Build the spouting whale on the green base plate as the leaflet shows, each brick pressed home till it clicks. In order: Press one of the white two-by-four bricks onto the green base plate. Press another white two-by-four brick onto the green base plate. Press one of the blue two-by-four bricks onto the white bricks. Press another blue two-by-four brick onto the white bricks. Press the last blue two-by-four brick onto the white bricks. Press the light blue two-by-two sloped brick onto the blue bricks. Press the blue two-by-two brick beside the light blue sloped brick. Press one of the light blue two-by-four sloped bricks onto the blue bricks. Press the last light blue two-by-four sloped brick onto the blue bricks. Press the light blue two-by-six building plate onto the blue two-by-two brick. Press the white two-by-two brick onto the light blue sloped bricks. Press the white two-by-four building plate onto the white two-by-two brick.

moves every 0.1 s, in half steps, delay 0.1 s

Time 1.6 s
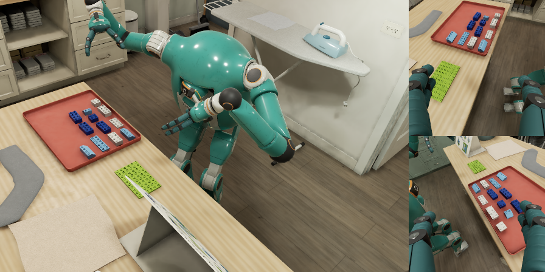C540 R408691604531556424405511469126t500425646i512574647m488574647e415719683 L492702502432566533548506588126t500575645i512426647m488426647e584715487

hold
R500494500e493506490 L500492500
R500480503499500502500e479508471 L502476501499500502500e508472503
R500462503e471498458 L500458503e511448508
R500450503497500500500e470482456 L500446503497500500500e512434511
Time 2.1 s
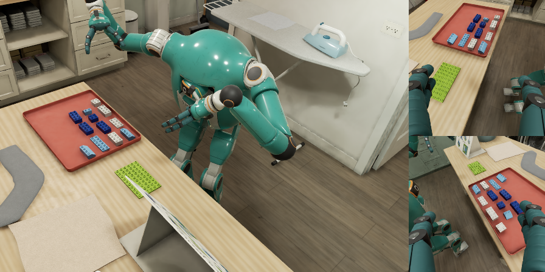C540 R408686605531556423405510469126t500425646i512574647m488574647e411719678 L492696502432566532548507588126t500575645i512426647m488426647e585709488

R502444501e473472462 L500440503e508432513
R502446501499500502500e477466467 L502444501e508436516
R502454501e484466474 L502452501499500502500e511442520
R502458501e489468478 L500458500e511446522
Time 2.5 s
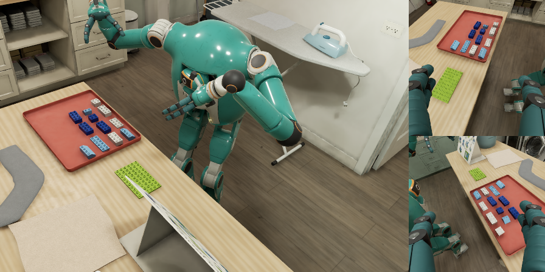C540 R408674605531555422405509469126t500425646i512574647m488574647e407713671 L492684502431566531548508587126t500575645i512426647m488426647e587695491

R500462500e492468477 L500466500500500500500e510448524
R498472496503500500500e495474477 L498478499502500497500e509456529
R496488492504500498500e499484477 L496496495504500498500e509468529
R496500492504500498500e500496483 L497508493504500498500
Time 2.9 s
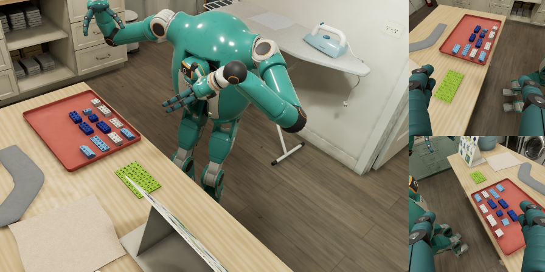C540 R408668605531555423406510469126t500425646i512574647m488574647e405707666 L492678502432566532548507587126t500575645i512426647m488426647e589685497

R498506496e499502492 L500514497
Re497502498 L500504500
hold
hold
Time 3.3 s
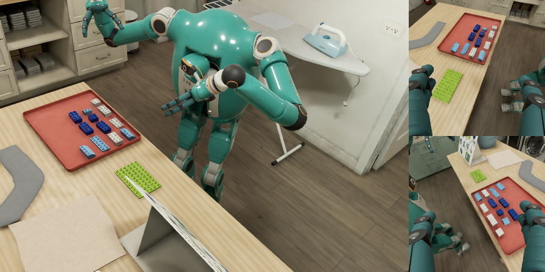C540 R408669604532556424406512469126t500425646i512574647m488574647e405708665 L492680501433566533548505588126t500575645i512426647m488426647e589686497

Rt500507500i500493500m500493500 L524496497500490500500
Rt500512500i500488500m500488500 L550500491502480501500
Rt500511500i500489500m500489500 L577502488500472503500
Rt500509499i500490499m500490499 L592504487502466501500
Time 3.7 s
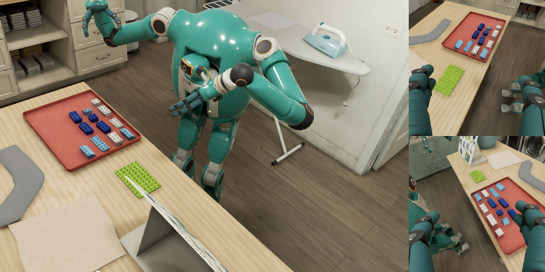C540 R408669604532556424406511469111t500435646i512563647m488563647e405708665 L501680500428565524536505593126t500575645i512426647m488426647e601687500

Rt500507500i500489500m500489500 L599506484502462501500
Rt500506500i500489500m500489500 L600510483502462501500
Rt500506500i500488500m500488500 L602514484502462501500
Rt500507500i500490500m500490500 L599516484502462501500
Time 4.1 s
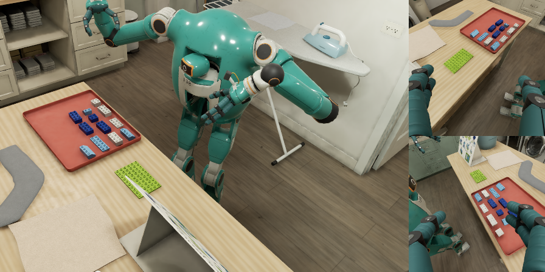C540 R408669604532556423406511469090t500443646i512551647m488551647e405708665 L523682496424564503508505600126t500575645i512426647m488426647e626686515

Rt500507500i500496500m500496500 L600520483502462501500e578520587
Rt500508500i500497500m500497500 L599524482503462500500e560538584
Rt500501500i500499500m500499500 L596530482503462500500
Rt500505500i500492499m500492499 L596538482503460500500
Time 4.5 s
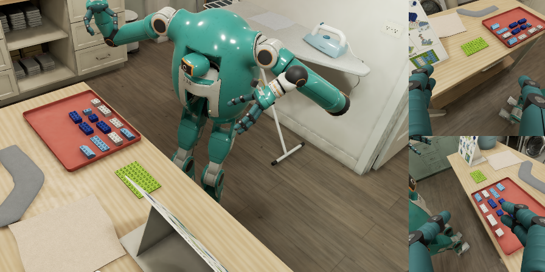C540 R408669604532556424406511469077t500451646i512545647m488545647e405708665 L545688491425564482479503598126t500575645i512426647m488426647e641693534

Rt500501500i500499500m500499500 L593542483502460501500
Rt500502500i500498500m500498500 L590548483502462501500
Rt500503499i500503500m500503500 L585556484502462501500
Rt500503500 L576564485502460501500
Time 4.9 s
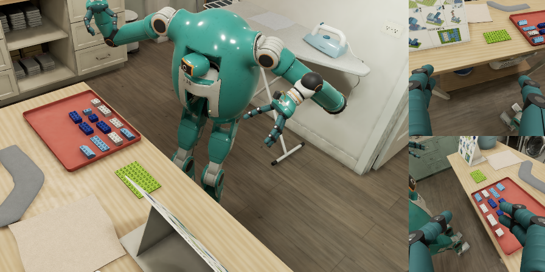C540 R408669604532556423406511469073t500453646i512542647m488542647e405708665 L565698487432563462452501588126t500575645i512426647m488426647e646705553

L565572487503460500500
L551576490503462500500
L533570494500468500500
L520556497500478500500
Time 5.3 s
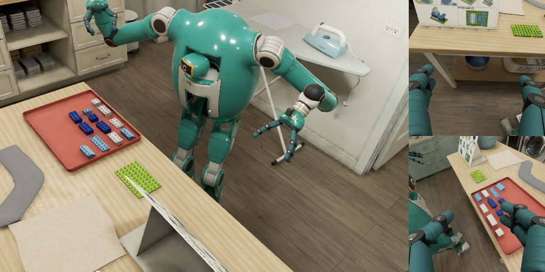C540 R408669604532556424406511469072t500455646i512544646m488544646e405708665 L577714485445564446430500571126t500575645i512426647m488426647e644715570

L508532499500488500500
hold
L500500500
hold
E502500
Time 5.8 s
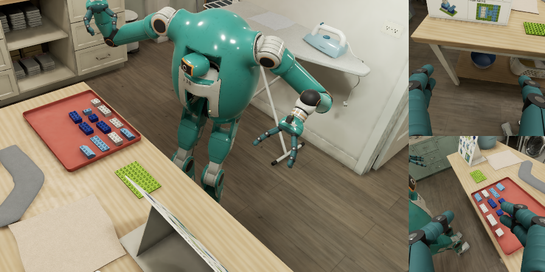C540 R408669604532556424406511469072t500455646i512544646m488544646e405707665 L578718485448564443426500568126t500575645i512426647m488426647e643717573

E517502
E544505
E578509
E609512
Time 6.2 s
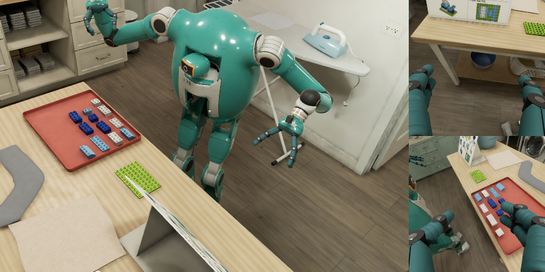C540 R408669604532556424406511469072t500455646i512544646m488544646e405707665 L578718485448564443426500568126t500575645i512426647m488426647e643717573

E630514
E638515
E631514
E611512
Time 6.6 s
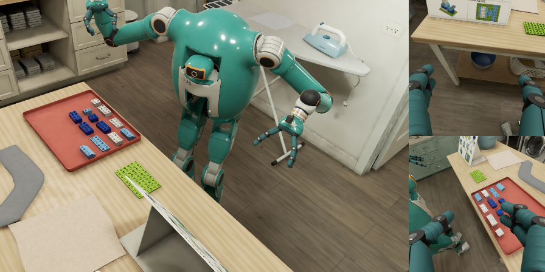C540 R408669604532556424406511469072t500455646i512544646m488544646e405707665 L578718485448564443426500568126t500575645i512426647m488426647e643717573

E580509
hold
hold
hold
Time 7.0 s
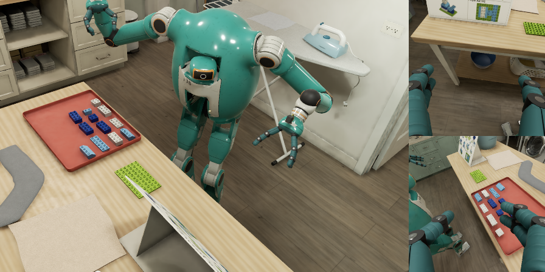C540 R408669604532556424406511469072t500455646i512544646m488544646e405707665 L578718485448564443426500568126t500575645i512426647m488426647e643717573

hold
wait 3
B501501499
B504504495
B508510488
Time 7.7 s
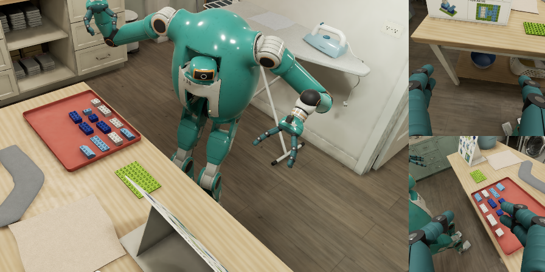C540 R408669604531556423405511469072t500455646i512544646m488544646e406707664 L578718485448564443427500568126t500575645i512426647m488426647e643717572

B513516481
B518522475
B523526470
B526530465
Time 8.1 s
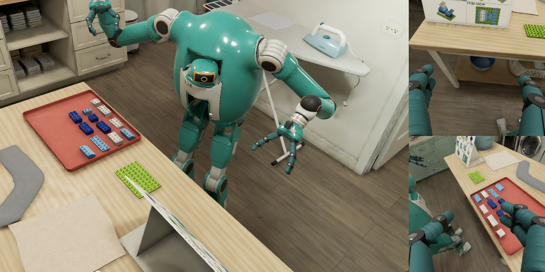C540 R412669602527556422404511475072t500455646i512544646m488544646e414708662 L574718473444564447431500572126t500575645i512426647m488426647e645717553

B528532462
B529534460
B530534460
B530534460
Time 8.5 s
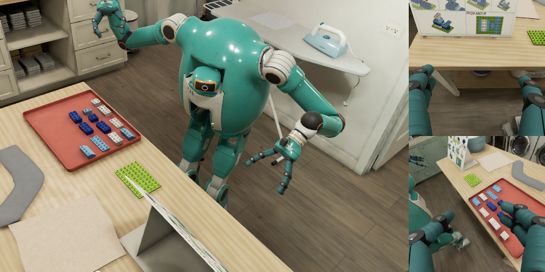C540 R418669598517556419402511487072t500455646i512544646m488544646e428708657 L564718450439564453440500580126t500575645i512426647m488426647e644717521

B529533461
B526530465
B523526469
B519522474
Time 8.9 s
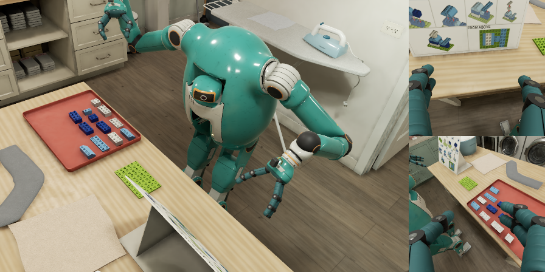C540 R424669592508556418401511498072t500455646i512544646m488544646e440708651 L552718429434564461449500586126t500575645i512426647m488426647e639717492

B514517480
B509511486
B504505493
hold
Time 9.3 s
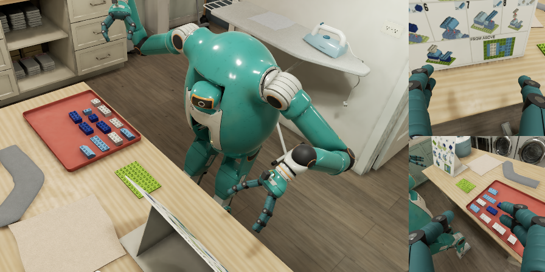C540 R426669590504556417401511503072t500455646i512544646m488544646e445707648 L545718420432564465454500589126t500575645i512426647m488426647e637717481

hold
hold
hold
hold
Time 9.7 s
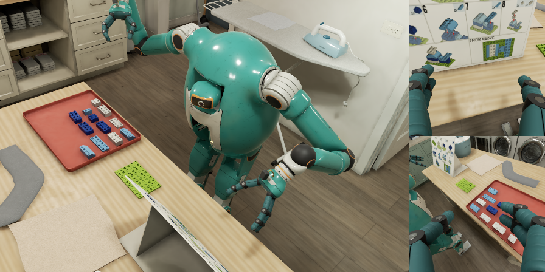C540 R426669590504556417401511503072t500455646i512544646m488544646e444707648 L545718420432564464454500589126t500575645i512426647m488426647e637717481

E489505
E465518
E431535
E399551
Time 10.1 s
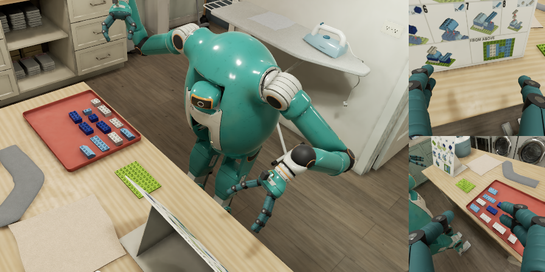C540 R426669590504556417401511503072t500455646i512544646m488544646e444707648 L545718420432564464454500589126t500575645i512426647m488426647e637717481

E375562
E365567
E370565
E390555
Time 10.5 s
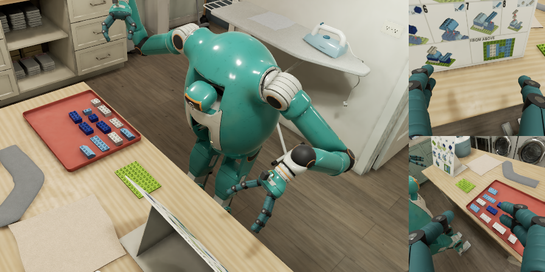C540 R426669590504556417401511503072t500455646i512544646m488544646e444707648 L545718420432564464454500589126t500575645i512426647m488426647e637717481

E423539
hold
hold
hold
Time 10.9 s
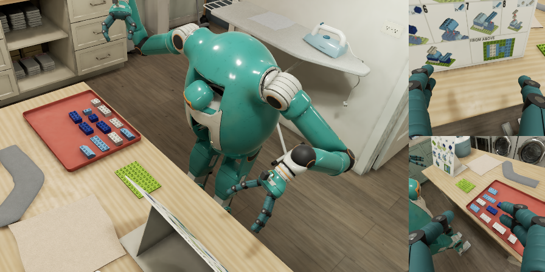C540 R426669590504556417401511503072t500455646i512544646m488544646e444707648 L545718420432564464454500589126t500575645i512426647m488426647e637717481

hold
hold
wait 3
R499500496
R497500491503500499500
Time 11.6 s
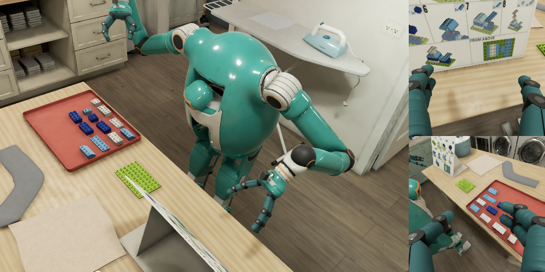C540 R426669590504556417401511503072t500455646i512544646m488544646e444707648 L545718420432564464454500589126t500575645i512426647m488426647e637717481

R496500482503498497500
R496502475506498496500
R494504468506498494500e484486492
R494504462509498492500e479482489
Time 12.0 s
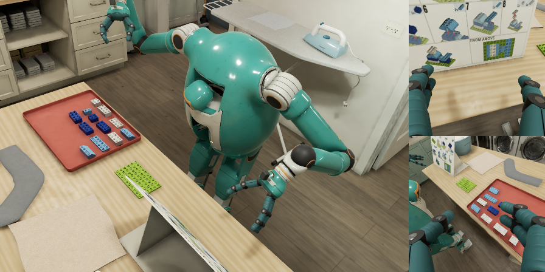C540 R425669585507559420401515502072t500455646i512544646m488544646e442705647 L545718420432564464454500589126t500575645i512426647m488426647e637717481

R494506456511498491500e477478488
R494508449513500492500e476474490
R493512445514500490500e476472490
R496516444516500491500e474470489
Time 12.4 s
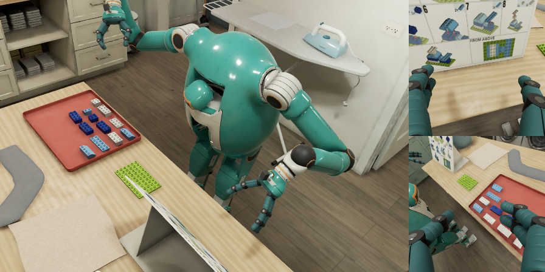C540 R424672574512566426402521503072t500455646i512544646m488544646e437699645 L545718420432564464454500589126t500575645i512426647m488426647e637717481

R496520442518502491500e475466487
R496528442520504492500e477466488
R498532444522506492500e477462488
R497540446524508491500e477460488
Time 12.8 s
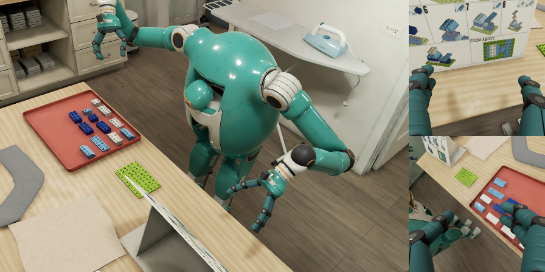C540 R423678562515576437404527509072t500455646i512544646m488544646e431691642 L545718420432564464454500589126t500575645i512426647m488426647e637717481

R498542451523510493500
R496546456525512496500
R495552465525512496500
R494556473525514496500e488456492
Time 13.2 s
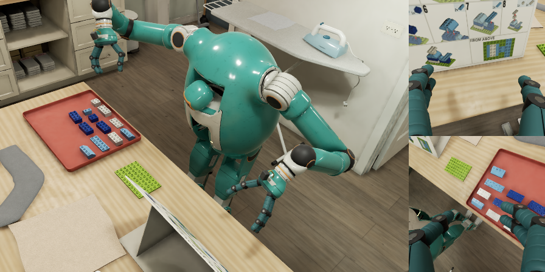C540 R422688552515586451407529522072t500455646i512544646m488544646e427682640 L545718420432564464454500589126t500575645i512426647m488426647e637717481

R491560482526516498500e492454499
R488562492526518498500e494454498
R485562499525520500500e496458501
R485558508523520501500e498458499
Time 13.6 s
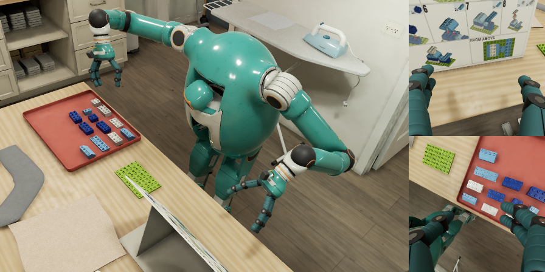C540 R419702551511594467411524540072t500455646i512544646m488544646e425672639 L545718420432564464454500589126t500575645i512426647m488426647e637717481

R484562516523520501500e501462504
R482554523520520503500e503460503
R482552530520520503500e504464506
R480546533518520502500e505466504
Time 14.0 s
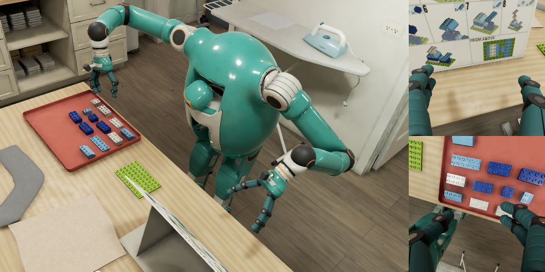C540 R415714556506598482418515556072t500455646i512544646m488544646e425664639 L545718420432564464454500589126t500575645i512426647m488426647e637717481

R482542534516518503500e506468502
R484538535516516503500e506470506
R486534535513516504500e507476504
R487530533511514504500e508482509
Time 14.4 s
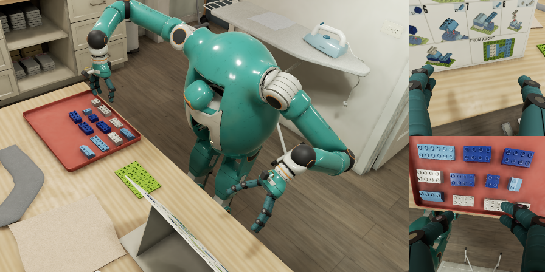C540 R412723564502600493426506567072t500455646i512544646m488544646e427658640 L545718420432564464454500589126t500575645i512426647m488426647e637717481

R489524532509512503500e507484504
R491520527508510501500e505486504
R493512521506508502500e505488504
R495510515504506501500e504492501
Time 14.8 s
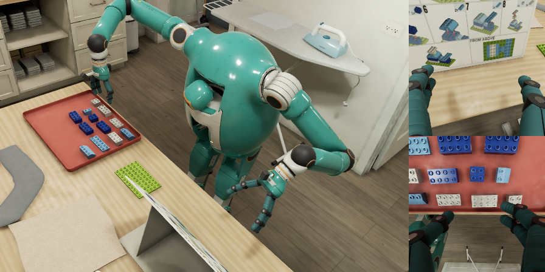C540 R409727570500600499432501573072t500455646i512544646m488544646e428655641 L545718420432564464454500589126t500575645i512426647m488426647e637717481

R499504508502504501500
R499500502
hold
hold
R500500500
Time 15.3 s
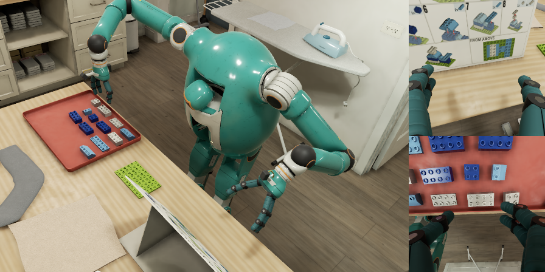C540 R409728571500600500433500574072t500455646i512544646m488544646e428655641 L545718420432564464454500589126t500575645i512426647m488426647e637717481

R499504502
R499526504
R496550507
R496562507
R496558507
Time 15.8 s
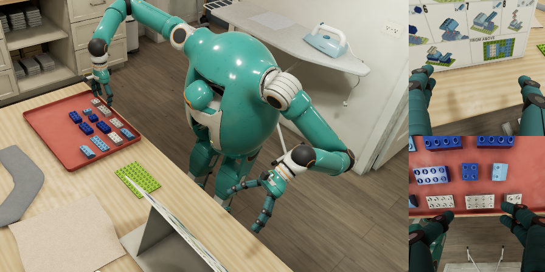C540 R409735572500600500433500574072t500455646i512544646m488544646e427658641 L545718420432564464454500589126t500575645i512426647m488426647e637717481

R498538506
R499520502
R500518500
R500526500
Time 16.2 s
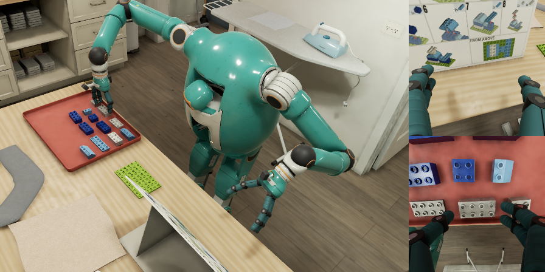C540 R408743573500600500433500574072t500455646i512544646m488544646e427662641 L545718420432564464454500589126t500575645i512426647m488426647e637717481

R500522500
R500514500
hold
hold
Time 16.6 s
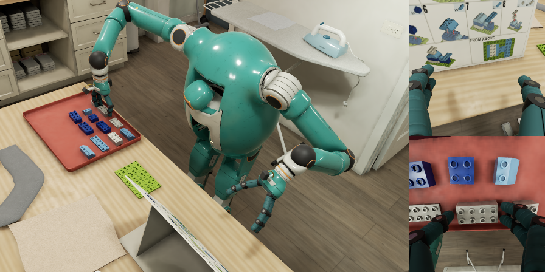C540 R408747573500600500433500574072t500455646i512544646m488544646e426664641 L545718420432564464454500589126t500575645i512426647m488426647e637717481

hold
Rt500504499i500495500m500495500
hold
Rt500505500i500495500m500495500
Rt500505500i500495500m500495500
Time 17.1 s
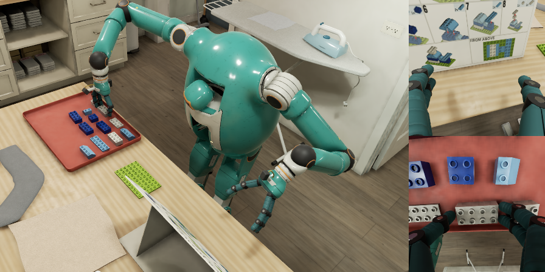C540 R408747573500600500433500574064t500459645i512540646m488540646e426664641 L545718420432564464454500589126t500575645i512426647m488426647e637717481

Rt500505500i500495500m500495500
Rt500500501i500495500m500495500
Rt500512498i500492499m500492499
Rt500525494i500483497m500483497
Rt500536489i500476495m500476495
Rt500533489i500475494m500475494
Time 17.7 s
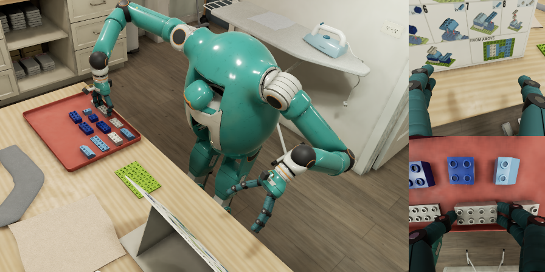C540 R408747573500600500433500574058t500462645i512537646m488537646e426664641 L545718420432564464454500589126t500575645i512426647m488426647e637717481

Rt500534489i500473494m500473494
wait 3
R500490500
R500476500
R505464491
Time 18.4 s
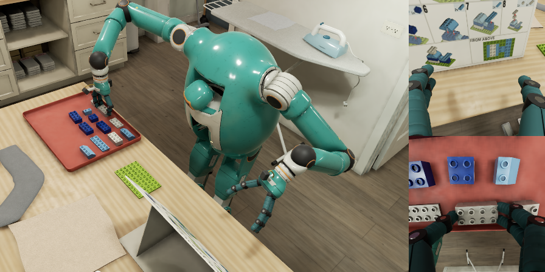C540 R408745573500600500433500574057t500463645i512537646m488537646e427662641 L545718420432564464454500589126t500575645i512426647m488426647e637717481

R515458473
R525462449
R535472427
R542482413
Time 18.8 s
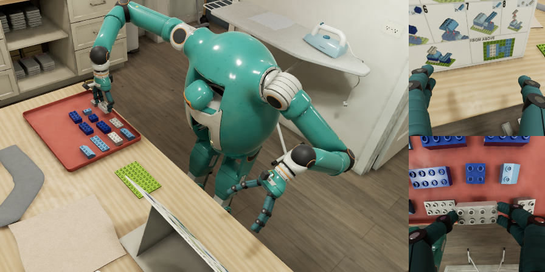C540 R412737565500600500433500574057t500463645i512537646m488537646e423666636 L545718420432564464454500589126t500575645i512426647m488426647e637717481

R546488408
R545492410
R545494410
R546496408
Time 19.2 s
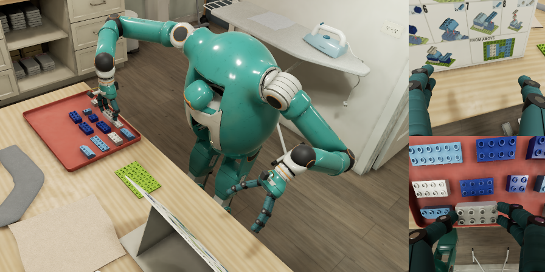C540 R422735545501600500433501574057t500463645i512537646m488537646e416678617 L545718420432564464454500589126t500575645i512426647m488426647e637717481

R545496410499500502500
R545498410
R545500410
R546502408
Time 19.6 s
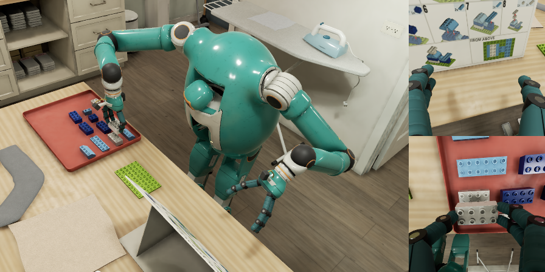C540 R432735525500600500433500574057t500463645i512537646m488537646e414685594 L545718420432564464454500589126t500575645i512426647m488426647e637717481

R546502408
R547502410
R548504408
R546506408
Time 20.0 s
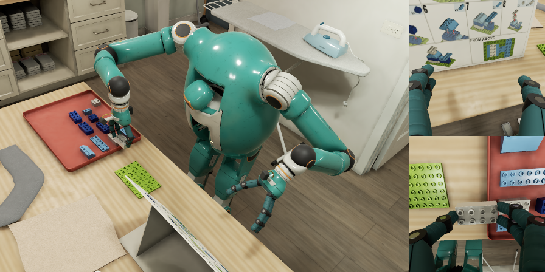C540 R442735505500600500433500574057t500463645i512537646m488537646e417688572 L545718420432564464454500589126t500575645i512426647m488426647e637717481

R546508408
R546510408
R545512410
R543516415
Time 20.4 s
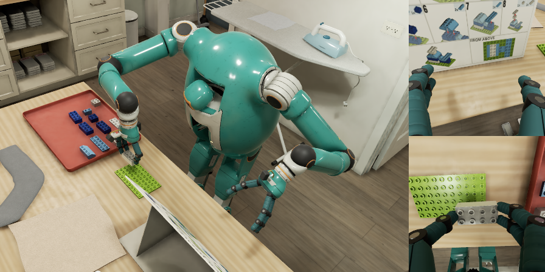C540 R451737485501600500433500574057t500463645i512537646m488537646e426688552 L545718420432564464454500589126t500575645i512426647m488426647e637717481

R539518427
R530520443
R520520460
R510514478
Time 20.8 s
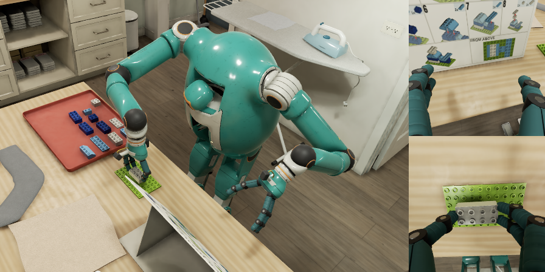C540 R459742471500600500433500574057t500463645i512537646m488537646e435688540 L545718420432564464454500589126t500575645i512426647m488426647e637717481

hold
R501500498
hold
hold
R498504499499502502500
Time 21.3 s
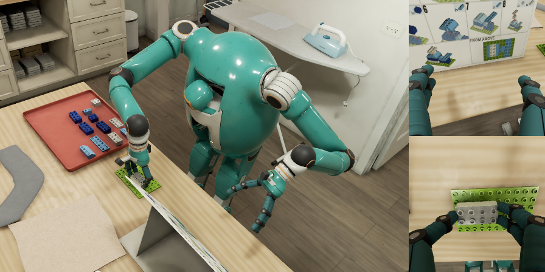C540 R460743469500600500433501574057t500463645i512537646m488537646e436688539 L545718420432564464454500589126t500575645i512426647m488426647e637717481

R496508499
R498512499500502500500
R500514500
R500514500
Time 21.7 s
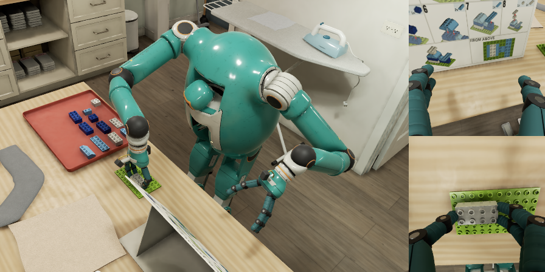C540 R459745469500600500434500575057t500463645i512537646m488537646e437689539 L545718420432564464454500589126t500575645i512426647m488426647e637717481

R501512498
R499506497
hold
R497502501
R499502504
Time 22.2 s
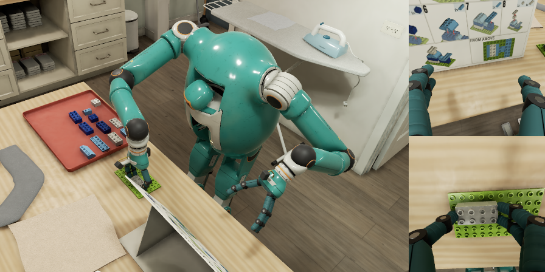C540 R459746468500600499434500575057t500463645i512537646m488537646e437689539 L545718420432564464454500589126t500575645i512426647m488426647e637717481

R501502503
R504502501
R504502499
R503502497
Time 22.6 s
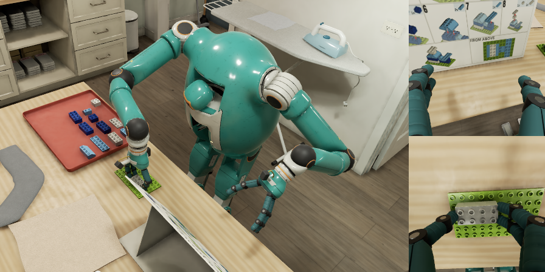C540 R459746469500600499434500575057t500463645i512537646m488537646e437690539 L545718420432564464454500589126t500575645i512426647m488426647e637717481

hold
hold
hold
R501510498
R501518498
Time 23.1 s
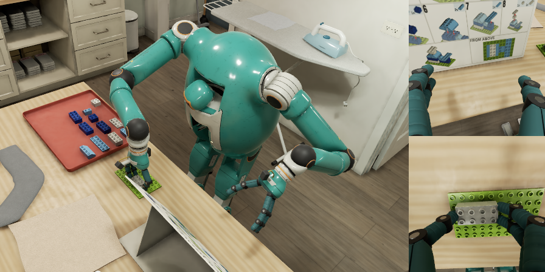C540 R459746468500600499434500575057t500463645i512537646m488537646e437690539 L545718420432564464454500589126t500575645i512426647m488426647e637717481

R503524499
R501528498
R501530498
R500528500
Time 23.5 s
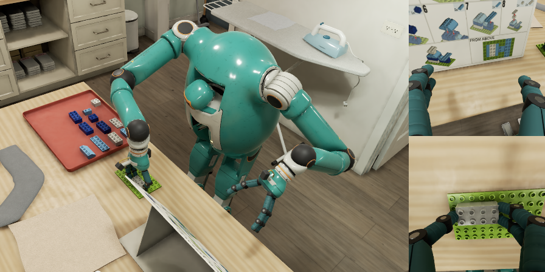C540 R459748468499600499434500575057t500464644i512538646m488538646e438690539 L545718420432564464454500589126t500575645i512426647m488426647e637717481

R500530500
hold
R500530500
hold
R500522500
R500516500
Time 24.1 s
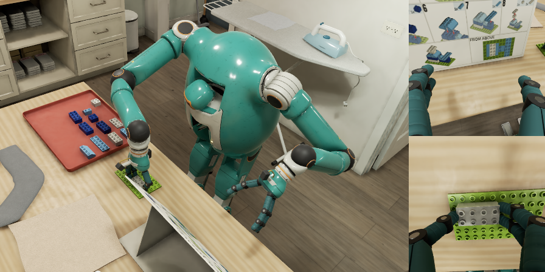C540 R459748468499600500434500575057t500465644i512539646m488539646e438690539 L546718421432564464454500589126t500575645i512426647m488426647e637717481

hold
R500516500
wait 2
R500508500t500524494i500478496m500478496
R500500500t500508499i500492500m500492500
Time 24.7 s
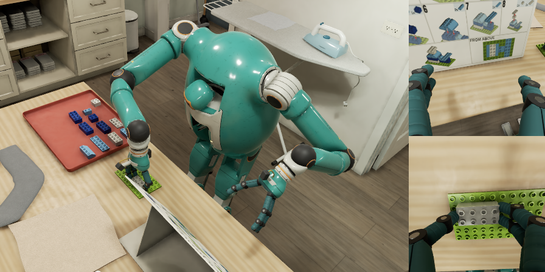C540 R459747468499600500434500575057t500465644i512539646m488539646e437690539 L545718420432564464454500589126t500575645i512426647m488426647e637717481

R500500500t500499500i500501500m500501500
Rt500498500i500502500m500502500
Rt500498500i500503500m500503500
R500498500t500497500i500504500m500504500
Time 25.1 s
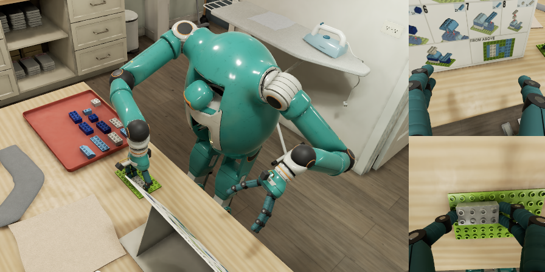C540 R460747468499600499434500575063t500461645i512541646m488541646e437690539 L545718420432564464454500589126t500575645i512426647m488426647e637717481

R500486500
R499472504t500497500i500501500m500501500
R489460520t500497500m500499500
R480458540t500497501i500499500
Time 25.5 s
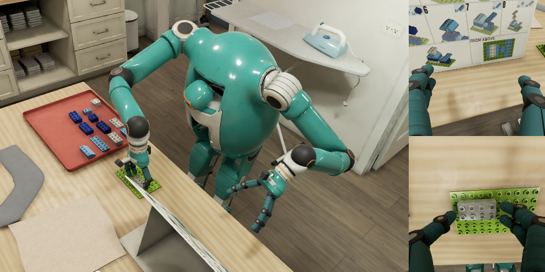C540 R459741470500600499434500575068t500458645i512543647m488543647e435687540 L545718420432564464454500589126t500575645i512426647m488426647e637717481

R467466561
R460478575e451504564
R456486582503498499500e452508573
R456492582
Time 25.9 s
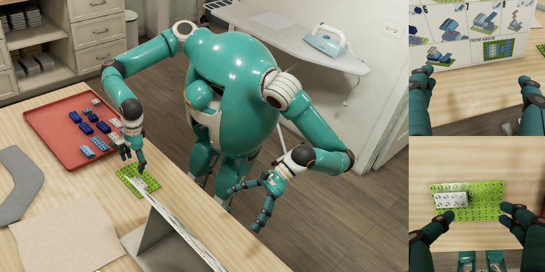C540 R451735485500600499434500575070t500456645i512543647m488543647e425687554 L545718420432564464454500589126t500575645i512426647m488426647e637717481

R456494582
R457498583
R457502585
R456504582
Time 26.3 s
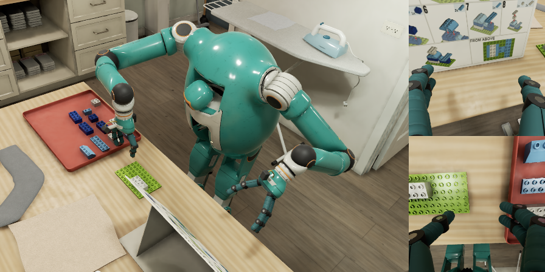C540 R441734503500600499434500575070t500456645i512543647m488543647e417686572 L545718420432564464454500589126t500575645i512426647m488426647e637717481

R456508582
R456512580
R460516575
R465518566
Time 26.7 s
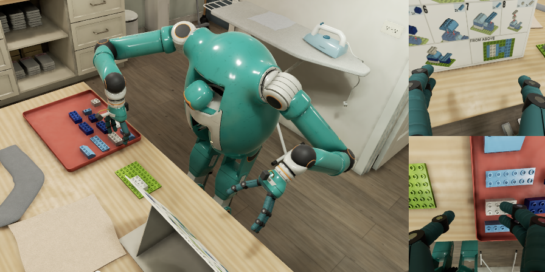C540 R432736520500600499434500575070t500456645i512543647m488543647e413685592 L545718420432564464454500589126t500575645i512426647m488426647e637717481

R475518549
R483518530
R491512514
R497506503
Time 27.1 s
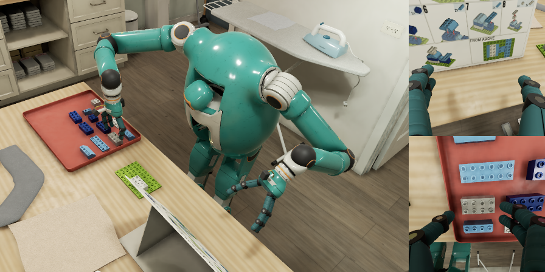C540 R428740528500600500433500575070t500456645i512543647m488543647e414685601 L545718420432564464454500589126t500575645i512426647m488426647e637717481

R500502500
hold
R500502500
R497506501
R497514501
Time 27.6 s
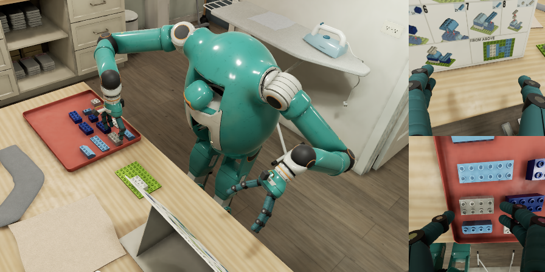C540 R428740528500600500433500575070t500456645i512543647m488543647e414685601 L545718420432564464454500589126t500575645i512426647m488426647e637717481

R499522502
R500528500501498498500
R500522500
R500512500500500500500
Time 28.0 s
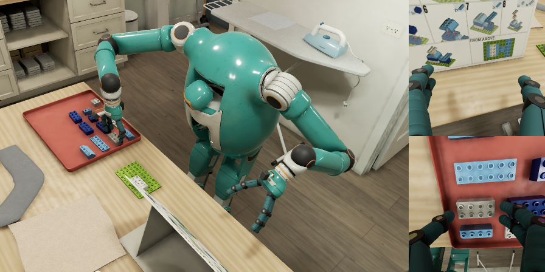C540 R428745528500600500433500574070t500456645i512543647m488543647e414687601 L545718420432564464454500589126t500575645i512426647m488426647e637717481

R499506502
R497502503
hold
R500502500
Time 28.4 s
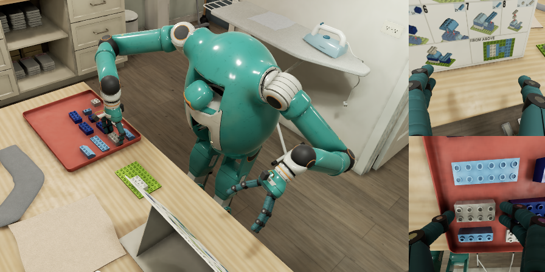C540 R427746529500600500433500574070t500456645i512543647m488543647e414687602 L545718420432564464454500589126t500575645i512426647m488426647e637717481

hold
hold
R500504500
R500506500
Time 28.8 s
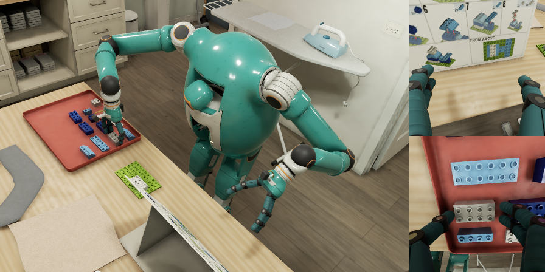C540 R427746529500600500433500574070t500456645i512543647m488543647e414688601 L545718420432564464454500589126t500575645i512426647m488426647e637717481

hold
R501502498
hold
R500500500
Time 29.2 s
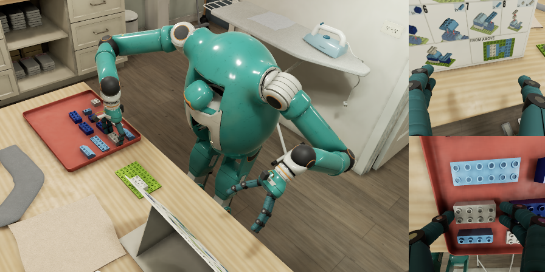C540 R428747528500600500433500574070t500456645i512543647m488543647e414688601 L545718420432564464454500589126t500575645i512426647m488426647e637717481

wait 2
Rt500505500i500495500m500495500
hold
Rt500505500i500495500m500495500
Rt500505500i500495500m500495500
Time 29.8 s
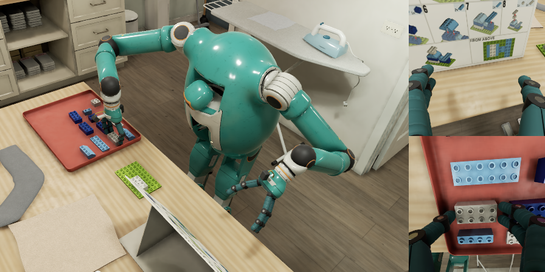C540 R428747528500600500433500574062t500460646i512539647m488539647e414688601 L545718420432564464454500589126t500575645i512426647m488426647e637717481

Rt500499500i500495500m500499500
Rt500512498i500491499m500491499
Rt500525494i500483497m500482497
Rt500535489i500476494m500475494
Ri500475494m500475494
Rt500534489i500473493m500473493
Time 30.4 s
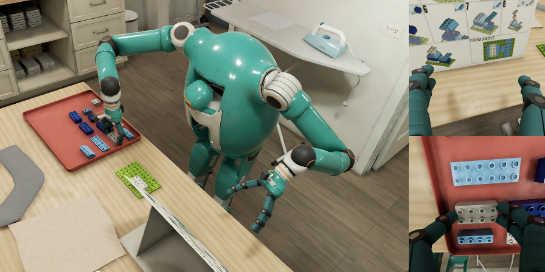C540 R428747528500600500433500574057t500463645i512537647m488537646e414688601 L545718420432564464454500589126t500575645i512426647m488426647e637717481

Rm500472493
hold
R500492500
R500478500
R506462494
R516452478
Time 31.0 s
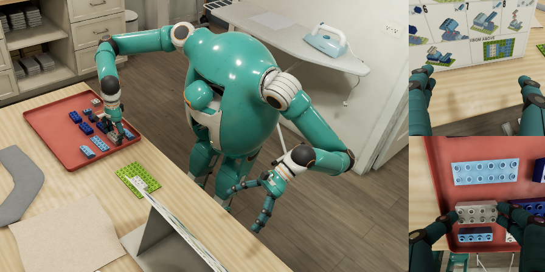C540 R428744528500600500433500574057t500463645i512537647m488537646e414686601 L545718420432564464454500589126t500575645i512426647m488426647e637717481

R529454459
R544468439
R551480429
R553486423
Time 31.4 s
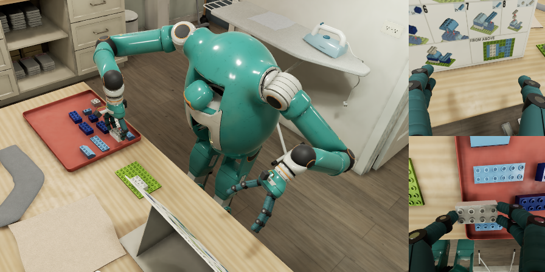C540 R435736518500600500433500574057t500463645i512537647m488537646e414685586 L545718420432564464454500589126t500575645i512426647m488426647e637717481

R555492424
R557496424e520488410
R555498425499502502500e522482415
R553500423
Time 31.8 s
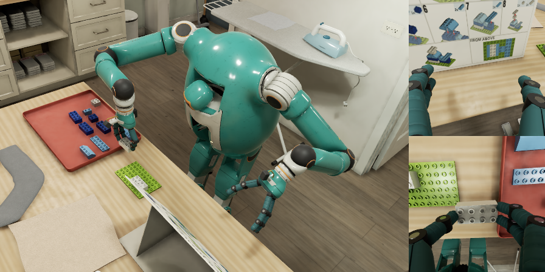C540 R447734501500600500433500575057t500463645i512537647m488537646e418684566 L545718420432564464454500589126t500575645i512426647m488426647e637717481

R555506424
R555506424
R551510429
R547514436
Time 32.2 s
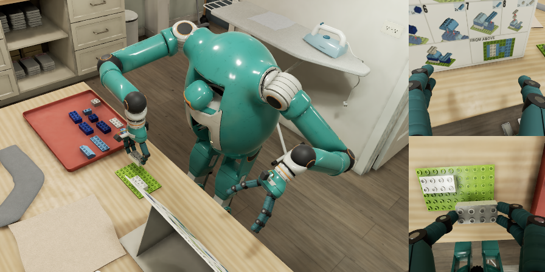C540 R458735485500600501434499575057t500463645i512537647m488537646e427684549 L545718420432564464454500589126t500575645i512426647m488426647e637717481

R539518446
R525518464
R513514479
hold
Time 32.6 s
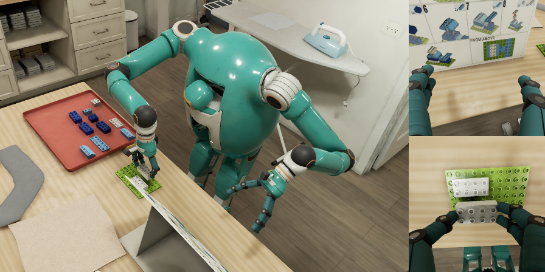C540 R465739475500600501434499575057t500463645i512537647m488537646e434685541 L545718420432564464454500589126t500575645i512426647m488426647e637717481

R501502498
hold
hold
R500510500
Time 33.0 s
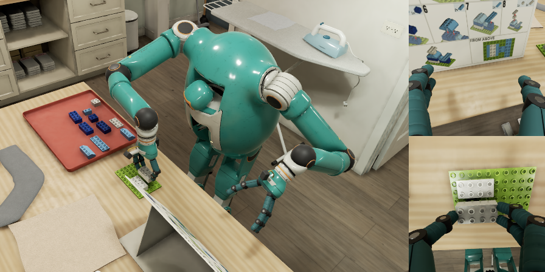C540 R466739474500600500434500575057t500463645i512537647m488537646e434685541 L545718420432564464454500589126t500575645i512426647m488426647e637717481

R500522500
R501528498
R501524498499500502500
R501514498
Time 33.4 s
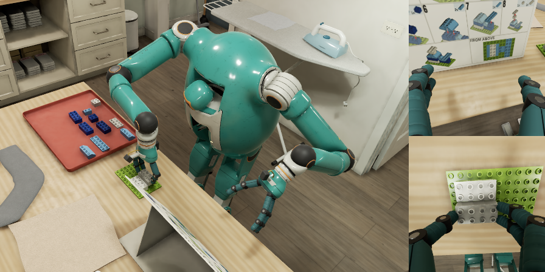C540 R466744474499600500434499575057t500463645i512537647m488537646e435687541 L545718420432564464454500589126t500575645i512426647m488426647e637717481

R499506497
R499506497
R500508500
R500506500
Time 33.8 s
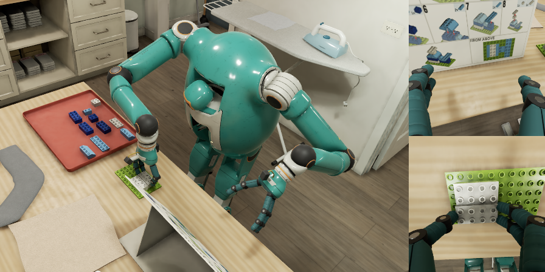C540 R466746473499600500434499575057t500463645i512537646m488537646e435688541 L545718420432564464454500589126t500575645i512426647m488426647e637717481

R498502499
R497502501
R499502504
R501502503
R504502501
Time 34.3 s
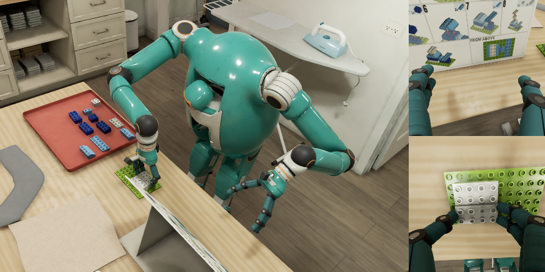C540 R465746474499600500434499575057t500463645i512537646m488537646e435688541 L545718420432564464454500589126t500575645i512426647m488426647e637717481

R503502499
R501502496
hold
hold
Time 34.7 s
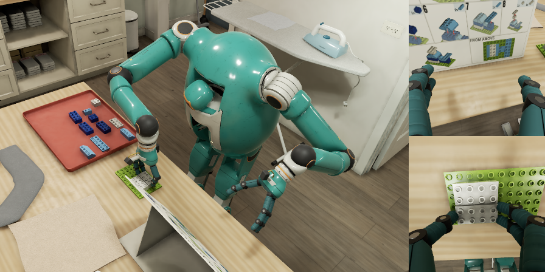C540 R466746473499600500434499575057t500463645i512537646m488537646e435688540 L545718420432564464454500589126t500575645i512426647m488426647e637717481

hold
R501510498
R501518498
R501524498
R501528498
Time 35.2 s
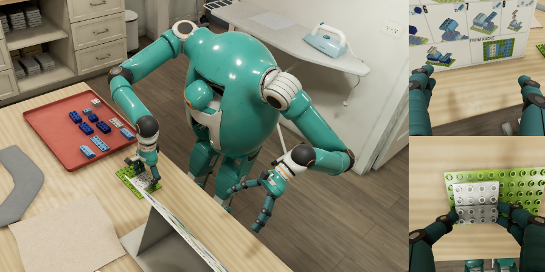C540 R466746473499600500434499575057t500464645i512538646m488538646e436688540 L545718420432564464454500589126t500575645i512426647m488426647e637717481

R501526498
R500528500
R500530500
hold
R500530500
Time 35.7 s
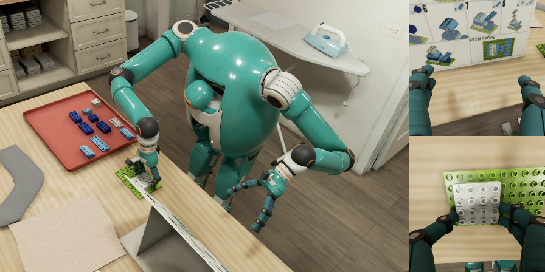C540 R466747473498600500434499575057t500465644i512539646m488539646e436689540 L546718421432564464454500589126t500575645i512426647m488426647e637717481

hold
R499522502
R499516502
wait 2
R500516500
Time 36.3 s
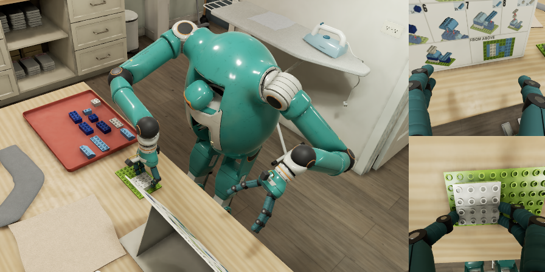C540 R466747473498600500434499575057t500465644i512539646m488539646e436689540 L545718420432564464454500589126t500575645i512426647m488426647e637717481

hold
Rt500524494i500478497m500478497
R499508502t500508499i500492500m500492500
R499500502t500499500i500501500m500501500
Rt500498500i500502500m500502500
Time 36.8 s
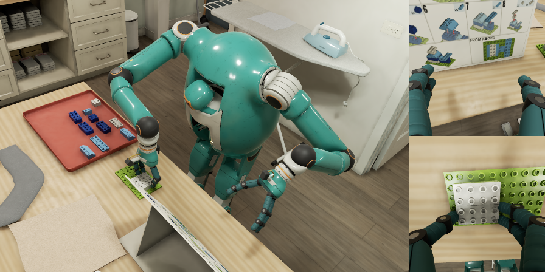C540 R466747473499600500434499575059t500463644i512539646m488539646e435688540 L545718420432564464454500589126t500575645i512426647m488426647e637717481

Rt500498500i500503500m500503500
Rt500497500i500504500m500504500
R500498500t500497500
R500490500i500501500m500501500
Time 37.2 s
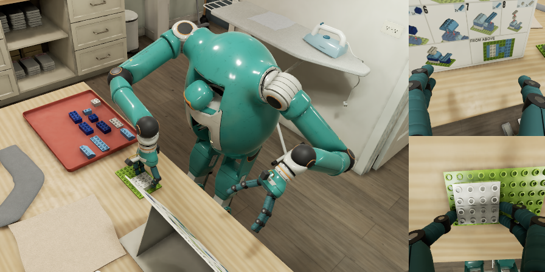C540 R466747473499600500434499575066t500460644i512543646m488543646e435688540 L545718420432564464454500589126t500575645i512426647m488426647e637717481

R500480500t500497500
R500474500t500497501
R500476500
R500486500
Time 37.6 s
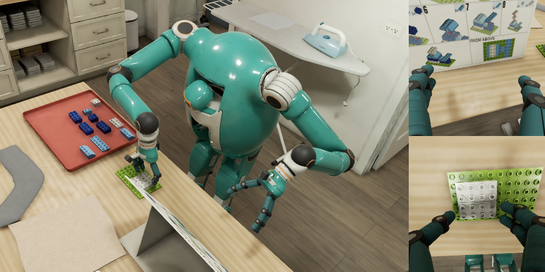C540 R466742473499600500434499575070t500456645i512543646m488543646e435686540 L545718420432564464454500589126t500575645i512426647m488426647e637717481

hold
hold
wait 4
R500504500
hold
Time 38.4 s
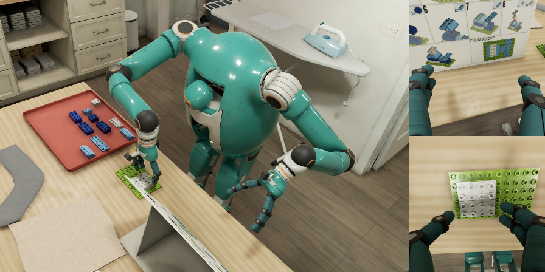C540 R466741473499600500434499575070t500456645i512543646m488543646e435685540 L545718420432564464454500589126t500575645i512426647m488426647e637717481

hold
hold
R492492510502492501500t500509500i500491500m500491500
R480484521502482501500t500512500i500488500m500488500
R463482534500474500500t500512500i500488500m500488500
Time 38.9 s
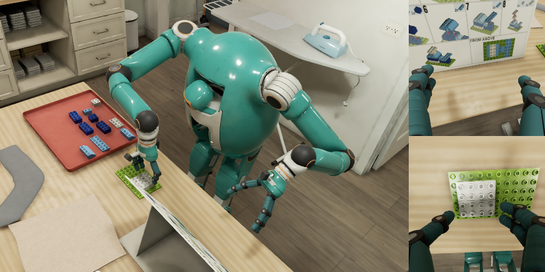C540 R465740474499600501431499572063t500460645i512540646m488540646e433684542 L545718420432564464454500589126t500575645i512426647m488426647e637717481

R451484547501468498500t500503500i500497500m500497500
R446486554501466498500t500513497i500490498m500490498e458496557
R444488553500464500500t500502500i500499500m500499500e461496559
R444492553502464501500t500513497i500490498m500490498
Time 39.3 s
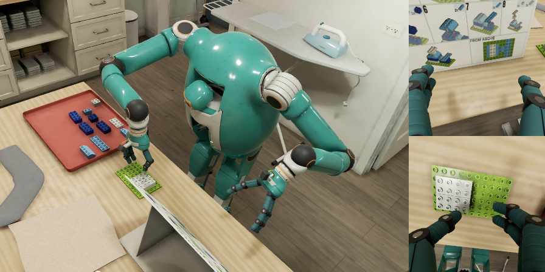C540 R454737485499600500416499554041t500472644i512529645m488529646e424683554 L545718420432564464454500589126t500575645i512426647m488426647e637717481

R445494551503464499500t500497501i500500501m500500501
R447496552501464498500t500497501
R446496554500464500500
R444498553502466501500
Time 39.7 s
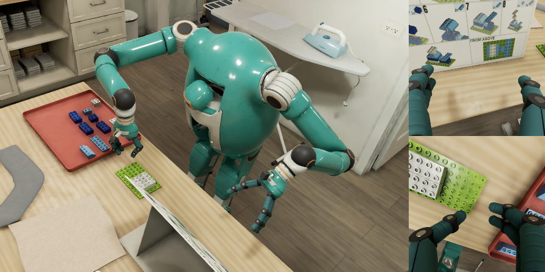C540 R443735496499600499404500529038t500472645i512527646m488527646e417680568 L545718420432564464454500589126t500575645i512426647m488426647e637717481

R445498551503464499500
R445500551501464498500
R445500551500466500500
R444500553500466500500
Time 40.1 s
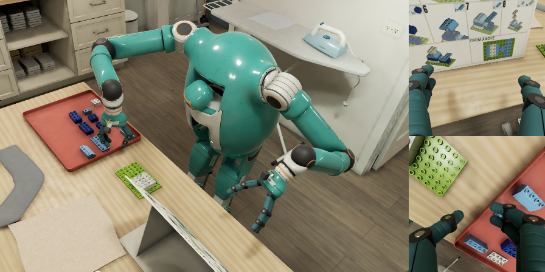C540 R431735508500600500400500503040t500471645i512528646m488528646e413678582 L545718420432564464454500589126t500575645i512426647m488426647e637717481

R444502553500464500500
R444502553500464500500
R447504552503464499500
R445504551503464499500
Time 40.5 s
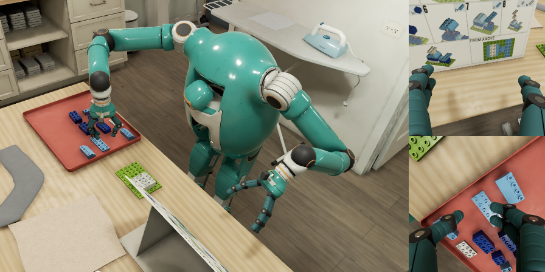C540 R419735519500600499403499477040t500471645i512528646m488528646e412675595 L545718420432564464454500589126t500575645i512426647m488426647e637717481

R444506553500464500500
R445506551500464500500
R445510551500464500500
R446512549500464500500
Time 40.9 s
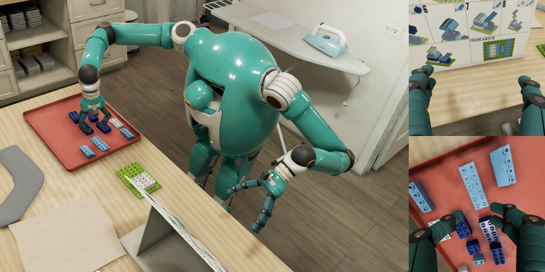C540 R407736531500600500413500451040t500471645i512528646m488528646e413673606 L545718420432564464454500589126t500575645i512426647m488426647e637717481

R448516548500466500500
R459516539500472500500
R475516525500478500500
R487510513
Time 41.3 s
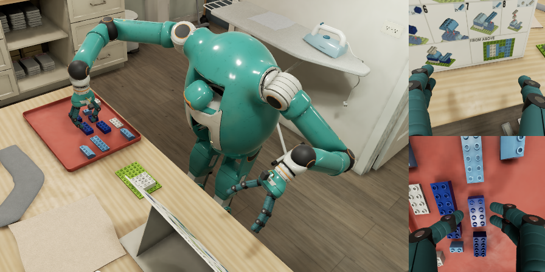C540 R397739540500600500426500433040t500471645i512528646m488528646e414672612 L545718420432564464454500589126t500575645i512426647m488426647e637717481

R497504503502496501500
hold
R500500500500500500500
hold
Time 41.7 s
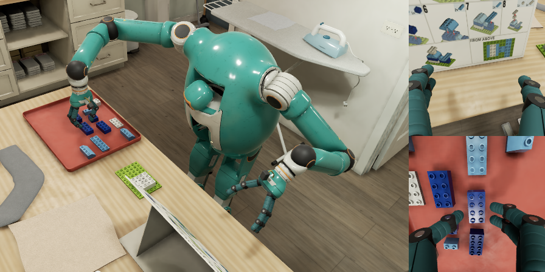C540 R396740541500600500429500430040t500471645i512528646m488528646e414672612 L545718420432564464454500589126t500575645i512426647m488426647e637717481

R499506502500502500500
R499512502500504500500
R501524503500504500500
R500532500
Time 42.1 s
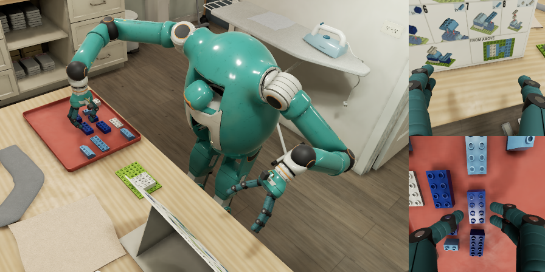C540 R396742541500600500427500431040t500471645i512528646m488528646e414673613 L545718420432564464454500589126t500575645i512426647m488426647e637717481

R500528500
R501516498
R500506500
R500502500
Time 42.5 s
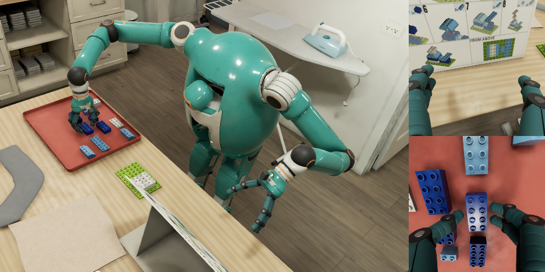C540 R396747541500600500427500432040t500471645i512528646m488528646e414675612 L545718420432564464454500589126t500575645i512426647m488426647e637717481

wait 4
R500498500
hold
hold
hold
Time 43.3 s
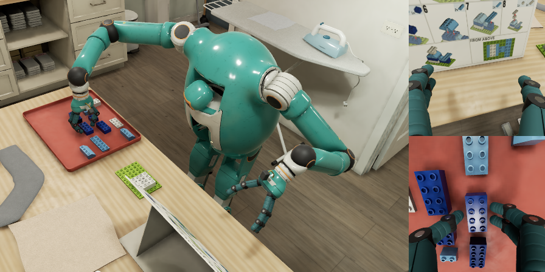C540 R396747541500600500427500432040t500471645i512528646m488528646e414675612 L545718420432564464454500589126t500575645i512426647m488426647e637717481

Rt500504500i500496500m500496500
R500498500
Rt500505500i500496500m500496500
Rt500504500i500496500m500496500
Rt500504500i500496500m500496500
Rt500504500i500496500m500496500
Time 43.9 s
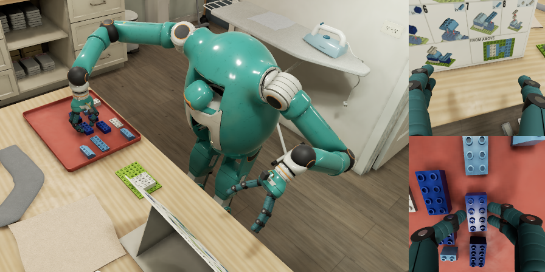C540 R396747541500600500427500432029t500476646i512523646m488523647e414675612 L545718420432564464454500589126t500575645i512426647m488426647e637717481

Rt500501500i500500501m500499500
Rt500512496i500492498m500492498
Rt500523490i500483494m500483494
Rt500531485i500476490m500476490
Rt500529486
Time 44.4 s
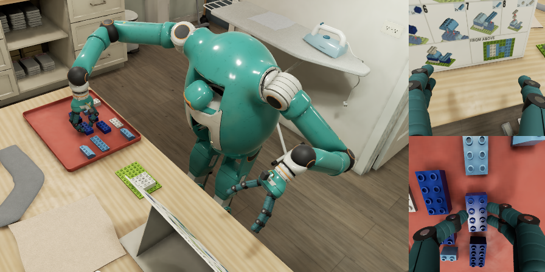C540 R396747541500600500427500432025t500479644i512522646m488522646e414675612 L545718420432564464454500589126t500575645i512426647m488426647e637717481

Rt500529486i500475490m500475490
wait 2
R500492500
R500478500
R506462494
R519454481
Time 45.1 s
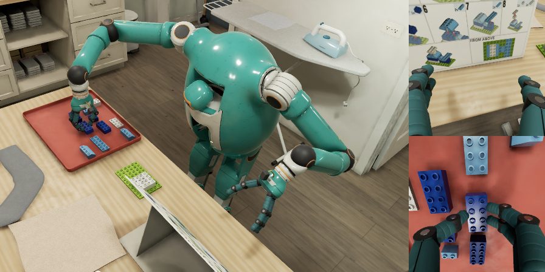C540 R396743541500600500427500432025t500479644i512521646m488521646e414673612 L545718420432564464454500589126t500575645i512426647m488426647e637717481

R535458463
R555468443
R565480431500502500500
R570486429
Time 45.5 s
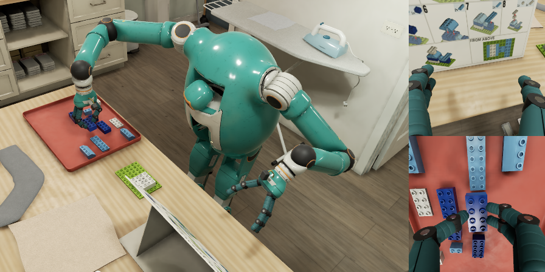C540 R405735532500600500427500432025t500479644i512521646m488521646e412673604 L545718420432564464454500589126t500575645i512426647m488426647e637717481

R570492431
R570494429
R570496429
R568498428500502500500
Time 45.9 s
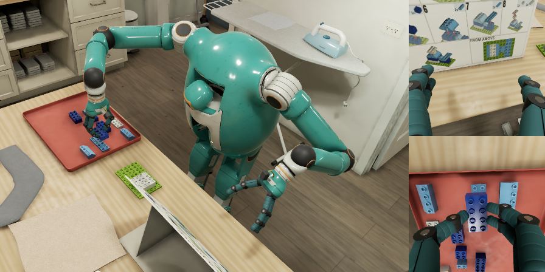C540 R420734516500600500426500432025t500479644i512521646m488521646e412676588 L545718420432564464454500589126t500575645i512426647m488426647e637717481

R568502428
R570504429
R570506429
R568508428
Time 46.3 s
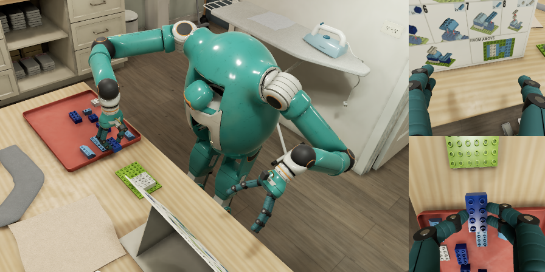C540 R435734500500600500426500433025t500479644i512521646m488521646e416679569 L545718420432564464454500589126t500575645i512426647m488426647e637717481

R565510433
R558514439498502499500
R546516452
R532518468
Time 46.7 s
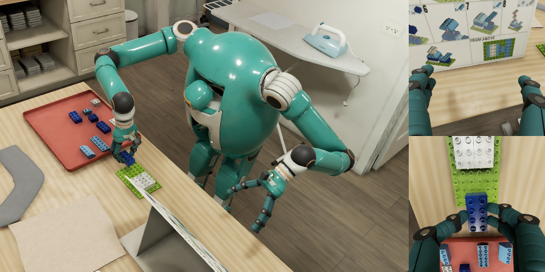C540 R448737486501600500425500434025t500479644i512521646m488521646e423681555 L545718420432564464454500589126t500575645i512426647m488426647e637717481

R518514483
R506506494
hold
R500500500499500502500
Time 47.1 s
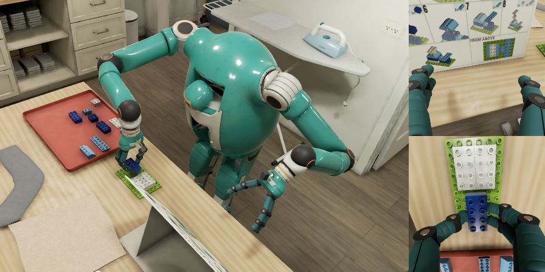C540 R452739483501600500425500434025t500479644i512521646m488521646e424682552 L545718420432564464454500589126t500575645i512426647m488426647e637717481

hold
hold
R500510500
R500520500
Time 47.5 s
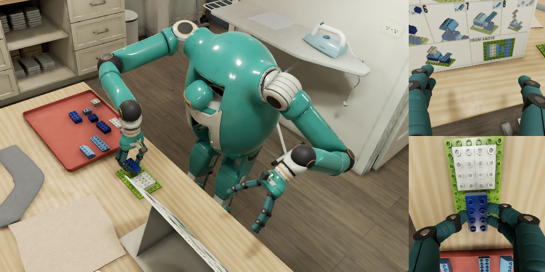C540 R452739483500600500425499434025t500479644i512521646m488521646e425682552 L545718420432564464454500589126t500575645i512426647m488426647e637717481

R500526500497500501500
R501524498
R503516499
R503508499
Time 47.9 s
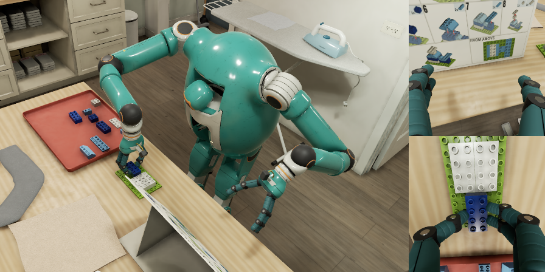C540 R452745483499600499425498434025t500479644i512521646m488521646e425685552 L545718420432564464454500589126t500575645i512426647m488426647e637717481

R503506499
R501508498
hold
R503502499
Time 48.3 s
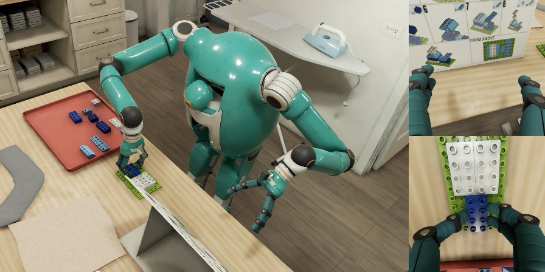C540 R452746482499600498425498434025t500479644i512521646m488521646e425685552 L545718420432564464454500589126t500575645i512426647m488426647e637717481

R501502498
R498502499
R497502501
R499502504
hold
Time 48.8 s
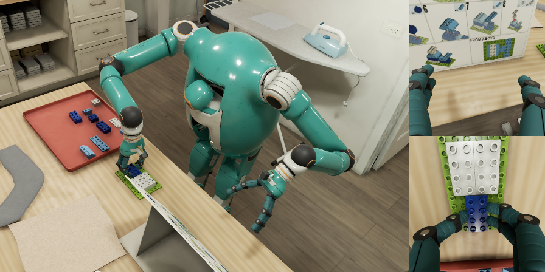C540 R452746482499600498425498434025t500479644i512521646m488521646e425685552 L545718420432564464454500589126t500575645i512426647m488426647e637717481

R501502503
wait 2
R502510501
R502518501
R501524503500500500500
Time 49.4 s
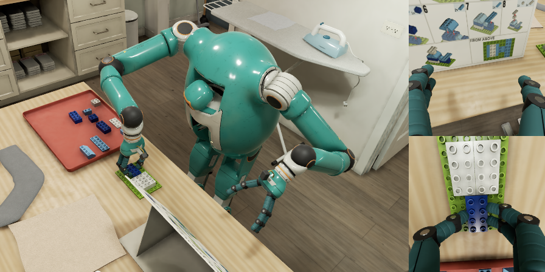C540 R452746483499600498425498434025t500479644i512521646m488521646e425685552 L545718420432564464454500589126t500575645i512426647m488426647e637717481

R501528503t500528487i500475489
R501530503t500529486i500476491m500476491
R502528501
R502530501
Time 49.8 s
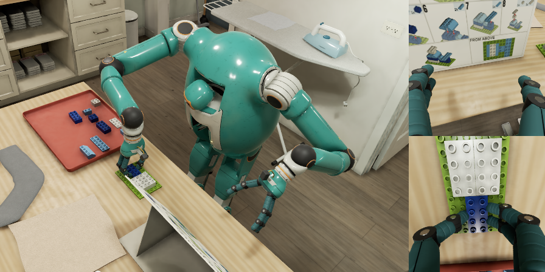C540 R452747483498600498425497434025t500480644i512521646m488521646e425686553 L546718420432564464454500589126t500575645i512426647m488426647e637717481

hold
R502530501
hold
R501522503
R501516503
R502516501
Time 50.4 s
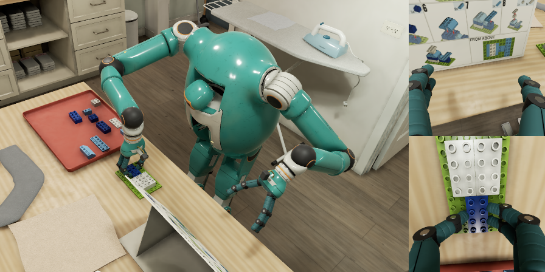C540 R452747483498600498425497434025t500480644i512522646m488522646e425686553 L546718420432564464454500589126t500575645i512426647m488426647e637717481

hold
hold
hold
R502508501t500522491i500482494m500481494
R502500501t500508498i500493499m500493499
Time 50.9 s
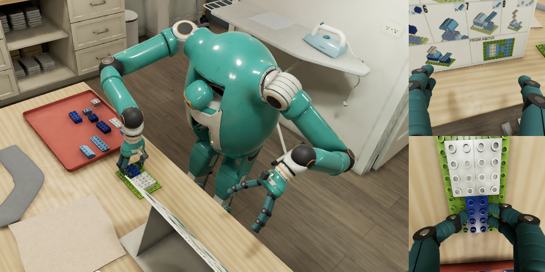C540 R452747483498600498425497434025t500480644i512522646m488522646e425685552 L545718420432564464454500589126t500575645i512426647m488426647e637717481

R502500501t500499500i500501500m500501500
Rt500498500i500502500m500502500
Rt500497499i500503499m500503499
R500500500t500497500i500504500m500504500
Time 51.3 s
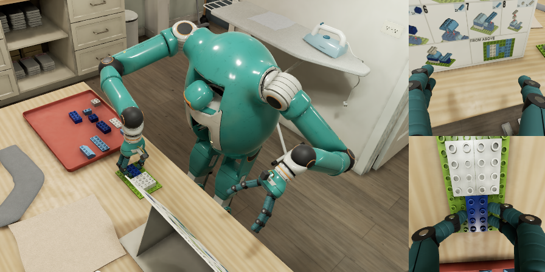C540 R452747483499600498425498434031t500477644i512524646m488524646e425685552 L545718420432564464454500589126t500575645i512426647m488426647e637717481

R500486500t500495500i500505500m500505500
R499470504t500495501
R489460520i500502500
R474460540
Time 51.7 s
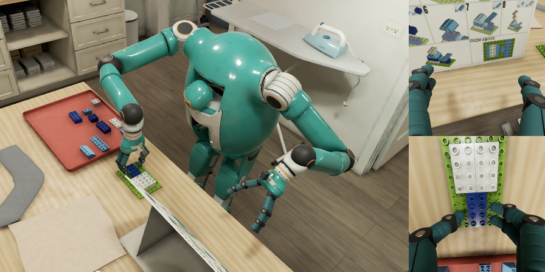C540 R452741484499600498425498434040t500472645i512529646m488529646e423682554 L545718420432564464454500589126t500575645i512426647m488426647e637717481

R460468563
R450478580503498499500t500499500
R443486588
R443490588501498498500
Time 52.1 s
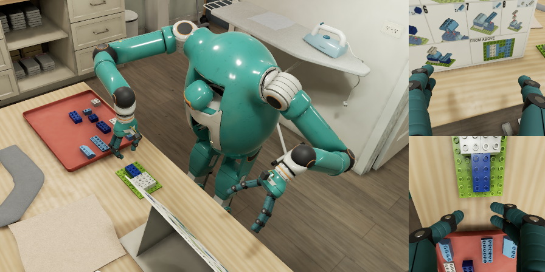C540 R441735500499600498426498433041t500470645i512529646m488529646e416678570 L545718420432564464454500589126t500575645i512426647m488426647e637717481

R445498589
R445500587503498499500
R443502588
R443504588503498499500
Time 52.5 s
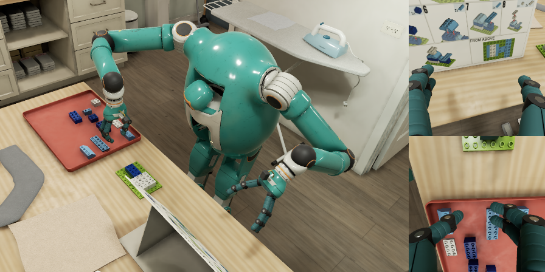C540 R430734519499600499427498432042t500470645i512529646m488529646e412675592 L545718420432564464454500589126t500575645i512426647m488426647e637717481

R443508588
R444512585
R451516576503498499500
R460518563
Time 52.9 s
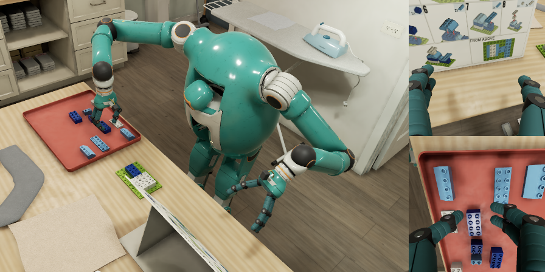C540 R418736538500600499427499431042t500470645i512529646m488529646e414671612 L545718420432564464454500589126t500575645i512426647m488426647e637717481

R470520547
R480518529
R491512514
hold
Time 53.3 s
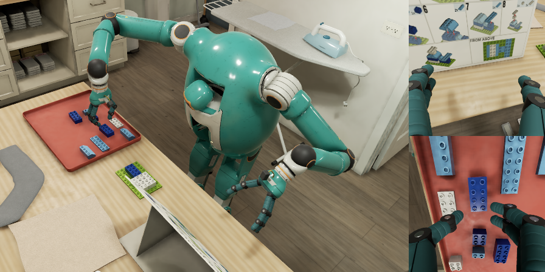C540 R413740545500600500428500431042t500470645i512529646m488529646e415670619 L545718420432564464454500589126t500575645i512426647m488426647e637717481

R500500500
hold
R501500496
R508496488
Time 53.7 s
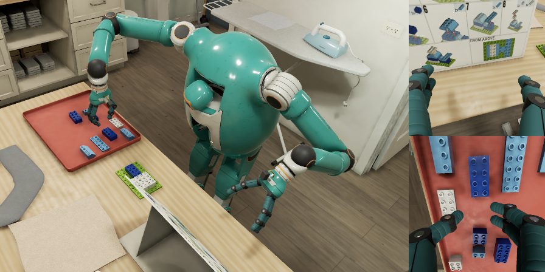C540 R413740545500600500428500431042t500470645i512529646m488529646e415670618 L545718420432564464454500589126t500575645i512426647m488426647e637717481

R518492479500498500500
R529492465
R533498458
R529506463
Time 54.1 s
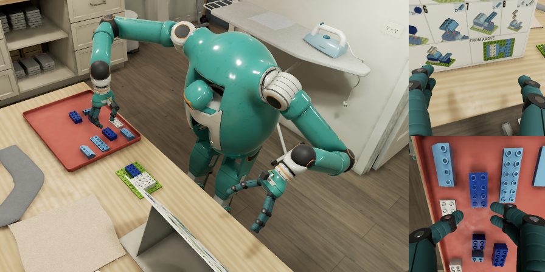C540 R419738538500600500428500430042t500470645i512529646m488529646e414672612 L545718420432564464454500589126t500575645i512426647m488426647e637717481

R520510473500498500500
R509508486
R504502495
hold
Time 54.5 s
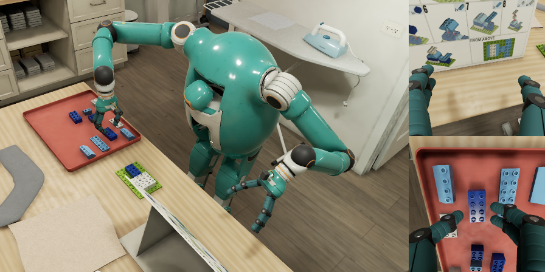C540 R421740535500600500429500430042t500470645i512529646m488529646e413674608 L545718420432564464454500589126t500575645i512426647m488426647e637717481

hold
R500506500500502500500
R497512501500504500500
R500524500
R500532500
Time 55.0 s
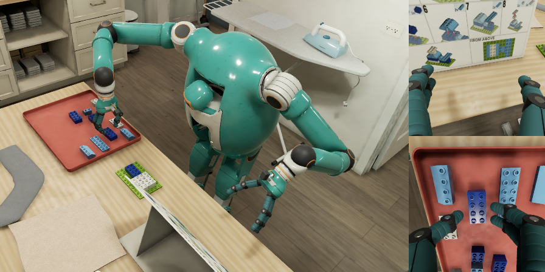C540 R421742535500600500428500431042t500470645i512529646m488529646e413676608 L545718420432564464454500589126t500575645i512426647m488426647e637717481

R500528500
R500516500
R500508500
hold
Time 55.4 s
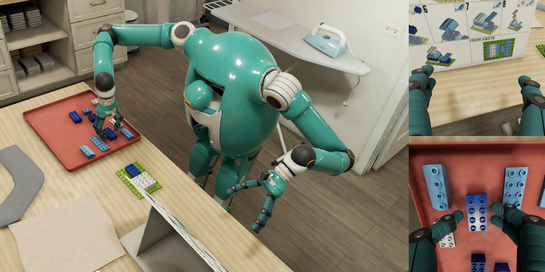C540 R421747535500600500428500431042t500470645i512529646m488529646e413678608 L545718420432564464454500589126t500575645i512426647m488426647e637717481

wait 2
Rt500504500i500496500m500496500
R500498500
Rt500504500i500496500
Rt500504500i500496500m500496500
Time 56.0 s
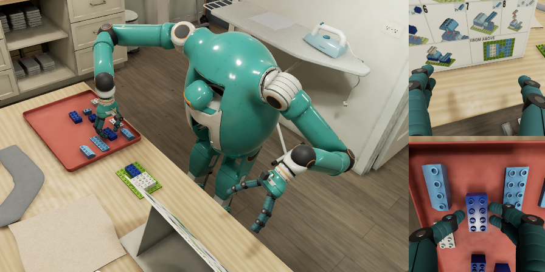C540 R421747535500600500428500431035t500474645i512525646m488526646e413678608 L545718420432564464454500589126t500575645i512426647m488426647e637717481

Rt500504500i500496500m500496500
Rt500504500i500496500m500496500
Rt500501500i500496500m500496500
Rt500505498i500497499m500497499
Rt500517494i500488496m500488496
Rt500528487i500480492m500480492
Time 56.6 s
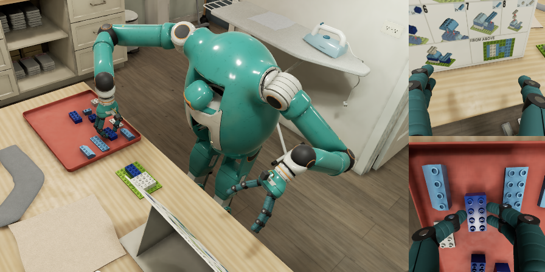C540 R421747535500600500428500431028t500477645i512522646m488522646e413678608 L545718420432564464454500589126t500575645i512426647m488426647e637717481

Rt500530485i500477491m500477491
Ri500476491m500477491
hold
Rt500528487
R500492500
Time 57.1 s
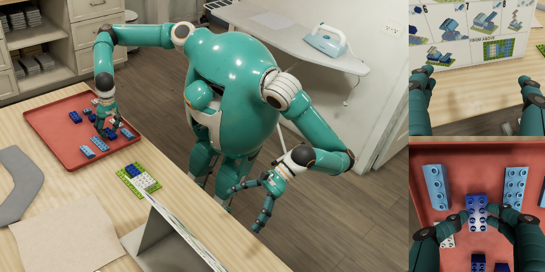C540 R421747535500600500428500431025t500479644i512521646m488522646e413678608 L545718420432564464454500589126t500575645i512426647m488426647e637717481

R500478500
R504462495500506500500
R511454485500514500500
R521458469500524500500
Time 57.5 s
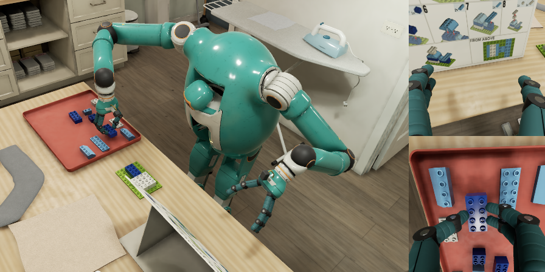C540 R422739533500600500424500435025t500479644i512521646m488521646e413675607 L545718420432564464454500589126t500575645i512426647m488426647e637717481

R530470455500532500500
R535480446500536500500
R536486444500538500500
R537490445500538500500
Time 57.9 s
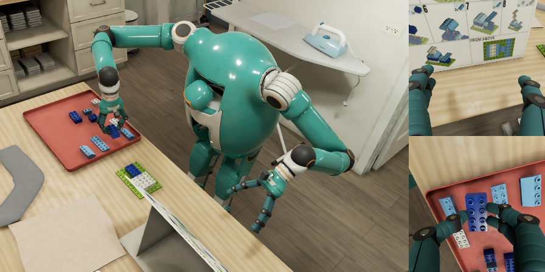C540 R429734522500600500410500456025t500479644i512521646m488521646e412676594 L545718420432564464454500589126t500575645i512426647m488426647e637717481

R537492445500538500500
R538494443500538500500
R539494441500538500500
R538496443500538500500
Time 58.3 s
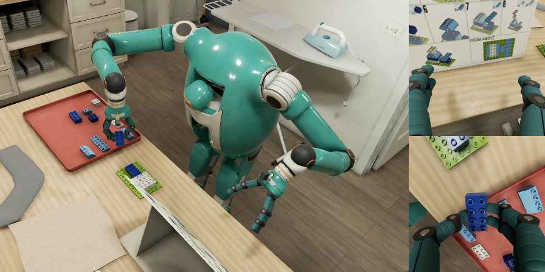C540 R437733510500600500401500483025t500479644i512521646m488521646e413678580 L545718420432564464454500589126t500575645i512426647m488426647e637717481

R538496443499540502500
R538498443499540502500
R538500443498538499500
R538502443498538499500
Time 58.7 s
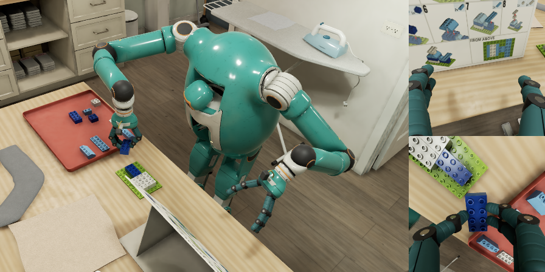C540 R446733497500600500401500513025t500479644i512521646m488521646e418680566 L545718420432564464454500589126t500575645i512426647m488426647e637717481

R537502445500538500500
R537502445500538500500
R538502443497538501500
R538504443497538501500
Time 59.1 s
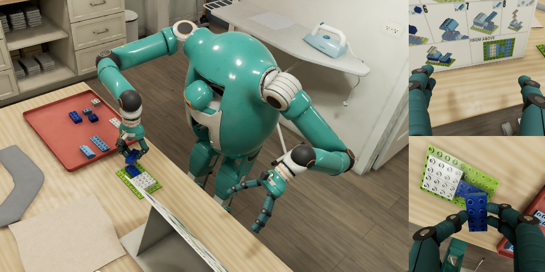C540 R454733485500600500409500541025t500479644i512521646m488521646e424681552 L545718420432564464454500589126t500575645i512426647m488426647e637717481

R540508444500538500500
R538510443500538500500
R537514445498538499500
R533516452497534501500
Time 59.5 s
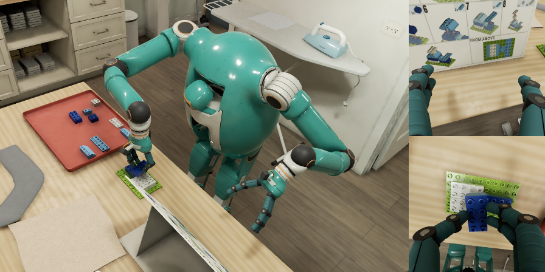C540 R462735473500600500424500565025t500479644i512521646m488521646e433682541 L545718420432564464454500589126t500575645i512426647m488426647e637717481

R525516464497526501500
R513512479498518499500
R504506493
hold
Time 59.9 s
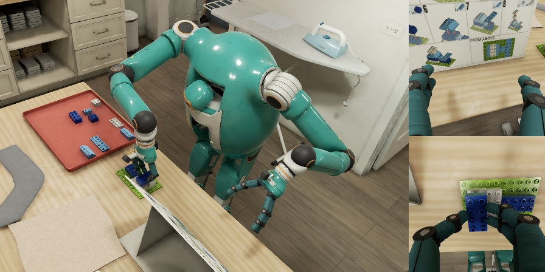C540 R465738468500600500434500575025t500479644i512521646m488521646e437683536 L545718420432564464454500589126t500575645i512426647m488426647e637717481

R500500500
hold
R500502500
R498504499497502497500
R498506499495504496500
R498508499
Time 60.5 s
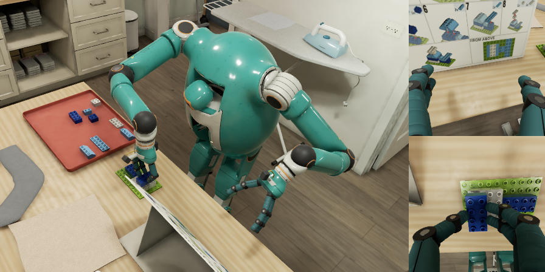C540 R465739467501600498435502576025t500479644i512521646m488521646e437684537 L545718420432564464454500589126t500575645i512426647m488426647e637717481

R501508498
R501510498
R500508500
R498504499
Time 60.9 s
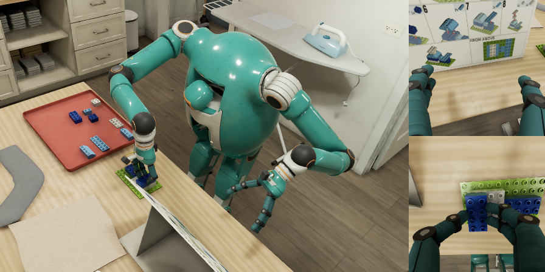C540 R465740467502600497435503576025t500479644i512521646m488521646e437685538 L545718420432564464454500589126t500575645i512426647m488426647e637717481

hold
R497502501
R499502504
R503502503
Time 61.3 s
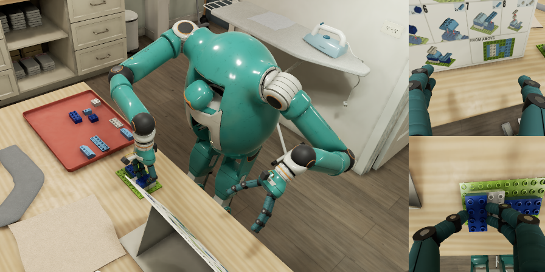C540 R465741467502600497435503576025t500479644i512521646m488521646e437685538 L545718420432564464454500589126t500575645i512426647m488426647e637717481

hold
R503500497
R502500494
hold
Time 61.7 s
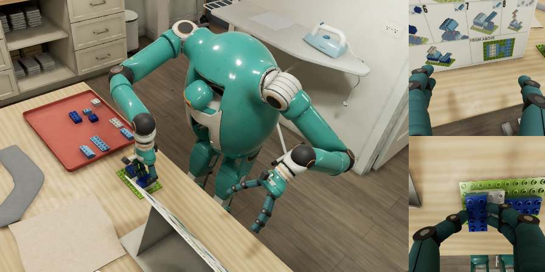C540 R466741467502600497435503576025t500479644i512521646m488521646e437685537 L545718420432564464454500589126t500575645i512426647m488426647e637717481

hold
hold
R500510500
R500518500
R500522500i500476490m500476491
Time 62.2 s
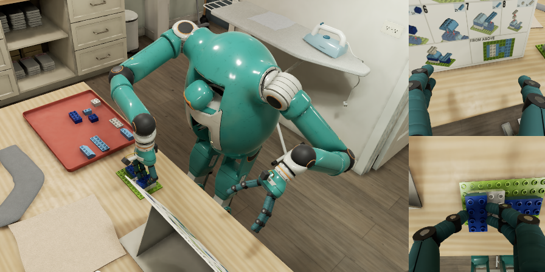C540 R466741467502600497435503576025t500479644i512521646m488521646e437685537 L545718420432564464454500589126t500575645i512426647m488426647e637717481

R500528500
R500530500
R500526500
R500528500t500529486i500477492m500477492
R500530500
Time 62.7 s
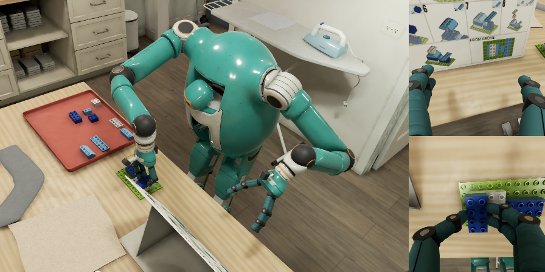C540 R466742467501600497435503576025t500479644i512521645m488521645e438686537 L546718421432564464454500589126t500575645i512426647m488426647e637717481

hold
R500528500
R499522502
R499516502
R500514500
hold
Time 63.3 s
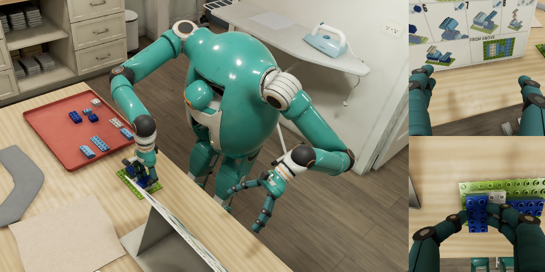C540 R466742467501600497435503576025t500479644i512521645m488522645e437686537 L545718420432564464454500589126t500575645i512426647m488426647e637717481

hold
hold
R499508502t500522490i500482494m500482494
R499502502t500508498i500494499m500494499
R500500500t500499500i500501500m500501500
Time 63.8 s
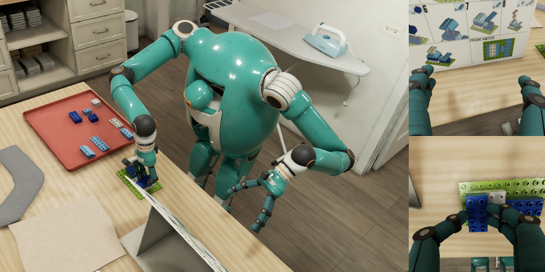C540 R466742467501600497435503576026t500479644i512522646m488522646e437686537 L545718420432564464454500589126t500575645i512426647m488426647e637717481

Rt500498500i500502500m500502500
R500502500t500497500i500503500m500503500
R500500500t500497500i500504500m500504500
R500486500t500486500i500512500m500512500
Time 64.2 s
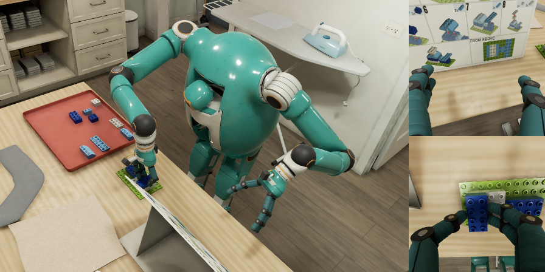C540 R466741467502600497435503576033t500476645i512525646m488525646e437685537 L545718420432564464454500589126t500575645i512426647m488426647e637717481

R497472503t500479501i500520501m500519501
R481466519
R464468539i500511500m500511500
R444476559
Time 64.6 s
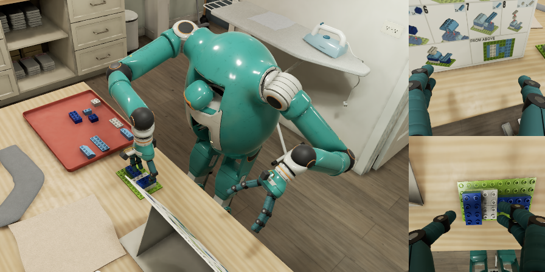C540 R462734471502600497435503576070t500456646i512543647m488543647e433682541 L545718420432564464454500589126t500575645i512426647m488426647e637717481

R432484572t500498500
R425490580502502501500i500501500
R425492580
R427496579
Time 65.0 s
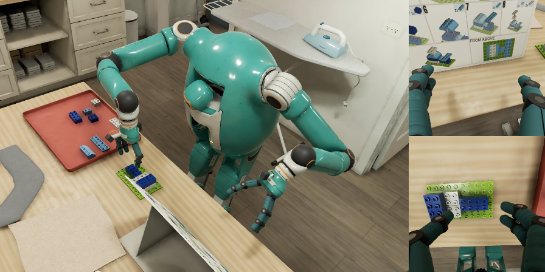C540 R446731488501600497436503577073t500454646i512545647m488544646e421681559 L545718420432564464454500589126t500575645i512426647m488426647e637717481

R425498580503500499500e464502589
R424500582503502499500
R425500580
R425500578
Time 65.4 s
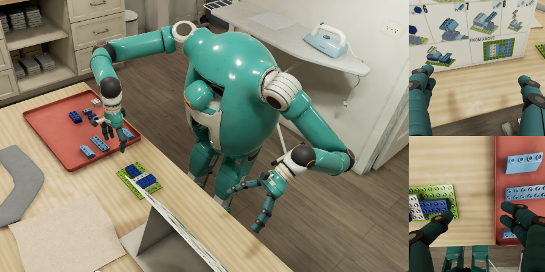C540 R430731505501600498436503577074t500454646i512545647m488544646e414680579 L545718420432564464454500589126t500575645i512426647m488426647e637717481

R425502578502500501500
R425504580
R425504580502502501500
R425508578
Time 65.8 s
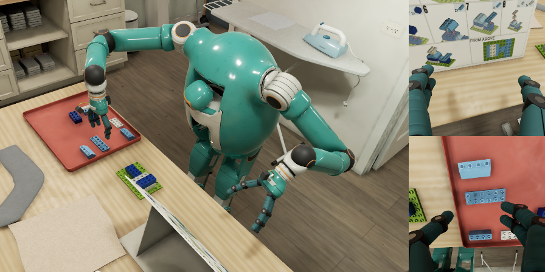C540 R414731523501600498437502577074t500454646i512545647m488544646e412677598 L545718420432564464454500589126t500575645i512426647m488426647e637717481

R423508580502502501500
R425510578
R425512580
R425516578502502501500
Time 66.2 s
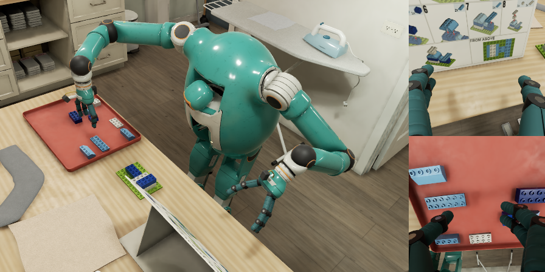C540 R398733540500600499437501578074t500454646i512545647m488544646e414673613 L545718420432564464454500589126t500575645i512426647m488426647e637717481

R426518576
R437520568
R447522556
R461522540500502500500
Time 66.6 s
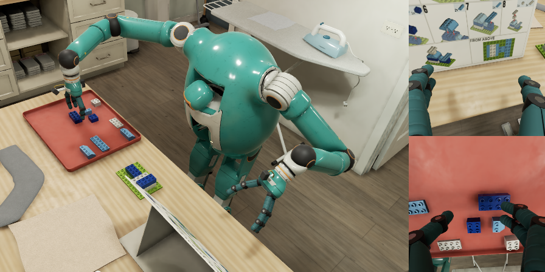C540 R384737555500600500438500578074t500454646i512545647m488544646e416672622 L545718420432564464454500589126t500575645i512426647m488426647e637717481

R475520525
hold
R497504503
hold
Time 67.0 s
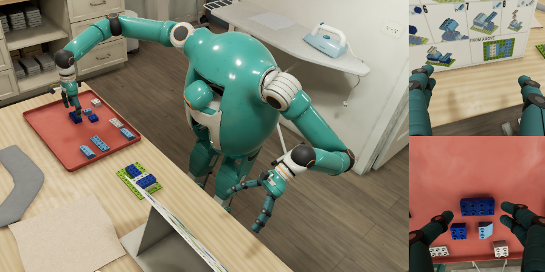C540 R380740559500600500439500579074t500454646i512545647m488544646e417672623 L545718420432564464454500589126t500575645i512426647m488426647e637717481

hold
R501506503500498500500
R503516503
R503528503
R502534501
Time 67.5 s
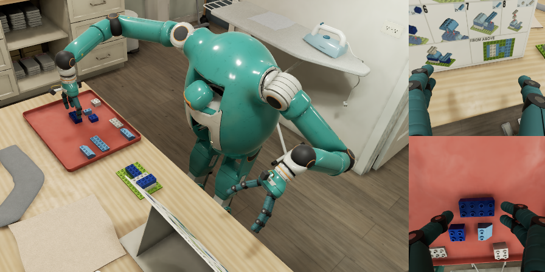C540 R381743559500600500438500578074t500454646i512545647m488544646e417673623 L545718420432564464454500589126t500575645i512426647m488426647e637717481

R500528500
R500518500
hold
hold
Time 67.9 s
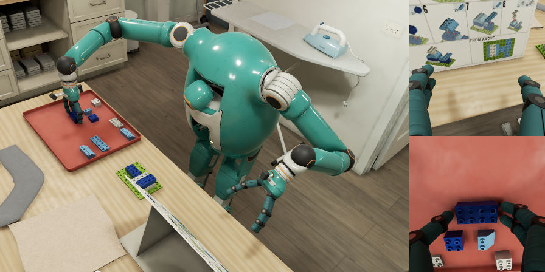C540 R381747559500600500438500578074t500454646i512545647m488544646e417675623 L545718420432564464454500589126t500575645i512426647m488426647e637717481

hold
Rt500505500i500495500m500495500
R500498500
Rt500505500i500495500m500495500
Rt500505500i500495500m500495500
Rt500505500i500495500m500495500
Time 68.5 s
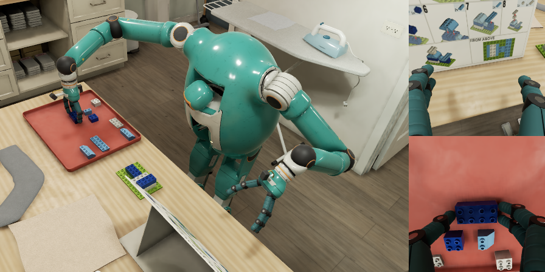C540 R381747559500600500438500578063t500459646i512540647m488539646e417675623 L545718420432564464454500589126t500575645i512426647m488426647e637717481

R500498500t500505500i500495500m500495500
R500484500t500505499
R501468498500498500500t500518496i500487498m500487498
R511456487500488500500t500531491i500478495m500478495
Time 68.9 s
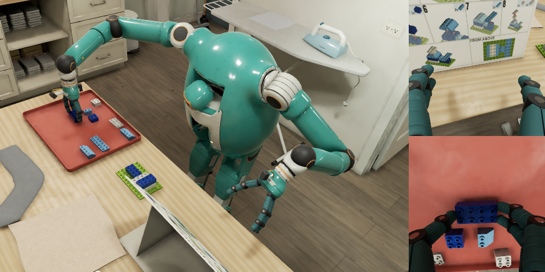C540 R381743559500600500437500578059t500461645i512538647m488538647e417674623 L545718420432564464454500589126t500575645i512426647m488426647e637717481

R526450473500478500500t500533490i500474494m500474494
R545454454502470501500t500534489i500472493m500472493
R559464437502466501500
R568476428500462500500
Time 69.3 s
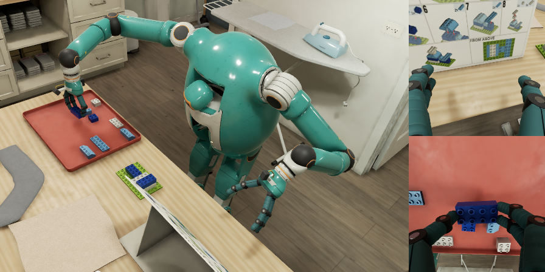C540 R390734550500600500423500564057t500463645i512537647m488537646e416672619 L545718420432564464454500589126t500575645i512426647m488426647e637717481

R569482426500462500500
R571486427500462500500
R571488427501462498500
R572490425501462498500
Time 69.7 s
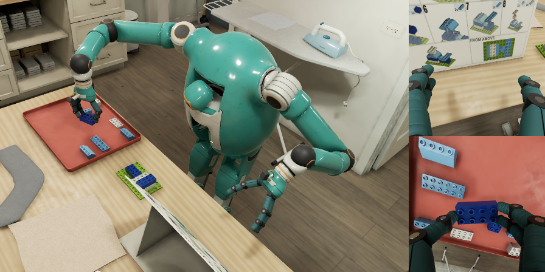C540 R405731533500600500408500539057t500463645i512537647m488537646e413675607 L545718420432564464454500589126t500575645i512426647m488426647e637717481

R570492424500462500500
R569494426500462500500
R572496425498462499500
R572498425498462499500
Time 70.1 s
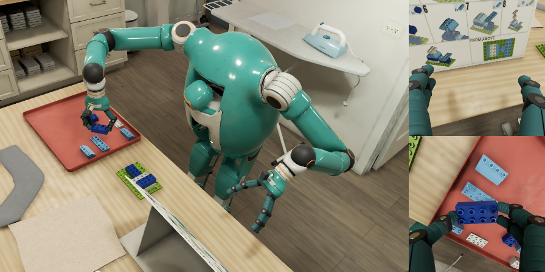C540 R420729517500600500401500511057t500463645i512537647m488537646e412678590 L545718420432564464454500589126t500575645i512426647m488426647e637717481

R572498425500462500500
R570500424500462500500
R570502424500462500500
R569504426500464500500
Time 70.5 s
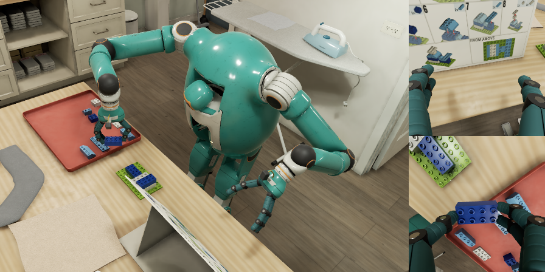C540 R436730500500600500402500482057t500463645i512537647m488537646e416679571 L545718420432564464454500589126t500575645i512426647m488426647e637717481

R571504427498464499500
R572506425498462499500
R569508426500460500500
R563512432500462500500
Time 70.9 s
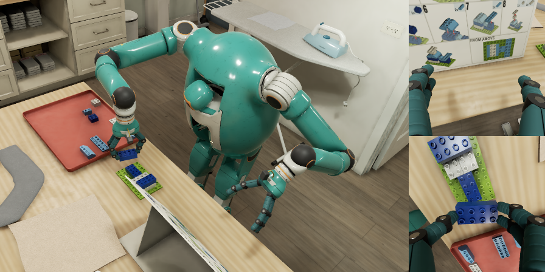C540 R451731484500600501411501455057t500463645i512537647m488537646e424679552 L545718420432564464454500589126t500575645i512426647m488426647e637717481

R555514443498464499500
R539514460497470501500
R525514475498476499500
R511508487500488500500
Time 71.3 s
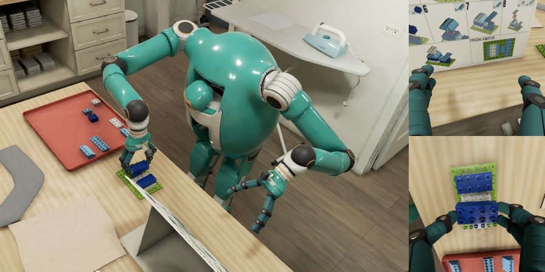C540 R460734474500600500423500436057t500463645i512537647m488537646e431680542 L545718420432564464454500589126t500575645i512426647m488426647e637717481

R504502495500496500500
hold
hold
R499512502498500499500
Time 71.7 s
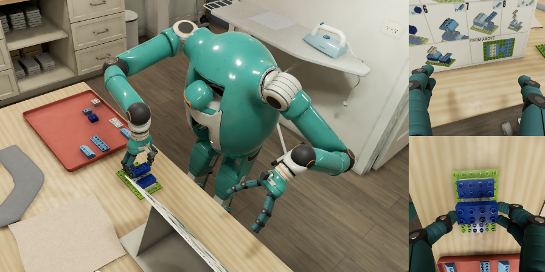C540 R460734473500600500424500434057t500463645i512537647m488537646e431680542 L545718420432564464454500589126t500575645i512426647m488426647e637717481

R499524502
R500528500499500497500
R503524499
R503518499
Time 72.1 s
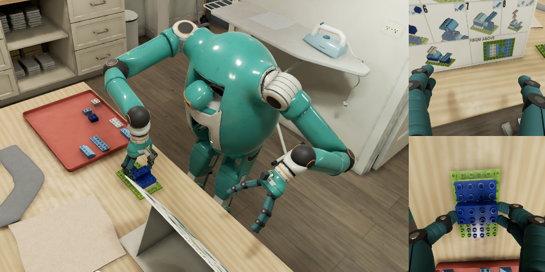C540 R460740474501600499424500434057t500463645i512537647m488537646e431683543 L545718420432564464454500589126t500575645i512426647m488426647e637717481

R503508499
R501506498
R500506500
R503504499
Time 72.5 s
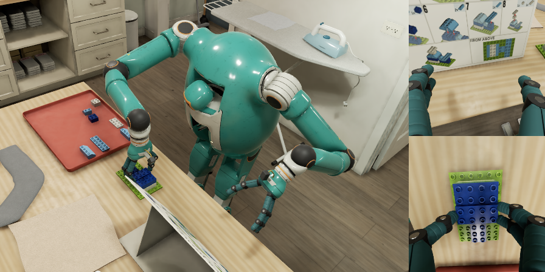C540 R461741473501600499425500434057t500463645i512537647m488537646e432684542 L545718420432564464454500589126t500575645i512426647m488426647e637717481

hold
R501502498
R496502499
R497502503
hold
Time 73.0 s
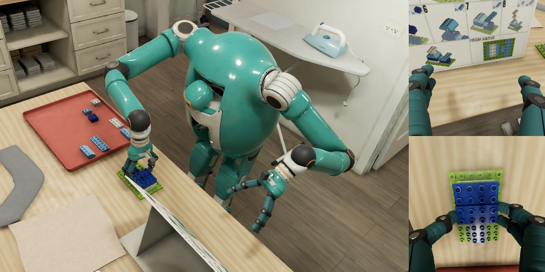C540 R461741473501600499425500434057t500463645i512537646m488537646e432684542 L545718420432564464454500589126t500575645i512426647m488426647e637717481

R501502504
R503502503
hold
hold
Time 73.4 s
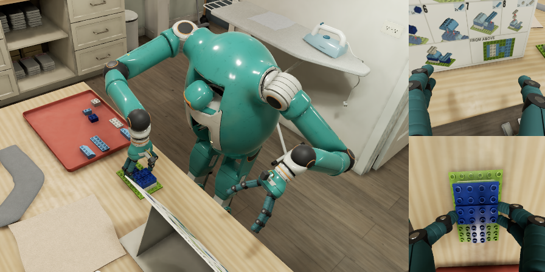C540 R461741474501600499425500434057t500463645i512537646m488537646e431684543 L545718420432564464454500589126t500575645i512426647m488426647e637717481

hold
R500510500
R502518501
R500524500
R500528500
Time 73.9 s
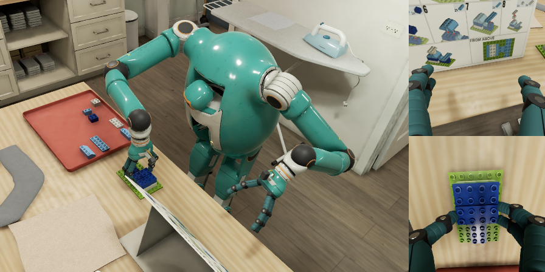C540 R461742474501600498425500434057t500463645i512537646m488537646e432684543 L545718420432564464454500589126t500575645i512426647m488426647e637717481

R500530500
R500528500
R502530501
R502530501
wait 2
R502522501
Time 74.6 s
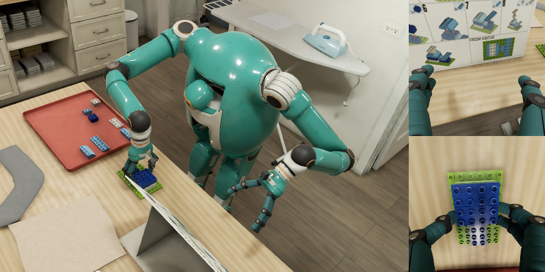C540 R461743474501600498424499434057t500463644i512537646m488537646e432684543 L546718421432564464454500589126t500575645i512426647m488426647e637717481

R502516501
hold
R502516501
hold
hold
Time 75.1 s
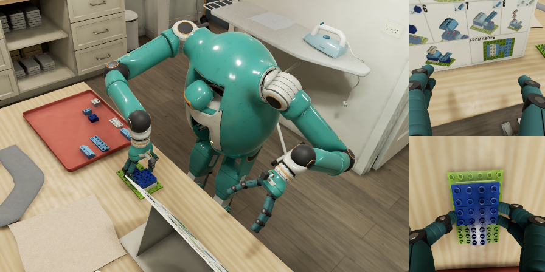C540 R461743474501600498424499434057t500463644i512537646m488537646e432684543 L545718420432564464454500589126t500575645i512426647m488426647e637717481

R502508501t500526494i500480497m500480497
R502502501t500509499i500493500m500493500
R502500501t500499500i500501500m500501500
Rt500498500i500502500m500502500
R500502500t500497500i500503500m500503500
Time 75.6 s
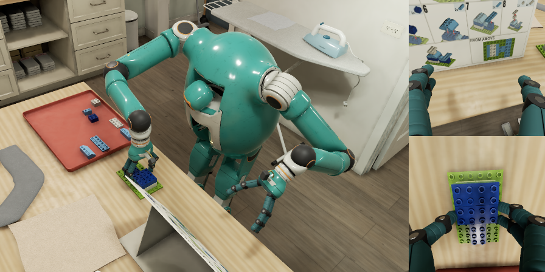C540 R461742474501600499425500434061t500461645i512539646m488539646e431684543 L545718420432564464454500589126t500575645i512426647m488426647e637717481

R500500500t500496500i500503500m500503500
R500490500t500496500i500503500m500503500
R500478500
R500472500
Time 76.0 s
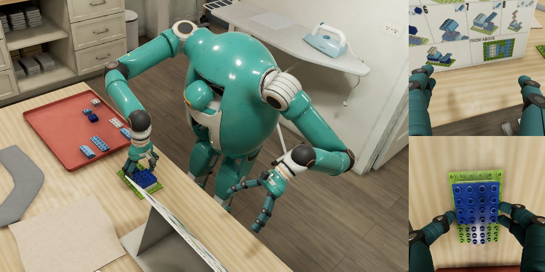C540 R461741474501600499425500434068t500457645i512542646m488542646e431683543 L545718420432564464454500589126t500575645i512426647m488426647e637717481

R500474500
R500484500t500500501
hold
hold
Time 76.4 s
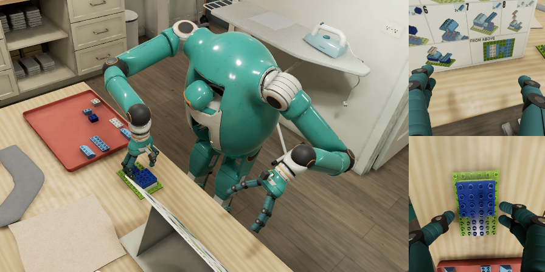C540 R461736474501600499425500434069t500456645i512542646m488542646e431680542 L545718420432564464454500589126t500575645i512426647m488426647e637717481

hold
hold
hold
R500504500
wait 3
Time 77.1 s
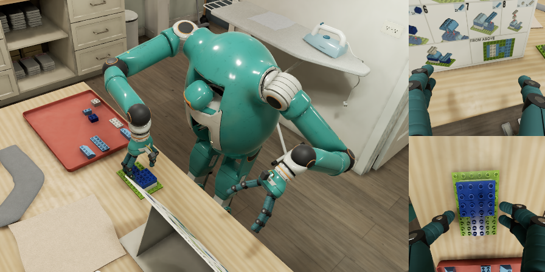C540 R461736474501600499425500434069t500456646i512542646m488542646e431681542 L545718420432564464454500589126t500575645i512426647m488426647e637717481

R492496512t500508500i500491500m500491500
R481490525t500512500i500488500m500488500
R468486544t500512500i500488500m500488500
R458486557t500504499i500497500m500497500
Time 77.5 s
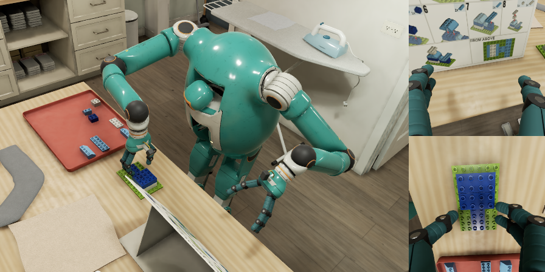C540 R457734479501600499425500434050t500466646i512533647m488533646e427680548 L545718420432564464454500589126t500575645i512426647m488426647e637717481

R447488569500502500500t500514496i500489498m500489498
R442490578t500504499i500498500m500498500e458502581
R441494581t500512497i500490498m500491498
R441496581t500496502i500502501m500502501
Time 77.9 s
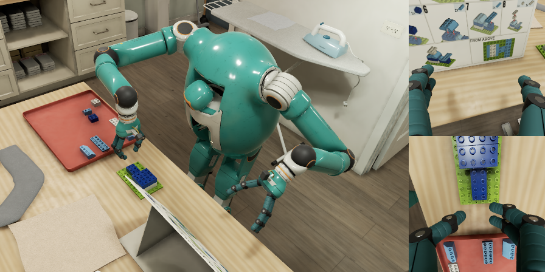C540 R445732495501600498424499435035t500475644i512527646m488527645e418679565 L545718420432564464454500589126t500575645i512426647m488426647e637717481

R439496581503502499500
R440498579
R439500581
R441500581
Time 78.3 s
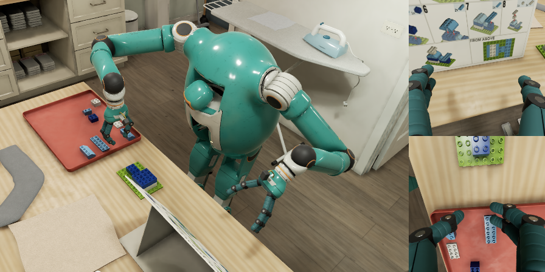C540 R432731513501600499423500436041t500471645i512528647m488528646e412677585 L545718420432564464454500589126t500575645i512426647m488426647e637717481

R439500581502502501500t500499500
R440502579
R442504580
R441506581
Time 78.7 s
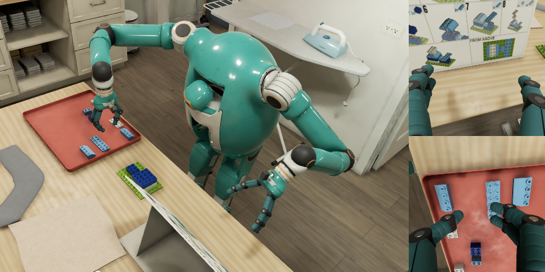C540 R419731531501600499423500436042t500470645i512528647m488528646e412673605 L545718420432564464454500589126t500575645i512426647m488426647e637717481

R441506581500502500500
R439508581
R439510581
R440512579502502501500
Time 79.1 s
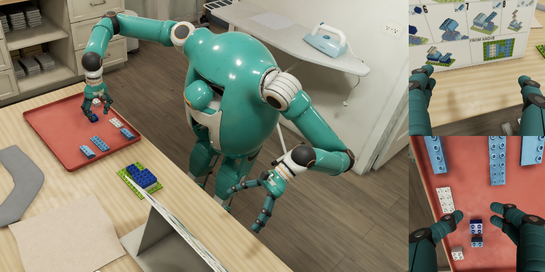C540 R406733549501600499422500437042t500470645i512528647m488528646e417668622 L545718420432564464454500589126t500575645i512426647m488426647e637717481

R440512577
R442516578500502500500
R449520571
R454522561
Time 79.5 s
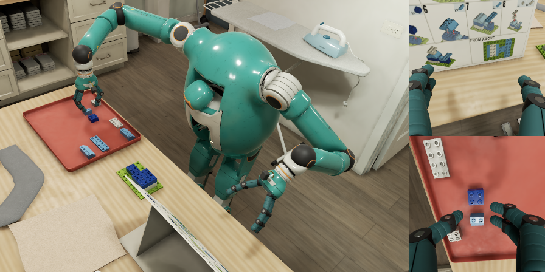C540 R394736566500600499422500438042t500470645i512528647m488528646e422663633 L545718420432564464454500589126t500575645i512426647m488426647e637717481

R467522542
R480518529502502501500
R491512514
hold
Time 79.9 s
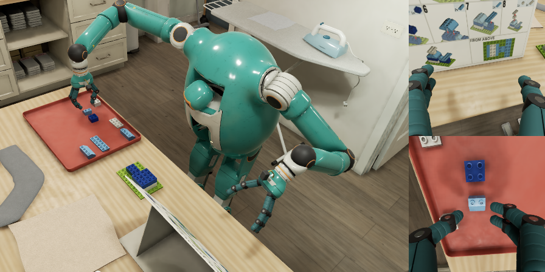C540 R389740573500600500421500438042t500470645i512528647m488528646e423662636 L545718420432564464454500589126t500575645i512426647m488426647e637717481

hold
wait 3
R501498498
hold
hold
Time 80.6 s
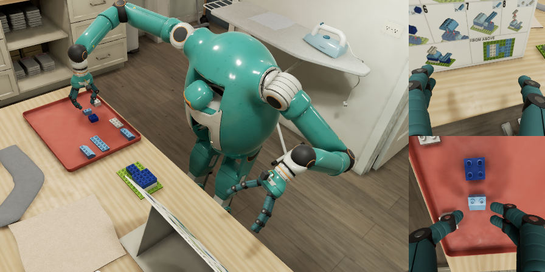C540 R389740572500600500421500438042t500470645i512528647m488528646e423662635 L545718420432564464454500589126t500575645i512426647m488426647e637717481

hold
R500504500
R501510498500502500500
R501518498
R500526500
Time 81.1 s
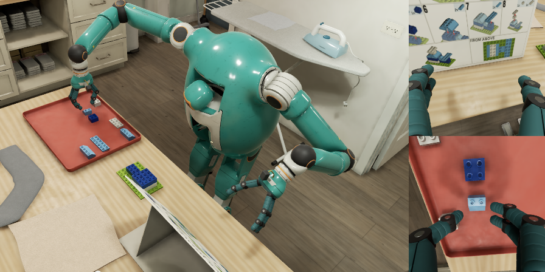C540 R389741572500600500421500439042t500470645i512528647m488528646e423663635 L545718420432564464454500589126t500575645i512426647m488426647e637717481

R500528500
R500528500
R500522500
R500514500
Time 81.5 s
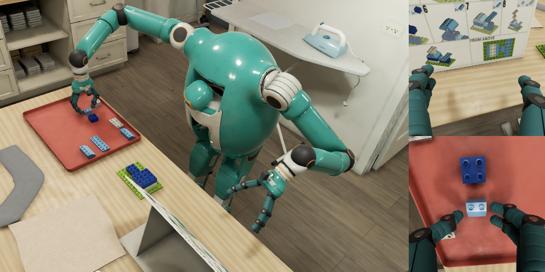C540 R389747572500600500421500439042t500470645i512528647m488528646e422666634 L545718420432564464454500589126t500575645i512426647m488426647e637717481

R500506500
hold
hold
hold
Rt500505500i500495500m500496500
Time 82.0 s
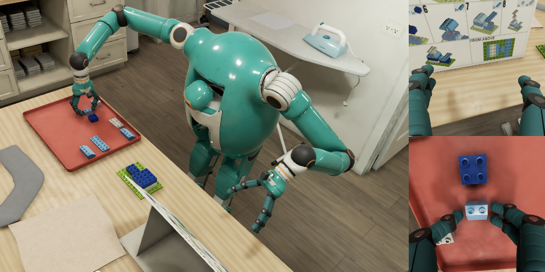C540 R389748572500600500421500439042t500470645i512528647m488528646e422667634 L545718420432564464454500589126t500575645i512426647m488426647e637717481

R499500502
Rt500505500i500495500m500496500
Rt500505500i500495500m500496500
Rt500505500i500495500m500496500
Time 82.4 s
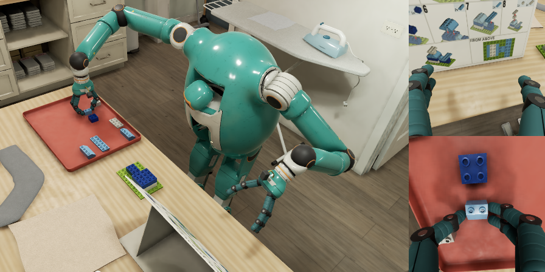C540 R389748572500600500421500439031t500475645i512523647m488524646e422666634 L545718420432564464454500589126t500575645i512426647m488426647e637717481

Rt500505500i500495500m500496500
Rt500499500i500500499m500496500
Rt500506498i500495498m500497499
Rt500518493i500486495m500488496
Rt500530486i500478492m500480492
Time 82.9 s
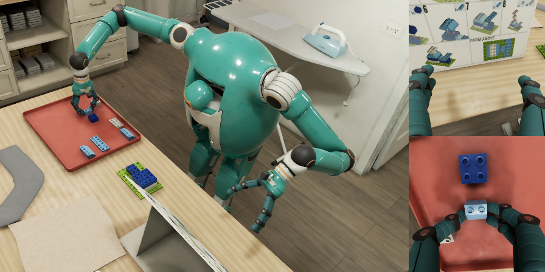C540 R389748572500600500421500439028t500477646i512522646m488522646e422666634 L545718420432564464454500589126t500575645i512426647m488426647e637717481

Rt500531484i500475490m500477491
Rt500530485
Rt500528486i500473489m500480492
hold
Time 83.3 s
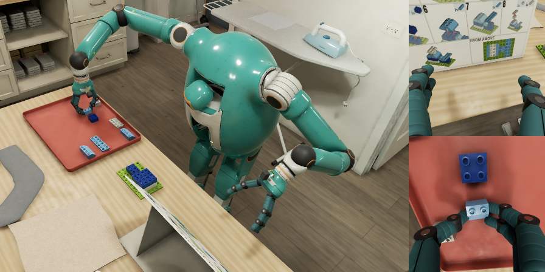C540 R389748572500600500421500439023t500481644i512522646m488519645e422666635 L545718420432564464454500589126t500575645i512426647m488426647e637717481

R501494498
R500480500
R505462491
R516450478
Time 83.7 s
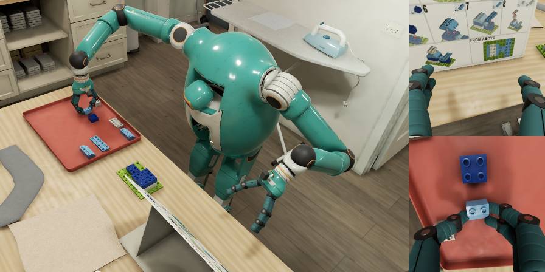C540 R389745572500600500421500439023t500481644i512522646m488519645e423664635 L545718420432564464454500589126t500575645i512426647m488426647e637717481

R532450456
R548460434e483500469
R562470417500498500500
R565478412
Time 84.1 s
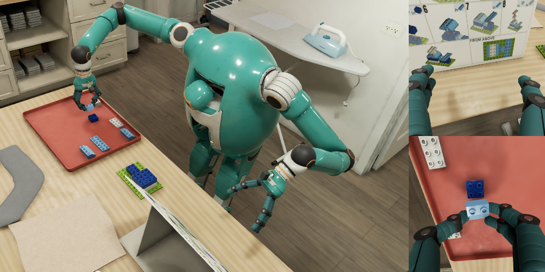C540 R397736561500600500421500439023t500481644i512522646m488519645e419664629 L545718420432564464454500589126t500575645i512426647m488426647e637717481

R566482410500498500500
R563486412500498500500
R565490412
R566492410500498500500
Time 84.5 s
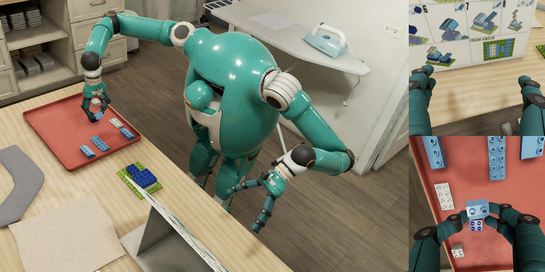C540 R411732541500600500422500438023t500481644i512522646m488519645e414671613 L545718420432564464454500589126t500575645i512426647m488426647e637717481

R566494410
R566496410500498500500
R564498410
R566500410498498499500
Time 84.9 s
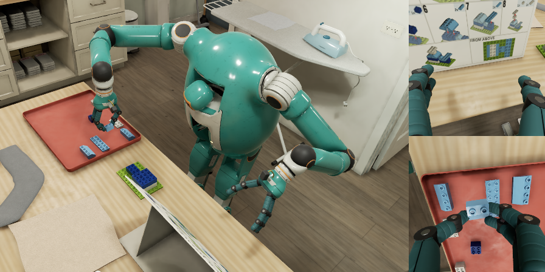C540 R426731521500600500422500437023t500481644i512522646m488519645e412677591 L545718420432564464454500589126t500575645i512426647m488426647e637717481

R566502410498498499500
R565504412500498500500
R566506410
R566508410
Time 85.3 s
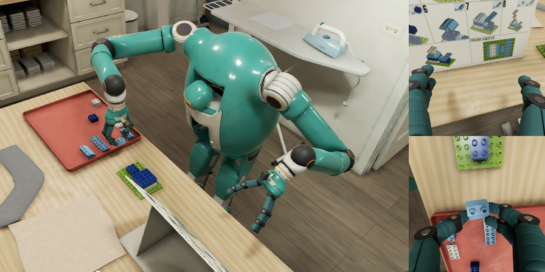C540 R440732502500600500423501436023t500481644i512522646m488519645e416680568 L545718420432564464454500589126t500575645i512426647m488426647e637717481

R560510417498498499500
R551512431
R540514444497498501500
R527516463
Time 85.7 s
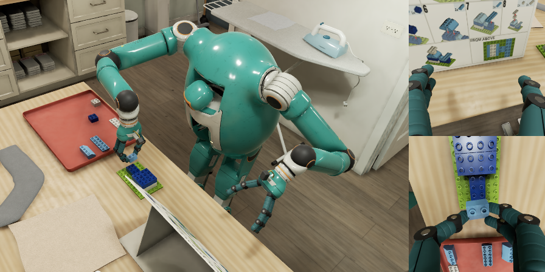C540 R452734485501600500424501435023t500481644i512522646m488519645e424681552 L545718420432564464454500589126t500575645i512426647m488426647e637717481

R516510478t500527487i500472488
R507504492
hold
hold
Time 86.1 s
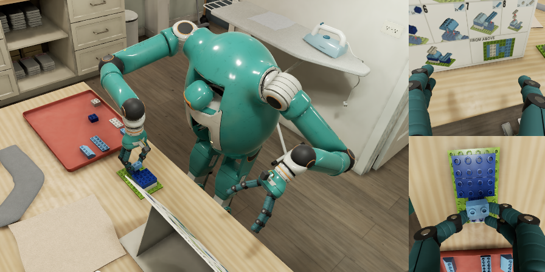C540 R455736481500600500424500435023t500481644i512522646m488519645e426682549 L545718420432564464454500589126t500575645i512426647m488426647e637717481

hold
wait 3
R497502501
hold
R500500500
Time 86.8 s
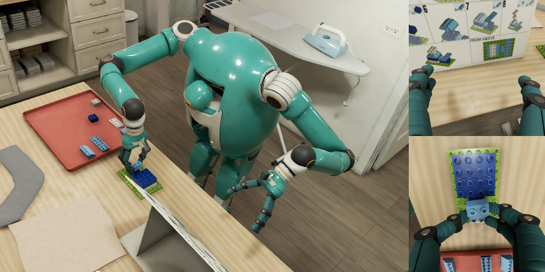C540 R455736481500600499424500435023t500481644i512522646m488519645e426682549 L545718420432564464454500589126t500575645i512426647m488426647e637717481

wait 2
R502502501500502506500
R503502503498506512500
R503502503497508514500
R504504501497508514500
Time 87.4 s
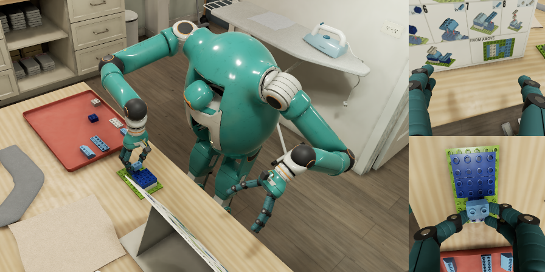C540 R455736481494600499422495437023t500481644i512522646m488519645e426681548 L545718420432564464454500589126t500575645i512426647m488426647e637717481

R504512501
R502518501
R501522498
R501520498
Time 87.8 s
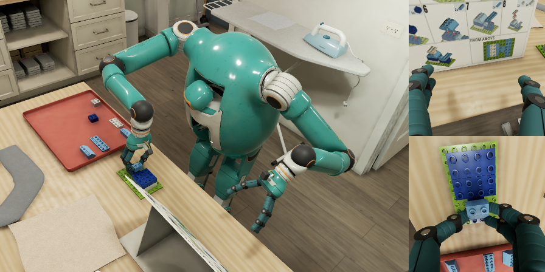C540 R455739481489599498421491439023t500481644i512522646m488519645e427683548 L545718420432564464454500589126t500575645i512426647m488426647e637717481

R500514500t500526488i500471487
hold
hold
hold
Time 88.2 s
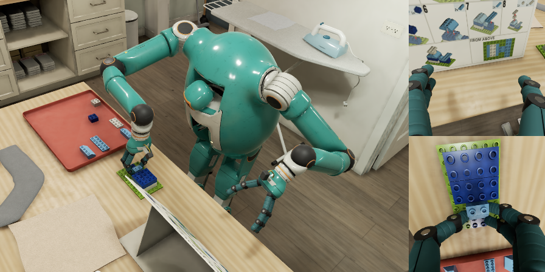C540 R456742481490599498421491439023t500481644i512522646m488519645e427683548 L545718420432564464454500589126t500575645i512426647m488426647e637717481

R501500498
R501502496501502498500
R501506496
R501508498501500498500
R503506499
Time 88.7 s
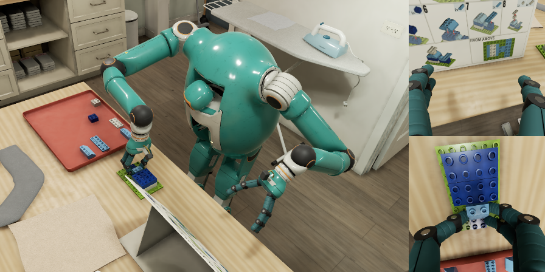C540 R456743481491600499421492440023t500481644i512522646m488519645e428684547 L545718420432564464454500589126t500575645i512426647m488426647e637717481

hold
R500502500
R496500501
R497500501
R499500504
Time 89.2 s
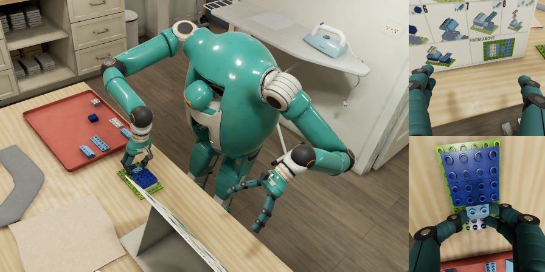C540 R456743481491600499421492440023t500481644i512522646m488519645e428684548 L545718420432564464454500589126t500575645i512426647m488426647e637717481

R501502503
R504502501
hold
hold
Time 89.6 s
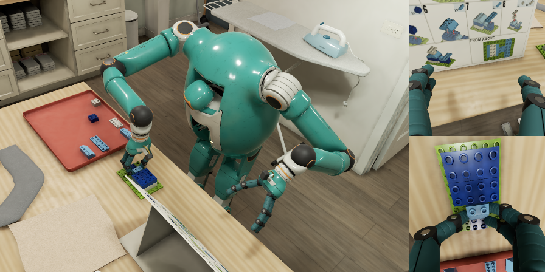C540 R456743481491600499421492440023t500481644i512522646m488519645e428684548 L545718420432564464454500589126t500575645i512426647m488426647e637717481

hold
R502508501
R502516501
R502518501
R502520501
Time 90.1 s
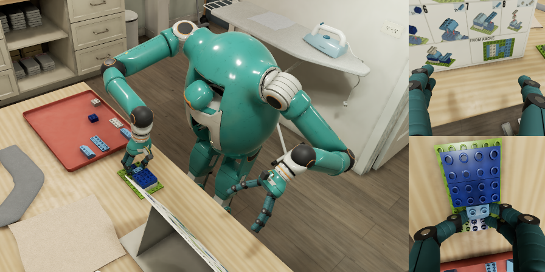C540 R456744481490600498421491440023t500481644i512522646m488519645e428684548 L545718420432564464454500589126t500575645i512426647m488426647e637717481

R502520501
R502522501t500528486i500475490
R502524501
hold
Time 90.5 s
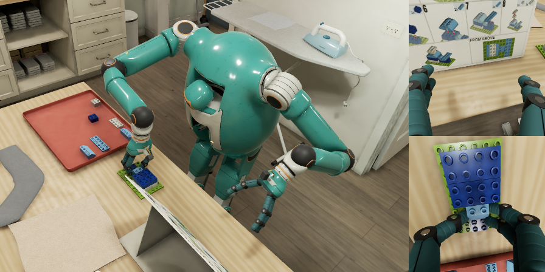C540 R456744481490599498421491440023t500481644i512522646m488520645e428685548 L546718420432564464454500589126t500575645i512426647m488426647e637717481

R500524500
hold
R500518500
R500514500
R500512500
hold
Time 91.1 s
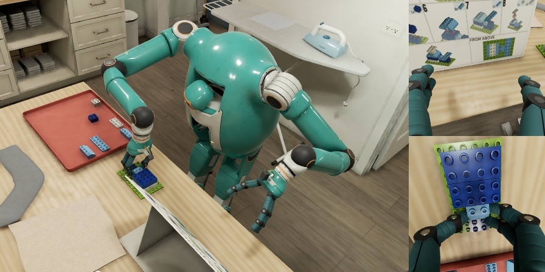C540 R456744481490599498421491440023t500481644i512522646m488520645e428685548 L545718420432564464454500589126t500575645i512426647m488426647e637717481

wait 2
R500506500t500521491i500480493m500484495
R500500500t500507498i500493499m500494499
Rt500499500i500501500m500501500
Rt500498500i500502500m500502500
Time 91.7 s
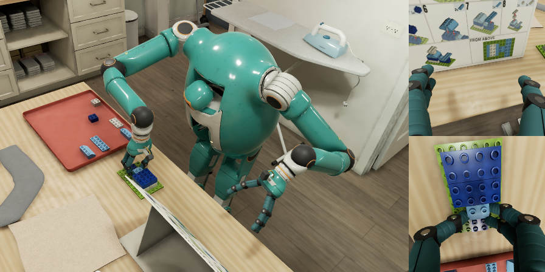C540 R456744481490600499421492440024t500480644i512523647m488520645e428684548 L545718420432564464454500589126t500575645i512426647m488426647e637717481

Rt500497500i500503500m500504500
R500498500t500496499i500503499m500505500
R500486500t500493500i500504499m500508501
R499470502t500494501i500503500m500507501
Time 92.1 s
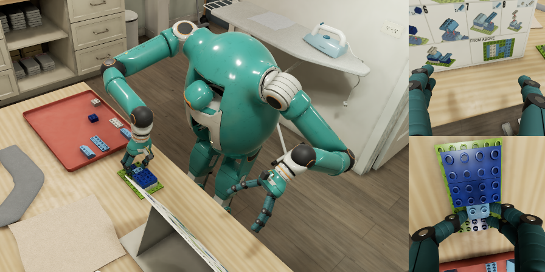C540 R456743481491600499421492440032t500476644i512526647m488524645e428684548 L545718420432564464454500589126t500575645i512426647m488426647e637717481

R489458513m500504501
R477456530t500497501
R460466556501500498500
R443478576501498496500m500500501
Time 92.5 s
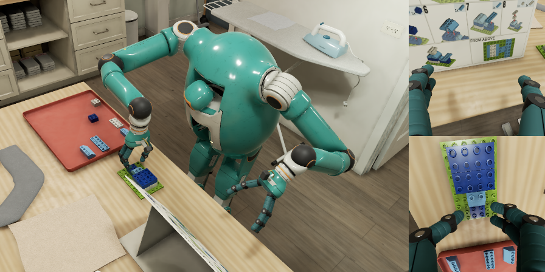C540 R453734486491600498421492440041t500471645i512529647m488529646e422679554 L545718420432564464454500589126t500575645i512426647m488426647e637717481

R436488584
R435492586501500496500
R437496587503500497500
R437498587503500497500
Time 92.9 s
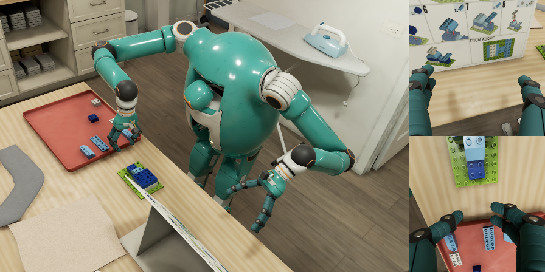C540 R439731504493600498421494439042t500470645i512529647m488529647e414676576 L545718420432564464454500589126t500575645i512426647m488426647e637717481

R437500587501500496500
R437502588501500496500
R437504587501498496500
R435506586501498496500
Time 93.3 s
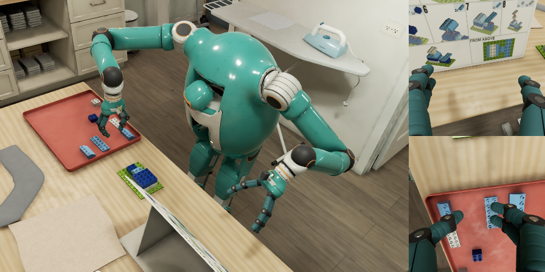C540 R426731523495600499421496439042t500470645i512529647m488529647e412673598 L545718420432564464454500589126t500575645i512426647m488426647e637717481

R435510586501500496500
R438512585
R438514583501500496500
R438518583
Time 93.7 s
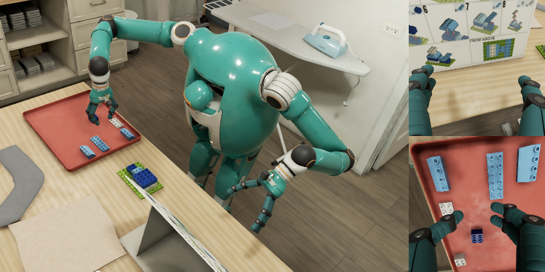C540 R412733542497600499421498438042t500470645i512529647m488529647e415668618 L545718420432564464454500589126t500575645i512426647m488426647e637717481

R446522573501500498500
R457524559501498498500
R466524544
R478520527501500498500
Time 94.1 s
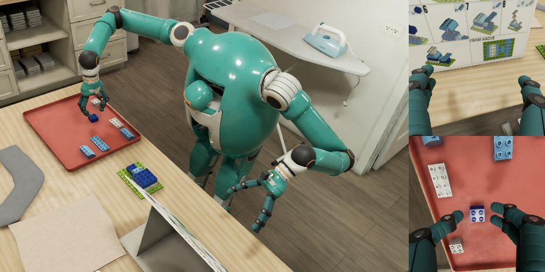C540 R401737557499600500422499438042t500470645i512529647m488529647e419665628 L545718420432564464454500589126t500575645i512426647m488426647e637717481

R490512511
R499504504
hold
hold
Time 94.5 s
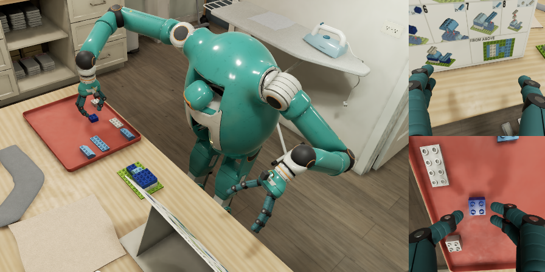C540 R400739559500600500422500438042t500470645i512529647m488529647e420665629 L545718420432564464454500589126t500575645i512426647m488426647e637717481

R498508499
R498514499
R498518499
R500520500
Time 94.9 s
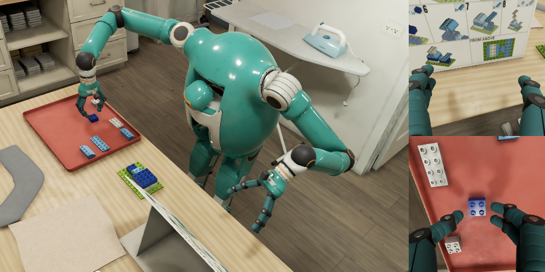C540 R399741559500600500422500438042t500470645i512529647m488529647e419666629 L545718420432564464454500589126t500575645i512426647m488426647e637717481

R500522500
R500520500
R500518500
R500514500
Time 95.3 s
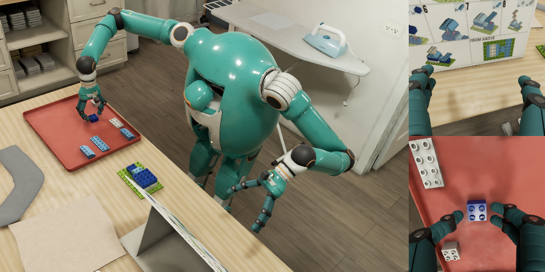C540 R399746559500600500422500438042t500470645i512529647m488529647e419669628 L545718420432564464454500589126t500575645i512426647m488426647e637717481

hold
hold
hold
Rt500504501i500495500m500495500
hold
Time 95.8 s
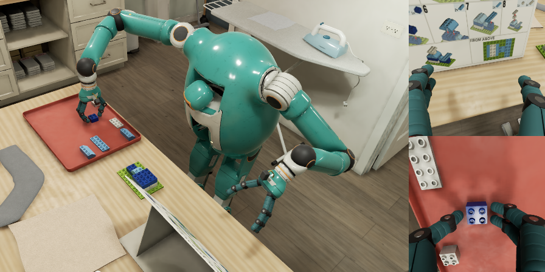C540 R399747559500600500422500438042t500470645i512529647m488529647e419669628 L545718420432564464454500589126t500575645i512426647m488426647e637717481

R501500498t500504500i500495500m500494500
Rt500506500i500495500m500494500
Rt500506500i500495500m500494500
Ri500495500m500494500
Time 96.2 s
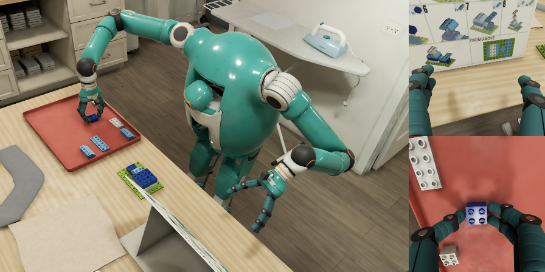C540 R399747559500600500422500438030t500476646i512523647m488522647e419669628 L545718420432564464454500589126t500575645i512426647m488426647e637717481

Rt500502499i500499499m500498499
Rt500513495i500490497m500490496
Rt500525489i500482493m500481492
Rt500532484i500475490m500475489
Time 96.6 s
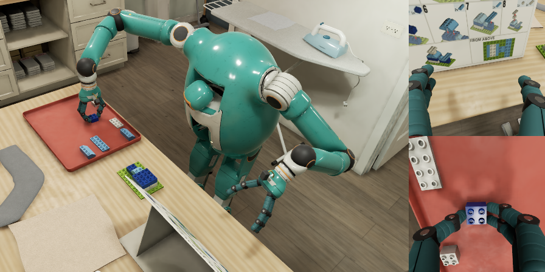C540 R399747559500600500422500438027t500477645i512522647m488521647e419669628 L545718420432564464454500589126t500575645i512426647m488426647e637717481

Ri500476490
Rm500475490
hold
hold
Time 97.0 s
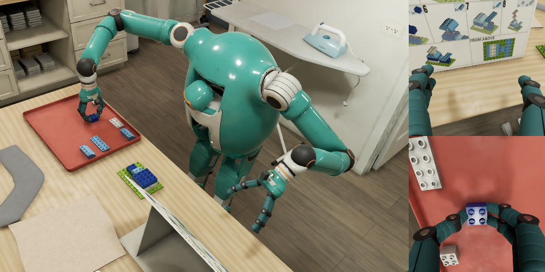C540 R399747559500600500422500438025t500479645i512521646m488521646e419669628 L545718420432564464454500589126t500575645i512426647m488426647e637717481

R500490500
R500476500
R506460494
R515448482
R527448463
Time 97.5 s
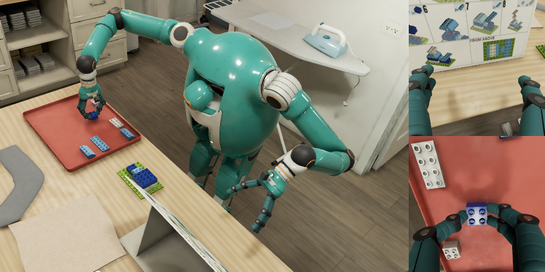C540 R400741558500600500422500438025t500479645i512521646m488521646e419666628 L545718420432564464454500589126t500575645i512426647m488426647e637717481

R543458441
R552468427
R553478423500498500500
R556484422
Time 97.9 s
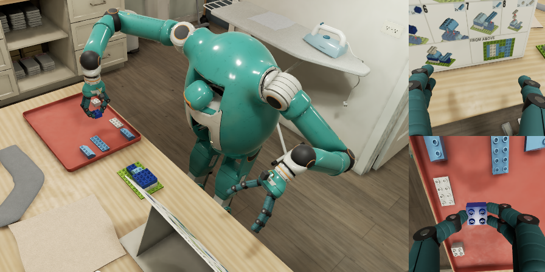C540 R409732545500600500422500438025t500479645i512521646m488521646e415669617 L545718420432564464454500589126t500575645i512426647m488426647e637717481

R558488420
R556490422500498500500
R556492422
R558496422
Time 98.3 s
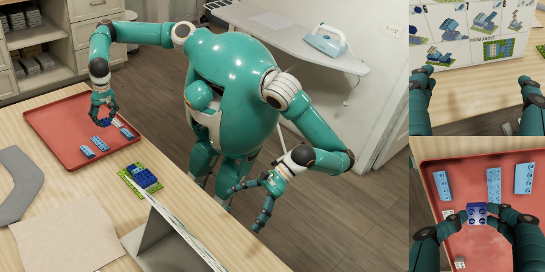C540 R422730527500600500423500436025t500479645i512521646m488521646e412674599 L545718420432564464454500589126t500575645i512426647m488426647e637717481

R556498420
R556500420500498500500e508506406
R556502422
R558504420
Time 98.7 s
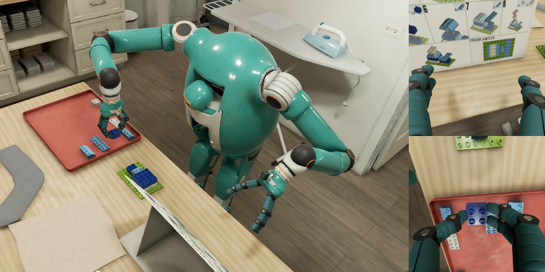C540 R434730510500600500423500436025t500479645i512521646m488521646e413676578 L545718420432564464454500589126t500575645i512426647m488426647e637717481

R558508420
R555510425
R548512432497498501500
R539514446
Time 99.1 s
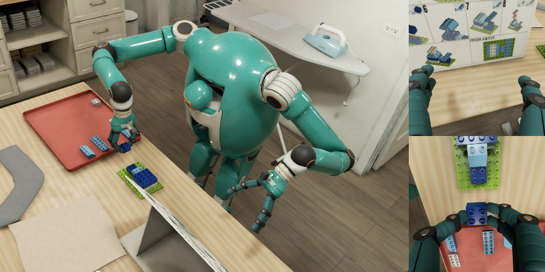C540 R446732493500600501423501436025t500479645i512521646m488521646e419678560 L545718420432564464454500589126t500575645i512426647m488426647e637717481

R527516463
R515512480
R505506491
hold
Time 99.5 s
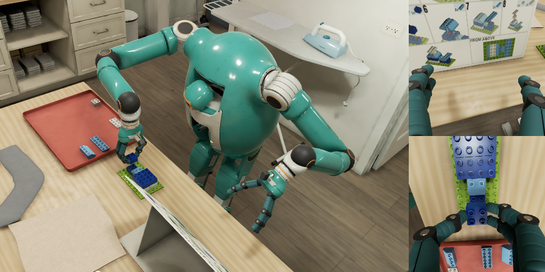C540 R451734486500600500424500435025t500479645i512521646m488521646e423680555 L545718420432564464454500589126t500575645i512426647m488426647e637717481

hold
hold
R500512500500498500500
R500524500499498497500
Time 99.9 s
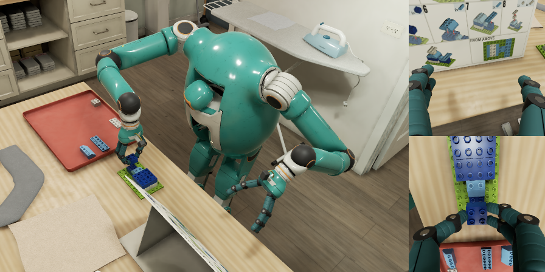C540 R451735486500600500424500435025t500479645i512521646m488521646e423680555 L545718420432564464454500589126t500575645i512426647m488426647e637717481

R502530501499498497500
R500526500498496499500
R503516499
R501508498498500499500
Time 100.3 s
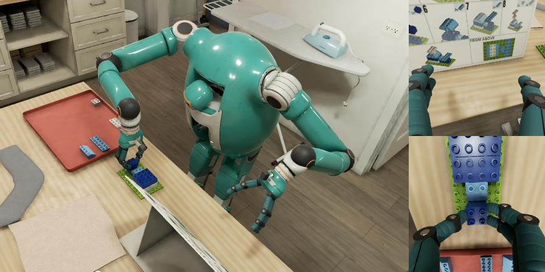C540 R451741486501600499426500433025t500479645i512521646m488521646e423683555 L545718420432564464454500589126t500575645i512426647m488426647e637717481

R501506498
R500506500
R503504499
hold
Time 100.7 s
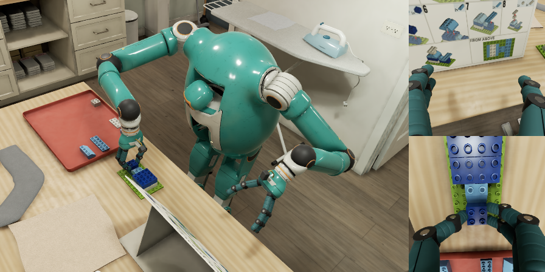C540 R451741486501600498425499434025t500479645i512521646m488521646e423683556 L545718420432564464454500589126t500575645i512426647m488426647e637717481

R501502498t500529486i500475489
R498502499
R497502501
R497502503
R501502503
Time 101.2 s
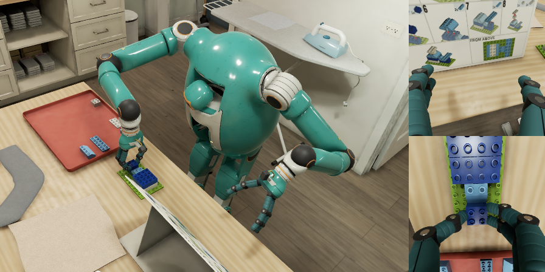C540 R451742486501600498425499434025t500479645i512521646m488521646e423683556 L545718420432564464454500589126t500575645i512426647m488426647e637717481

R504502501
hold
hold
hold
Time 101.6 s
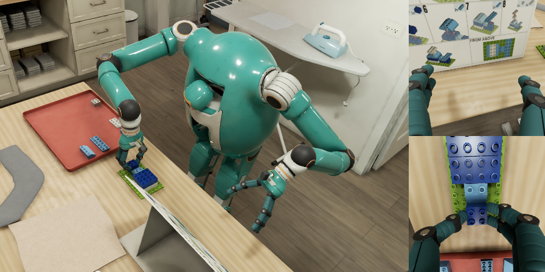C540 R451742486501600498425499434025t500479645i512521646m488521646e423684556 L545718420432564464454500589126t500575645i512426647m488426647e637717481

R502508501
R502516501
R502520501
R502522501
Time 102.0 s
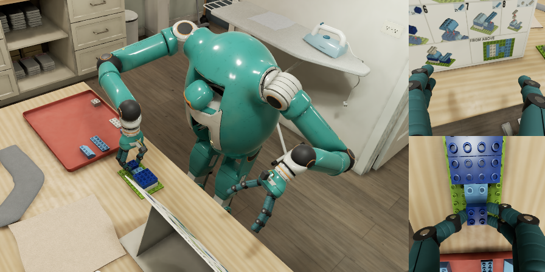C540 R451743486501600498425499434025t500479645i512521646m488520646e423684556 L545718420432564464454500589126t500575645i512426647m488426647e637717481

R502520501
R502522501t500530485i500476491
R502524501
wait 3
R500518500
R500514500
R502512501
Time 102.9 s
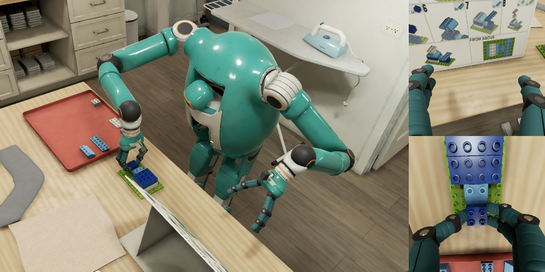C540 R451743486501600497425499434025t500479644i512521646m488520646e423684556 L546718420432564464454500589126t500575645i512426647m488426647e637717481

hold
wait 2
R502506501t500523490i500482493m500481493
R502500501t500508497i500493498m500493498
R500500500t500499500i500501500m500501500
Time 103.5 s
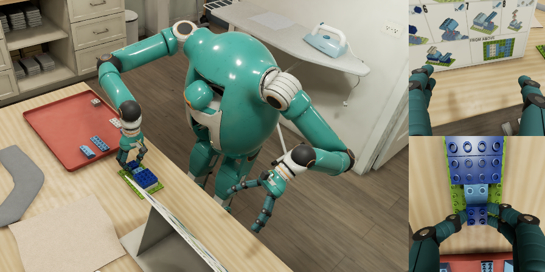C540 R452743486501600498425499434026t500478644i512522646m488521646e423684556 L545718420432564464454500589126t500575645i512426647m488426647e637717481

R500500500t500498500i500502500m500502500
Rt500497500i500503500m500503500
R500498500t500497500i500504500m500504500
R500486500t500487500i500512500m500513500
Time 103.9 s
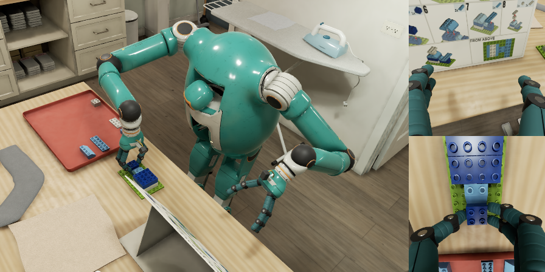C540 R452742486501600498425499434033t500475645i512525646m488524646e423684556 L545718420432564464454500589126t500575645i512426647m488426647e637717481

R499472502t500481501i500518500m500519500
R497464508500508500500
R495464515502516501500i500510500
R493472527502526501500
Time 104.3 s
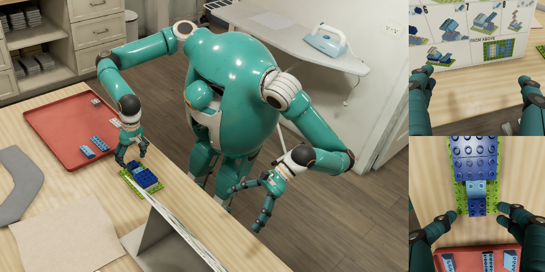C540 R451735488501600498422499438067t500457646i512541646m488541646e421680557 L545718420432564464454500589126t500575645i512426647m488426647e637717481

R492482537500534500500
R490488543500536500500
R489492545501538498500
R489494545503538499500
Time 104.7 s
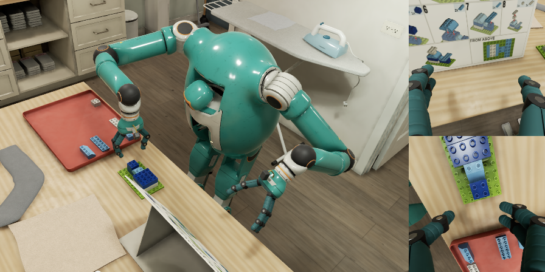C540 R449732496500600498408499461070t500456646i512543646m488543646e418679564 L545718420432564464454500589126t500575645i512426647m488426647e637717481

R489496545502538501500e489508539
R488498542500538500500
R489500545500538500500
R489500545503536499500
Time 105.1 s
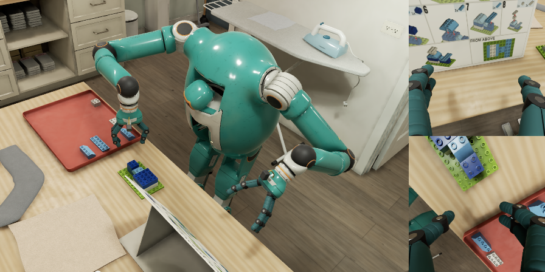C540 R447731506500600498401499488070t500456646i512543646m488543646e415680573 L545718420432564464454500589126t500575645i512426647m488426647e637717481

R489500545503536499500
R489502545500538500500
R489504545500538500500
R487506544503536499500
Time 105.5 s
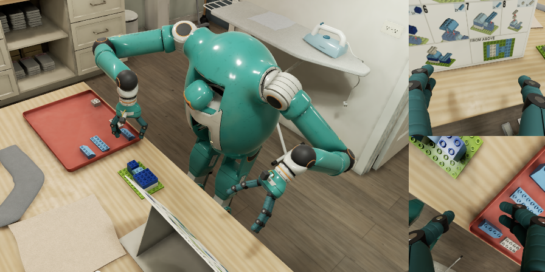C540 R445731516499600498401500517070t500456646i512543646m488543646e413680583 L545718420432564464454500589126t500575645i512426647m488426647e637717481

R487508544503536499500
R490508543500538500500
R490508543500538500500
R490512543500536500500
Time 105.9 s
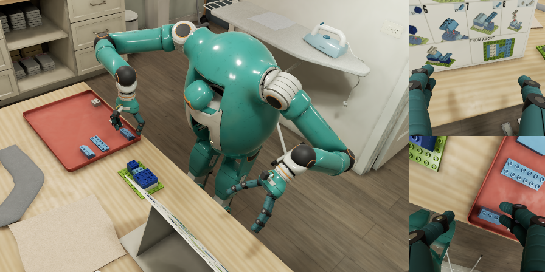C540 R442732525500600499410500543070t500456646i512543646m488543646e413680593 L545718420432564464454500589126t500575645i512426647m488426647e637717481

R490514543501538498500
R490518541501538498500
R489522539502536501500
R492526531502530501500
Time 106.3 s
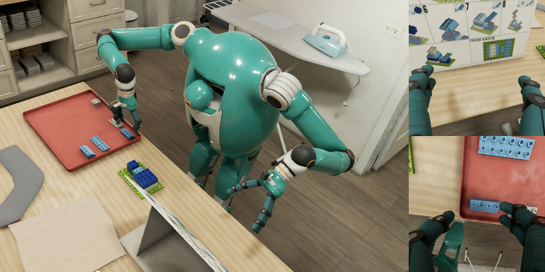C540 R440736534500600500425500567070t500456646i512543646m488543646e413681604 L545718420432564464454500589126t500575645i512426647m488426647e637717481

R495524521501522498500
R498514512500512500500
R499504504500504500500
R500502500
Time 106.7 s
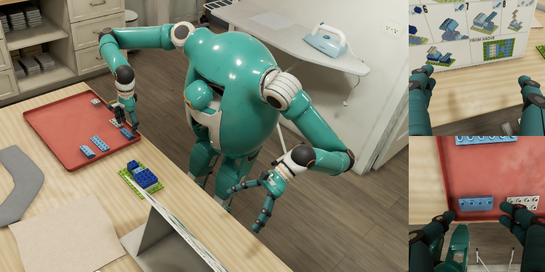C540 R439739537500600500433500574070t500456646i512543646m488543646e414682607 L545718420432564464454500589126t500575645i512426647m488426647e637717481

hold
hold
hold
R498506499
R495514496
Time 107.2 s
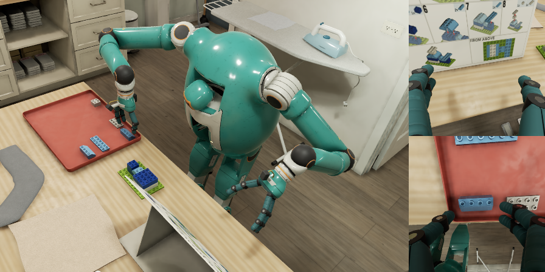C540 R439740537500600500433500574070t500456646i512543646m488543646e414682607 L545718420432564464454500589126t500575645i512426647m488426647e637717481

R497520497
R499524497
R500520500
R499512502
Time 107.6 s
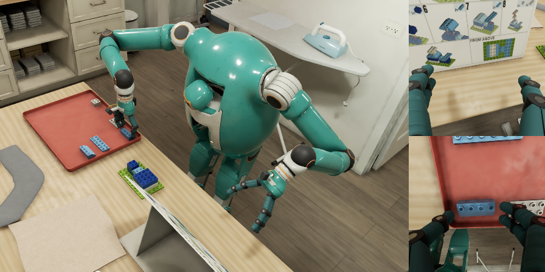C540 R439745537500600500433500574070t500456646i512543646m488543646e415685607 L545718420432564464454500589126t500575645i512426647m488426647e637717481

R494504504
R491502508
hold
R502502501
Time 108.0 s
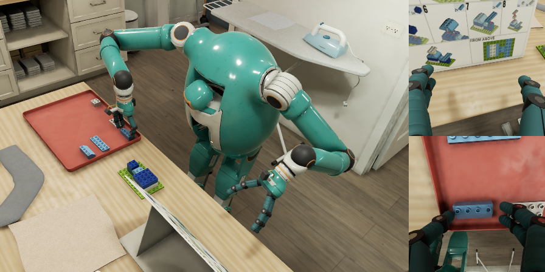C540 R437745538500600500433500574070t500456646i512543646m488543646e415684609 L545718420432564464454500589126t500575645i512426647m488426647e637717481

R503510497
R503516499
R500514500
R500510500
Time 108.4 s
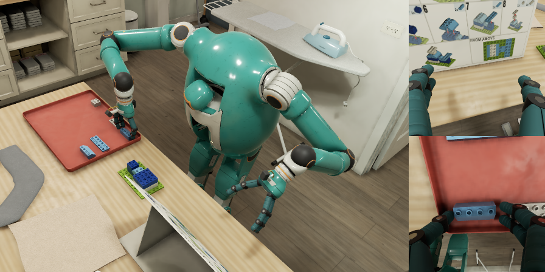C540 R438748538500600500433500574070t500456646i512543646m488543646e415686608 L545718420432564464454500589126t500575645i512426647m488426647e637717481

hold
hold
hold
Rt500505500i500495500m500495500
R498500499
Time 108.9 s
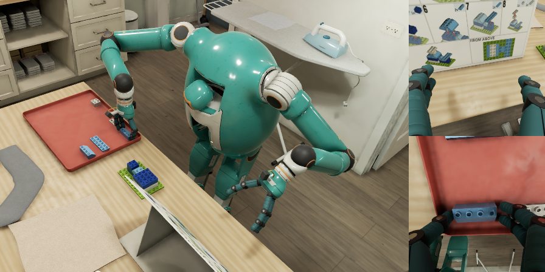C540 R438748538500600500433500574069t500457646i512542646m488542646e415686608 L545718420432564464454500589126t500575645i512426647m488426647e637717481

Rt500505500i500495500m500495500
Rt500505500i500495500m500495500
Rt500500499i500499500m500495500
Rt500507499i500495500
Rt500520496i500486498m500487498
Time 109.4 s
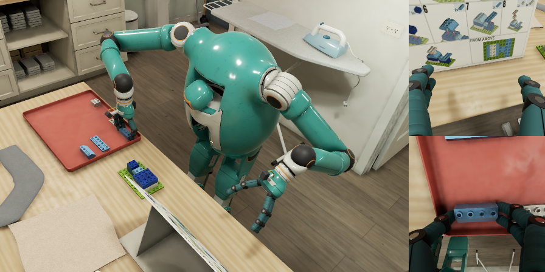C540 R438748538500600500433500574061t500460645i512538647m488537647e415686608 L545718420432564464454500589126t500575645i512426647m488426647e637717481

Rt500532491i500477495m500478495
Rt500534490i500475494m500475494
Rt500534489i500472493m500472493
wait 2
R500492500
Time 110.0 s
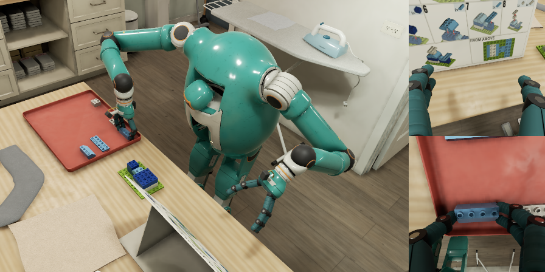C540 R438748538500600500433500574057t500463645i512537646m488537646e415686608 L545718420432564464454500589126t500575645i512426647m488426647e637717481

R500478500
R501462496500504500500
R506450487500514500500
R511450472500524500500
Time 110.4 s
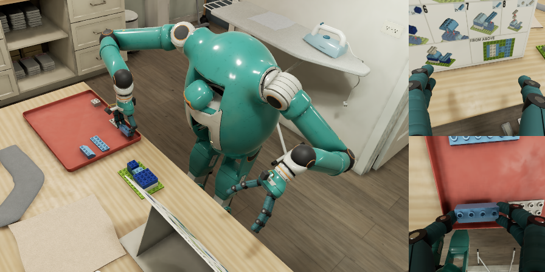C540 R438741536500600500436500577057t500463645i512537646m488537646e414683607 L545718420432564464454500589126t500575645i512426647m488426647e637717481

R518460458500532500500
R522470448500538500500
R524476442500538500500
R524480441500538500500
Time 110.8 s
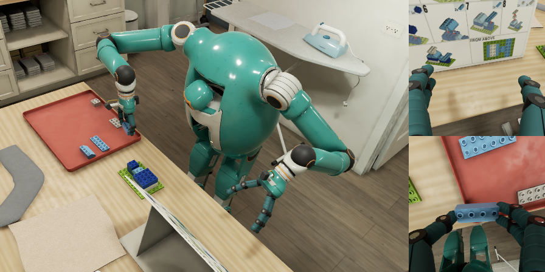C540 R443734526500600500459500591057t500463645i512537646m488537646e413684594 L545718420432564464454500589126t500575645i512426647m488426647e637717481

R526484441500538500500
R526488441500538500500e505492430
R526490441500538500500e506476432
R526492441500538500500e510482434
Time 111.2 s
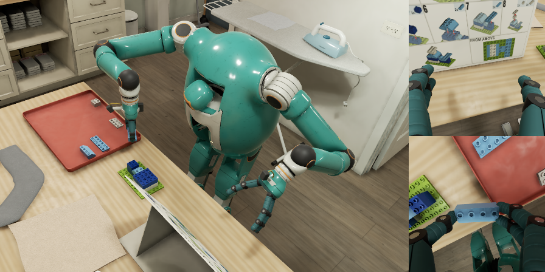C540 R448731513500600500486500599057t500463645i512537646m488537646e414682578 L545718420432564464454500589126t500575645i512426647m488426647e637717481

R525492439499538502500
R527498439499538502500
R525496439497538501500
R527498439498538499500
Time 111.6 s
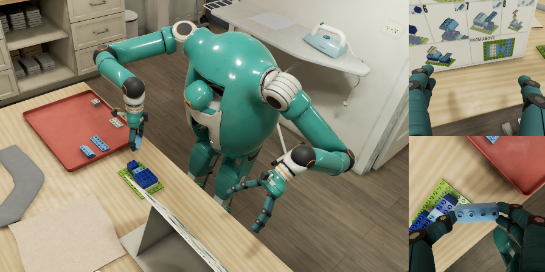C540 R454730499500600500515500599057t500463645i512537646m488537646e419682564 L545718420432564464454500589126t500575645i512426647m488426647e637717481

R526498441498538499500
R527500439500538500500e525480443
R525502439500538500500e527476446
R525504439498538499500e532488448
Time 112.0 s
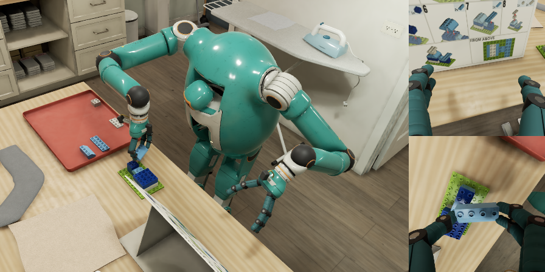C540 R459730486500600500543500590057t500463645i512537646m488537646e424679551 L545718420432564464454500589126t500575645i512426647m488426647e637717481

R526508441498538499500
R526508441497538501500
R526512441499538502500
R522514448500534500500
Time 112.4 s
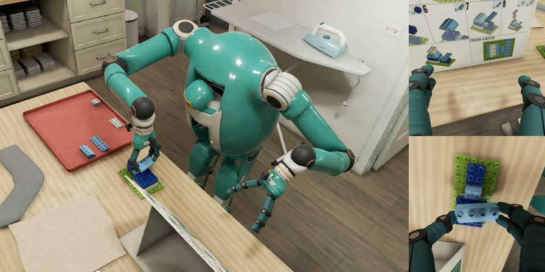C540 R465732473500600500567500575057t500463645i512537646m488537646e433679540 L545718420432564464454500589126t500575645i512426647m488426647e637717481

R518518460498526499500
R510514476498518499500
R503506491
hold
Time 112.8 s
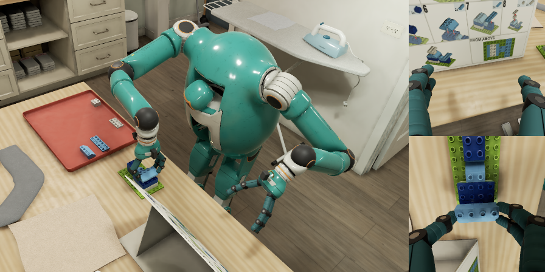C540 R467735468500600500576500564057t500463645i512537646m488537646e438680536 L545718420432564464454500589126t500575645i512426647m488426647e637717481

hold
hold
R499508502
R499516502503502499500
R500518500
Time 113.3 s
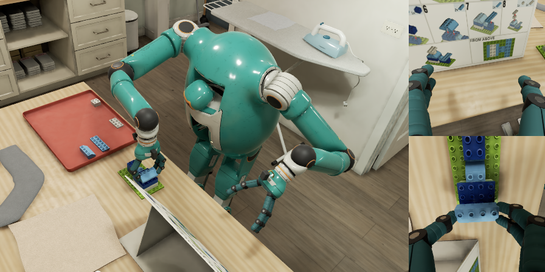C540 R467736468501600501577499564057t500463645i512537646m488537646e438681536 L545718420432564464454500589126t500575645i512426647m488426647e637717481

R500512500501500498500
R499506502
hold
hold
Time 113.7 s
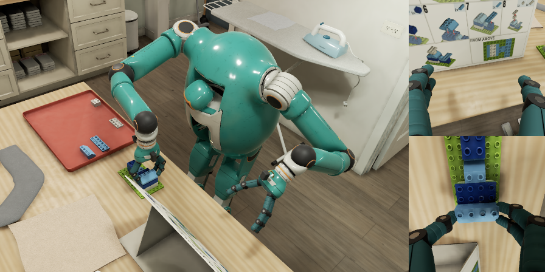C540 R467738468502600501577498564057t500463645i512537646m488537646e438682536 L545718420432564464454500589126t500575645i512426647m488426647e637717481

R502502501
R503502499
R501502496
hold
R497502497
hold
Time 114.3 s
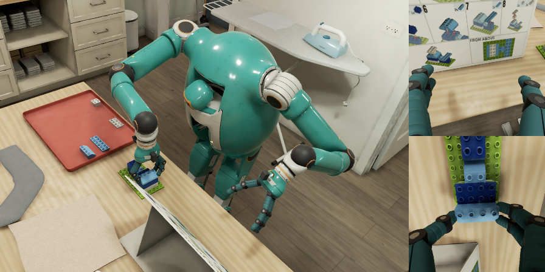C540 R467738468502600501577498564057t500463645i512537646m488537646e438682536 L545718420432564464454500589126t500575645i512426647m488426647e637717481

hold
R498502499t500532490
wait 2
R498510499
R498518499
R498524499
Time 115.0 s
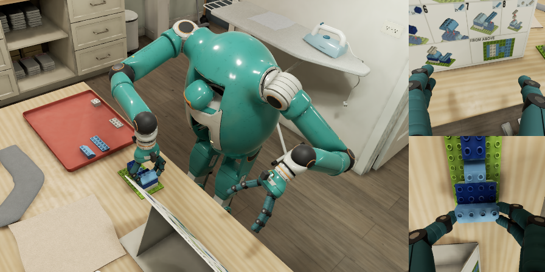C540 R467738468502600501577498564057t500463645i512537646m488537646e438682536 L545718420432564464454500589126t500575645i512426647m488426647e637717481

R498528499
R498530499
R498528499
R498530499
hold
R500530500
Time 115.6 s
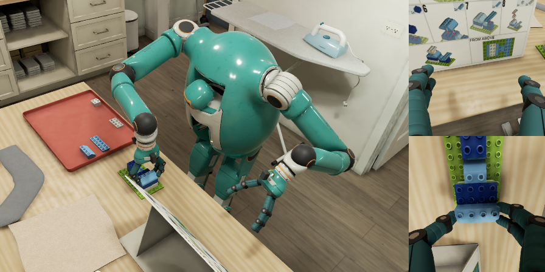C540 R467739468502600500577498564057t500463644i512537646m488537646e438683536 L546718421432564464454500589126t500575645i512426647m488426647e637717481

hold
R498524499
R498516499
hold
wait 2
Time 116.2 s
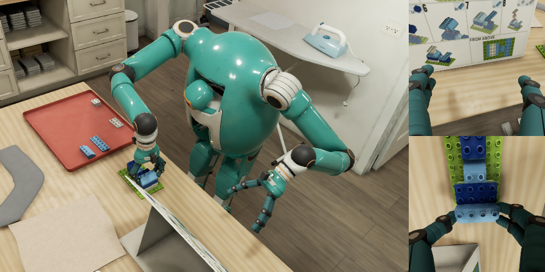C540 R467739468502600501577498564057t500463644i512537646m488537646e438683536 L545718420432564464454500589126t500575645i512426647m488426647e637717481

hold
R498508499t500525494i500479497m500479497
R498500499t500509499i500493500m500493500
Rt500499500i500501500m500501500
Rt500498500i500502500m500502500
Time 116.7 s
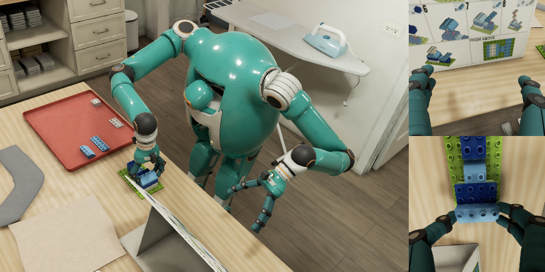C540 R467739467502600501577498564059t500463645i512538646m488538646e438682536 L545718420432564464454500589126t500575645i512426647m488426647e637717481

R500502500t500497500i500502500m500503500
R500498500t500496500i500503500m500503500
R500486500t500494500i500504500m500504500
R497470501500498500500t500496500i500503500m500502500
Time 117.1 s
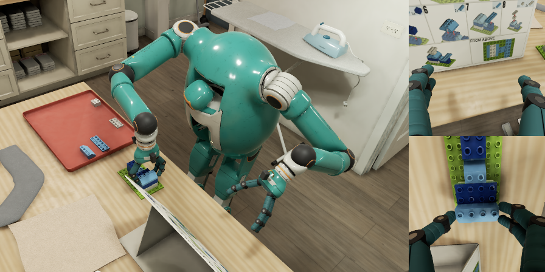C540 R467737467501600501577498564067t500458645i512542646m488542646e438682536 L545718420432564464454500589126t500575645i512426647m488426647e637717481

R491460508500492500500t500498501
R480458515500482500500
R465468524500472500500
R452480530500466500500
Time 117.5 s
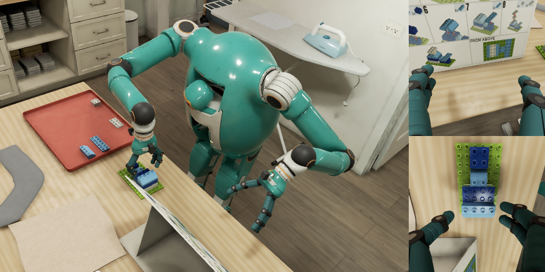C540 R462729470501600500568499573070t500456646i512543646m488543646e434677539 L545718420432564464454500589126t500575645i512426647m488426647e637717481

R446490535503462499500
R444494534503460499500
R444496534500462500500
R444498534500462500500
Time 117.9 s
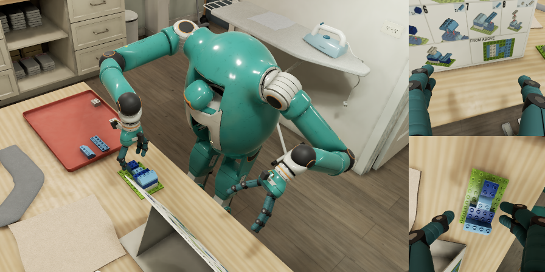C540 R450727478501600501545499590070t500456646i512543646m488543646e426675547 L545718420432564464454500589126t500575645i512426647m488426647e637717481

R446500535500460500500
R446502535500460500500
R446502535500462500500
R446504535502462501500
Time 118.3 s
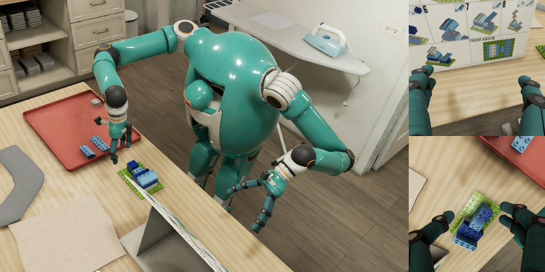C540 R439727486501600500517500599070t500456646i512543646m488543646e421674557 L545718420432564464454500589126t500575645i512426647m488426647e637717481

R444506534502462501500
R444508534500462500500
R446510535500460500500
R447512533500460500500
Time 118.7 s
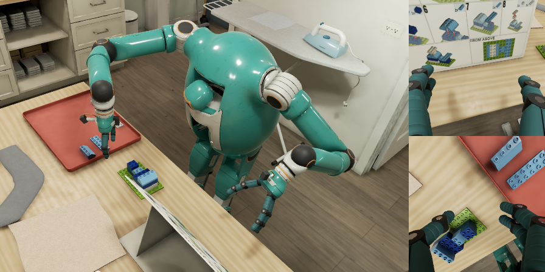C540 R427728493500600501487499599070t500456646i512543646m488543646e417674566 L545718420432564464454500589126t500575645i512426647m488426647e637717481

R447514533500462500500
R447514533500462500500
R447518533500460500500
R449524532500462500500
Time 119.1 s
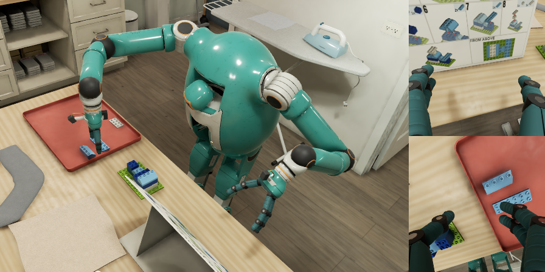C540 R415731501500600500459500591070t500456646i512543646m488543646e414674574 L545718420432564464454500589126t500575645i512426647m488426647e637717481

R452530530500462500500
R457534528500462500500
R468534521498468499500
R479528512500478500500
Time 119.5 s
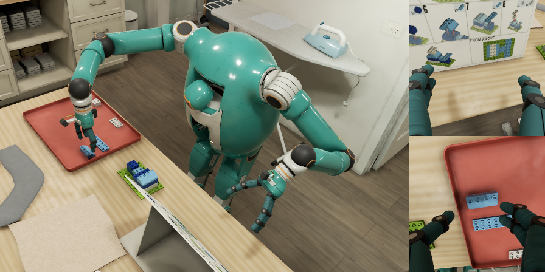C540 R406738507500600500436500577070t500456646i512543646m488543646e413676580 L545718420432564464454500589126t500575645i512426647m488426647e637717481

R490518505500488500500
hold
hold
hold
R501506504
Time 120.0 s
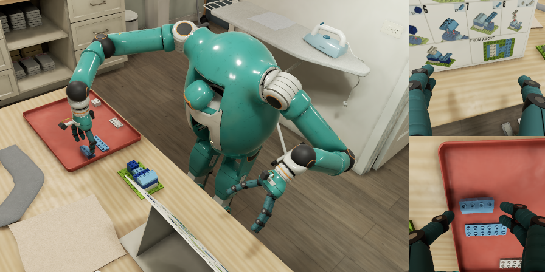C540 R405740507500600500432500574070t500456646i512543646m488543646e413677581 L545718420432564464454500589126t500575645i512426647m488426647e637717481

R500512506
R501520504
R501524503500498500500
R500522500
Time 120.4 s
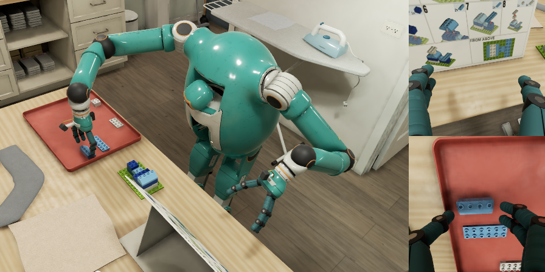C540 R405744508500600500432500573070t500456646i512543646m488543646e413679582 L545718420432564464454500589126t500575645i512426647m488426647e637717481

R498512499
R496506505
R493502508
hold
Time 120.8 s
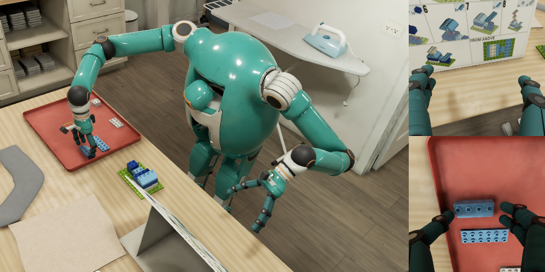C540 R404746509500600500432500573070t500456646i512543646m488543646e413679582 L545718420432564464454500589126t500575645i512426647m488426647e637717481

R501502498
R503510497
R501518498
R500516500
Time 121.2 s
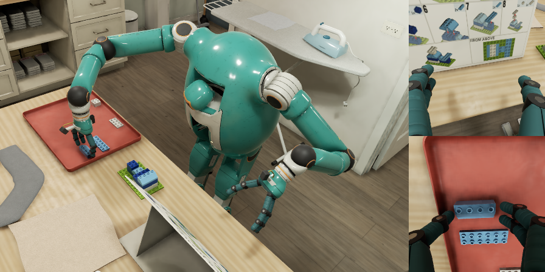C540 R404748509500600500432500573070t500456646i512543646m488543646e414680582 L545718420432564464454500589126t500575645i512426647m488426647e637717481

R500508500
R500504500
hold
hold
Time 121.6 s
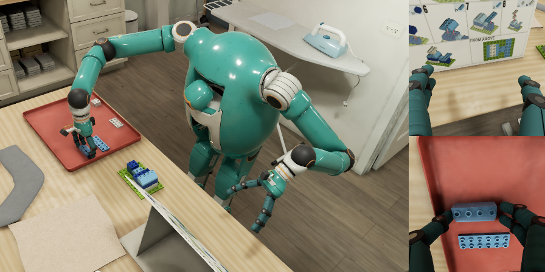C540 R404749509500600500432500573070t500456646i512543646m488543646e414681582 L545718420432564464454500589126t500575645i512426647m488426647e637717481

hold
R501498498t500505500i500495500m500495500
R499496497
Rt500505500i500495500m500495500
Rt500505500i500495500m500495500
Rt500500499i500495500m500495500
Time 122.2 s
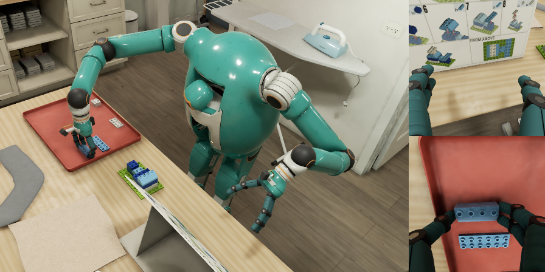C540 R404749509500600500432500573061t500460646i512539646m488538646e414681582 L545718420432564464454500589126t500575645i512426647m488426647e637717481

R500498500t500506499i500496500m500496500
R500484500t500519496i500487498m500487498
R502468501t500532492i500479496m500479496
R505454497500494500500t500534490i500475494m500475494
R510450495500484500500t500534489i500473493m500473493
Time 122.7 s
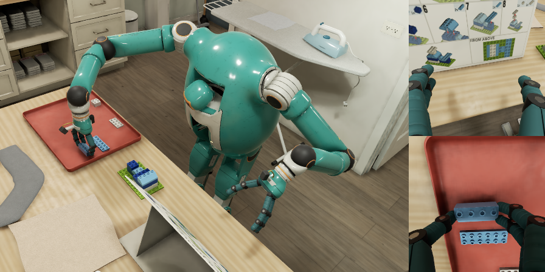C540 R404744509500600500431500573058t500463645i512537647m488537646e413678582 L545718420432564464454500589126t500575645i512426647m488426647e637717481

R521450488500474500500i500472493
R534458482500468500500m500472493
R542466474500464500500
R547472474503464499500
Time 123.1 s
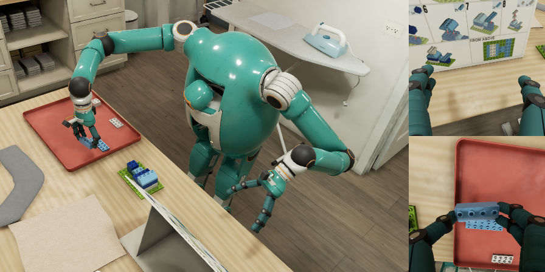C540 R410734505500600499418500557057t500463645i512537646m488537646e413674579 L545718420432564464454500589126t500575645i512426647m488426647e637717481

R547476474503464499500
R549482472500462500500
R550486470500464500500
R550488470500464500500
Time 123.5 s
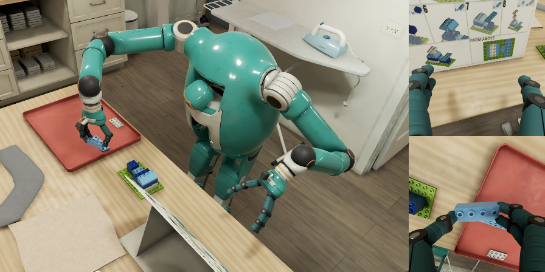C540 R420729499500600500405500532057t500463645i512537646m488537646e415672572 L545718420432564464454500589126t500575645i512426647m488426647e637717481

R550488470500464500500
R552492471500464500500
R552494471500464500500
R550496470500464500500
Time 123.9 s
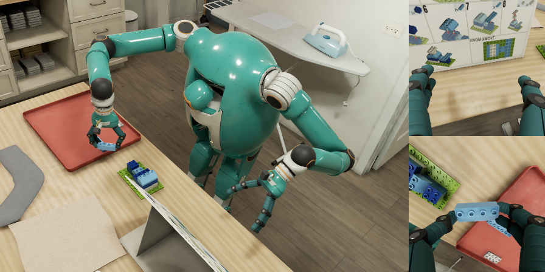C540 R431727492500600500400500506057t500463645i512537646m488537646e417671564 L545718420432564464454500589126t500575645i512426647m488426647e637717481

R551498468500464500500
R551498468500464500500
R553500469500464500500
R552502471500464500500
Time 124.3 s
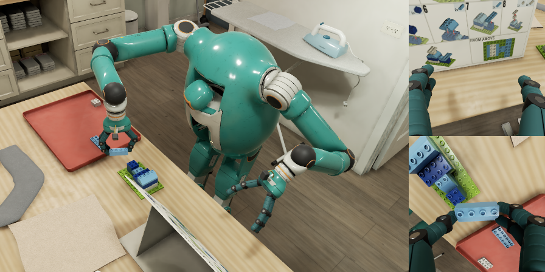C540 R442726486500600500402500478057t500463645i512537646m488537646e421671555 L545718420432564464454500589126t500575645i512426647m488426647e637717481

R552504471500464500500
R553506469499464497500
R550510470499464497500
R547514472500464500500
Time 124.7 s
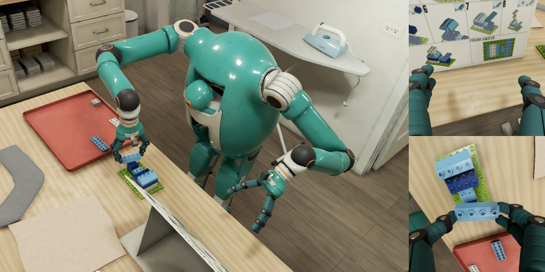C540 R454728479501600500412500453057t500463645i512537646m488537646e426672547 L545718420432564464454500589126t500575645i512426647m488426647e637717481

R539516477500470500500
R529518482500478500500
R513512492500488500500
R505504497
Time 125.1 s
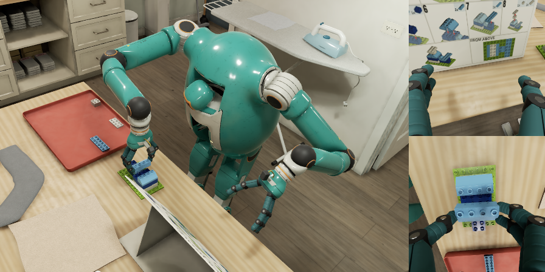C540 R461731474500600500423500436057t500463645i512537646m488537646e431673542 L545718420432564464454500589126t500575645i512426647m488426647e637717481

hold
hold
R500510500
R501522498497500501500
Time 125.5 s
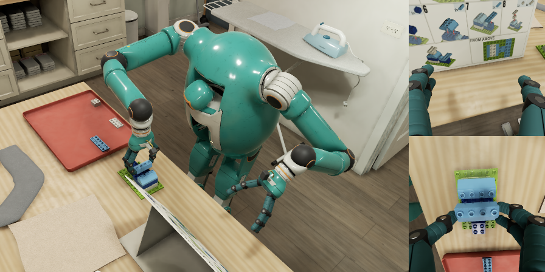C540 R462732474500600500423500436057t500463645i512537646m488537646e431674542 L545718420432564464454500589126t500575645i512426647m488426647e637717481

R503526499
R503524499499500502500
R501516498
R501508496
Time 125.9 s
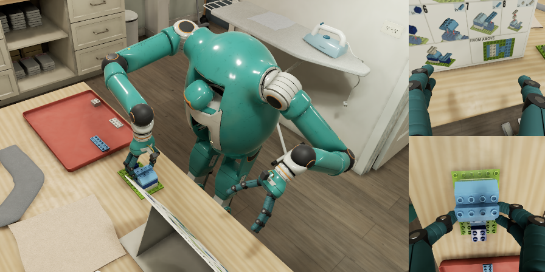C540 R462737474499600499424499436057t500463645i512537646m488537646e431676541 L545718420432564464454500589126t500575645i512426647m488426647e637717481

R501504498
R500506500
R500506500
R503502499
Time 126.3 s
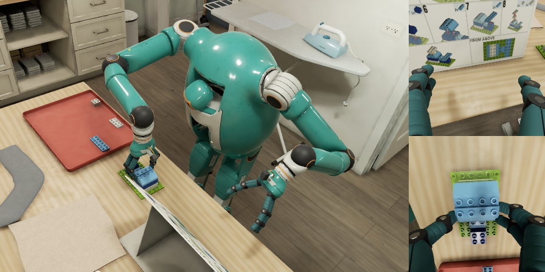C540 R462738473499600499424499436057t500463645i512537646m488537646e431676541 L545718420432564464454500589126t500575645i512426647m488426647e637717481

R501502498
R498502499
R497502501
R497502503
R501502504
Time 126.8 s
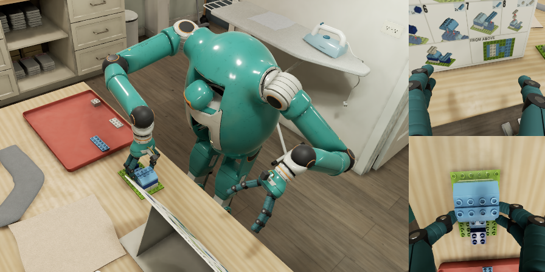C540 R462738473499600499424499436057t500463645i512537646m488537646e431676541 L545718420432564464454500589126t500575645i512426647m488426647e637717481

R503502503
hold
hold
R502510501
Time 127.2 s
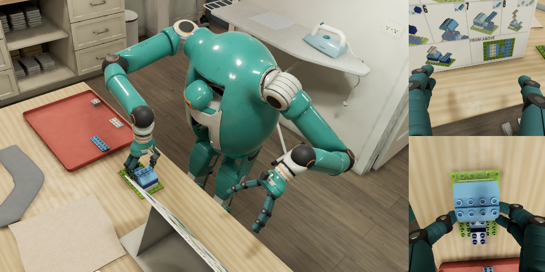C540 R462738474499600499423499436057t500463645i512537646m488537646e431677541 L545718420432564464454500589126t500575645i512426647m488426647e637717481

R502518501
R502522501
R502528501
R502530501
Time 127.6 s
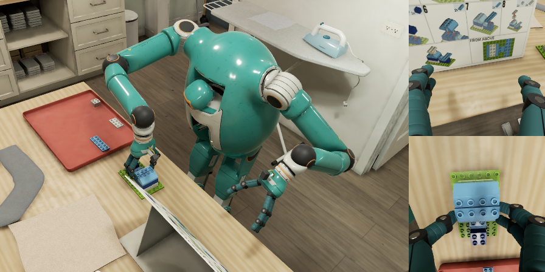C540 R462738474499600499423498436057t500464645i512538646m488537646e432677541 L545718420432564464454500589126t500575645i512426647m488426647e637717481

R502528501
hold
R502530501
hold
R502528501
R502522501
R502516501
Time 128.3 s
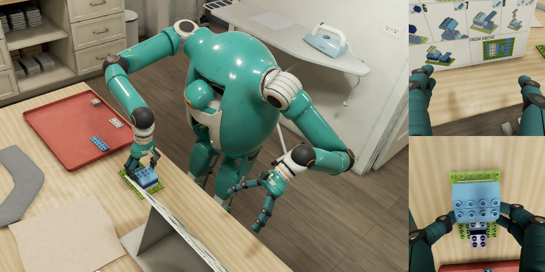C540 R462739474499600499424498436057t500463644i512537646m488537646e431677541 L546718421432564464454500589126t500575645i512426647m488426647e637717481

R502516501
R502516501
hold
hold
R502508501t500525494i500479497m500479497
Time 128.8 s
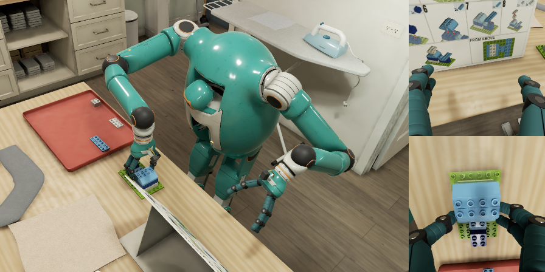C540 R462739474498600499423498436057t500463644i512537646m488537646e431677541 L545718420432564464454500589126t500575645i512426647m488426647e637717481

R502500501t500509499i500493500m500493500
R502500501t500499500i500501500m500501500
Rt500498500i500502500m500502500
Rt500497500i500503500m500503500
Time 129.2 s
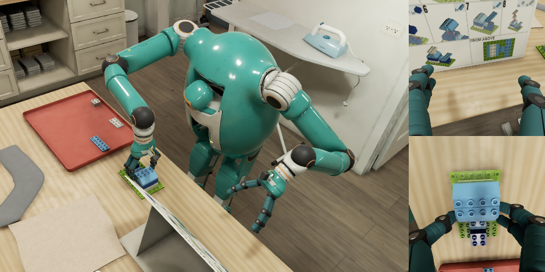C540 R462738474499600499424498436061t500461645i512540646m488539646e431677541 L545718420432564464454500589126t500575645i512426647m488426647e637717481

R500500500t500496500i500503500m500503500
R500488500t500495500i500504500m500504500
R500474500i500502500m500502500
R500466500t500498501
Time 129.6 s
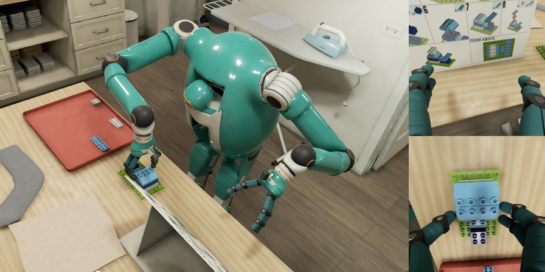C540 R463736474499600499424499436069t500457645i512543646m488543646e431675541 L545718420432564464454500589126t500575645i512426647m488426647e637717481

R500470500
R500482500
hold
hold
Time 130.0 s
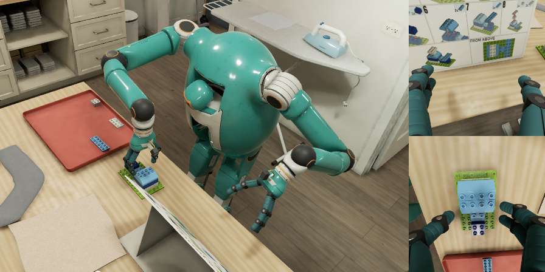C540 R462731474499600499423499436070t500456646i512543646m488543646e431673541 L545718420432564464454500589126t500575645i512426647m488426647e637717481

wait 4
R500504500
hold
hold
hold
Rt500498501i500501501m500502501
Rt500491502i500509502m500509502
Rt500480502i500517502m500520502
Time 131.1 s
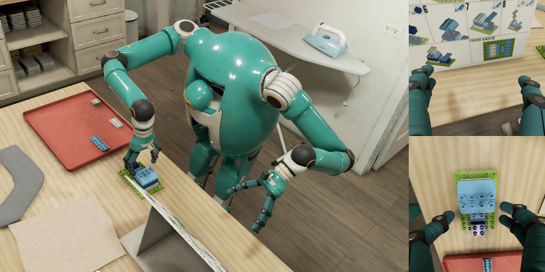C540 R462731474499600499423499436072t500455646i512544647m488544647e431673541 L545718420432564464454500589126t500575645i512426647m488426647e637717481

Rt500476501i500526500m500522501
Rt500479498i500519499m500522498
Rt500488498i500515498
Rt500492498m500508498
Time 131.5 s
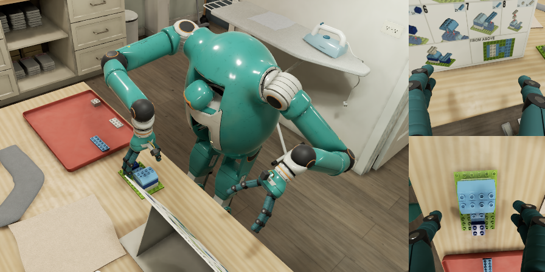C540 R462731474499600499423499436122t500429647i512569648m488569648e431673541 L545718420432564464454500589126t500575645i512426647m488426647e637717481

Rt500496499i500504499
Rt500499500
R496496505t500509500i500492500m500491500e496506505
R487488513t500513500i500488500m500488500
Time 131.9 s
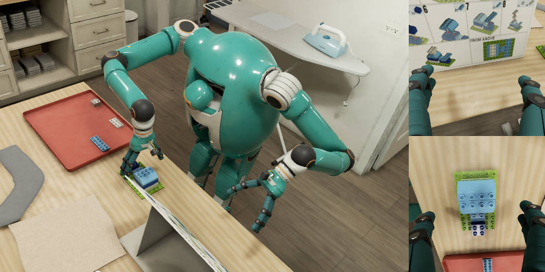C540 R462731474499600499424499436126t500425646i512574647m488574647e431673541 L545718420432564464454500589126t500575645i512426647m488426647e637717481

R472482527m500489500
R457480540500498500500t500509499i500490499m500489499
R441486556t500507500i500490500m500489500
R428490569501498498500t500506500i500489500m500489500
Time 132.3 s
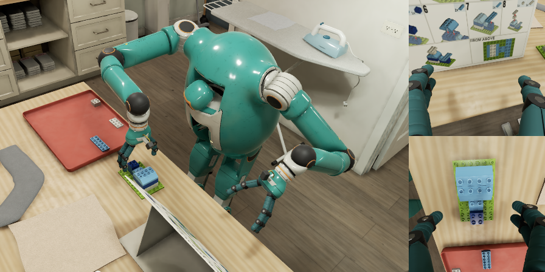C540 R455728481499600499424498435103t500439646i512559647m488558647e424672551 L545718420432564464454500589126t500575645i512426647m488426647e637717481

R422494575501498498500t500506500i500489500m500488500
R420500576t500506500i500489499m500488497
R420508576502498501500t500507499i500489494m500488492
R420512576t500508500i500488489m500487486
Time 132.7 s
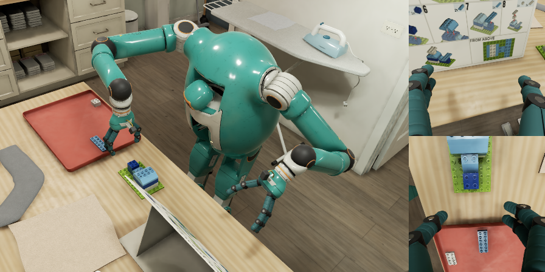C540 R438727497499600499425499434081t500446646i512546646m488544645e415671571 L545718420432564464454500589126t500575645i512426647m488426647e637717481

R422518575503498499500t500509498i500487485m500488487
R423528573501498498500t500509495i500489489m500496494
R430536565501498498500t500509491i500497494m500497496
R444540555t500510488i500498498m500498498
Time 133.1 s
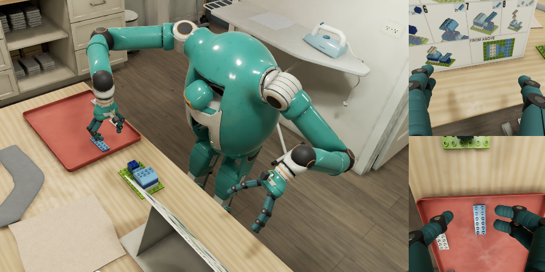C540 R422732514500600499426499433057t500457643i512530632m488531632e412672589 L545718420432564464454500589126t500575645i512426647m488426647e637717481

R460540537t500511490i500499499m500501500
R476536521502498501500t500509498i500494498m500497498
R488524511t500496503i500499500m500499500
Rt500498499
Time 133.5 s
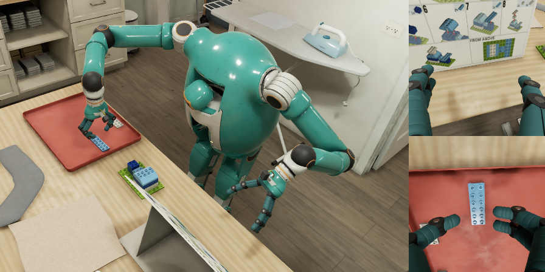C540 R414740521500600500427500432043t500469633i512528630m488530631e412674595 L545718420432564464454500589126t500575645i512426647m488426647e637717481

Rt500500495
Rt500504494
Rt500505498i500496499m500495499
Rt500501499i500501500m500499500
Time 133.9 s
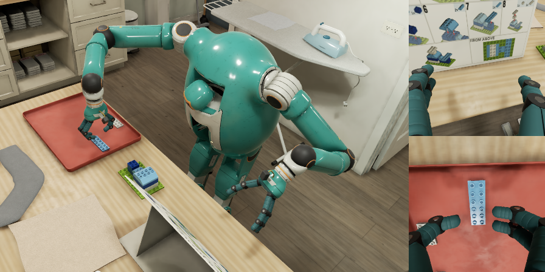C540 R414740521500600500427500432042t500469630i512528630m488529631e412674595 L545718420432564464454500589126t500575645i512426647m488426647e637717481

Rt500501500i500501500
Rm500502500
R501498498
hold
hold
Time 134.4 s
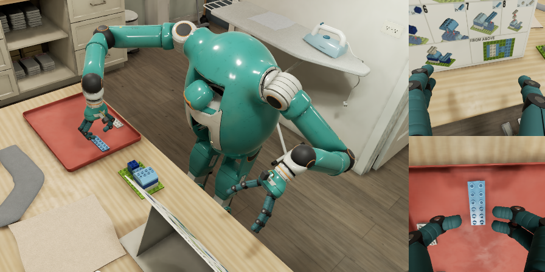C540 R414740521500600500427500432042t500470630i512529630m488529631e412674595 L545718420432564464454500589126t500575645i512426647m488426647e637717481

hold
R499522502
R499542502
R500548500498502499500
R500538500
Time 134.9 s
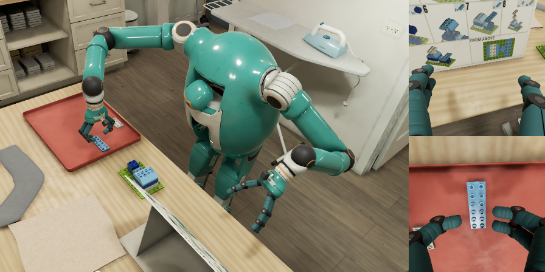C540 R414746521500600500427500432042t500470630i512529630m488529631e412677594 L545718420432564464454500589126t500575645i512426647m488426647e637717481

R500530500500500500500
R500522500
R501516498
R500514500
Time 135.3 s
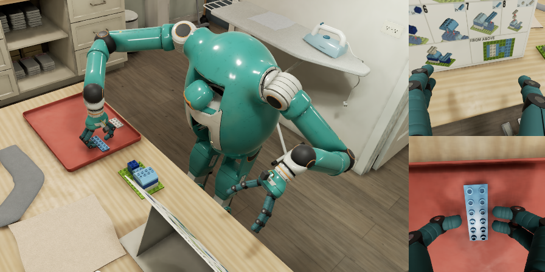C540 R414752521500600500426500432042t500470630i512529630m488529631e413680594 L545718420432564464454500589126t500575645i512426647m488426647e637717481

hold
hold
hold
Rt500506500i500495500m500495500
hold
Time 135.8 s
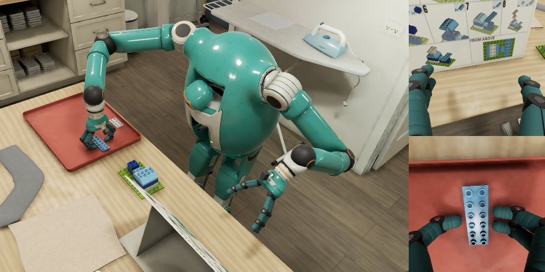C540 R414753521500600500426500432042t500470630i512529630m488529631e413681594 L545718420432564464454500589126t500575645i512426647m488426647e637717481

Ri500495500m500495500
Ri500495500m500495500
Rt500501500i500495500m500495500
Rt500502500i500495500m500495500
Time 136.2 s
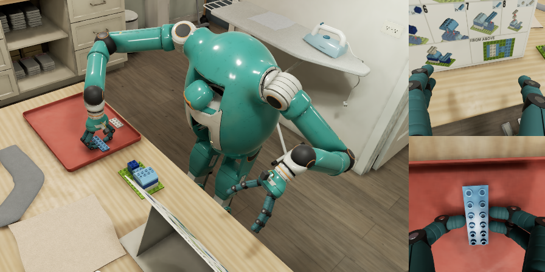C540 R414753521500600500426500432030t500476630i512523630m488523630e413681594 L545718420432564464454500589126t500575645i512426647m488426647e637717481

Rt500498500i500495500m500498500
Rt500501498i500499499m500499499
Rt500502498i500499499m500498499
Rt500505498i500498499m500497499
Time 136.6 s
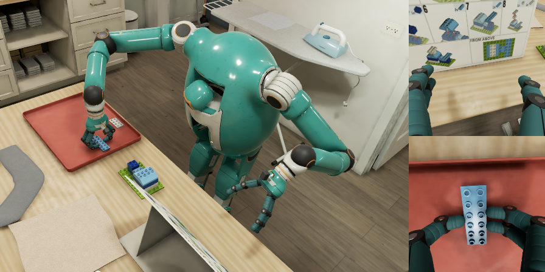C540 R414753521500600500426500432027t500476629i512520630m488520630e413681594 L545718420432564464454500589126t500575645i512426647m488426647e637717481

hold
Rt500503500
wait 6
R498498499
R498492499
R500486500
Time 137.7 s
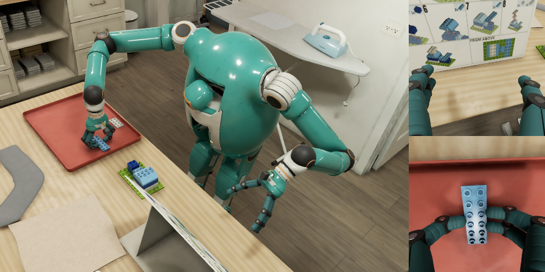C540 R414752521500600500426500432026t500477629i512519630m488519630e413680594 L545718420432564464454500589126t500575645i512426647m488426647e637717481

R500482500t500504499i500497499m500497499
R500476500m500496499
R500470500t500505498i500496499
R503464497500508500500t500506498i500495499m500495499
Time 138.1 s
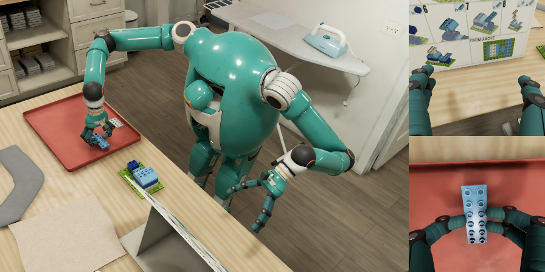C540 R414747521500600500426500432025t500477630i512519630m488519631e412678595 L545718420432564464454500589126t500575645i512426647m488426647e637717481

R509460492500522500500t500507497i500495498m500495498
R515460486500532500500i500494498m500494498
R519464481500536500500t500508496m500493497
R524470479500538500500
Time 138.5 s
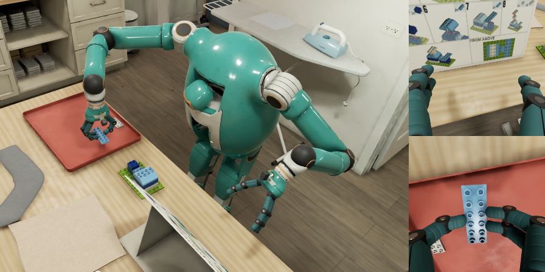C540 R417739518500600499414500449025t500477630i512519631m488519631e412675592 L545718420432564464454500589126t500575645i512426647m488426647e637717481

R527474475502536501500t500509496i500493497m500492497
R530478472502536501500
R530480472500538500500t500510495i500492496m500492496
R533484471500538500500
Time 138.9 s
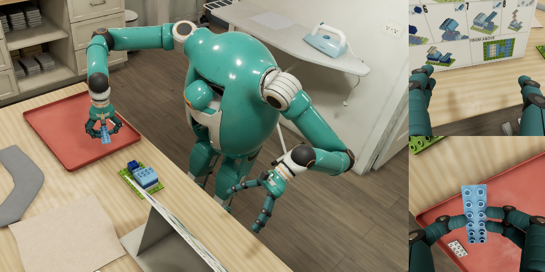C540 R423734513500600500403500475025t500477630i512519631m488519631e412674586 L545718420432564464454500589126t500575645i512426647m488426647e637717481

R534486469500538500500t500511494i500491496m500491496
R534488469500538500500
R533490471498538499500t500513494i500490496m500490496
R534494469498536499500
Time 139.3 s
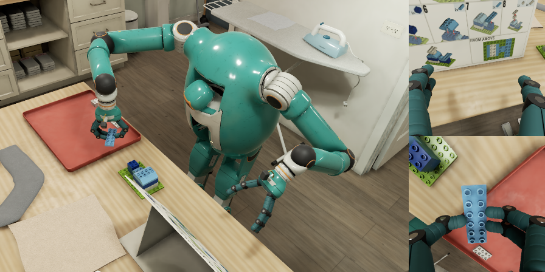C540 R430731506500600500400500504025t500477630i512519631m488519631e413674578 L545718420432564464454500589126t500575645i512426647m488426647e637717481

R534496469500536500500t500514493i500490495m500489495
R534496469500538500500
R534498469500538500500t500514492i500489494m500488494
R535500470500538500500
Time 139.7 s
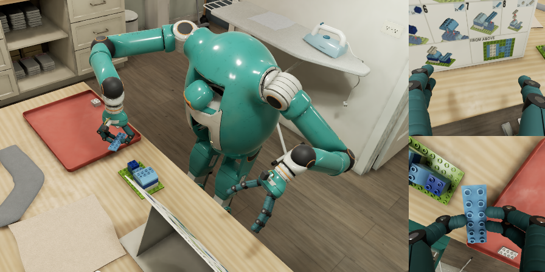C540 R437730499500600500405500531025t500477631i512519631m488519631e415675570 L545718420432564464454500589126t500575645i512426647m488426647e637717481

R535502470500536500500
R534502467500536500500
R534504467500538500500
R534508469497538501500
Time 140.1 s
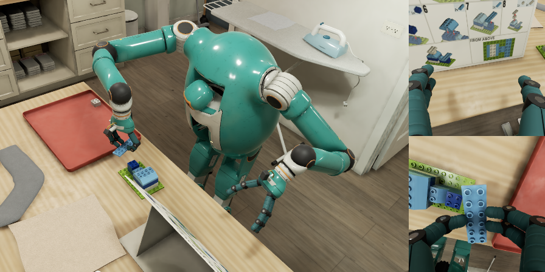C540 R445731492500600500417500556025t500477631i512519631m488519631e419676561 L545718420432564464454500589126t500575645i512426647m488426647e637717481

R533512471497538501500
R530516474500534500500
R524520479500526500500
R515516486500516500500
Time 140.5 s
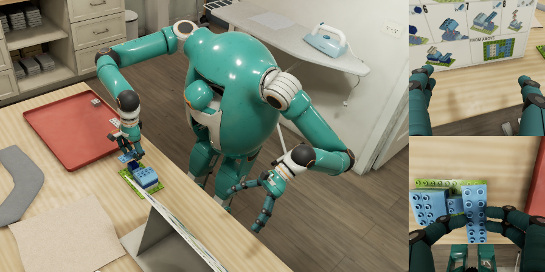C540 R451734486500600500433500575025t500477631i512519631m488519631e422679555 L545718420432564464454500589126t500575645i512426647m488426647e637717481

R506508494
hold
hold
R497504503498500499500
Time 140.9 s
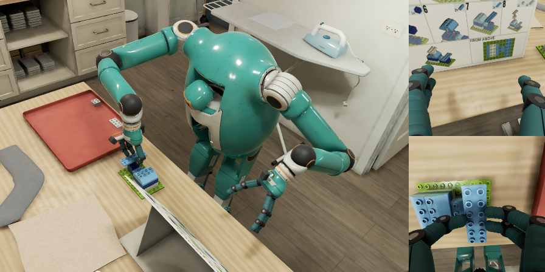C540 R452735486500600500436500577025t500477631i512519631m488519631e423680554 L545718420432564464454500589126t500575645i512426647m488426647e637717481

R494508504499500497500
R495512503499500497500
R498516499
R500520500
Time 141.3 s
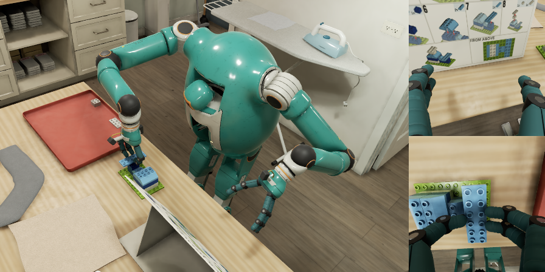C540 R451738486501600499436501577025t500477631i512519631m488519631e423681555 L545718420432564464454500589126t500575645i512426647m488426647e637717481

R502520501
R502516501
R500512500
R499506497
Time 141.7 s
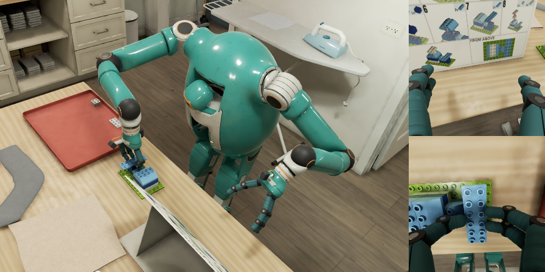C540 R451741486501600499436501577025t500477631i512519631m488519631e423683555 L545718420432564464454500589126t500575645i512426647m488426647e637717481

hold
R498502499
R499502504
R501502504
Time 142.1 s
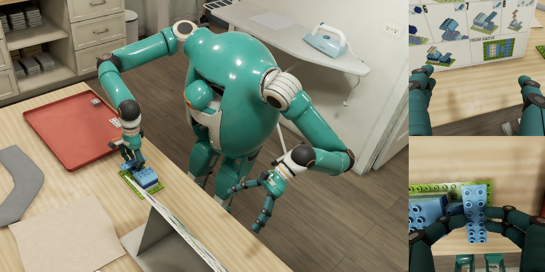C540 R451741486501600499436502577025t500477631i512519631m488519631e423683555 L545718420432564464454500589126t500575645i512426647m488426647e637717481

R504502501
R503502499
R501502496
R501502496
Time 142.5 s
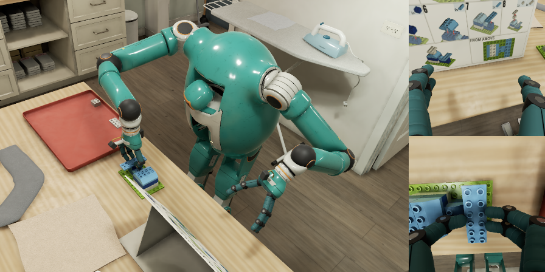C540 R452741486501600499436501577025t500477631i512519631m488519631e423683555 L545718420432564464454500589126t500575645i512426647m488426647e637717481

hold
hold
R501510498t500517490i500487494m500486493
R501516498t500520487i500484492m500484491
R500520500
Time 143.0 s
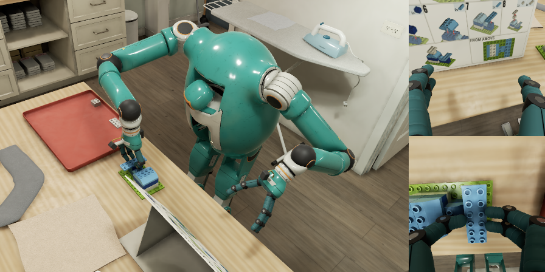C540 R452742486501600499436501577025t500477630i512519631m488519631e423683555 L545718420432564464454500589126t500575645i512426647m488426647e637717481

R500520500m500483491
R500522500
R500524500
hold
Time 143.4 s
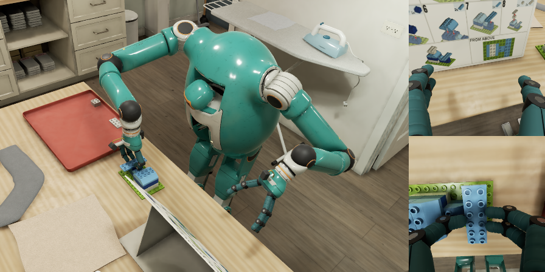C540 R452742486501600498436502577025t500477629i512519630m488519630e423684555 L546718420432564464454500589126t500575645i512426647m488426647e637717481

R500524500
hold
hold
R500518500
R500514500
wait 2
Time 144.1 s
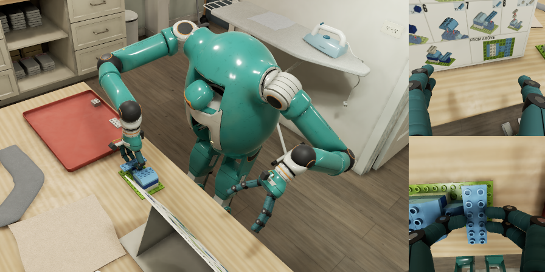C540 R452742486501600499436501577025t500477629i512519630m488519630e423684555 L545718420432564464454500589126t500575645i512426647m488426647e637717481

R500506500t500515492i500487495m500487495
R500500500t500505498i500495499m500495499
Rt500499500i500501500m500501500
Rt500498500i500502500m500502500
R500500500t500496500i500504500m500504500
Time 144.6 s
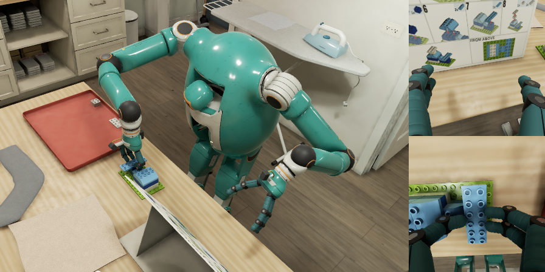C540 R452742486501600499436501577026t500477630i512520630m488520630e423683555 L545718420432564464454500589126t500575645i512426647m488426647e637717481

Rt500495500i500505500m500505500
R500498500t500493500i500509500m500509500
R499498502
R499498502
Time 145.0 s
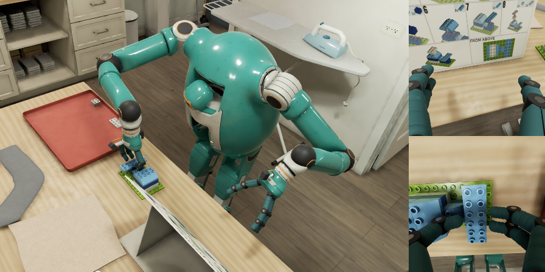C540 R452742486501600499436501577041t500470630i512527630m488527631e423683555 L545718420432564464454500589126t500575645i512426647m488426647e637717481

Rt500499500
R500500500
R500498500
R500486500
R500470500
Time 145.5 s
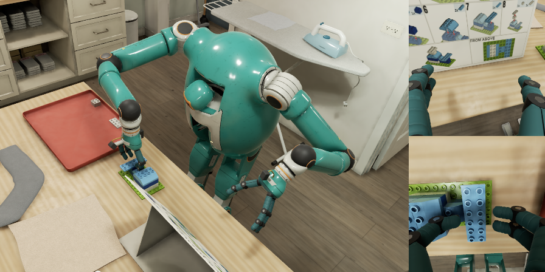C540 R452741486501600499436501577044t500469630i512530630m488530631e423682555 L545718420432564464454500589126t500575645i512426647m488426647e637717481

R500456500
R500452500
R500468500
hold
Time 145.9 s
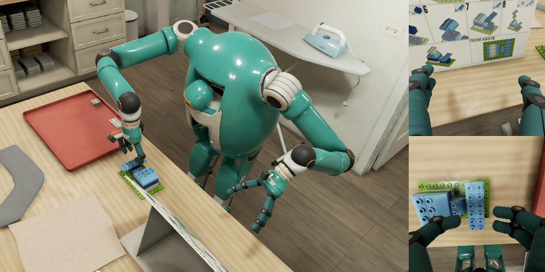C540 R451731486501600499436502577044t500469630i512530630m488530631e422678555 L545718420432564464454500589126t500575645i512426647m488426647e637717481

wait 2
R500500500
hold
Rt500499502i500502502m500502502
Rt500490510i500511510m500511510
Rt500474516i500527516m500527516
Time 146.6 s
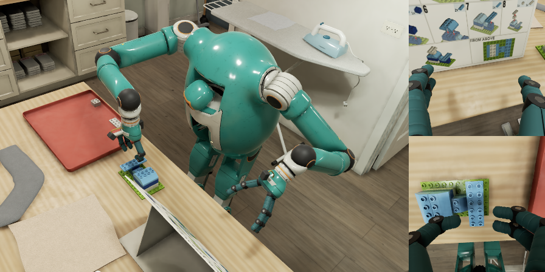C540 R452731486501600499436501577046t500468631i512531632m488531632e422678555 L545718420432564464454500589126t500575645i512426647m488426647e637717481

Rt500467514i500533514m500533514
Rt500467506i500529507m500529507
hold
Rt500489499i500510499m500510499
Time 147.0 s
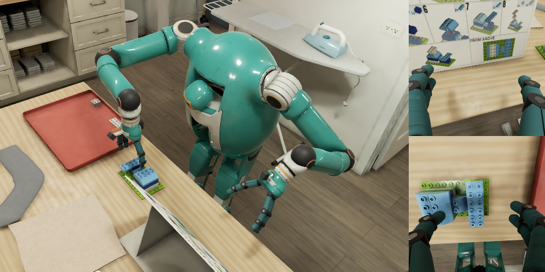C540 R452731486501600499436501577118t500432646i512567647m488567647e422678555 L545718420432564464454500589126t500575645i512426647m488426647e637717481

hold
hold
R492494512t500511500i500491500m500491500
R484488528t500512500i500488500m500488500
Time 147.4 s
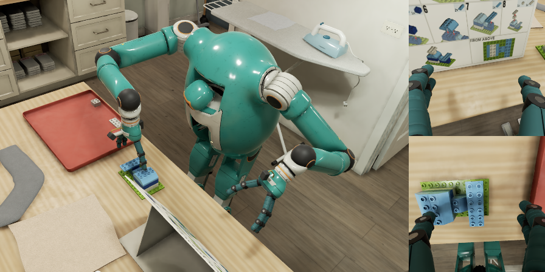C540 R452731486501600499436501577126t500425646i512573646m488573647e422677556 L545718420432564464454500589126t500575645i512426647m488426647e637717481

R474486546500498500500t500511500i500488500m500488500
R466486563t500508499i500489499m500489499
R457488578502498501500t500507500i500489500m500489500
R451490589502498501500t500506500i500488500m500488500
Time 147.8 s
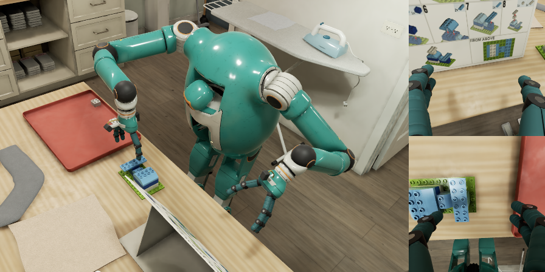C540 R445728497501600499435502576101t500440646i512557647m488557647e416675569 L545718420432564464454500589126t500575645i512426647m488426647e637717481

R447494594t500506500i500487500m500488500
R447496594501496498500t500507500i500488500m500488500
R448498592t500508500i500488500m500488500
R450500593502498501500t500509500i500488500m500488500
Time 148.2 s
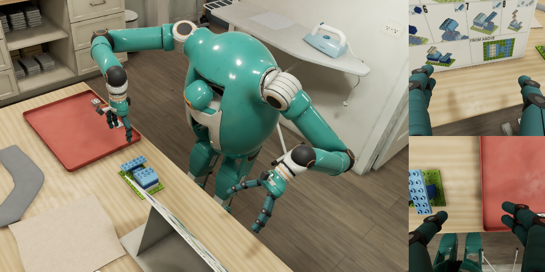C540 R434726518501600499433501574079t500447646i512543647m488543647e412673592 L545718420432564464454500589126t500575645i512426647m488426647e637717481

R447502594502498501500t500509500i500488500m500488500
R447504594t500509500i500494500m500494500
R450504593501498498500t500509500i500495500m500495500
R450506593t500511500i500496500m500496500
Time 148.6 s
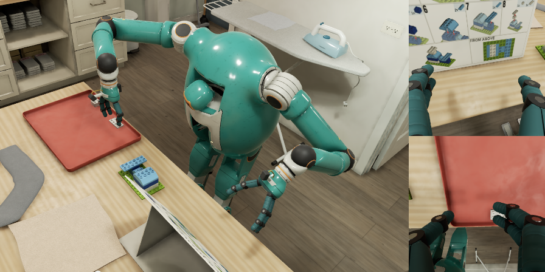C540 R423727538501600499432501574057t500458646i512532647m488532647e414667615 L545718420432564464454500589126t500575645i512426647m488426647e637717481

R447510594500498500500t500512500
R448512592502496501500t500504499i500496499m500496499
R449514590t500512497i500489498m500488498
R450518591500498500500t500504499i500498500m500498500
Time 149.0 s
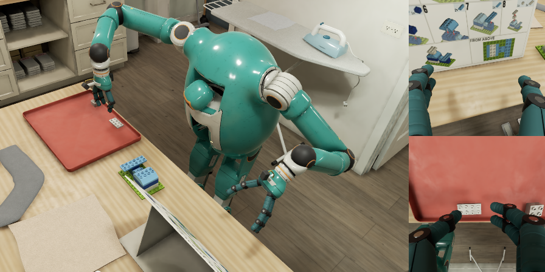C540 R412729559500600500431500572043t500468646i512527646m488528646e422659634 L545718420432564464454500589126t500575645i512426647m488426647e637717481

R450522593t500511498i500494499m500494499
R452526587500498500500t500498501i500505501m500506501
R455530578i500505501m500505501
R464532562500498500500
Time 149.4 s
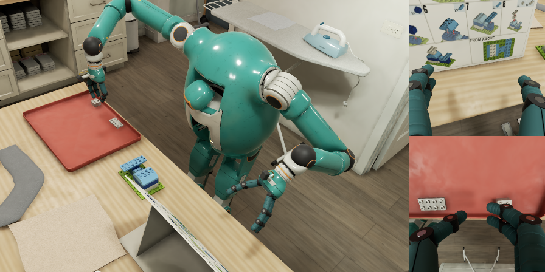C540 R401734578500600500429500571032t500475644i512524646m488524646e430651643 L545718420432564464454500589126t500575645i512426647m488426647e637717481

R477530543
R487526525
R494514513
hold
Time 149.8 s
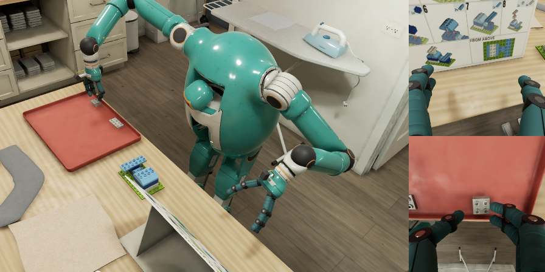C540 R397740587500600500429500570039t500472645i512528647m488528647e432650645 L545718420432564464454500589126t500575645i512426647m488426647e637717481

R500500500
hold
hold
R497504501
R495510503
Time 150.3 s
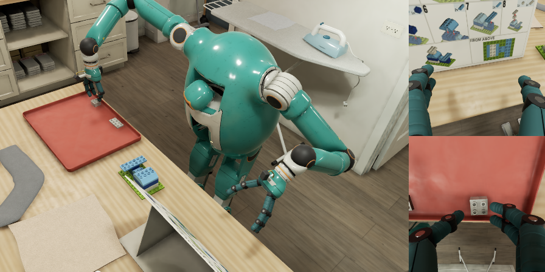C540 R396740587500600500429500570040t500471645i512528647m488528647e432650645 L545718420432564464454500589126t500575645i512426647m488426647e637717481

R497524501
R498534499
R498528499500502500500
R500516500
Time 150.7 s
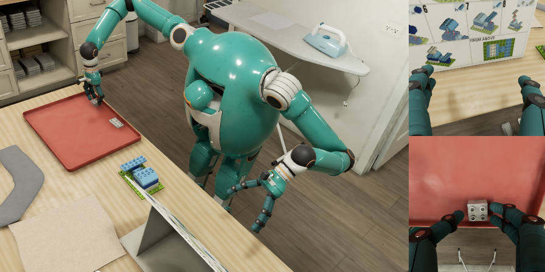C540 R396746587500600500429500571040t500471645i512528647m488528647e430653644 L545718420432564464454500589126t500575645i512426647m488426647e637717481

hold
hold
hold
Rt500504501i500495500m500495500
hold
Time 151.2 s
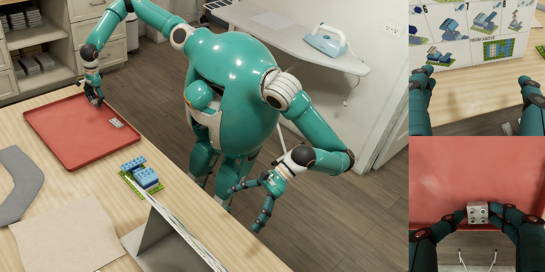C540 R396747587500600500429500571039t500472645i512527647m488527647e430654644 L545718420432564464454500589126t500575645i512426647m488426647e637717481

Rt500505500i500495500m500495500
Rt500506500i500495500m500495500
Rt500506500i500495500m500495500
Rt500501500i500499500m500499500
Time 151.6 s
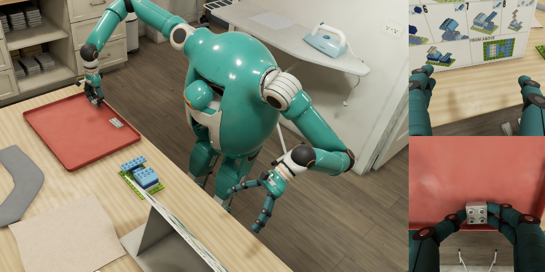C540 R396746587500600500429500571029t500477646i512522647m488522647e430654644 L545718420432564464454500589126t500575645i512426647m488426647e637717481

Rt500512495i500491497m500491497
Rt500524489i500482493m500482493
Rt500532483i500475489m500475489
Rt500530485
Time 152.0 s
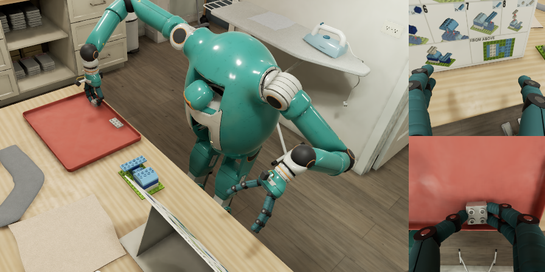C540 R396747587500600500429500571026t500479645i512522646m488521646e430654644 L545718420432564464454500589126t500575645i512426647m488426647e637717481

Rt500530485i500475490m500475490
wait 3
R500492500
R500476500
R502458494500496500500
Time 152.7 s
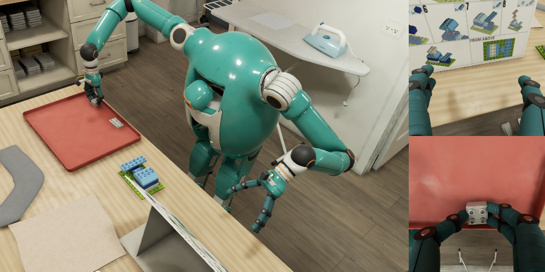C540 R396744587500600500429500571025t500479645i512521646m488521646e431653644 L545718420432564464454500589126t500575645i512426647m488426647e637717481

R510446482500488500500
R523444461500480500500
R537452439500474500500
R544462424500470500500e473516474
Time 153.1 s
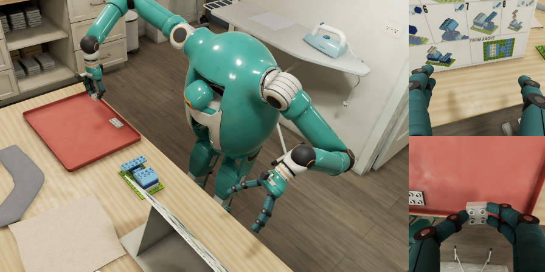C540 R401733579500600500421500561025t500479645i512521646m488521646e430651643 L545718420432564464454500589126t500575645i512426647m488426647e637717481

R549470417500470500500
R550474413500470500500
R552480414500470500500
R550484413500470500500
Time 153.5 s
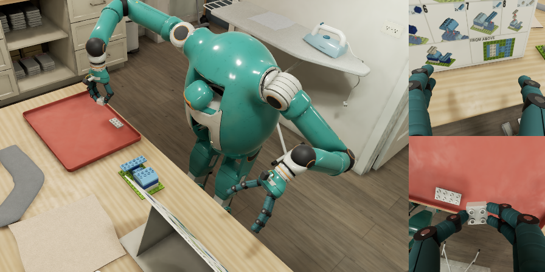C540 R412727561500600500409500541025t500479645i512521646m488521646e422658633 L545718420432564464454500589126t500575645i512426647m488426647e637717481

R552486414500470500500
R552488414500470500500
R552490414500470500500
R553492412500470500500e474526401
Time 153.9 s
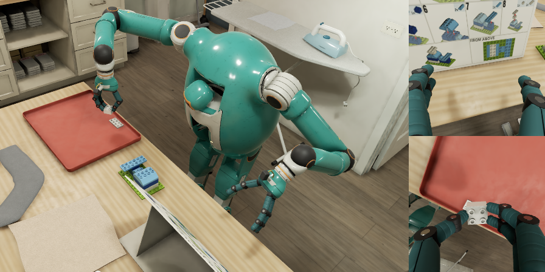C540 R423725542500600500402500520025t500479645i512521646m488521646e414667615 L545718420432564464454500589126t500575645i512426647m488426647e637717481

R551494412500472500500
R553494412500470500500
R553496412500470500500
R553498412498470499500
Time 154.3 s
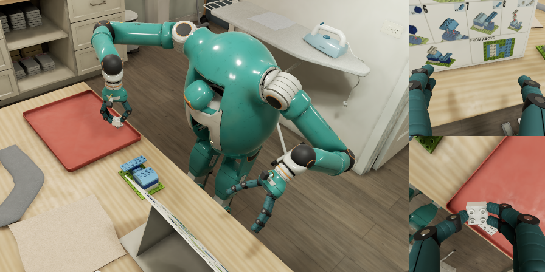C540 R434724522500600500400500498025t500479645i512521646m488521646e412671593 L545718420432564464454500589126t500575645i512426647m488426647e637717481

R553498412498470499500
R553500412500470500500
R552500414499470502500
R553502412497470501500
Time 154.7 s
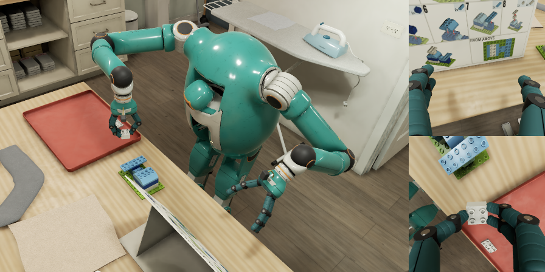C540 R445724503500600501403500475025t500479645i512521646m488521646e415674570 L545718420432564464454500589126t500575645i512426647m488426647e637717481

R553504412498470499500
R553506412500470500500
R553506412500472500500
R551510418498470499500
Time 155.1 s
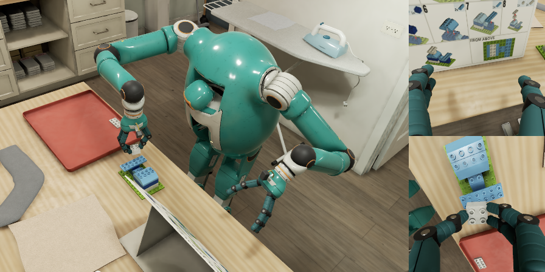C540 R457725484500600501411501455025t500479645i512521646m488521646e424674550 L545718420432564464454500589126t500575645i512426647m488426647e637717481

R543512428498470499500
R534512444497474501500
R524512460497478501500
R514510477498486499500
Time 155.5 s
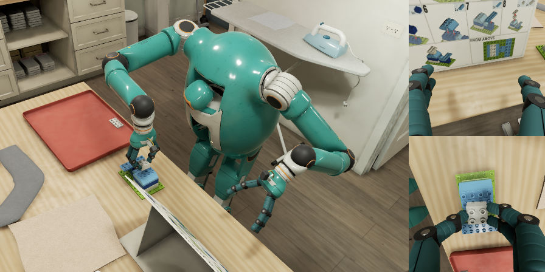C540 R464727471500600500422500438025t500479645i512521646m488521646e433674538 L545718420432564464454500589126t500575645i512426647m488426647e637717481

R505506491
hold
R500500500
hold
R502502501
R501504503496500501500
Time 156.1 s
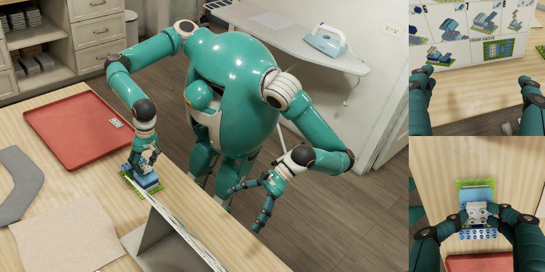C540 R465728470500600499423500436025t500479645i512521646m488521646e434674538 L545718420432564464454500589126t500575645i512426647m488426647e637717481

R501508504
R499512502
R500514500t500529486i500474489m500474489
R500512500
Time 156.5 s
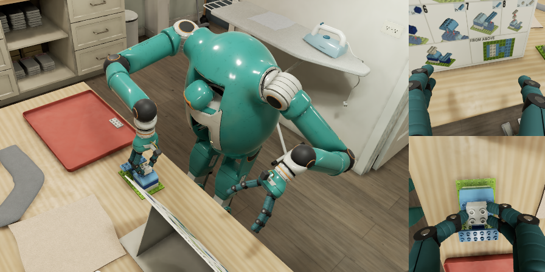C540 R465730470500600498423498436025t500479645i512521646m488521646e433676539 L545718420432564464454500589126t500575645i512426647m488426647e637717481

R502508501
R503502499
hold
R499500497
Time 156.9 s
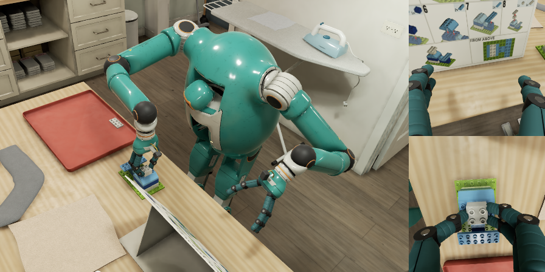C540 R465732470500600498423498436025t500479645i512521646m488521646e434676539 L545718420432564464454500589126t500575645i512426647m488426647e637717481

R496500499
R497500503
R501500504
R503500503
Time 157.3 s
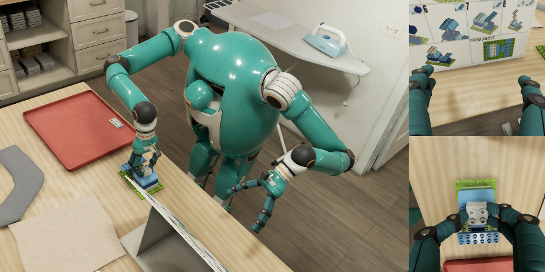C540 R465732471500600498423498436025t500479645i512521646m488521646e433676539 L545718420432564464454500589126t500575645i512426647m488426647e637717481

R504500501
hold
hold
hold
R501508498
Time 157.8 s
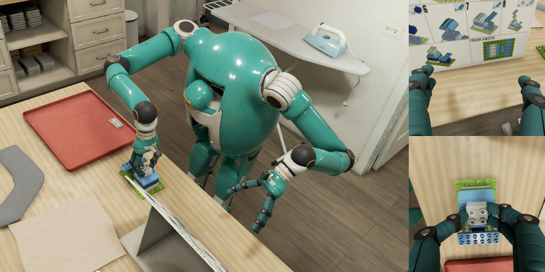C540 R466732471500600498423498436025t500479645i512521646m488521646e433676539 L545718420432564464454500589126t500575645i512426647m488426647e637717481

R501516498
R500518500
R500520500
R500520500
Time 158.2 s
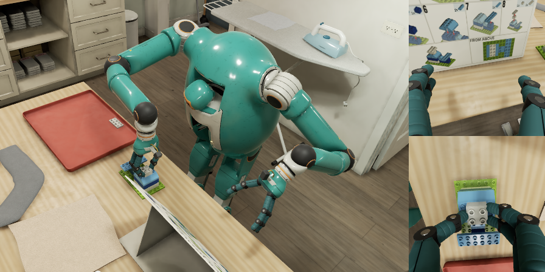C540 R466733471500600497423498436025t500479645i512521646m488521646e434677539 L545718420432564464454500589126t500575645i512426647m488426647e637717481

R500522500500500500500
Rt500530485i500476491m500476491
R500522500
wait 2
R500518500
R500512500
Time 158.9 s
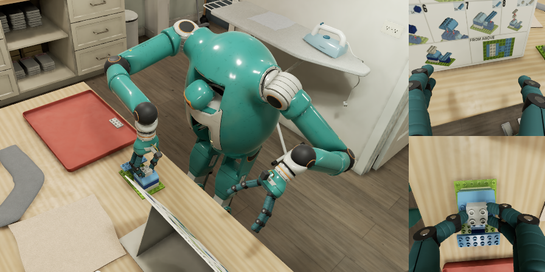C540 R466733471500600497423498436025t500479644i512521646m488521646e433677539 L545718420432564464454500589126t500575645i512426647m488426647e637717481

hold
hold
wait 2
R500506500t500523490i500481493m500481493
R500500500t500508497i500493498m500493498
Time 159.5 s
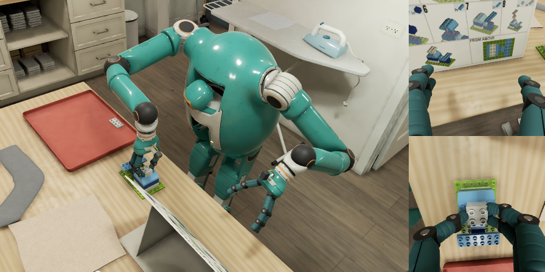C540 R466733471500600497423498436025t500479644i512521646m488521646e433677539 L545718420432564464454500589126t500575645i512426647m488426647e637717481

Rt500499500i500501500m500501500
Rt500498500i500502500m500502500
Rt500497500i500503500m500503500
R500500500t500497500i500504500m500504500
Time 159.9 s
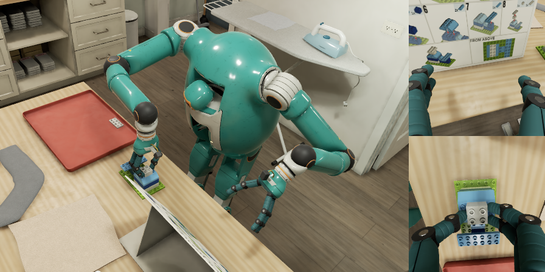C540 R466732471500600497423498436031t500476645i512524647m488524646e433676539 L545718420432564464454500589126t500575645i512426647m488426647e637717481

R500490500t500495500i500504500m500504500
R500478500
R500472500t500497501
R500474500
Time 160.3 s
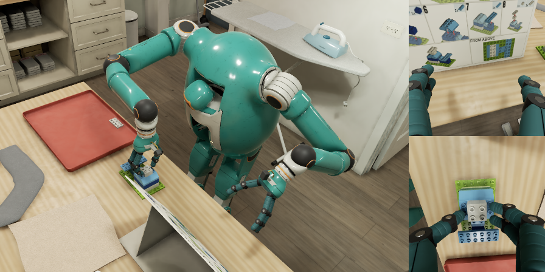C540 R466728471500600497423498436039t500472645i512528647m488528646e433674539 L545718420432564464454500589126t500575645i512426647m488426647e637717481

R500484500
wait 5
R500502500
hold
hold
R494496513t500509500i500492500m500492500
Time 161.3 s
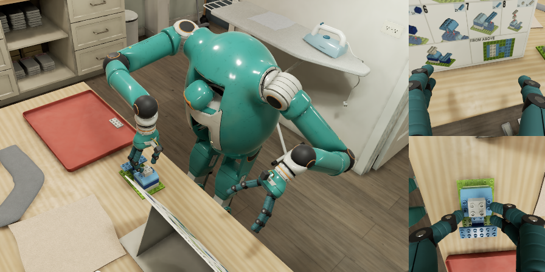C540 R466726471500600497423498436040t500471646i512528647m488528646e433673539 L545718420432564464454500589126t500575645i512426647m488426647e637717481

R486488529t500512500i500488500m500488500
R476484547500498500500t500512500i500488500m500488500
R468486563t500504499i500497499m500497499
R461488578503498499500t500514495i500490497m500490497
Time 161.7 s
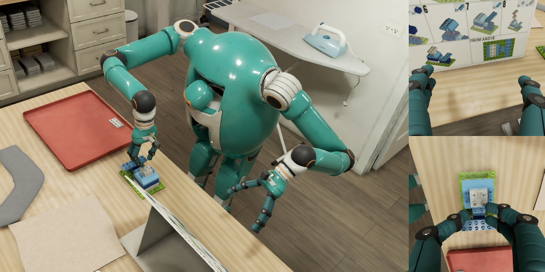C540 R462724478500600497424498435018t500482646i512517647m488517647e426672547 L545718420432564464454500589126t500575645i512426647m488426647e637717481

R457492585t500503499i500497500m500498500
R456496587t500511496i500491498m500491498
R456498588502498501500t500495503i500501502m500501502
R456500588i500502501
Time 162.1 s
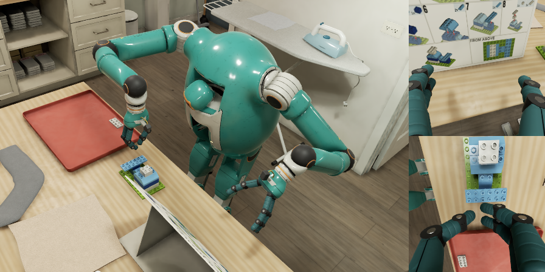C540 R453722496500600497424498435004t500491643i512511645m488512645e417671565 L545718420432564464454500589126t500575645i512426647m488426647e637717481

R456504587t500494503
R456506587503498499500
R456510587t500499500
R456512588
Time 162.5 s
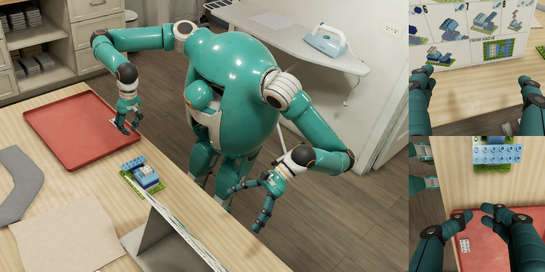C540 R444723516500600498425499434012t500485646i512514647m488514647e412671586 L545718420432564464454500589126t500575645i512426647m488426647e637717481

R458514587
R459518585503498499500
R457524585
R457530583
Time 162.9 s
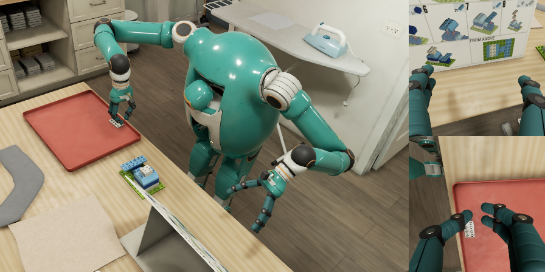C540 R434726535500600499426499433013t500485646i512514647m488514647e413668609 L545718420432564464454500589126t500575645i512426647m488426647e637717481

R461534580
R466540569502498501500
R473544556
R482540536
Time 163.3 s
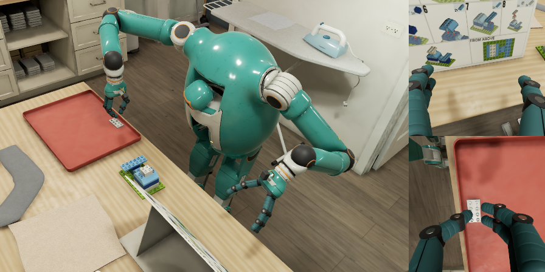C540 R426734551500600500427500432013t500485646i512514647m488514647e418666625 L545718420432564464454500589126t500575645i512426647m488426647e637717481

R489532521
R495518509500500500500
hold
R500500500
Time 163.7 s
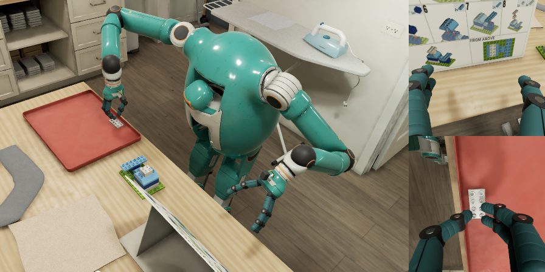C540 R424740555500600500427500432013t500485646i512514647m488514647e419666628 L545718420432564464454500589126t500575645i512426647m488426647e637717481

hold
R500502500
R501520498
R501538498
R501538498
R499526497
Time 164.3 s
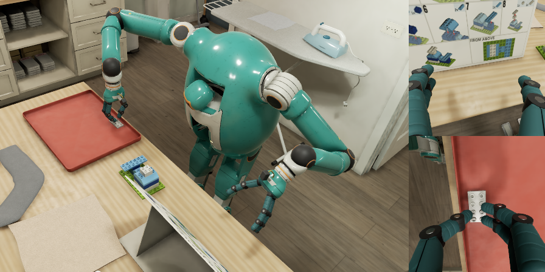C540 R424745555500600500427500432013t500485646i512514647m488514647e419670627 L545718420432564464454500589126t500575645i512426647m488426647e637717481

R492512493
R485506487
R481504481
R479502480m500501500
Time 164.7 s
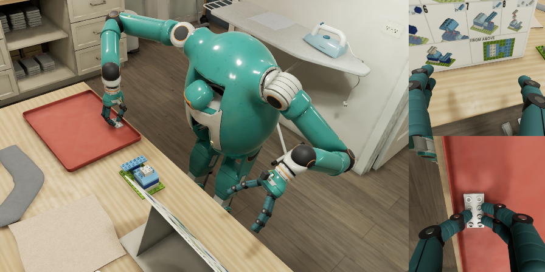C540 R422747553500600500427500432013t500484645i512514647m488514647e418671625 L545718420432564464454500589126t500575645i512426647m488426647e637717481

R479502480
R479502480t500501500m500501500
R479502480
R480502483
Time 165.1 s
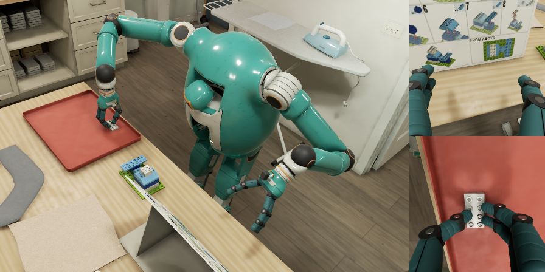C540 R418747549500600500427500432013t500484645i512515647m488515647e416673621 L545718420432564464454500589126t500575645i512426647m488426647e637717481

R489496490
R495488496
R498472499m500499500
R500462500
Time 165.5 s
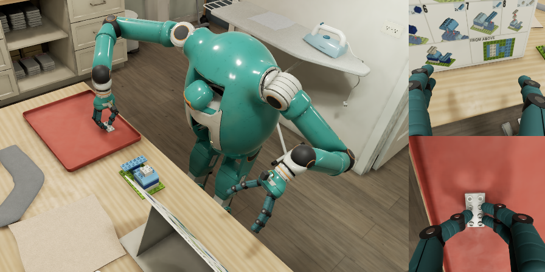C540 R416745547500600500427500432013t500485645i512515647m488515647e416672620 L545718420432564464454500589126t500575645i512426647m488426647e637717481

R500472500
hold
hold
hold
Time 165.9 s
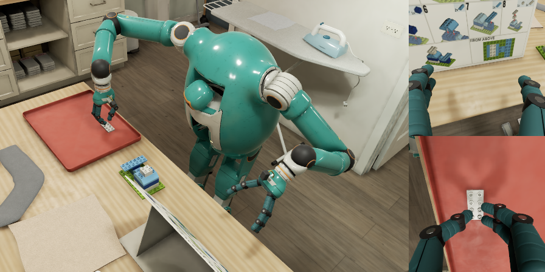C540 R416741547500600500427500432012t500485645i512515647m488514647e416671621 L545718420432564464454500589126t500575645i512426647m488426647e637717481

Rt500497501i500503501m500503501
Rt500482505i500517504m500517504
Rt500461506i500537505m500539505
Rt500451501i500547501m500547501
Rt500458496i500544496m500544496
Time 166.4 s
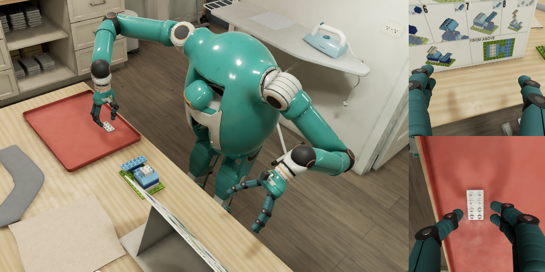C540 R416741547500600500427500432077t500452652i512545652m488546652e416671621 L545718420432564464454500589126t500575645i512426647m488426647e637717481

Rt500474494i500529494m500528494
Rt500486495
hold
hold
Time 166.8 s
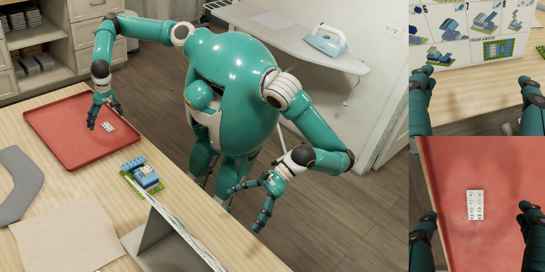C540 R416741547500600500427500432126t500426646i512573647m488573647e416671621 L545718420432564464454500589126t500575645i512426647m488426647e637717481

R502496501t500507501i500494500m500494500
R502492501t500515500i500488500m500488500
R502494501t500513500i500488500m500488500
Rt500509499i500489499m500489499
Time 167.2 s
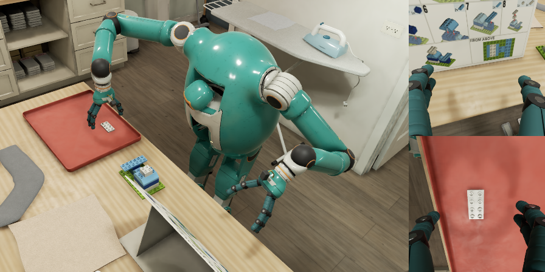C540 R416740547500600500427500432109t500437646i512563647m488563647e416670621 L545718420432564464454500589126t500575645i512426647m488426647e637717481

Rt500506500i500489500m500489500
R500500500t500505500i500488500m500489500
Rt500505500i500487500m500488500
Rt500506500i500488497m500488497
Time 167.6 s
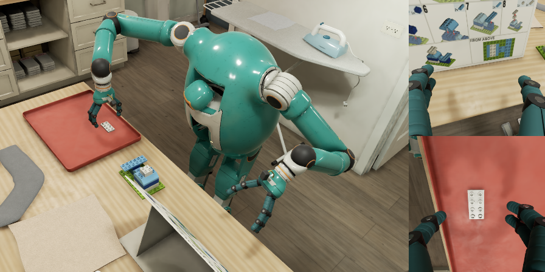C540 R416740547500600500427500432089t500444646i512550647m488550647e416670621 L545718420432564464454500589126t500575645i512426647m488426647e637717481

Rt500507500i500488492m500488492
Rt500508500i500487486m500487486
Rt500509498i500488487m500488487
Rt500509494i500496493m500497493
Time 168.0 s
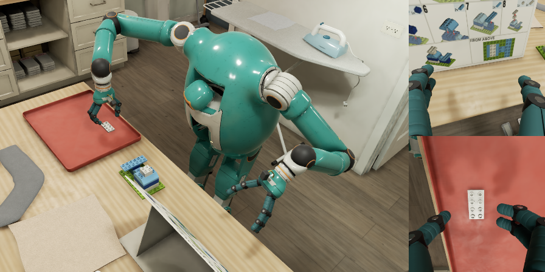C540 R416740547500600500427500432064t500452645i512533634m488533634e416670621 L545718420432564464454500589126t500575645i512426647m488426647e637717481

Rt500510490i500497496m500497496
Rt500510487i500498498m500498498
Rt500511491i500501500m500500499
Rt500508499i500496498m500496498
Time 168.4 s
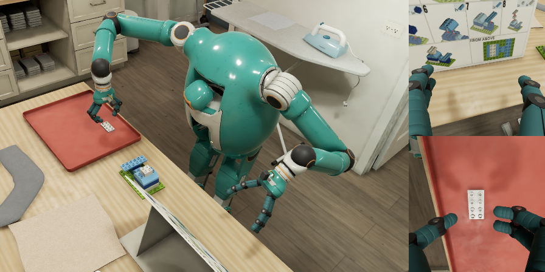C540 R416740547500600500427500432047t500466633i512530631m488530631e416670621 L545718420432564464454500589126t500575645i512426647m488426647e637717481

Rt500497503i500499500m500499500
Rt500499498
Rt500501495
Rt500503496i500499500m500499500
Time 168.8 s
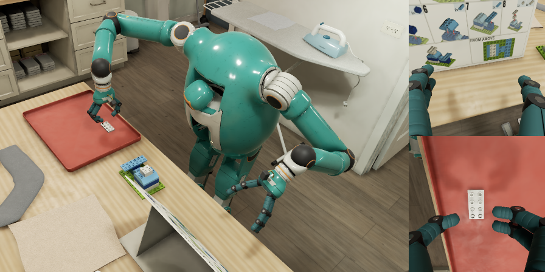C540 R416740547500600500427500432044t500468631i512529630m488529630e416670621 L545718420432564464454500589126t500575645i512426647m488426647e637717481

Rt500507497i500493498m500493498
R500512500500502500500t500501499i500499500m500498500
R501534503500506500500i500501501m500501501
R501548503500506500500
R502546501
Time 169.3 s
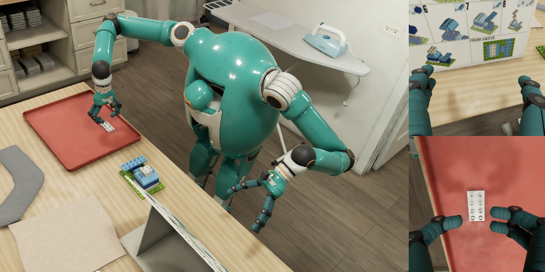C540 R416745548500600500425500434040t500470629i512527630m488527630e416673620 L545718420432564464454500589126t500575645i512426647m488426647e637717481

R500534500i500501500m500501500
R500526500
R500518500
R500516500
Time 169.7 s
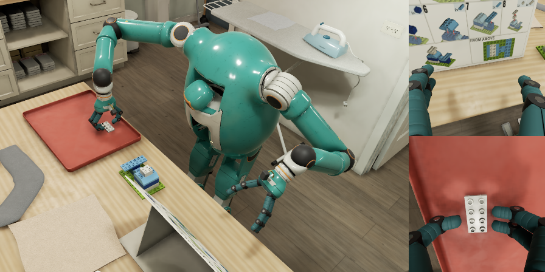C540 R417752548500600500425500434042t500470629i512529631m488529631e416676620 L545718420432564464454500589126t500575645i512426647m488426647e637717481

R500510500
hold
R500502500
Rm500501500
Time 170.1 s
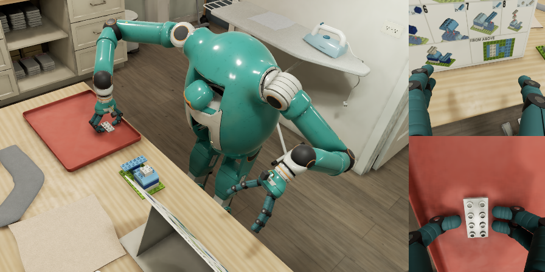C540 R416753548500600500425500434042t500470629i512528630m488528630e416677620 L545718420432564464454500589126t500575645i512426647m488426647e637717481

Ri500501500
Rt500506500i500495500m500495500
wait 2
Ri500496500m500496500
Rt500502501i500496501m500496501
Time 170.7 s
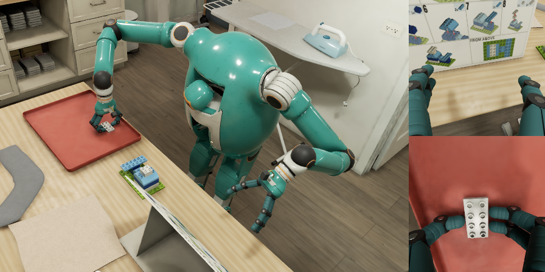C540 R416753548500600500425500434031t500475629i512523630m488523630e416677620 L545718420432564464454500589126t500575645i512426647m488426647e637717481

Ri500496501m500496501
Rt500498500i500496500m500496500
Rt500501499i500499499m500499499
Rt500507496i500495497m500495497
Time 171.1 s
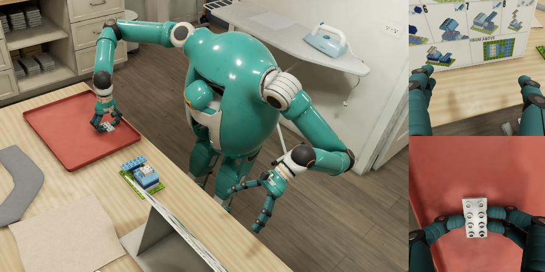C540 R416753548500600500425500434029t500475629i512520631m488520631e416677620 L545718420432564464454500589126t500575645i512426647m488426647e637717481

Rt500512494i500493496m500493496
Rt500512494i500492496m500492496
Rt500513495i500490497m500490497
hold
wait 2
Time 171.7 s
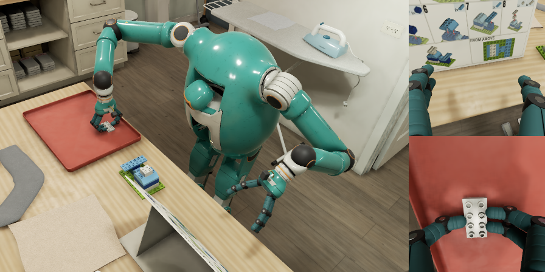C540 R416753548500600500425500434026t500477629i512519630m488519630e416677620 L545718420432564464454500589126t500575645i512426647m488426647e637717481

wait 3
R500500500
R500492500
R500486500
R498482499
R500478500
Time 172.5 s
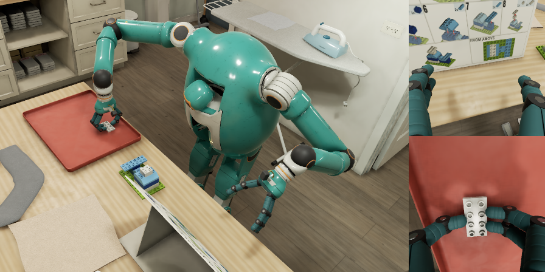C540 R416751548500600500424500434025t500477630i512520631m488520631e416676620 L545718420432564464454500589126t500575645i512426647m488426647e637717481

R500470500
R504458493500508500500
R513444481500520500500
R522442467501530498500
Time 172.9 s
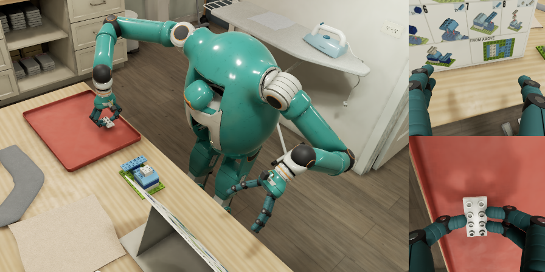C540 R417743546500600500422500438025t500478630i512520631m488520631e416672619 L545718420432564464454500589126t500575645i512426647m488426647e637717481

R530448453501536498500e486492453
R536458444502538501500e484498440
R539464439502536501500
R540470437500536500500
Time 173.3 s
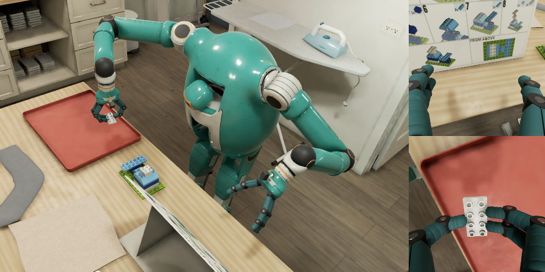C540 R424733536500600500408500461025t500478630i512520631m488520631e413672607 L545718420432564464454500589126t500575645i512426647m488426647e637717481

R543476436500536500500
R543482436500538500500
R543484434500538500500
R541486434500536500500
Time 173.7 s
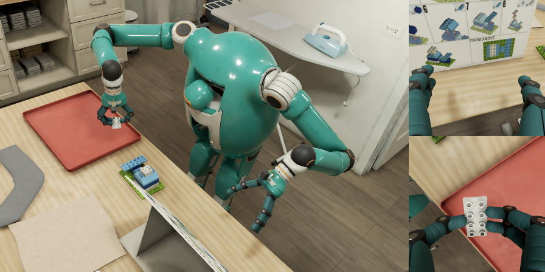C540 R433728522500600500401500487025t500478630i512520631m488520631e412674590 L545718420432564464454500589126t500575645i512426647m488426647e637717481

R543488434499536502500
R543492434499538502500
R544492432498538499500
R544494432498536499500
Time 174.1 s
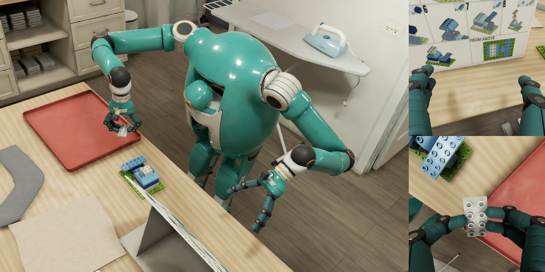C540 R442725507500600500401500515025t500478630i512520631m488520631e415675573 L545718420432564464454500589126t500575645i512426647m488426647e637717481

R544496432500536500500
R544500432500536500500
R544502432497536501500
R544502432497538501500
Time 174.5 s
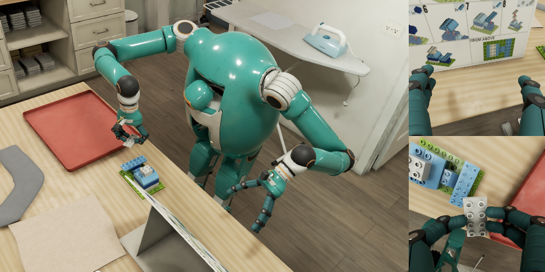C540 R452725492500600500409500541025t500478630i512520631m488520631e421676557 L545718420432564464454500589126t500575645i512426647m488426647e637717481

R543504434500538500500
R543508434500536500500
R542512436497536501500
R535516446497532501500
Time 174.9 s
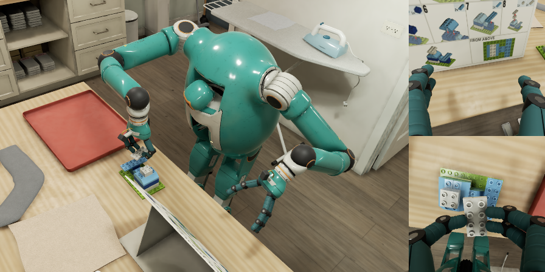C540 R461726478500600501424500565025t500478630i512520631m488520631e430676542 L545718420432564464454500589126t500575645i512426647m488426647e637717481

R526516460498526499500
R514512477498516499500
R505506491
R500502500500502500500
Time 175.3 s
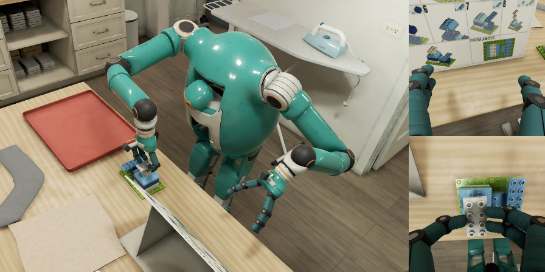C540 R466729470500600500436500577025t500478630i512520631m488520631e435677537 L545718420432564464454500589126t500575645i512426647m488426647e637717481

hold
R500500500
R498500499499500502500
R496504501
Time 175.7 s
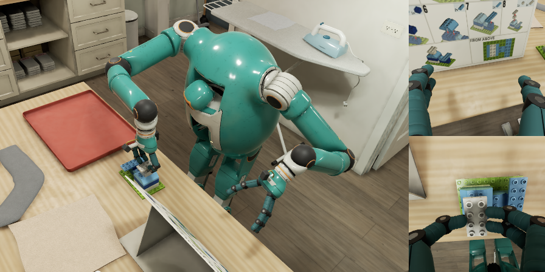C540 R466729471500600500436500577025t500478630i512520631m488520631e435677537 L545718420432564464454500589126t500575645i512426647m488426647e637717481

R495508503499500502500
R497510501
R500510500
R500510500
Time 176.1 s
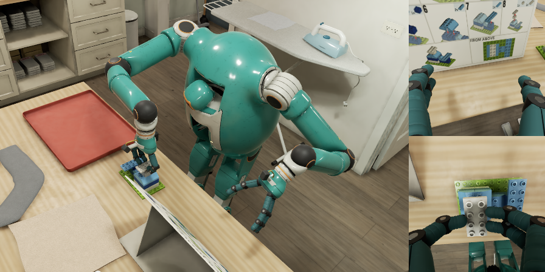C540 R465731471499600500436499577025t500478630i512520631m488520631e435678538 L545718420432564464454500589126t500575645i512426647m488426647e637717481

R500508500
R499504497
hold
R499502502
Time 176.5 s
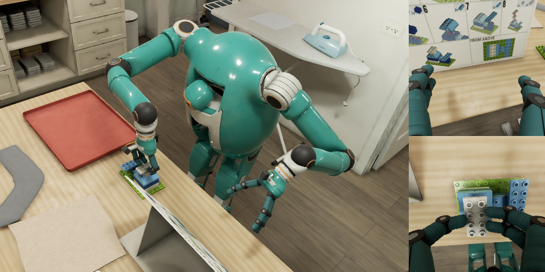C540 R465732471499600500436500577025t500478630i512520631m488520631e435678538 L545718420432564464454500589126t500575645i512426647m488426647e637717481

hold
R501502503
R504502501
R503502497
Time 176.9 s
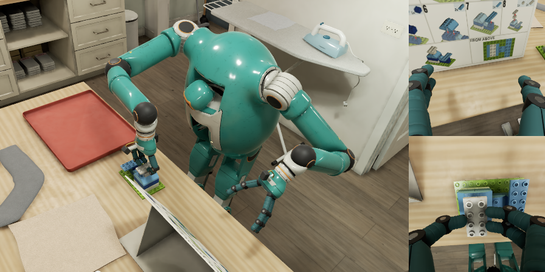C540 R465732471499600500436500577025t500478630i512520631m488520631e434678538 L545718420432564464454500589126t500575645i512426647m488426647e637717481

hold
hold
hold
R501508498t500516491i500486493m500486493
R501516498t500518490i500485492m500485492
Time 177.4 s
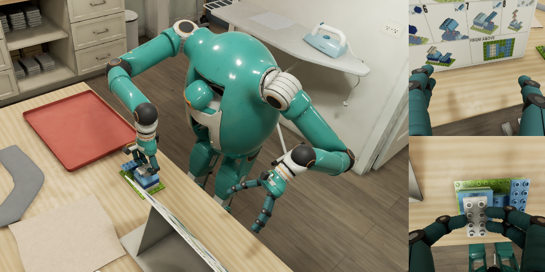C540 R465732470499600500436500577025t500478630i512520631m488520631e435678538 L545718420432564464454500589126t500575645i512426647m488426647e637717481

R500520500t500519489i500483492m500483492
R500518500
R500520500
R500522500
R500524500
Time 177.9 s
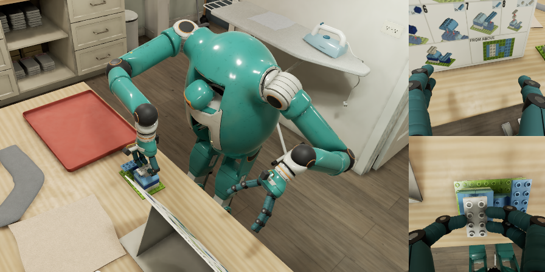C540 R465733470499600499436500577025t500478629i512520630m488520630e435679538 L545718420432564464454500589126t500575645i512426647m488426647e637717481

hold
R500524500
hold
R500518500
R500514500
R500512500
hold
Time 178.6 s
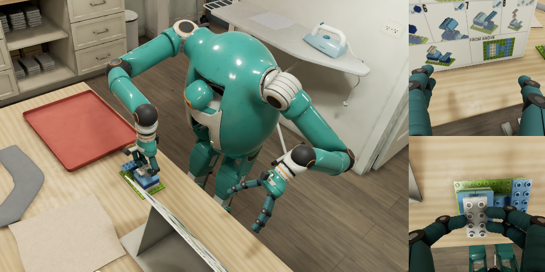C540 R465733470499600499436500577025t500478629i512520630m488520630e435679538 L545718420432564464454500589126t500575645i512426647m488426647e637717481

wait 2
R500506500t500515492i500487494m500487494
R500502500t500505498i500495499m500495499
Rt500499500i500501500m500501500
R500502500t500498500i500502500m500502500
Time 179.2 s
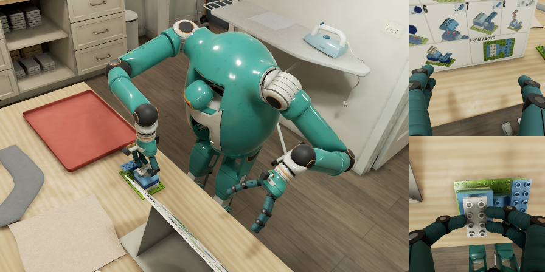C540 R465733470499600500436500577026t500477629i512520631m488520630e435679538 L545718420432564464454500589126t500575645i512426647m488426647e637717481

R500502500t500496500i500504500m500504500
Rt500495500i500505500m500505500
R500500500t500492500i500509500m500509500
R499498502t500495500i500507500m500507500
hold
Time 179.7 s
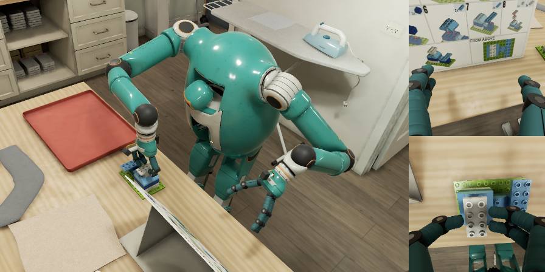C540 R465733470499600500436499577039t500471629i512526631m488526630e435679538 L545718420432564464454500589126t500575645i512426647m488426647e637717481

R498498499
hold
R500498500
R499486502
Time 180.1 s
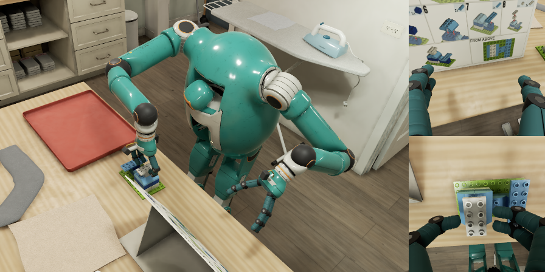C540 R465732470499600500436499577044t500469629i512530631m488530630e435678538 L545718420432564464454500589126t500575645i512426647m488426647e637717481

R499468502499498502500
R496448505496494507500
R490436511490490511500
R479434518484486516500
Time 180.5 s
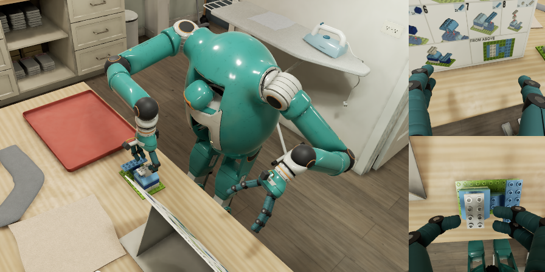C540 R464724471495600497434499575044t500469629i512530631m488530630e433672539 L545718420432564464454500589126t500575645i512426647m488426647e637717481

R470438526481482519500
R461444533481482519500
R456454538480482516500
R450462542480482516500
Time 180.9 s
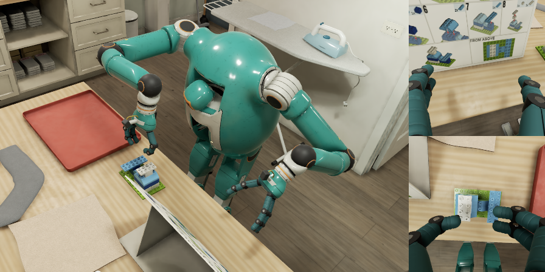C540 R457710477483597481425500566044t500469629i512530631m488530630e424665550 L545718420432564464454500589126t500575645i512426647m488426647e637717481

R447470544480482516500
R443476544478482516500
R442482546478482514500
R442488548477482511500
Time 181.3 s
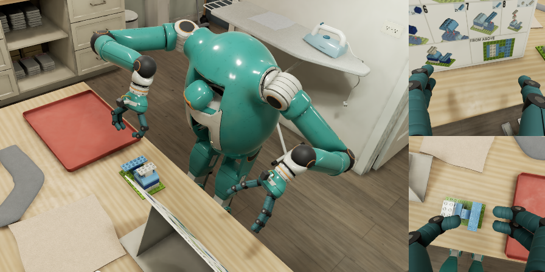C540 R445704486475589463417500555044t500469629i512530631m488530630e415664569 L545718420432564464454500589126t500575645i512426647m488426647e637717481

R439494549477482513500
R437500549475482513500
R440504547475482511500
R440510545476482509500
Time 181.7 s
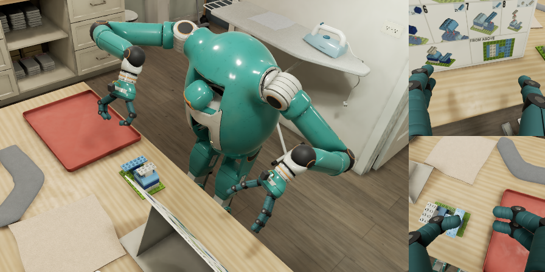C540 R432702496473578444410500543044t500469629i512530631m488530630e411666597 L545718420432564464454500589126t500575645i512426647m488426647e637717481

R444516542476482509500
R457520534478484508500
R473520523484488505500
R488512511491494501500
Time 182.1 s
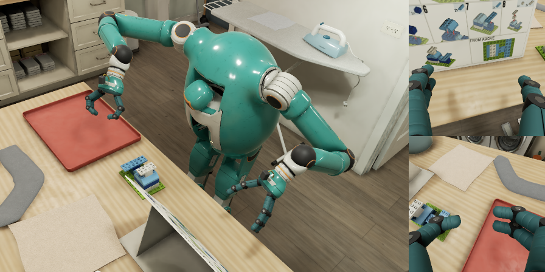C540 R421705505476566429405500532044t500469629i512530631m488530630e415667618 L545718420432564464454500589126t500575645i512426647m488426647e637717481

hold
R498502499
hold
hold
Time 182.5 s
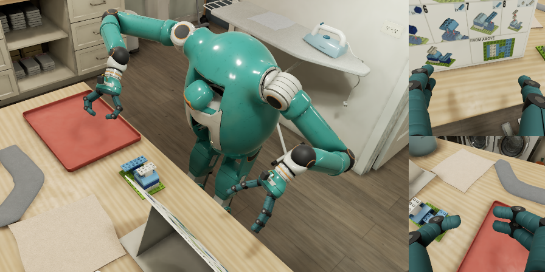C540 R420706505477565427405500530044t500469629i512530631m488530630e416667620 L545718420432564464454500589126t500575645i512426647m488426647e637717481

hold
hold
hold
hold
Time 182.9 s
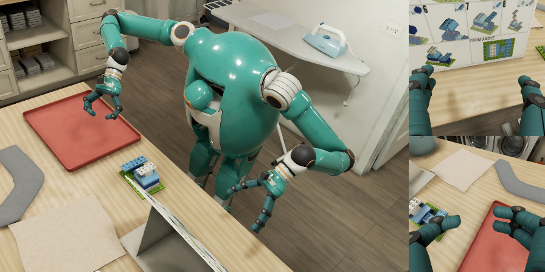C540 R420706505477565427405500530044t500469629i512530631m488530630e416667620 L545718420432564464454500589126t500575645i512426647m488426647e637717481

hold
hold
hold
hold
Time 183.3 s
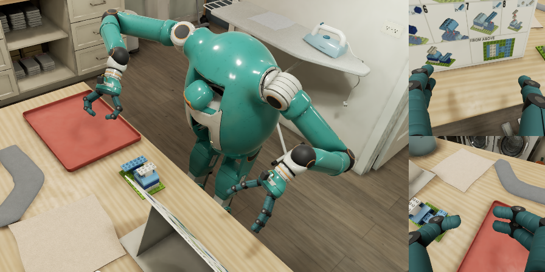C540 R420706505477565427405500530044t500469629i512530631m488530630e416667620 L545718420432564464454500589126t500575645i512426647m488426647e637717481

done
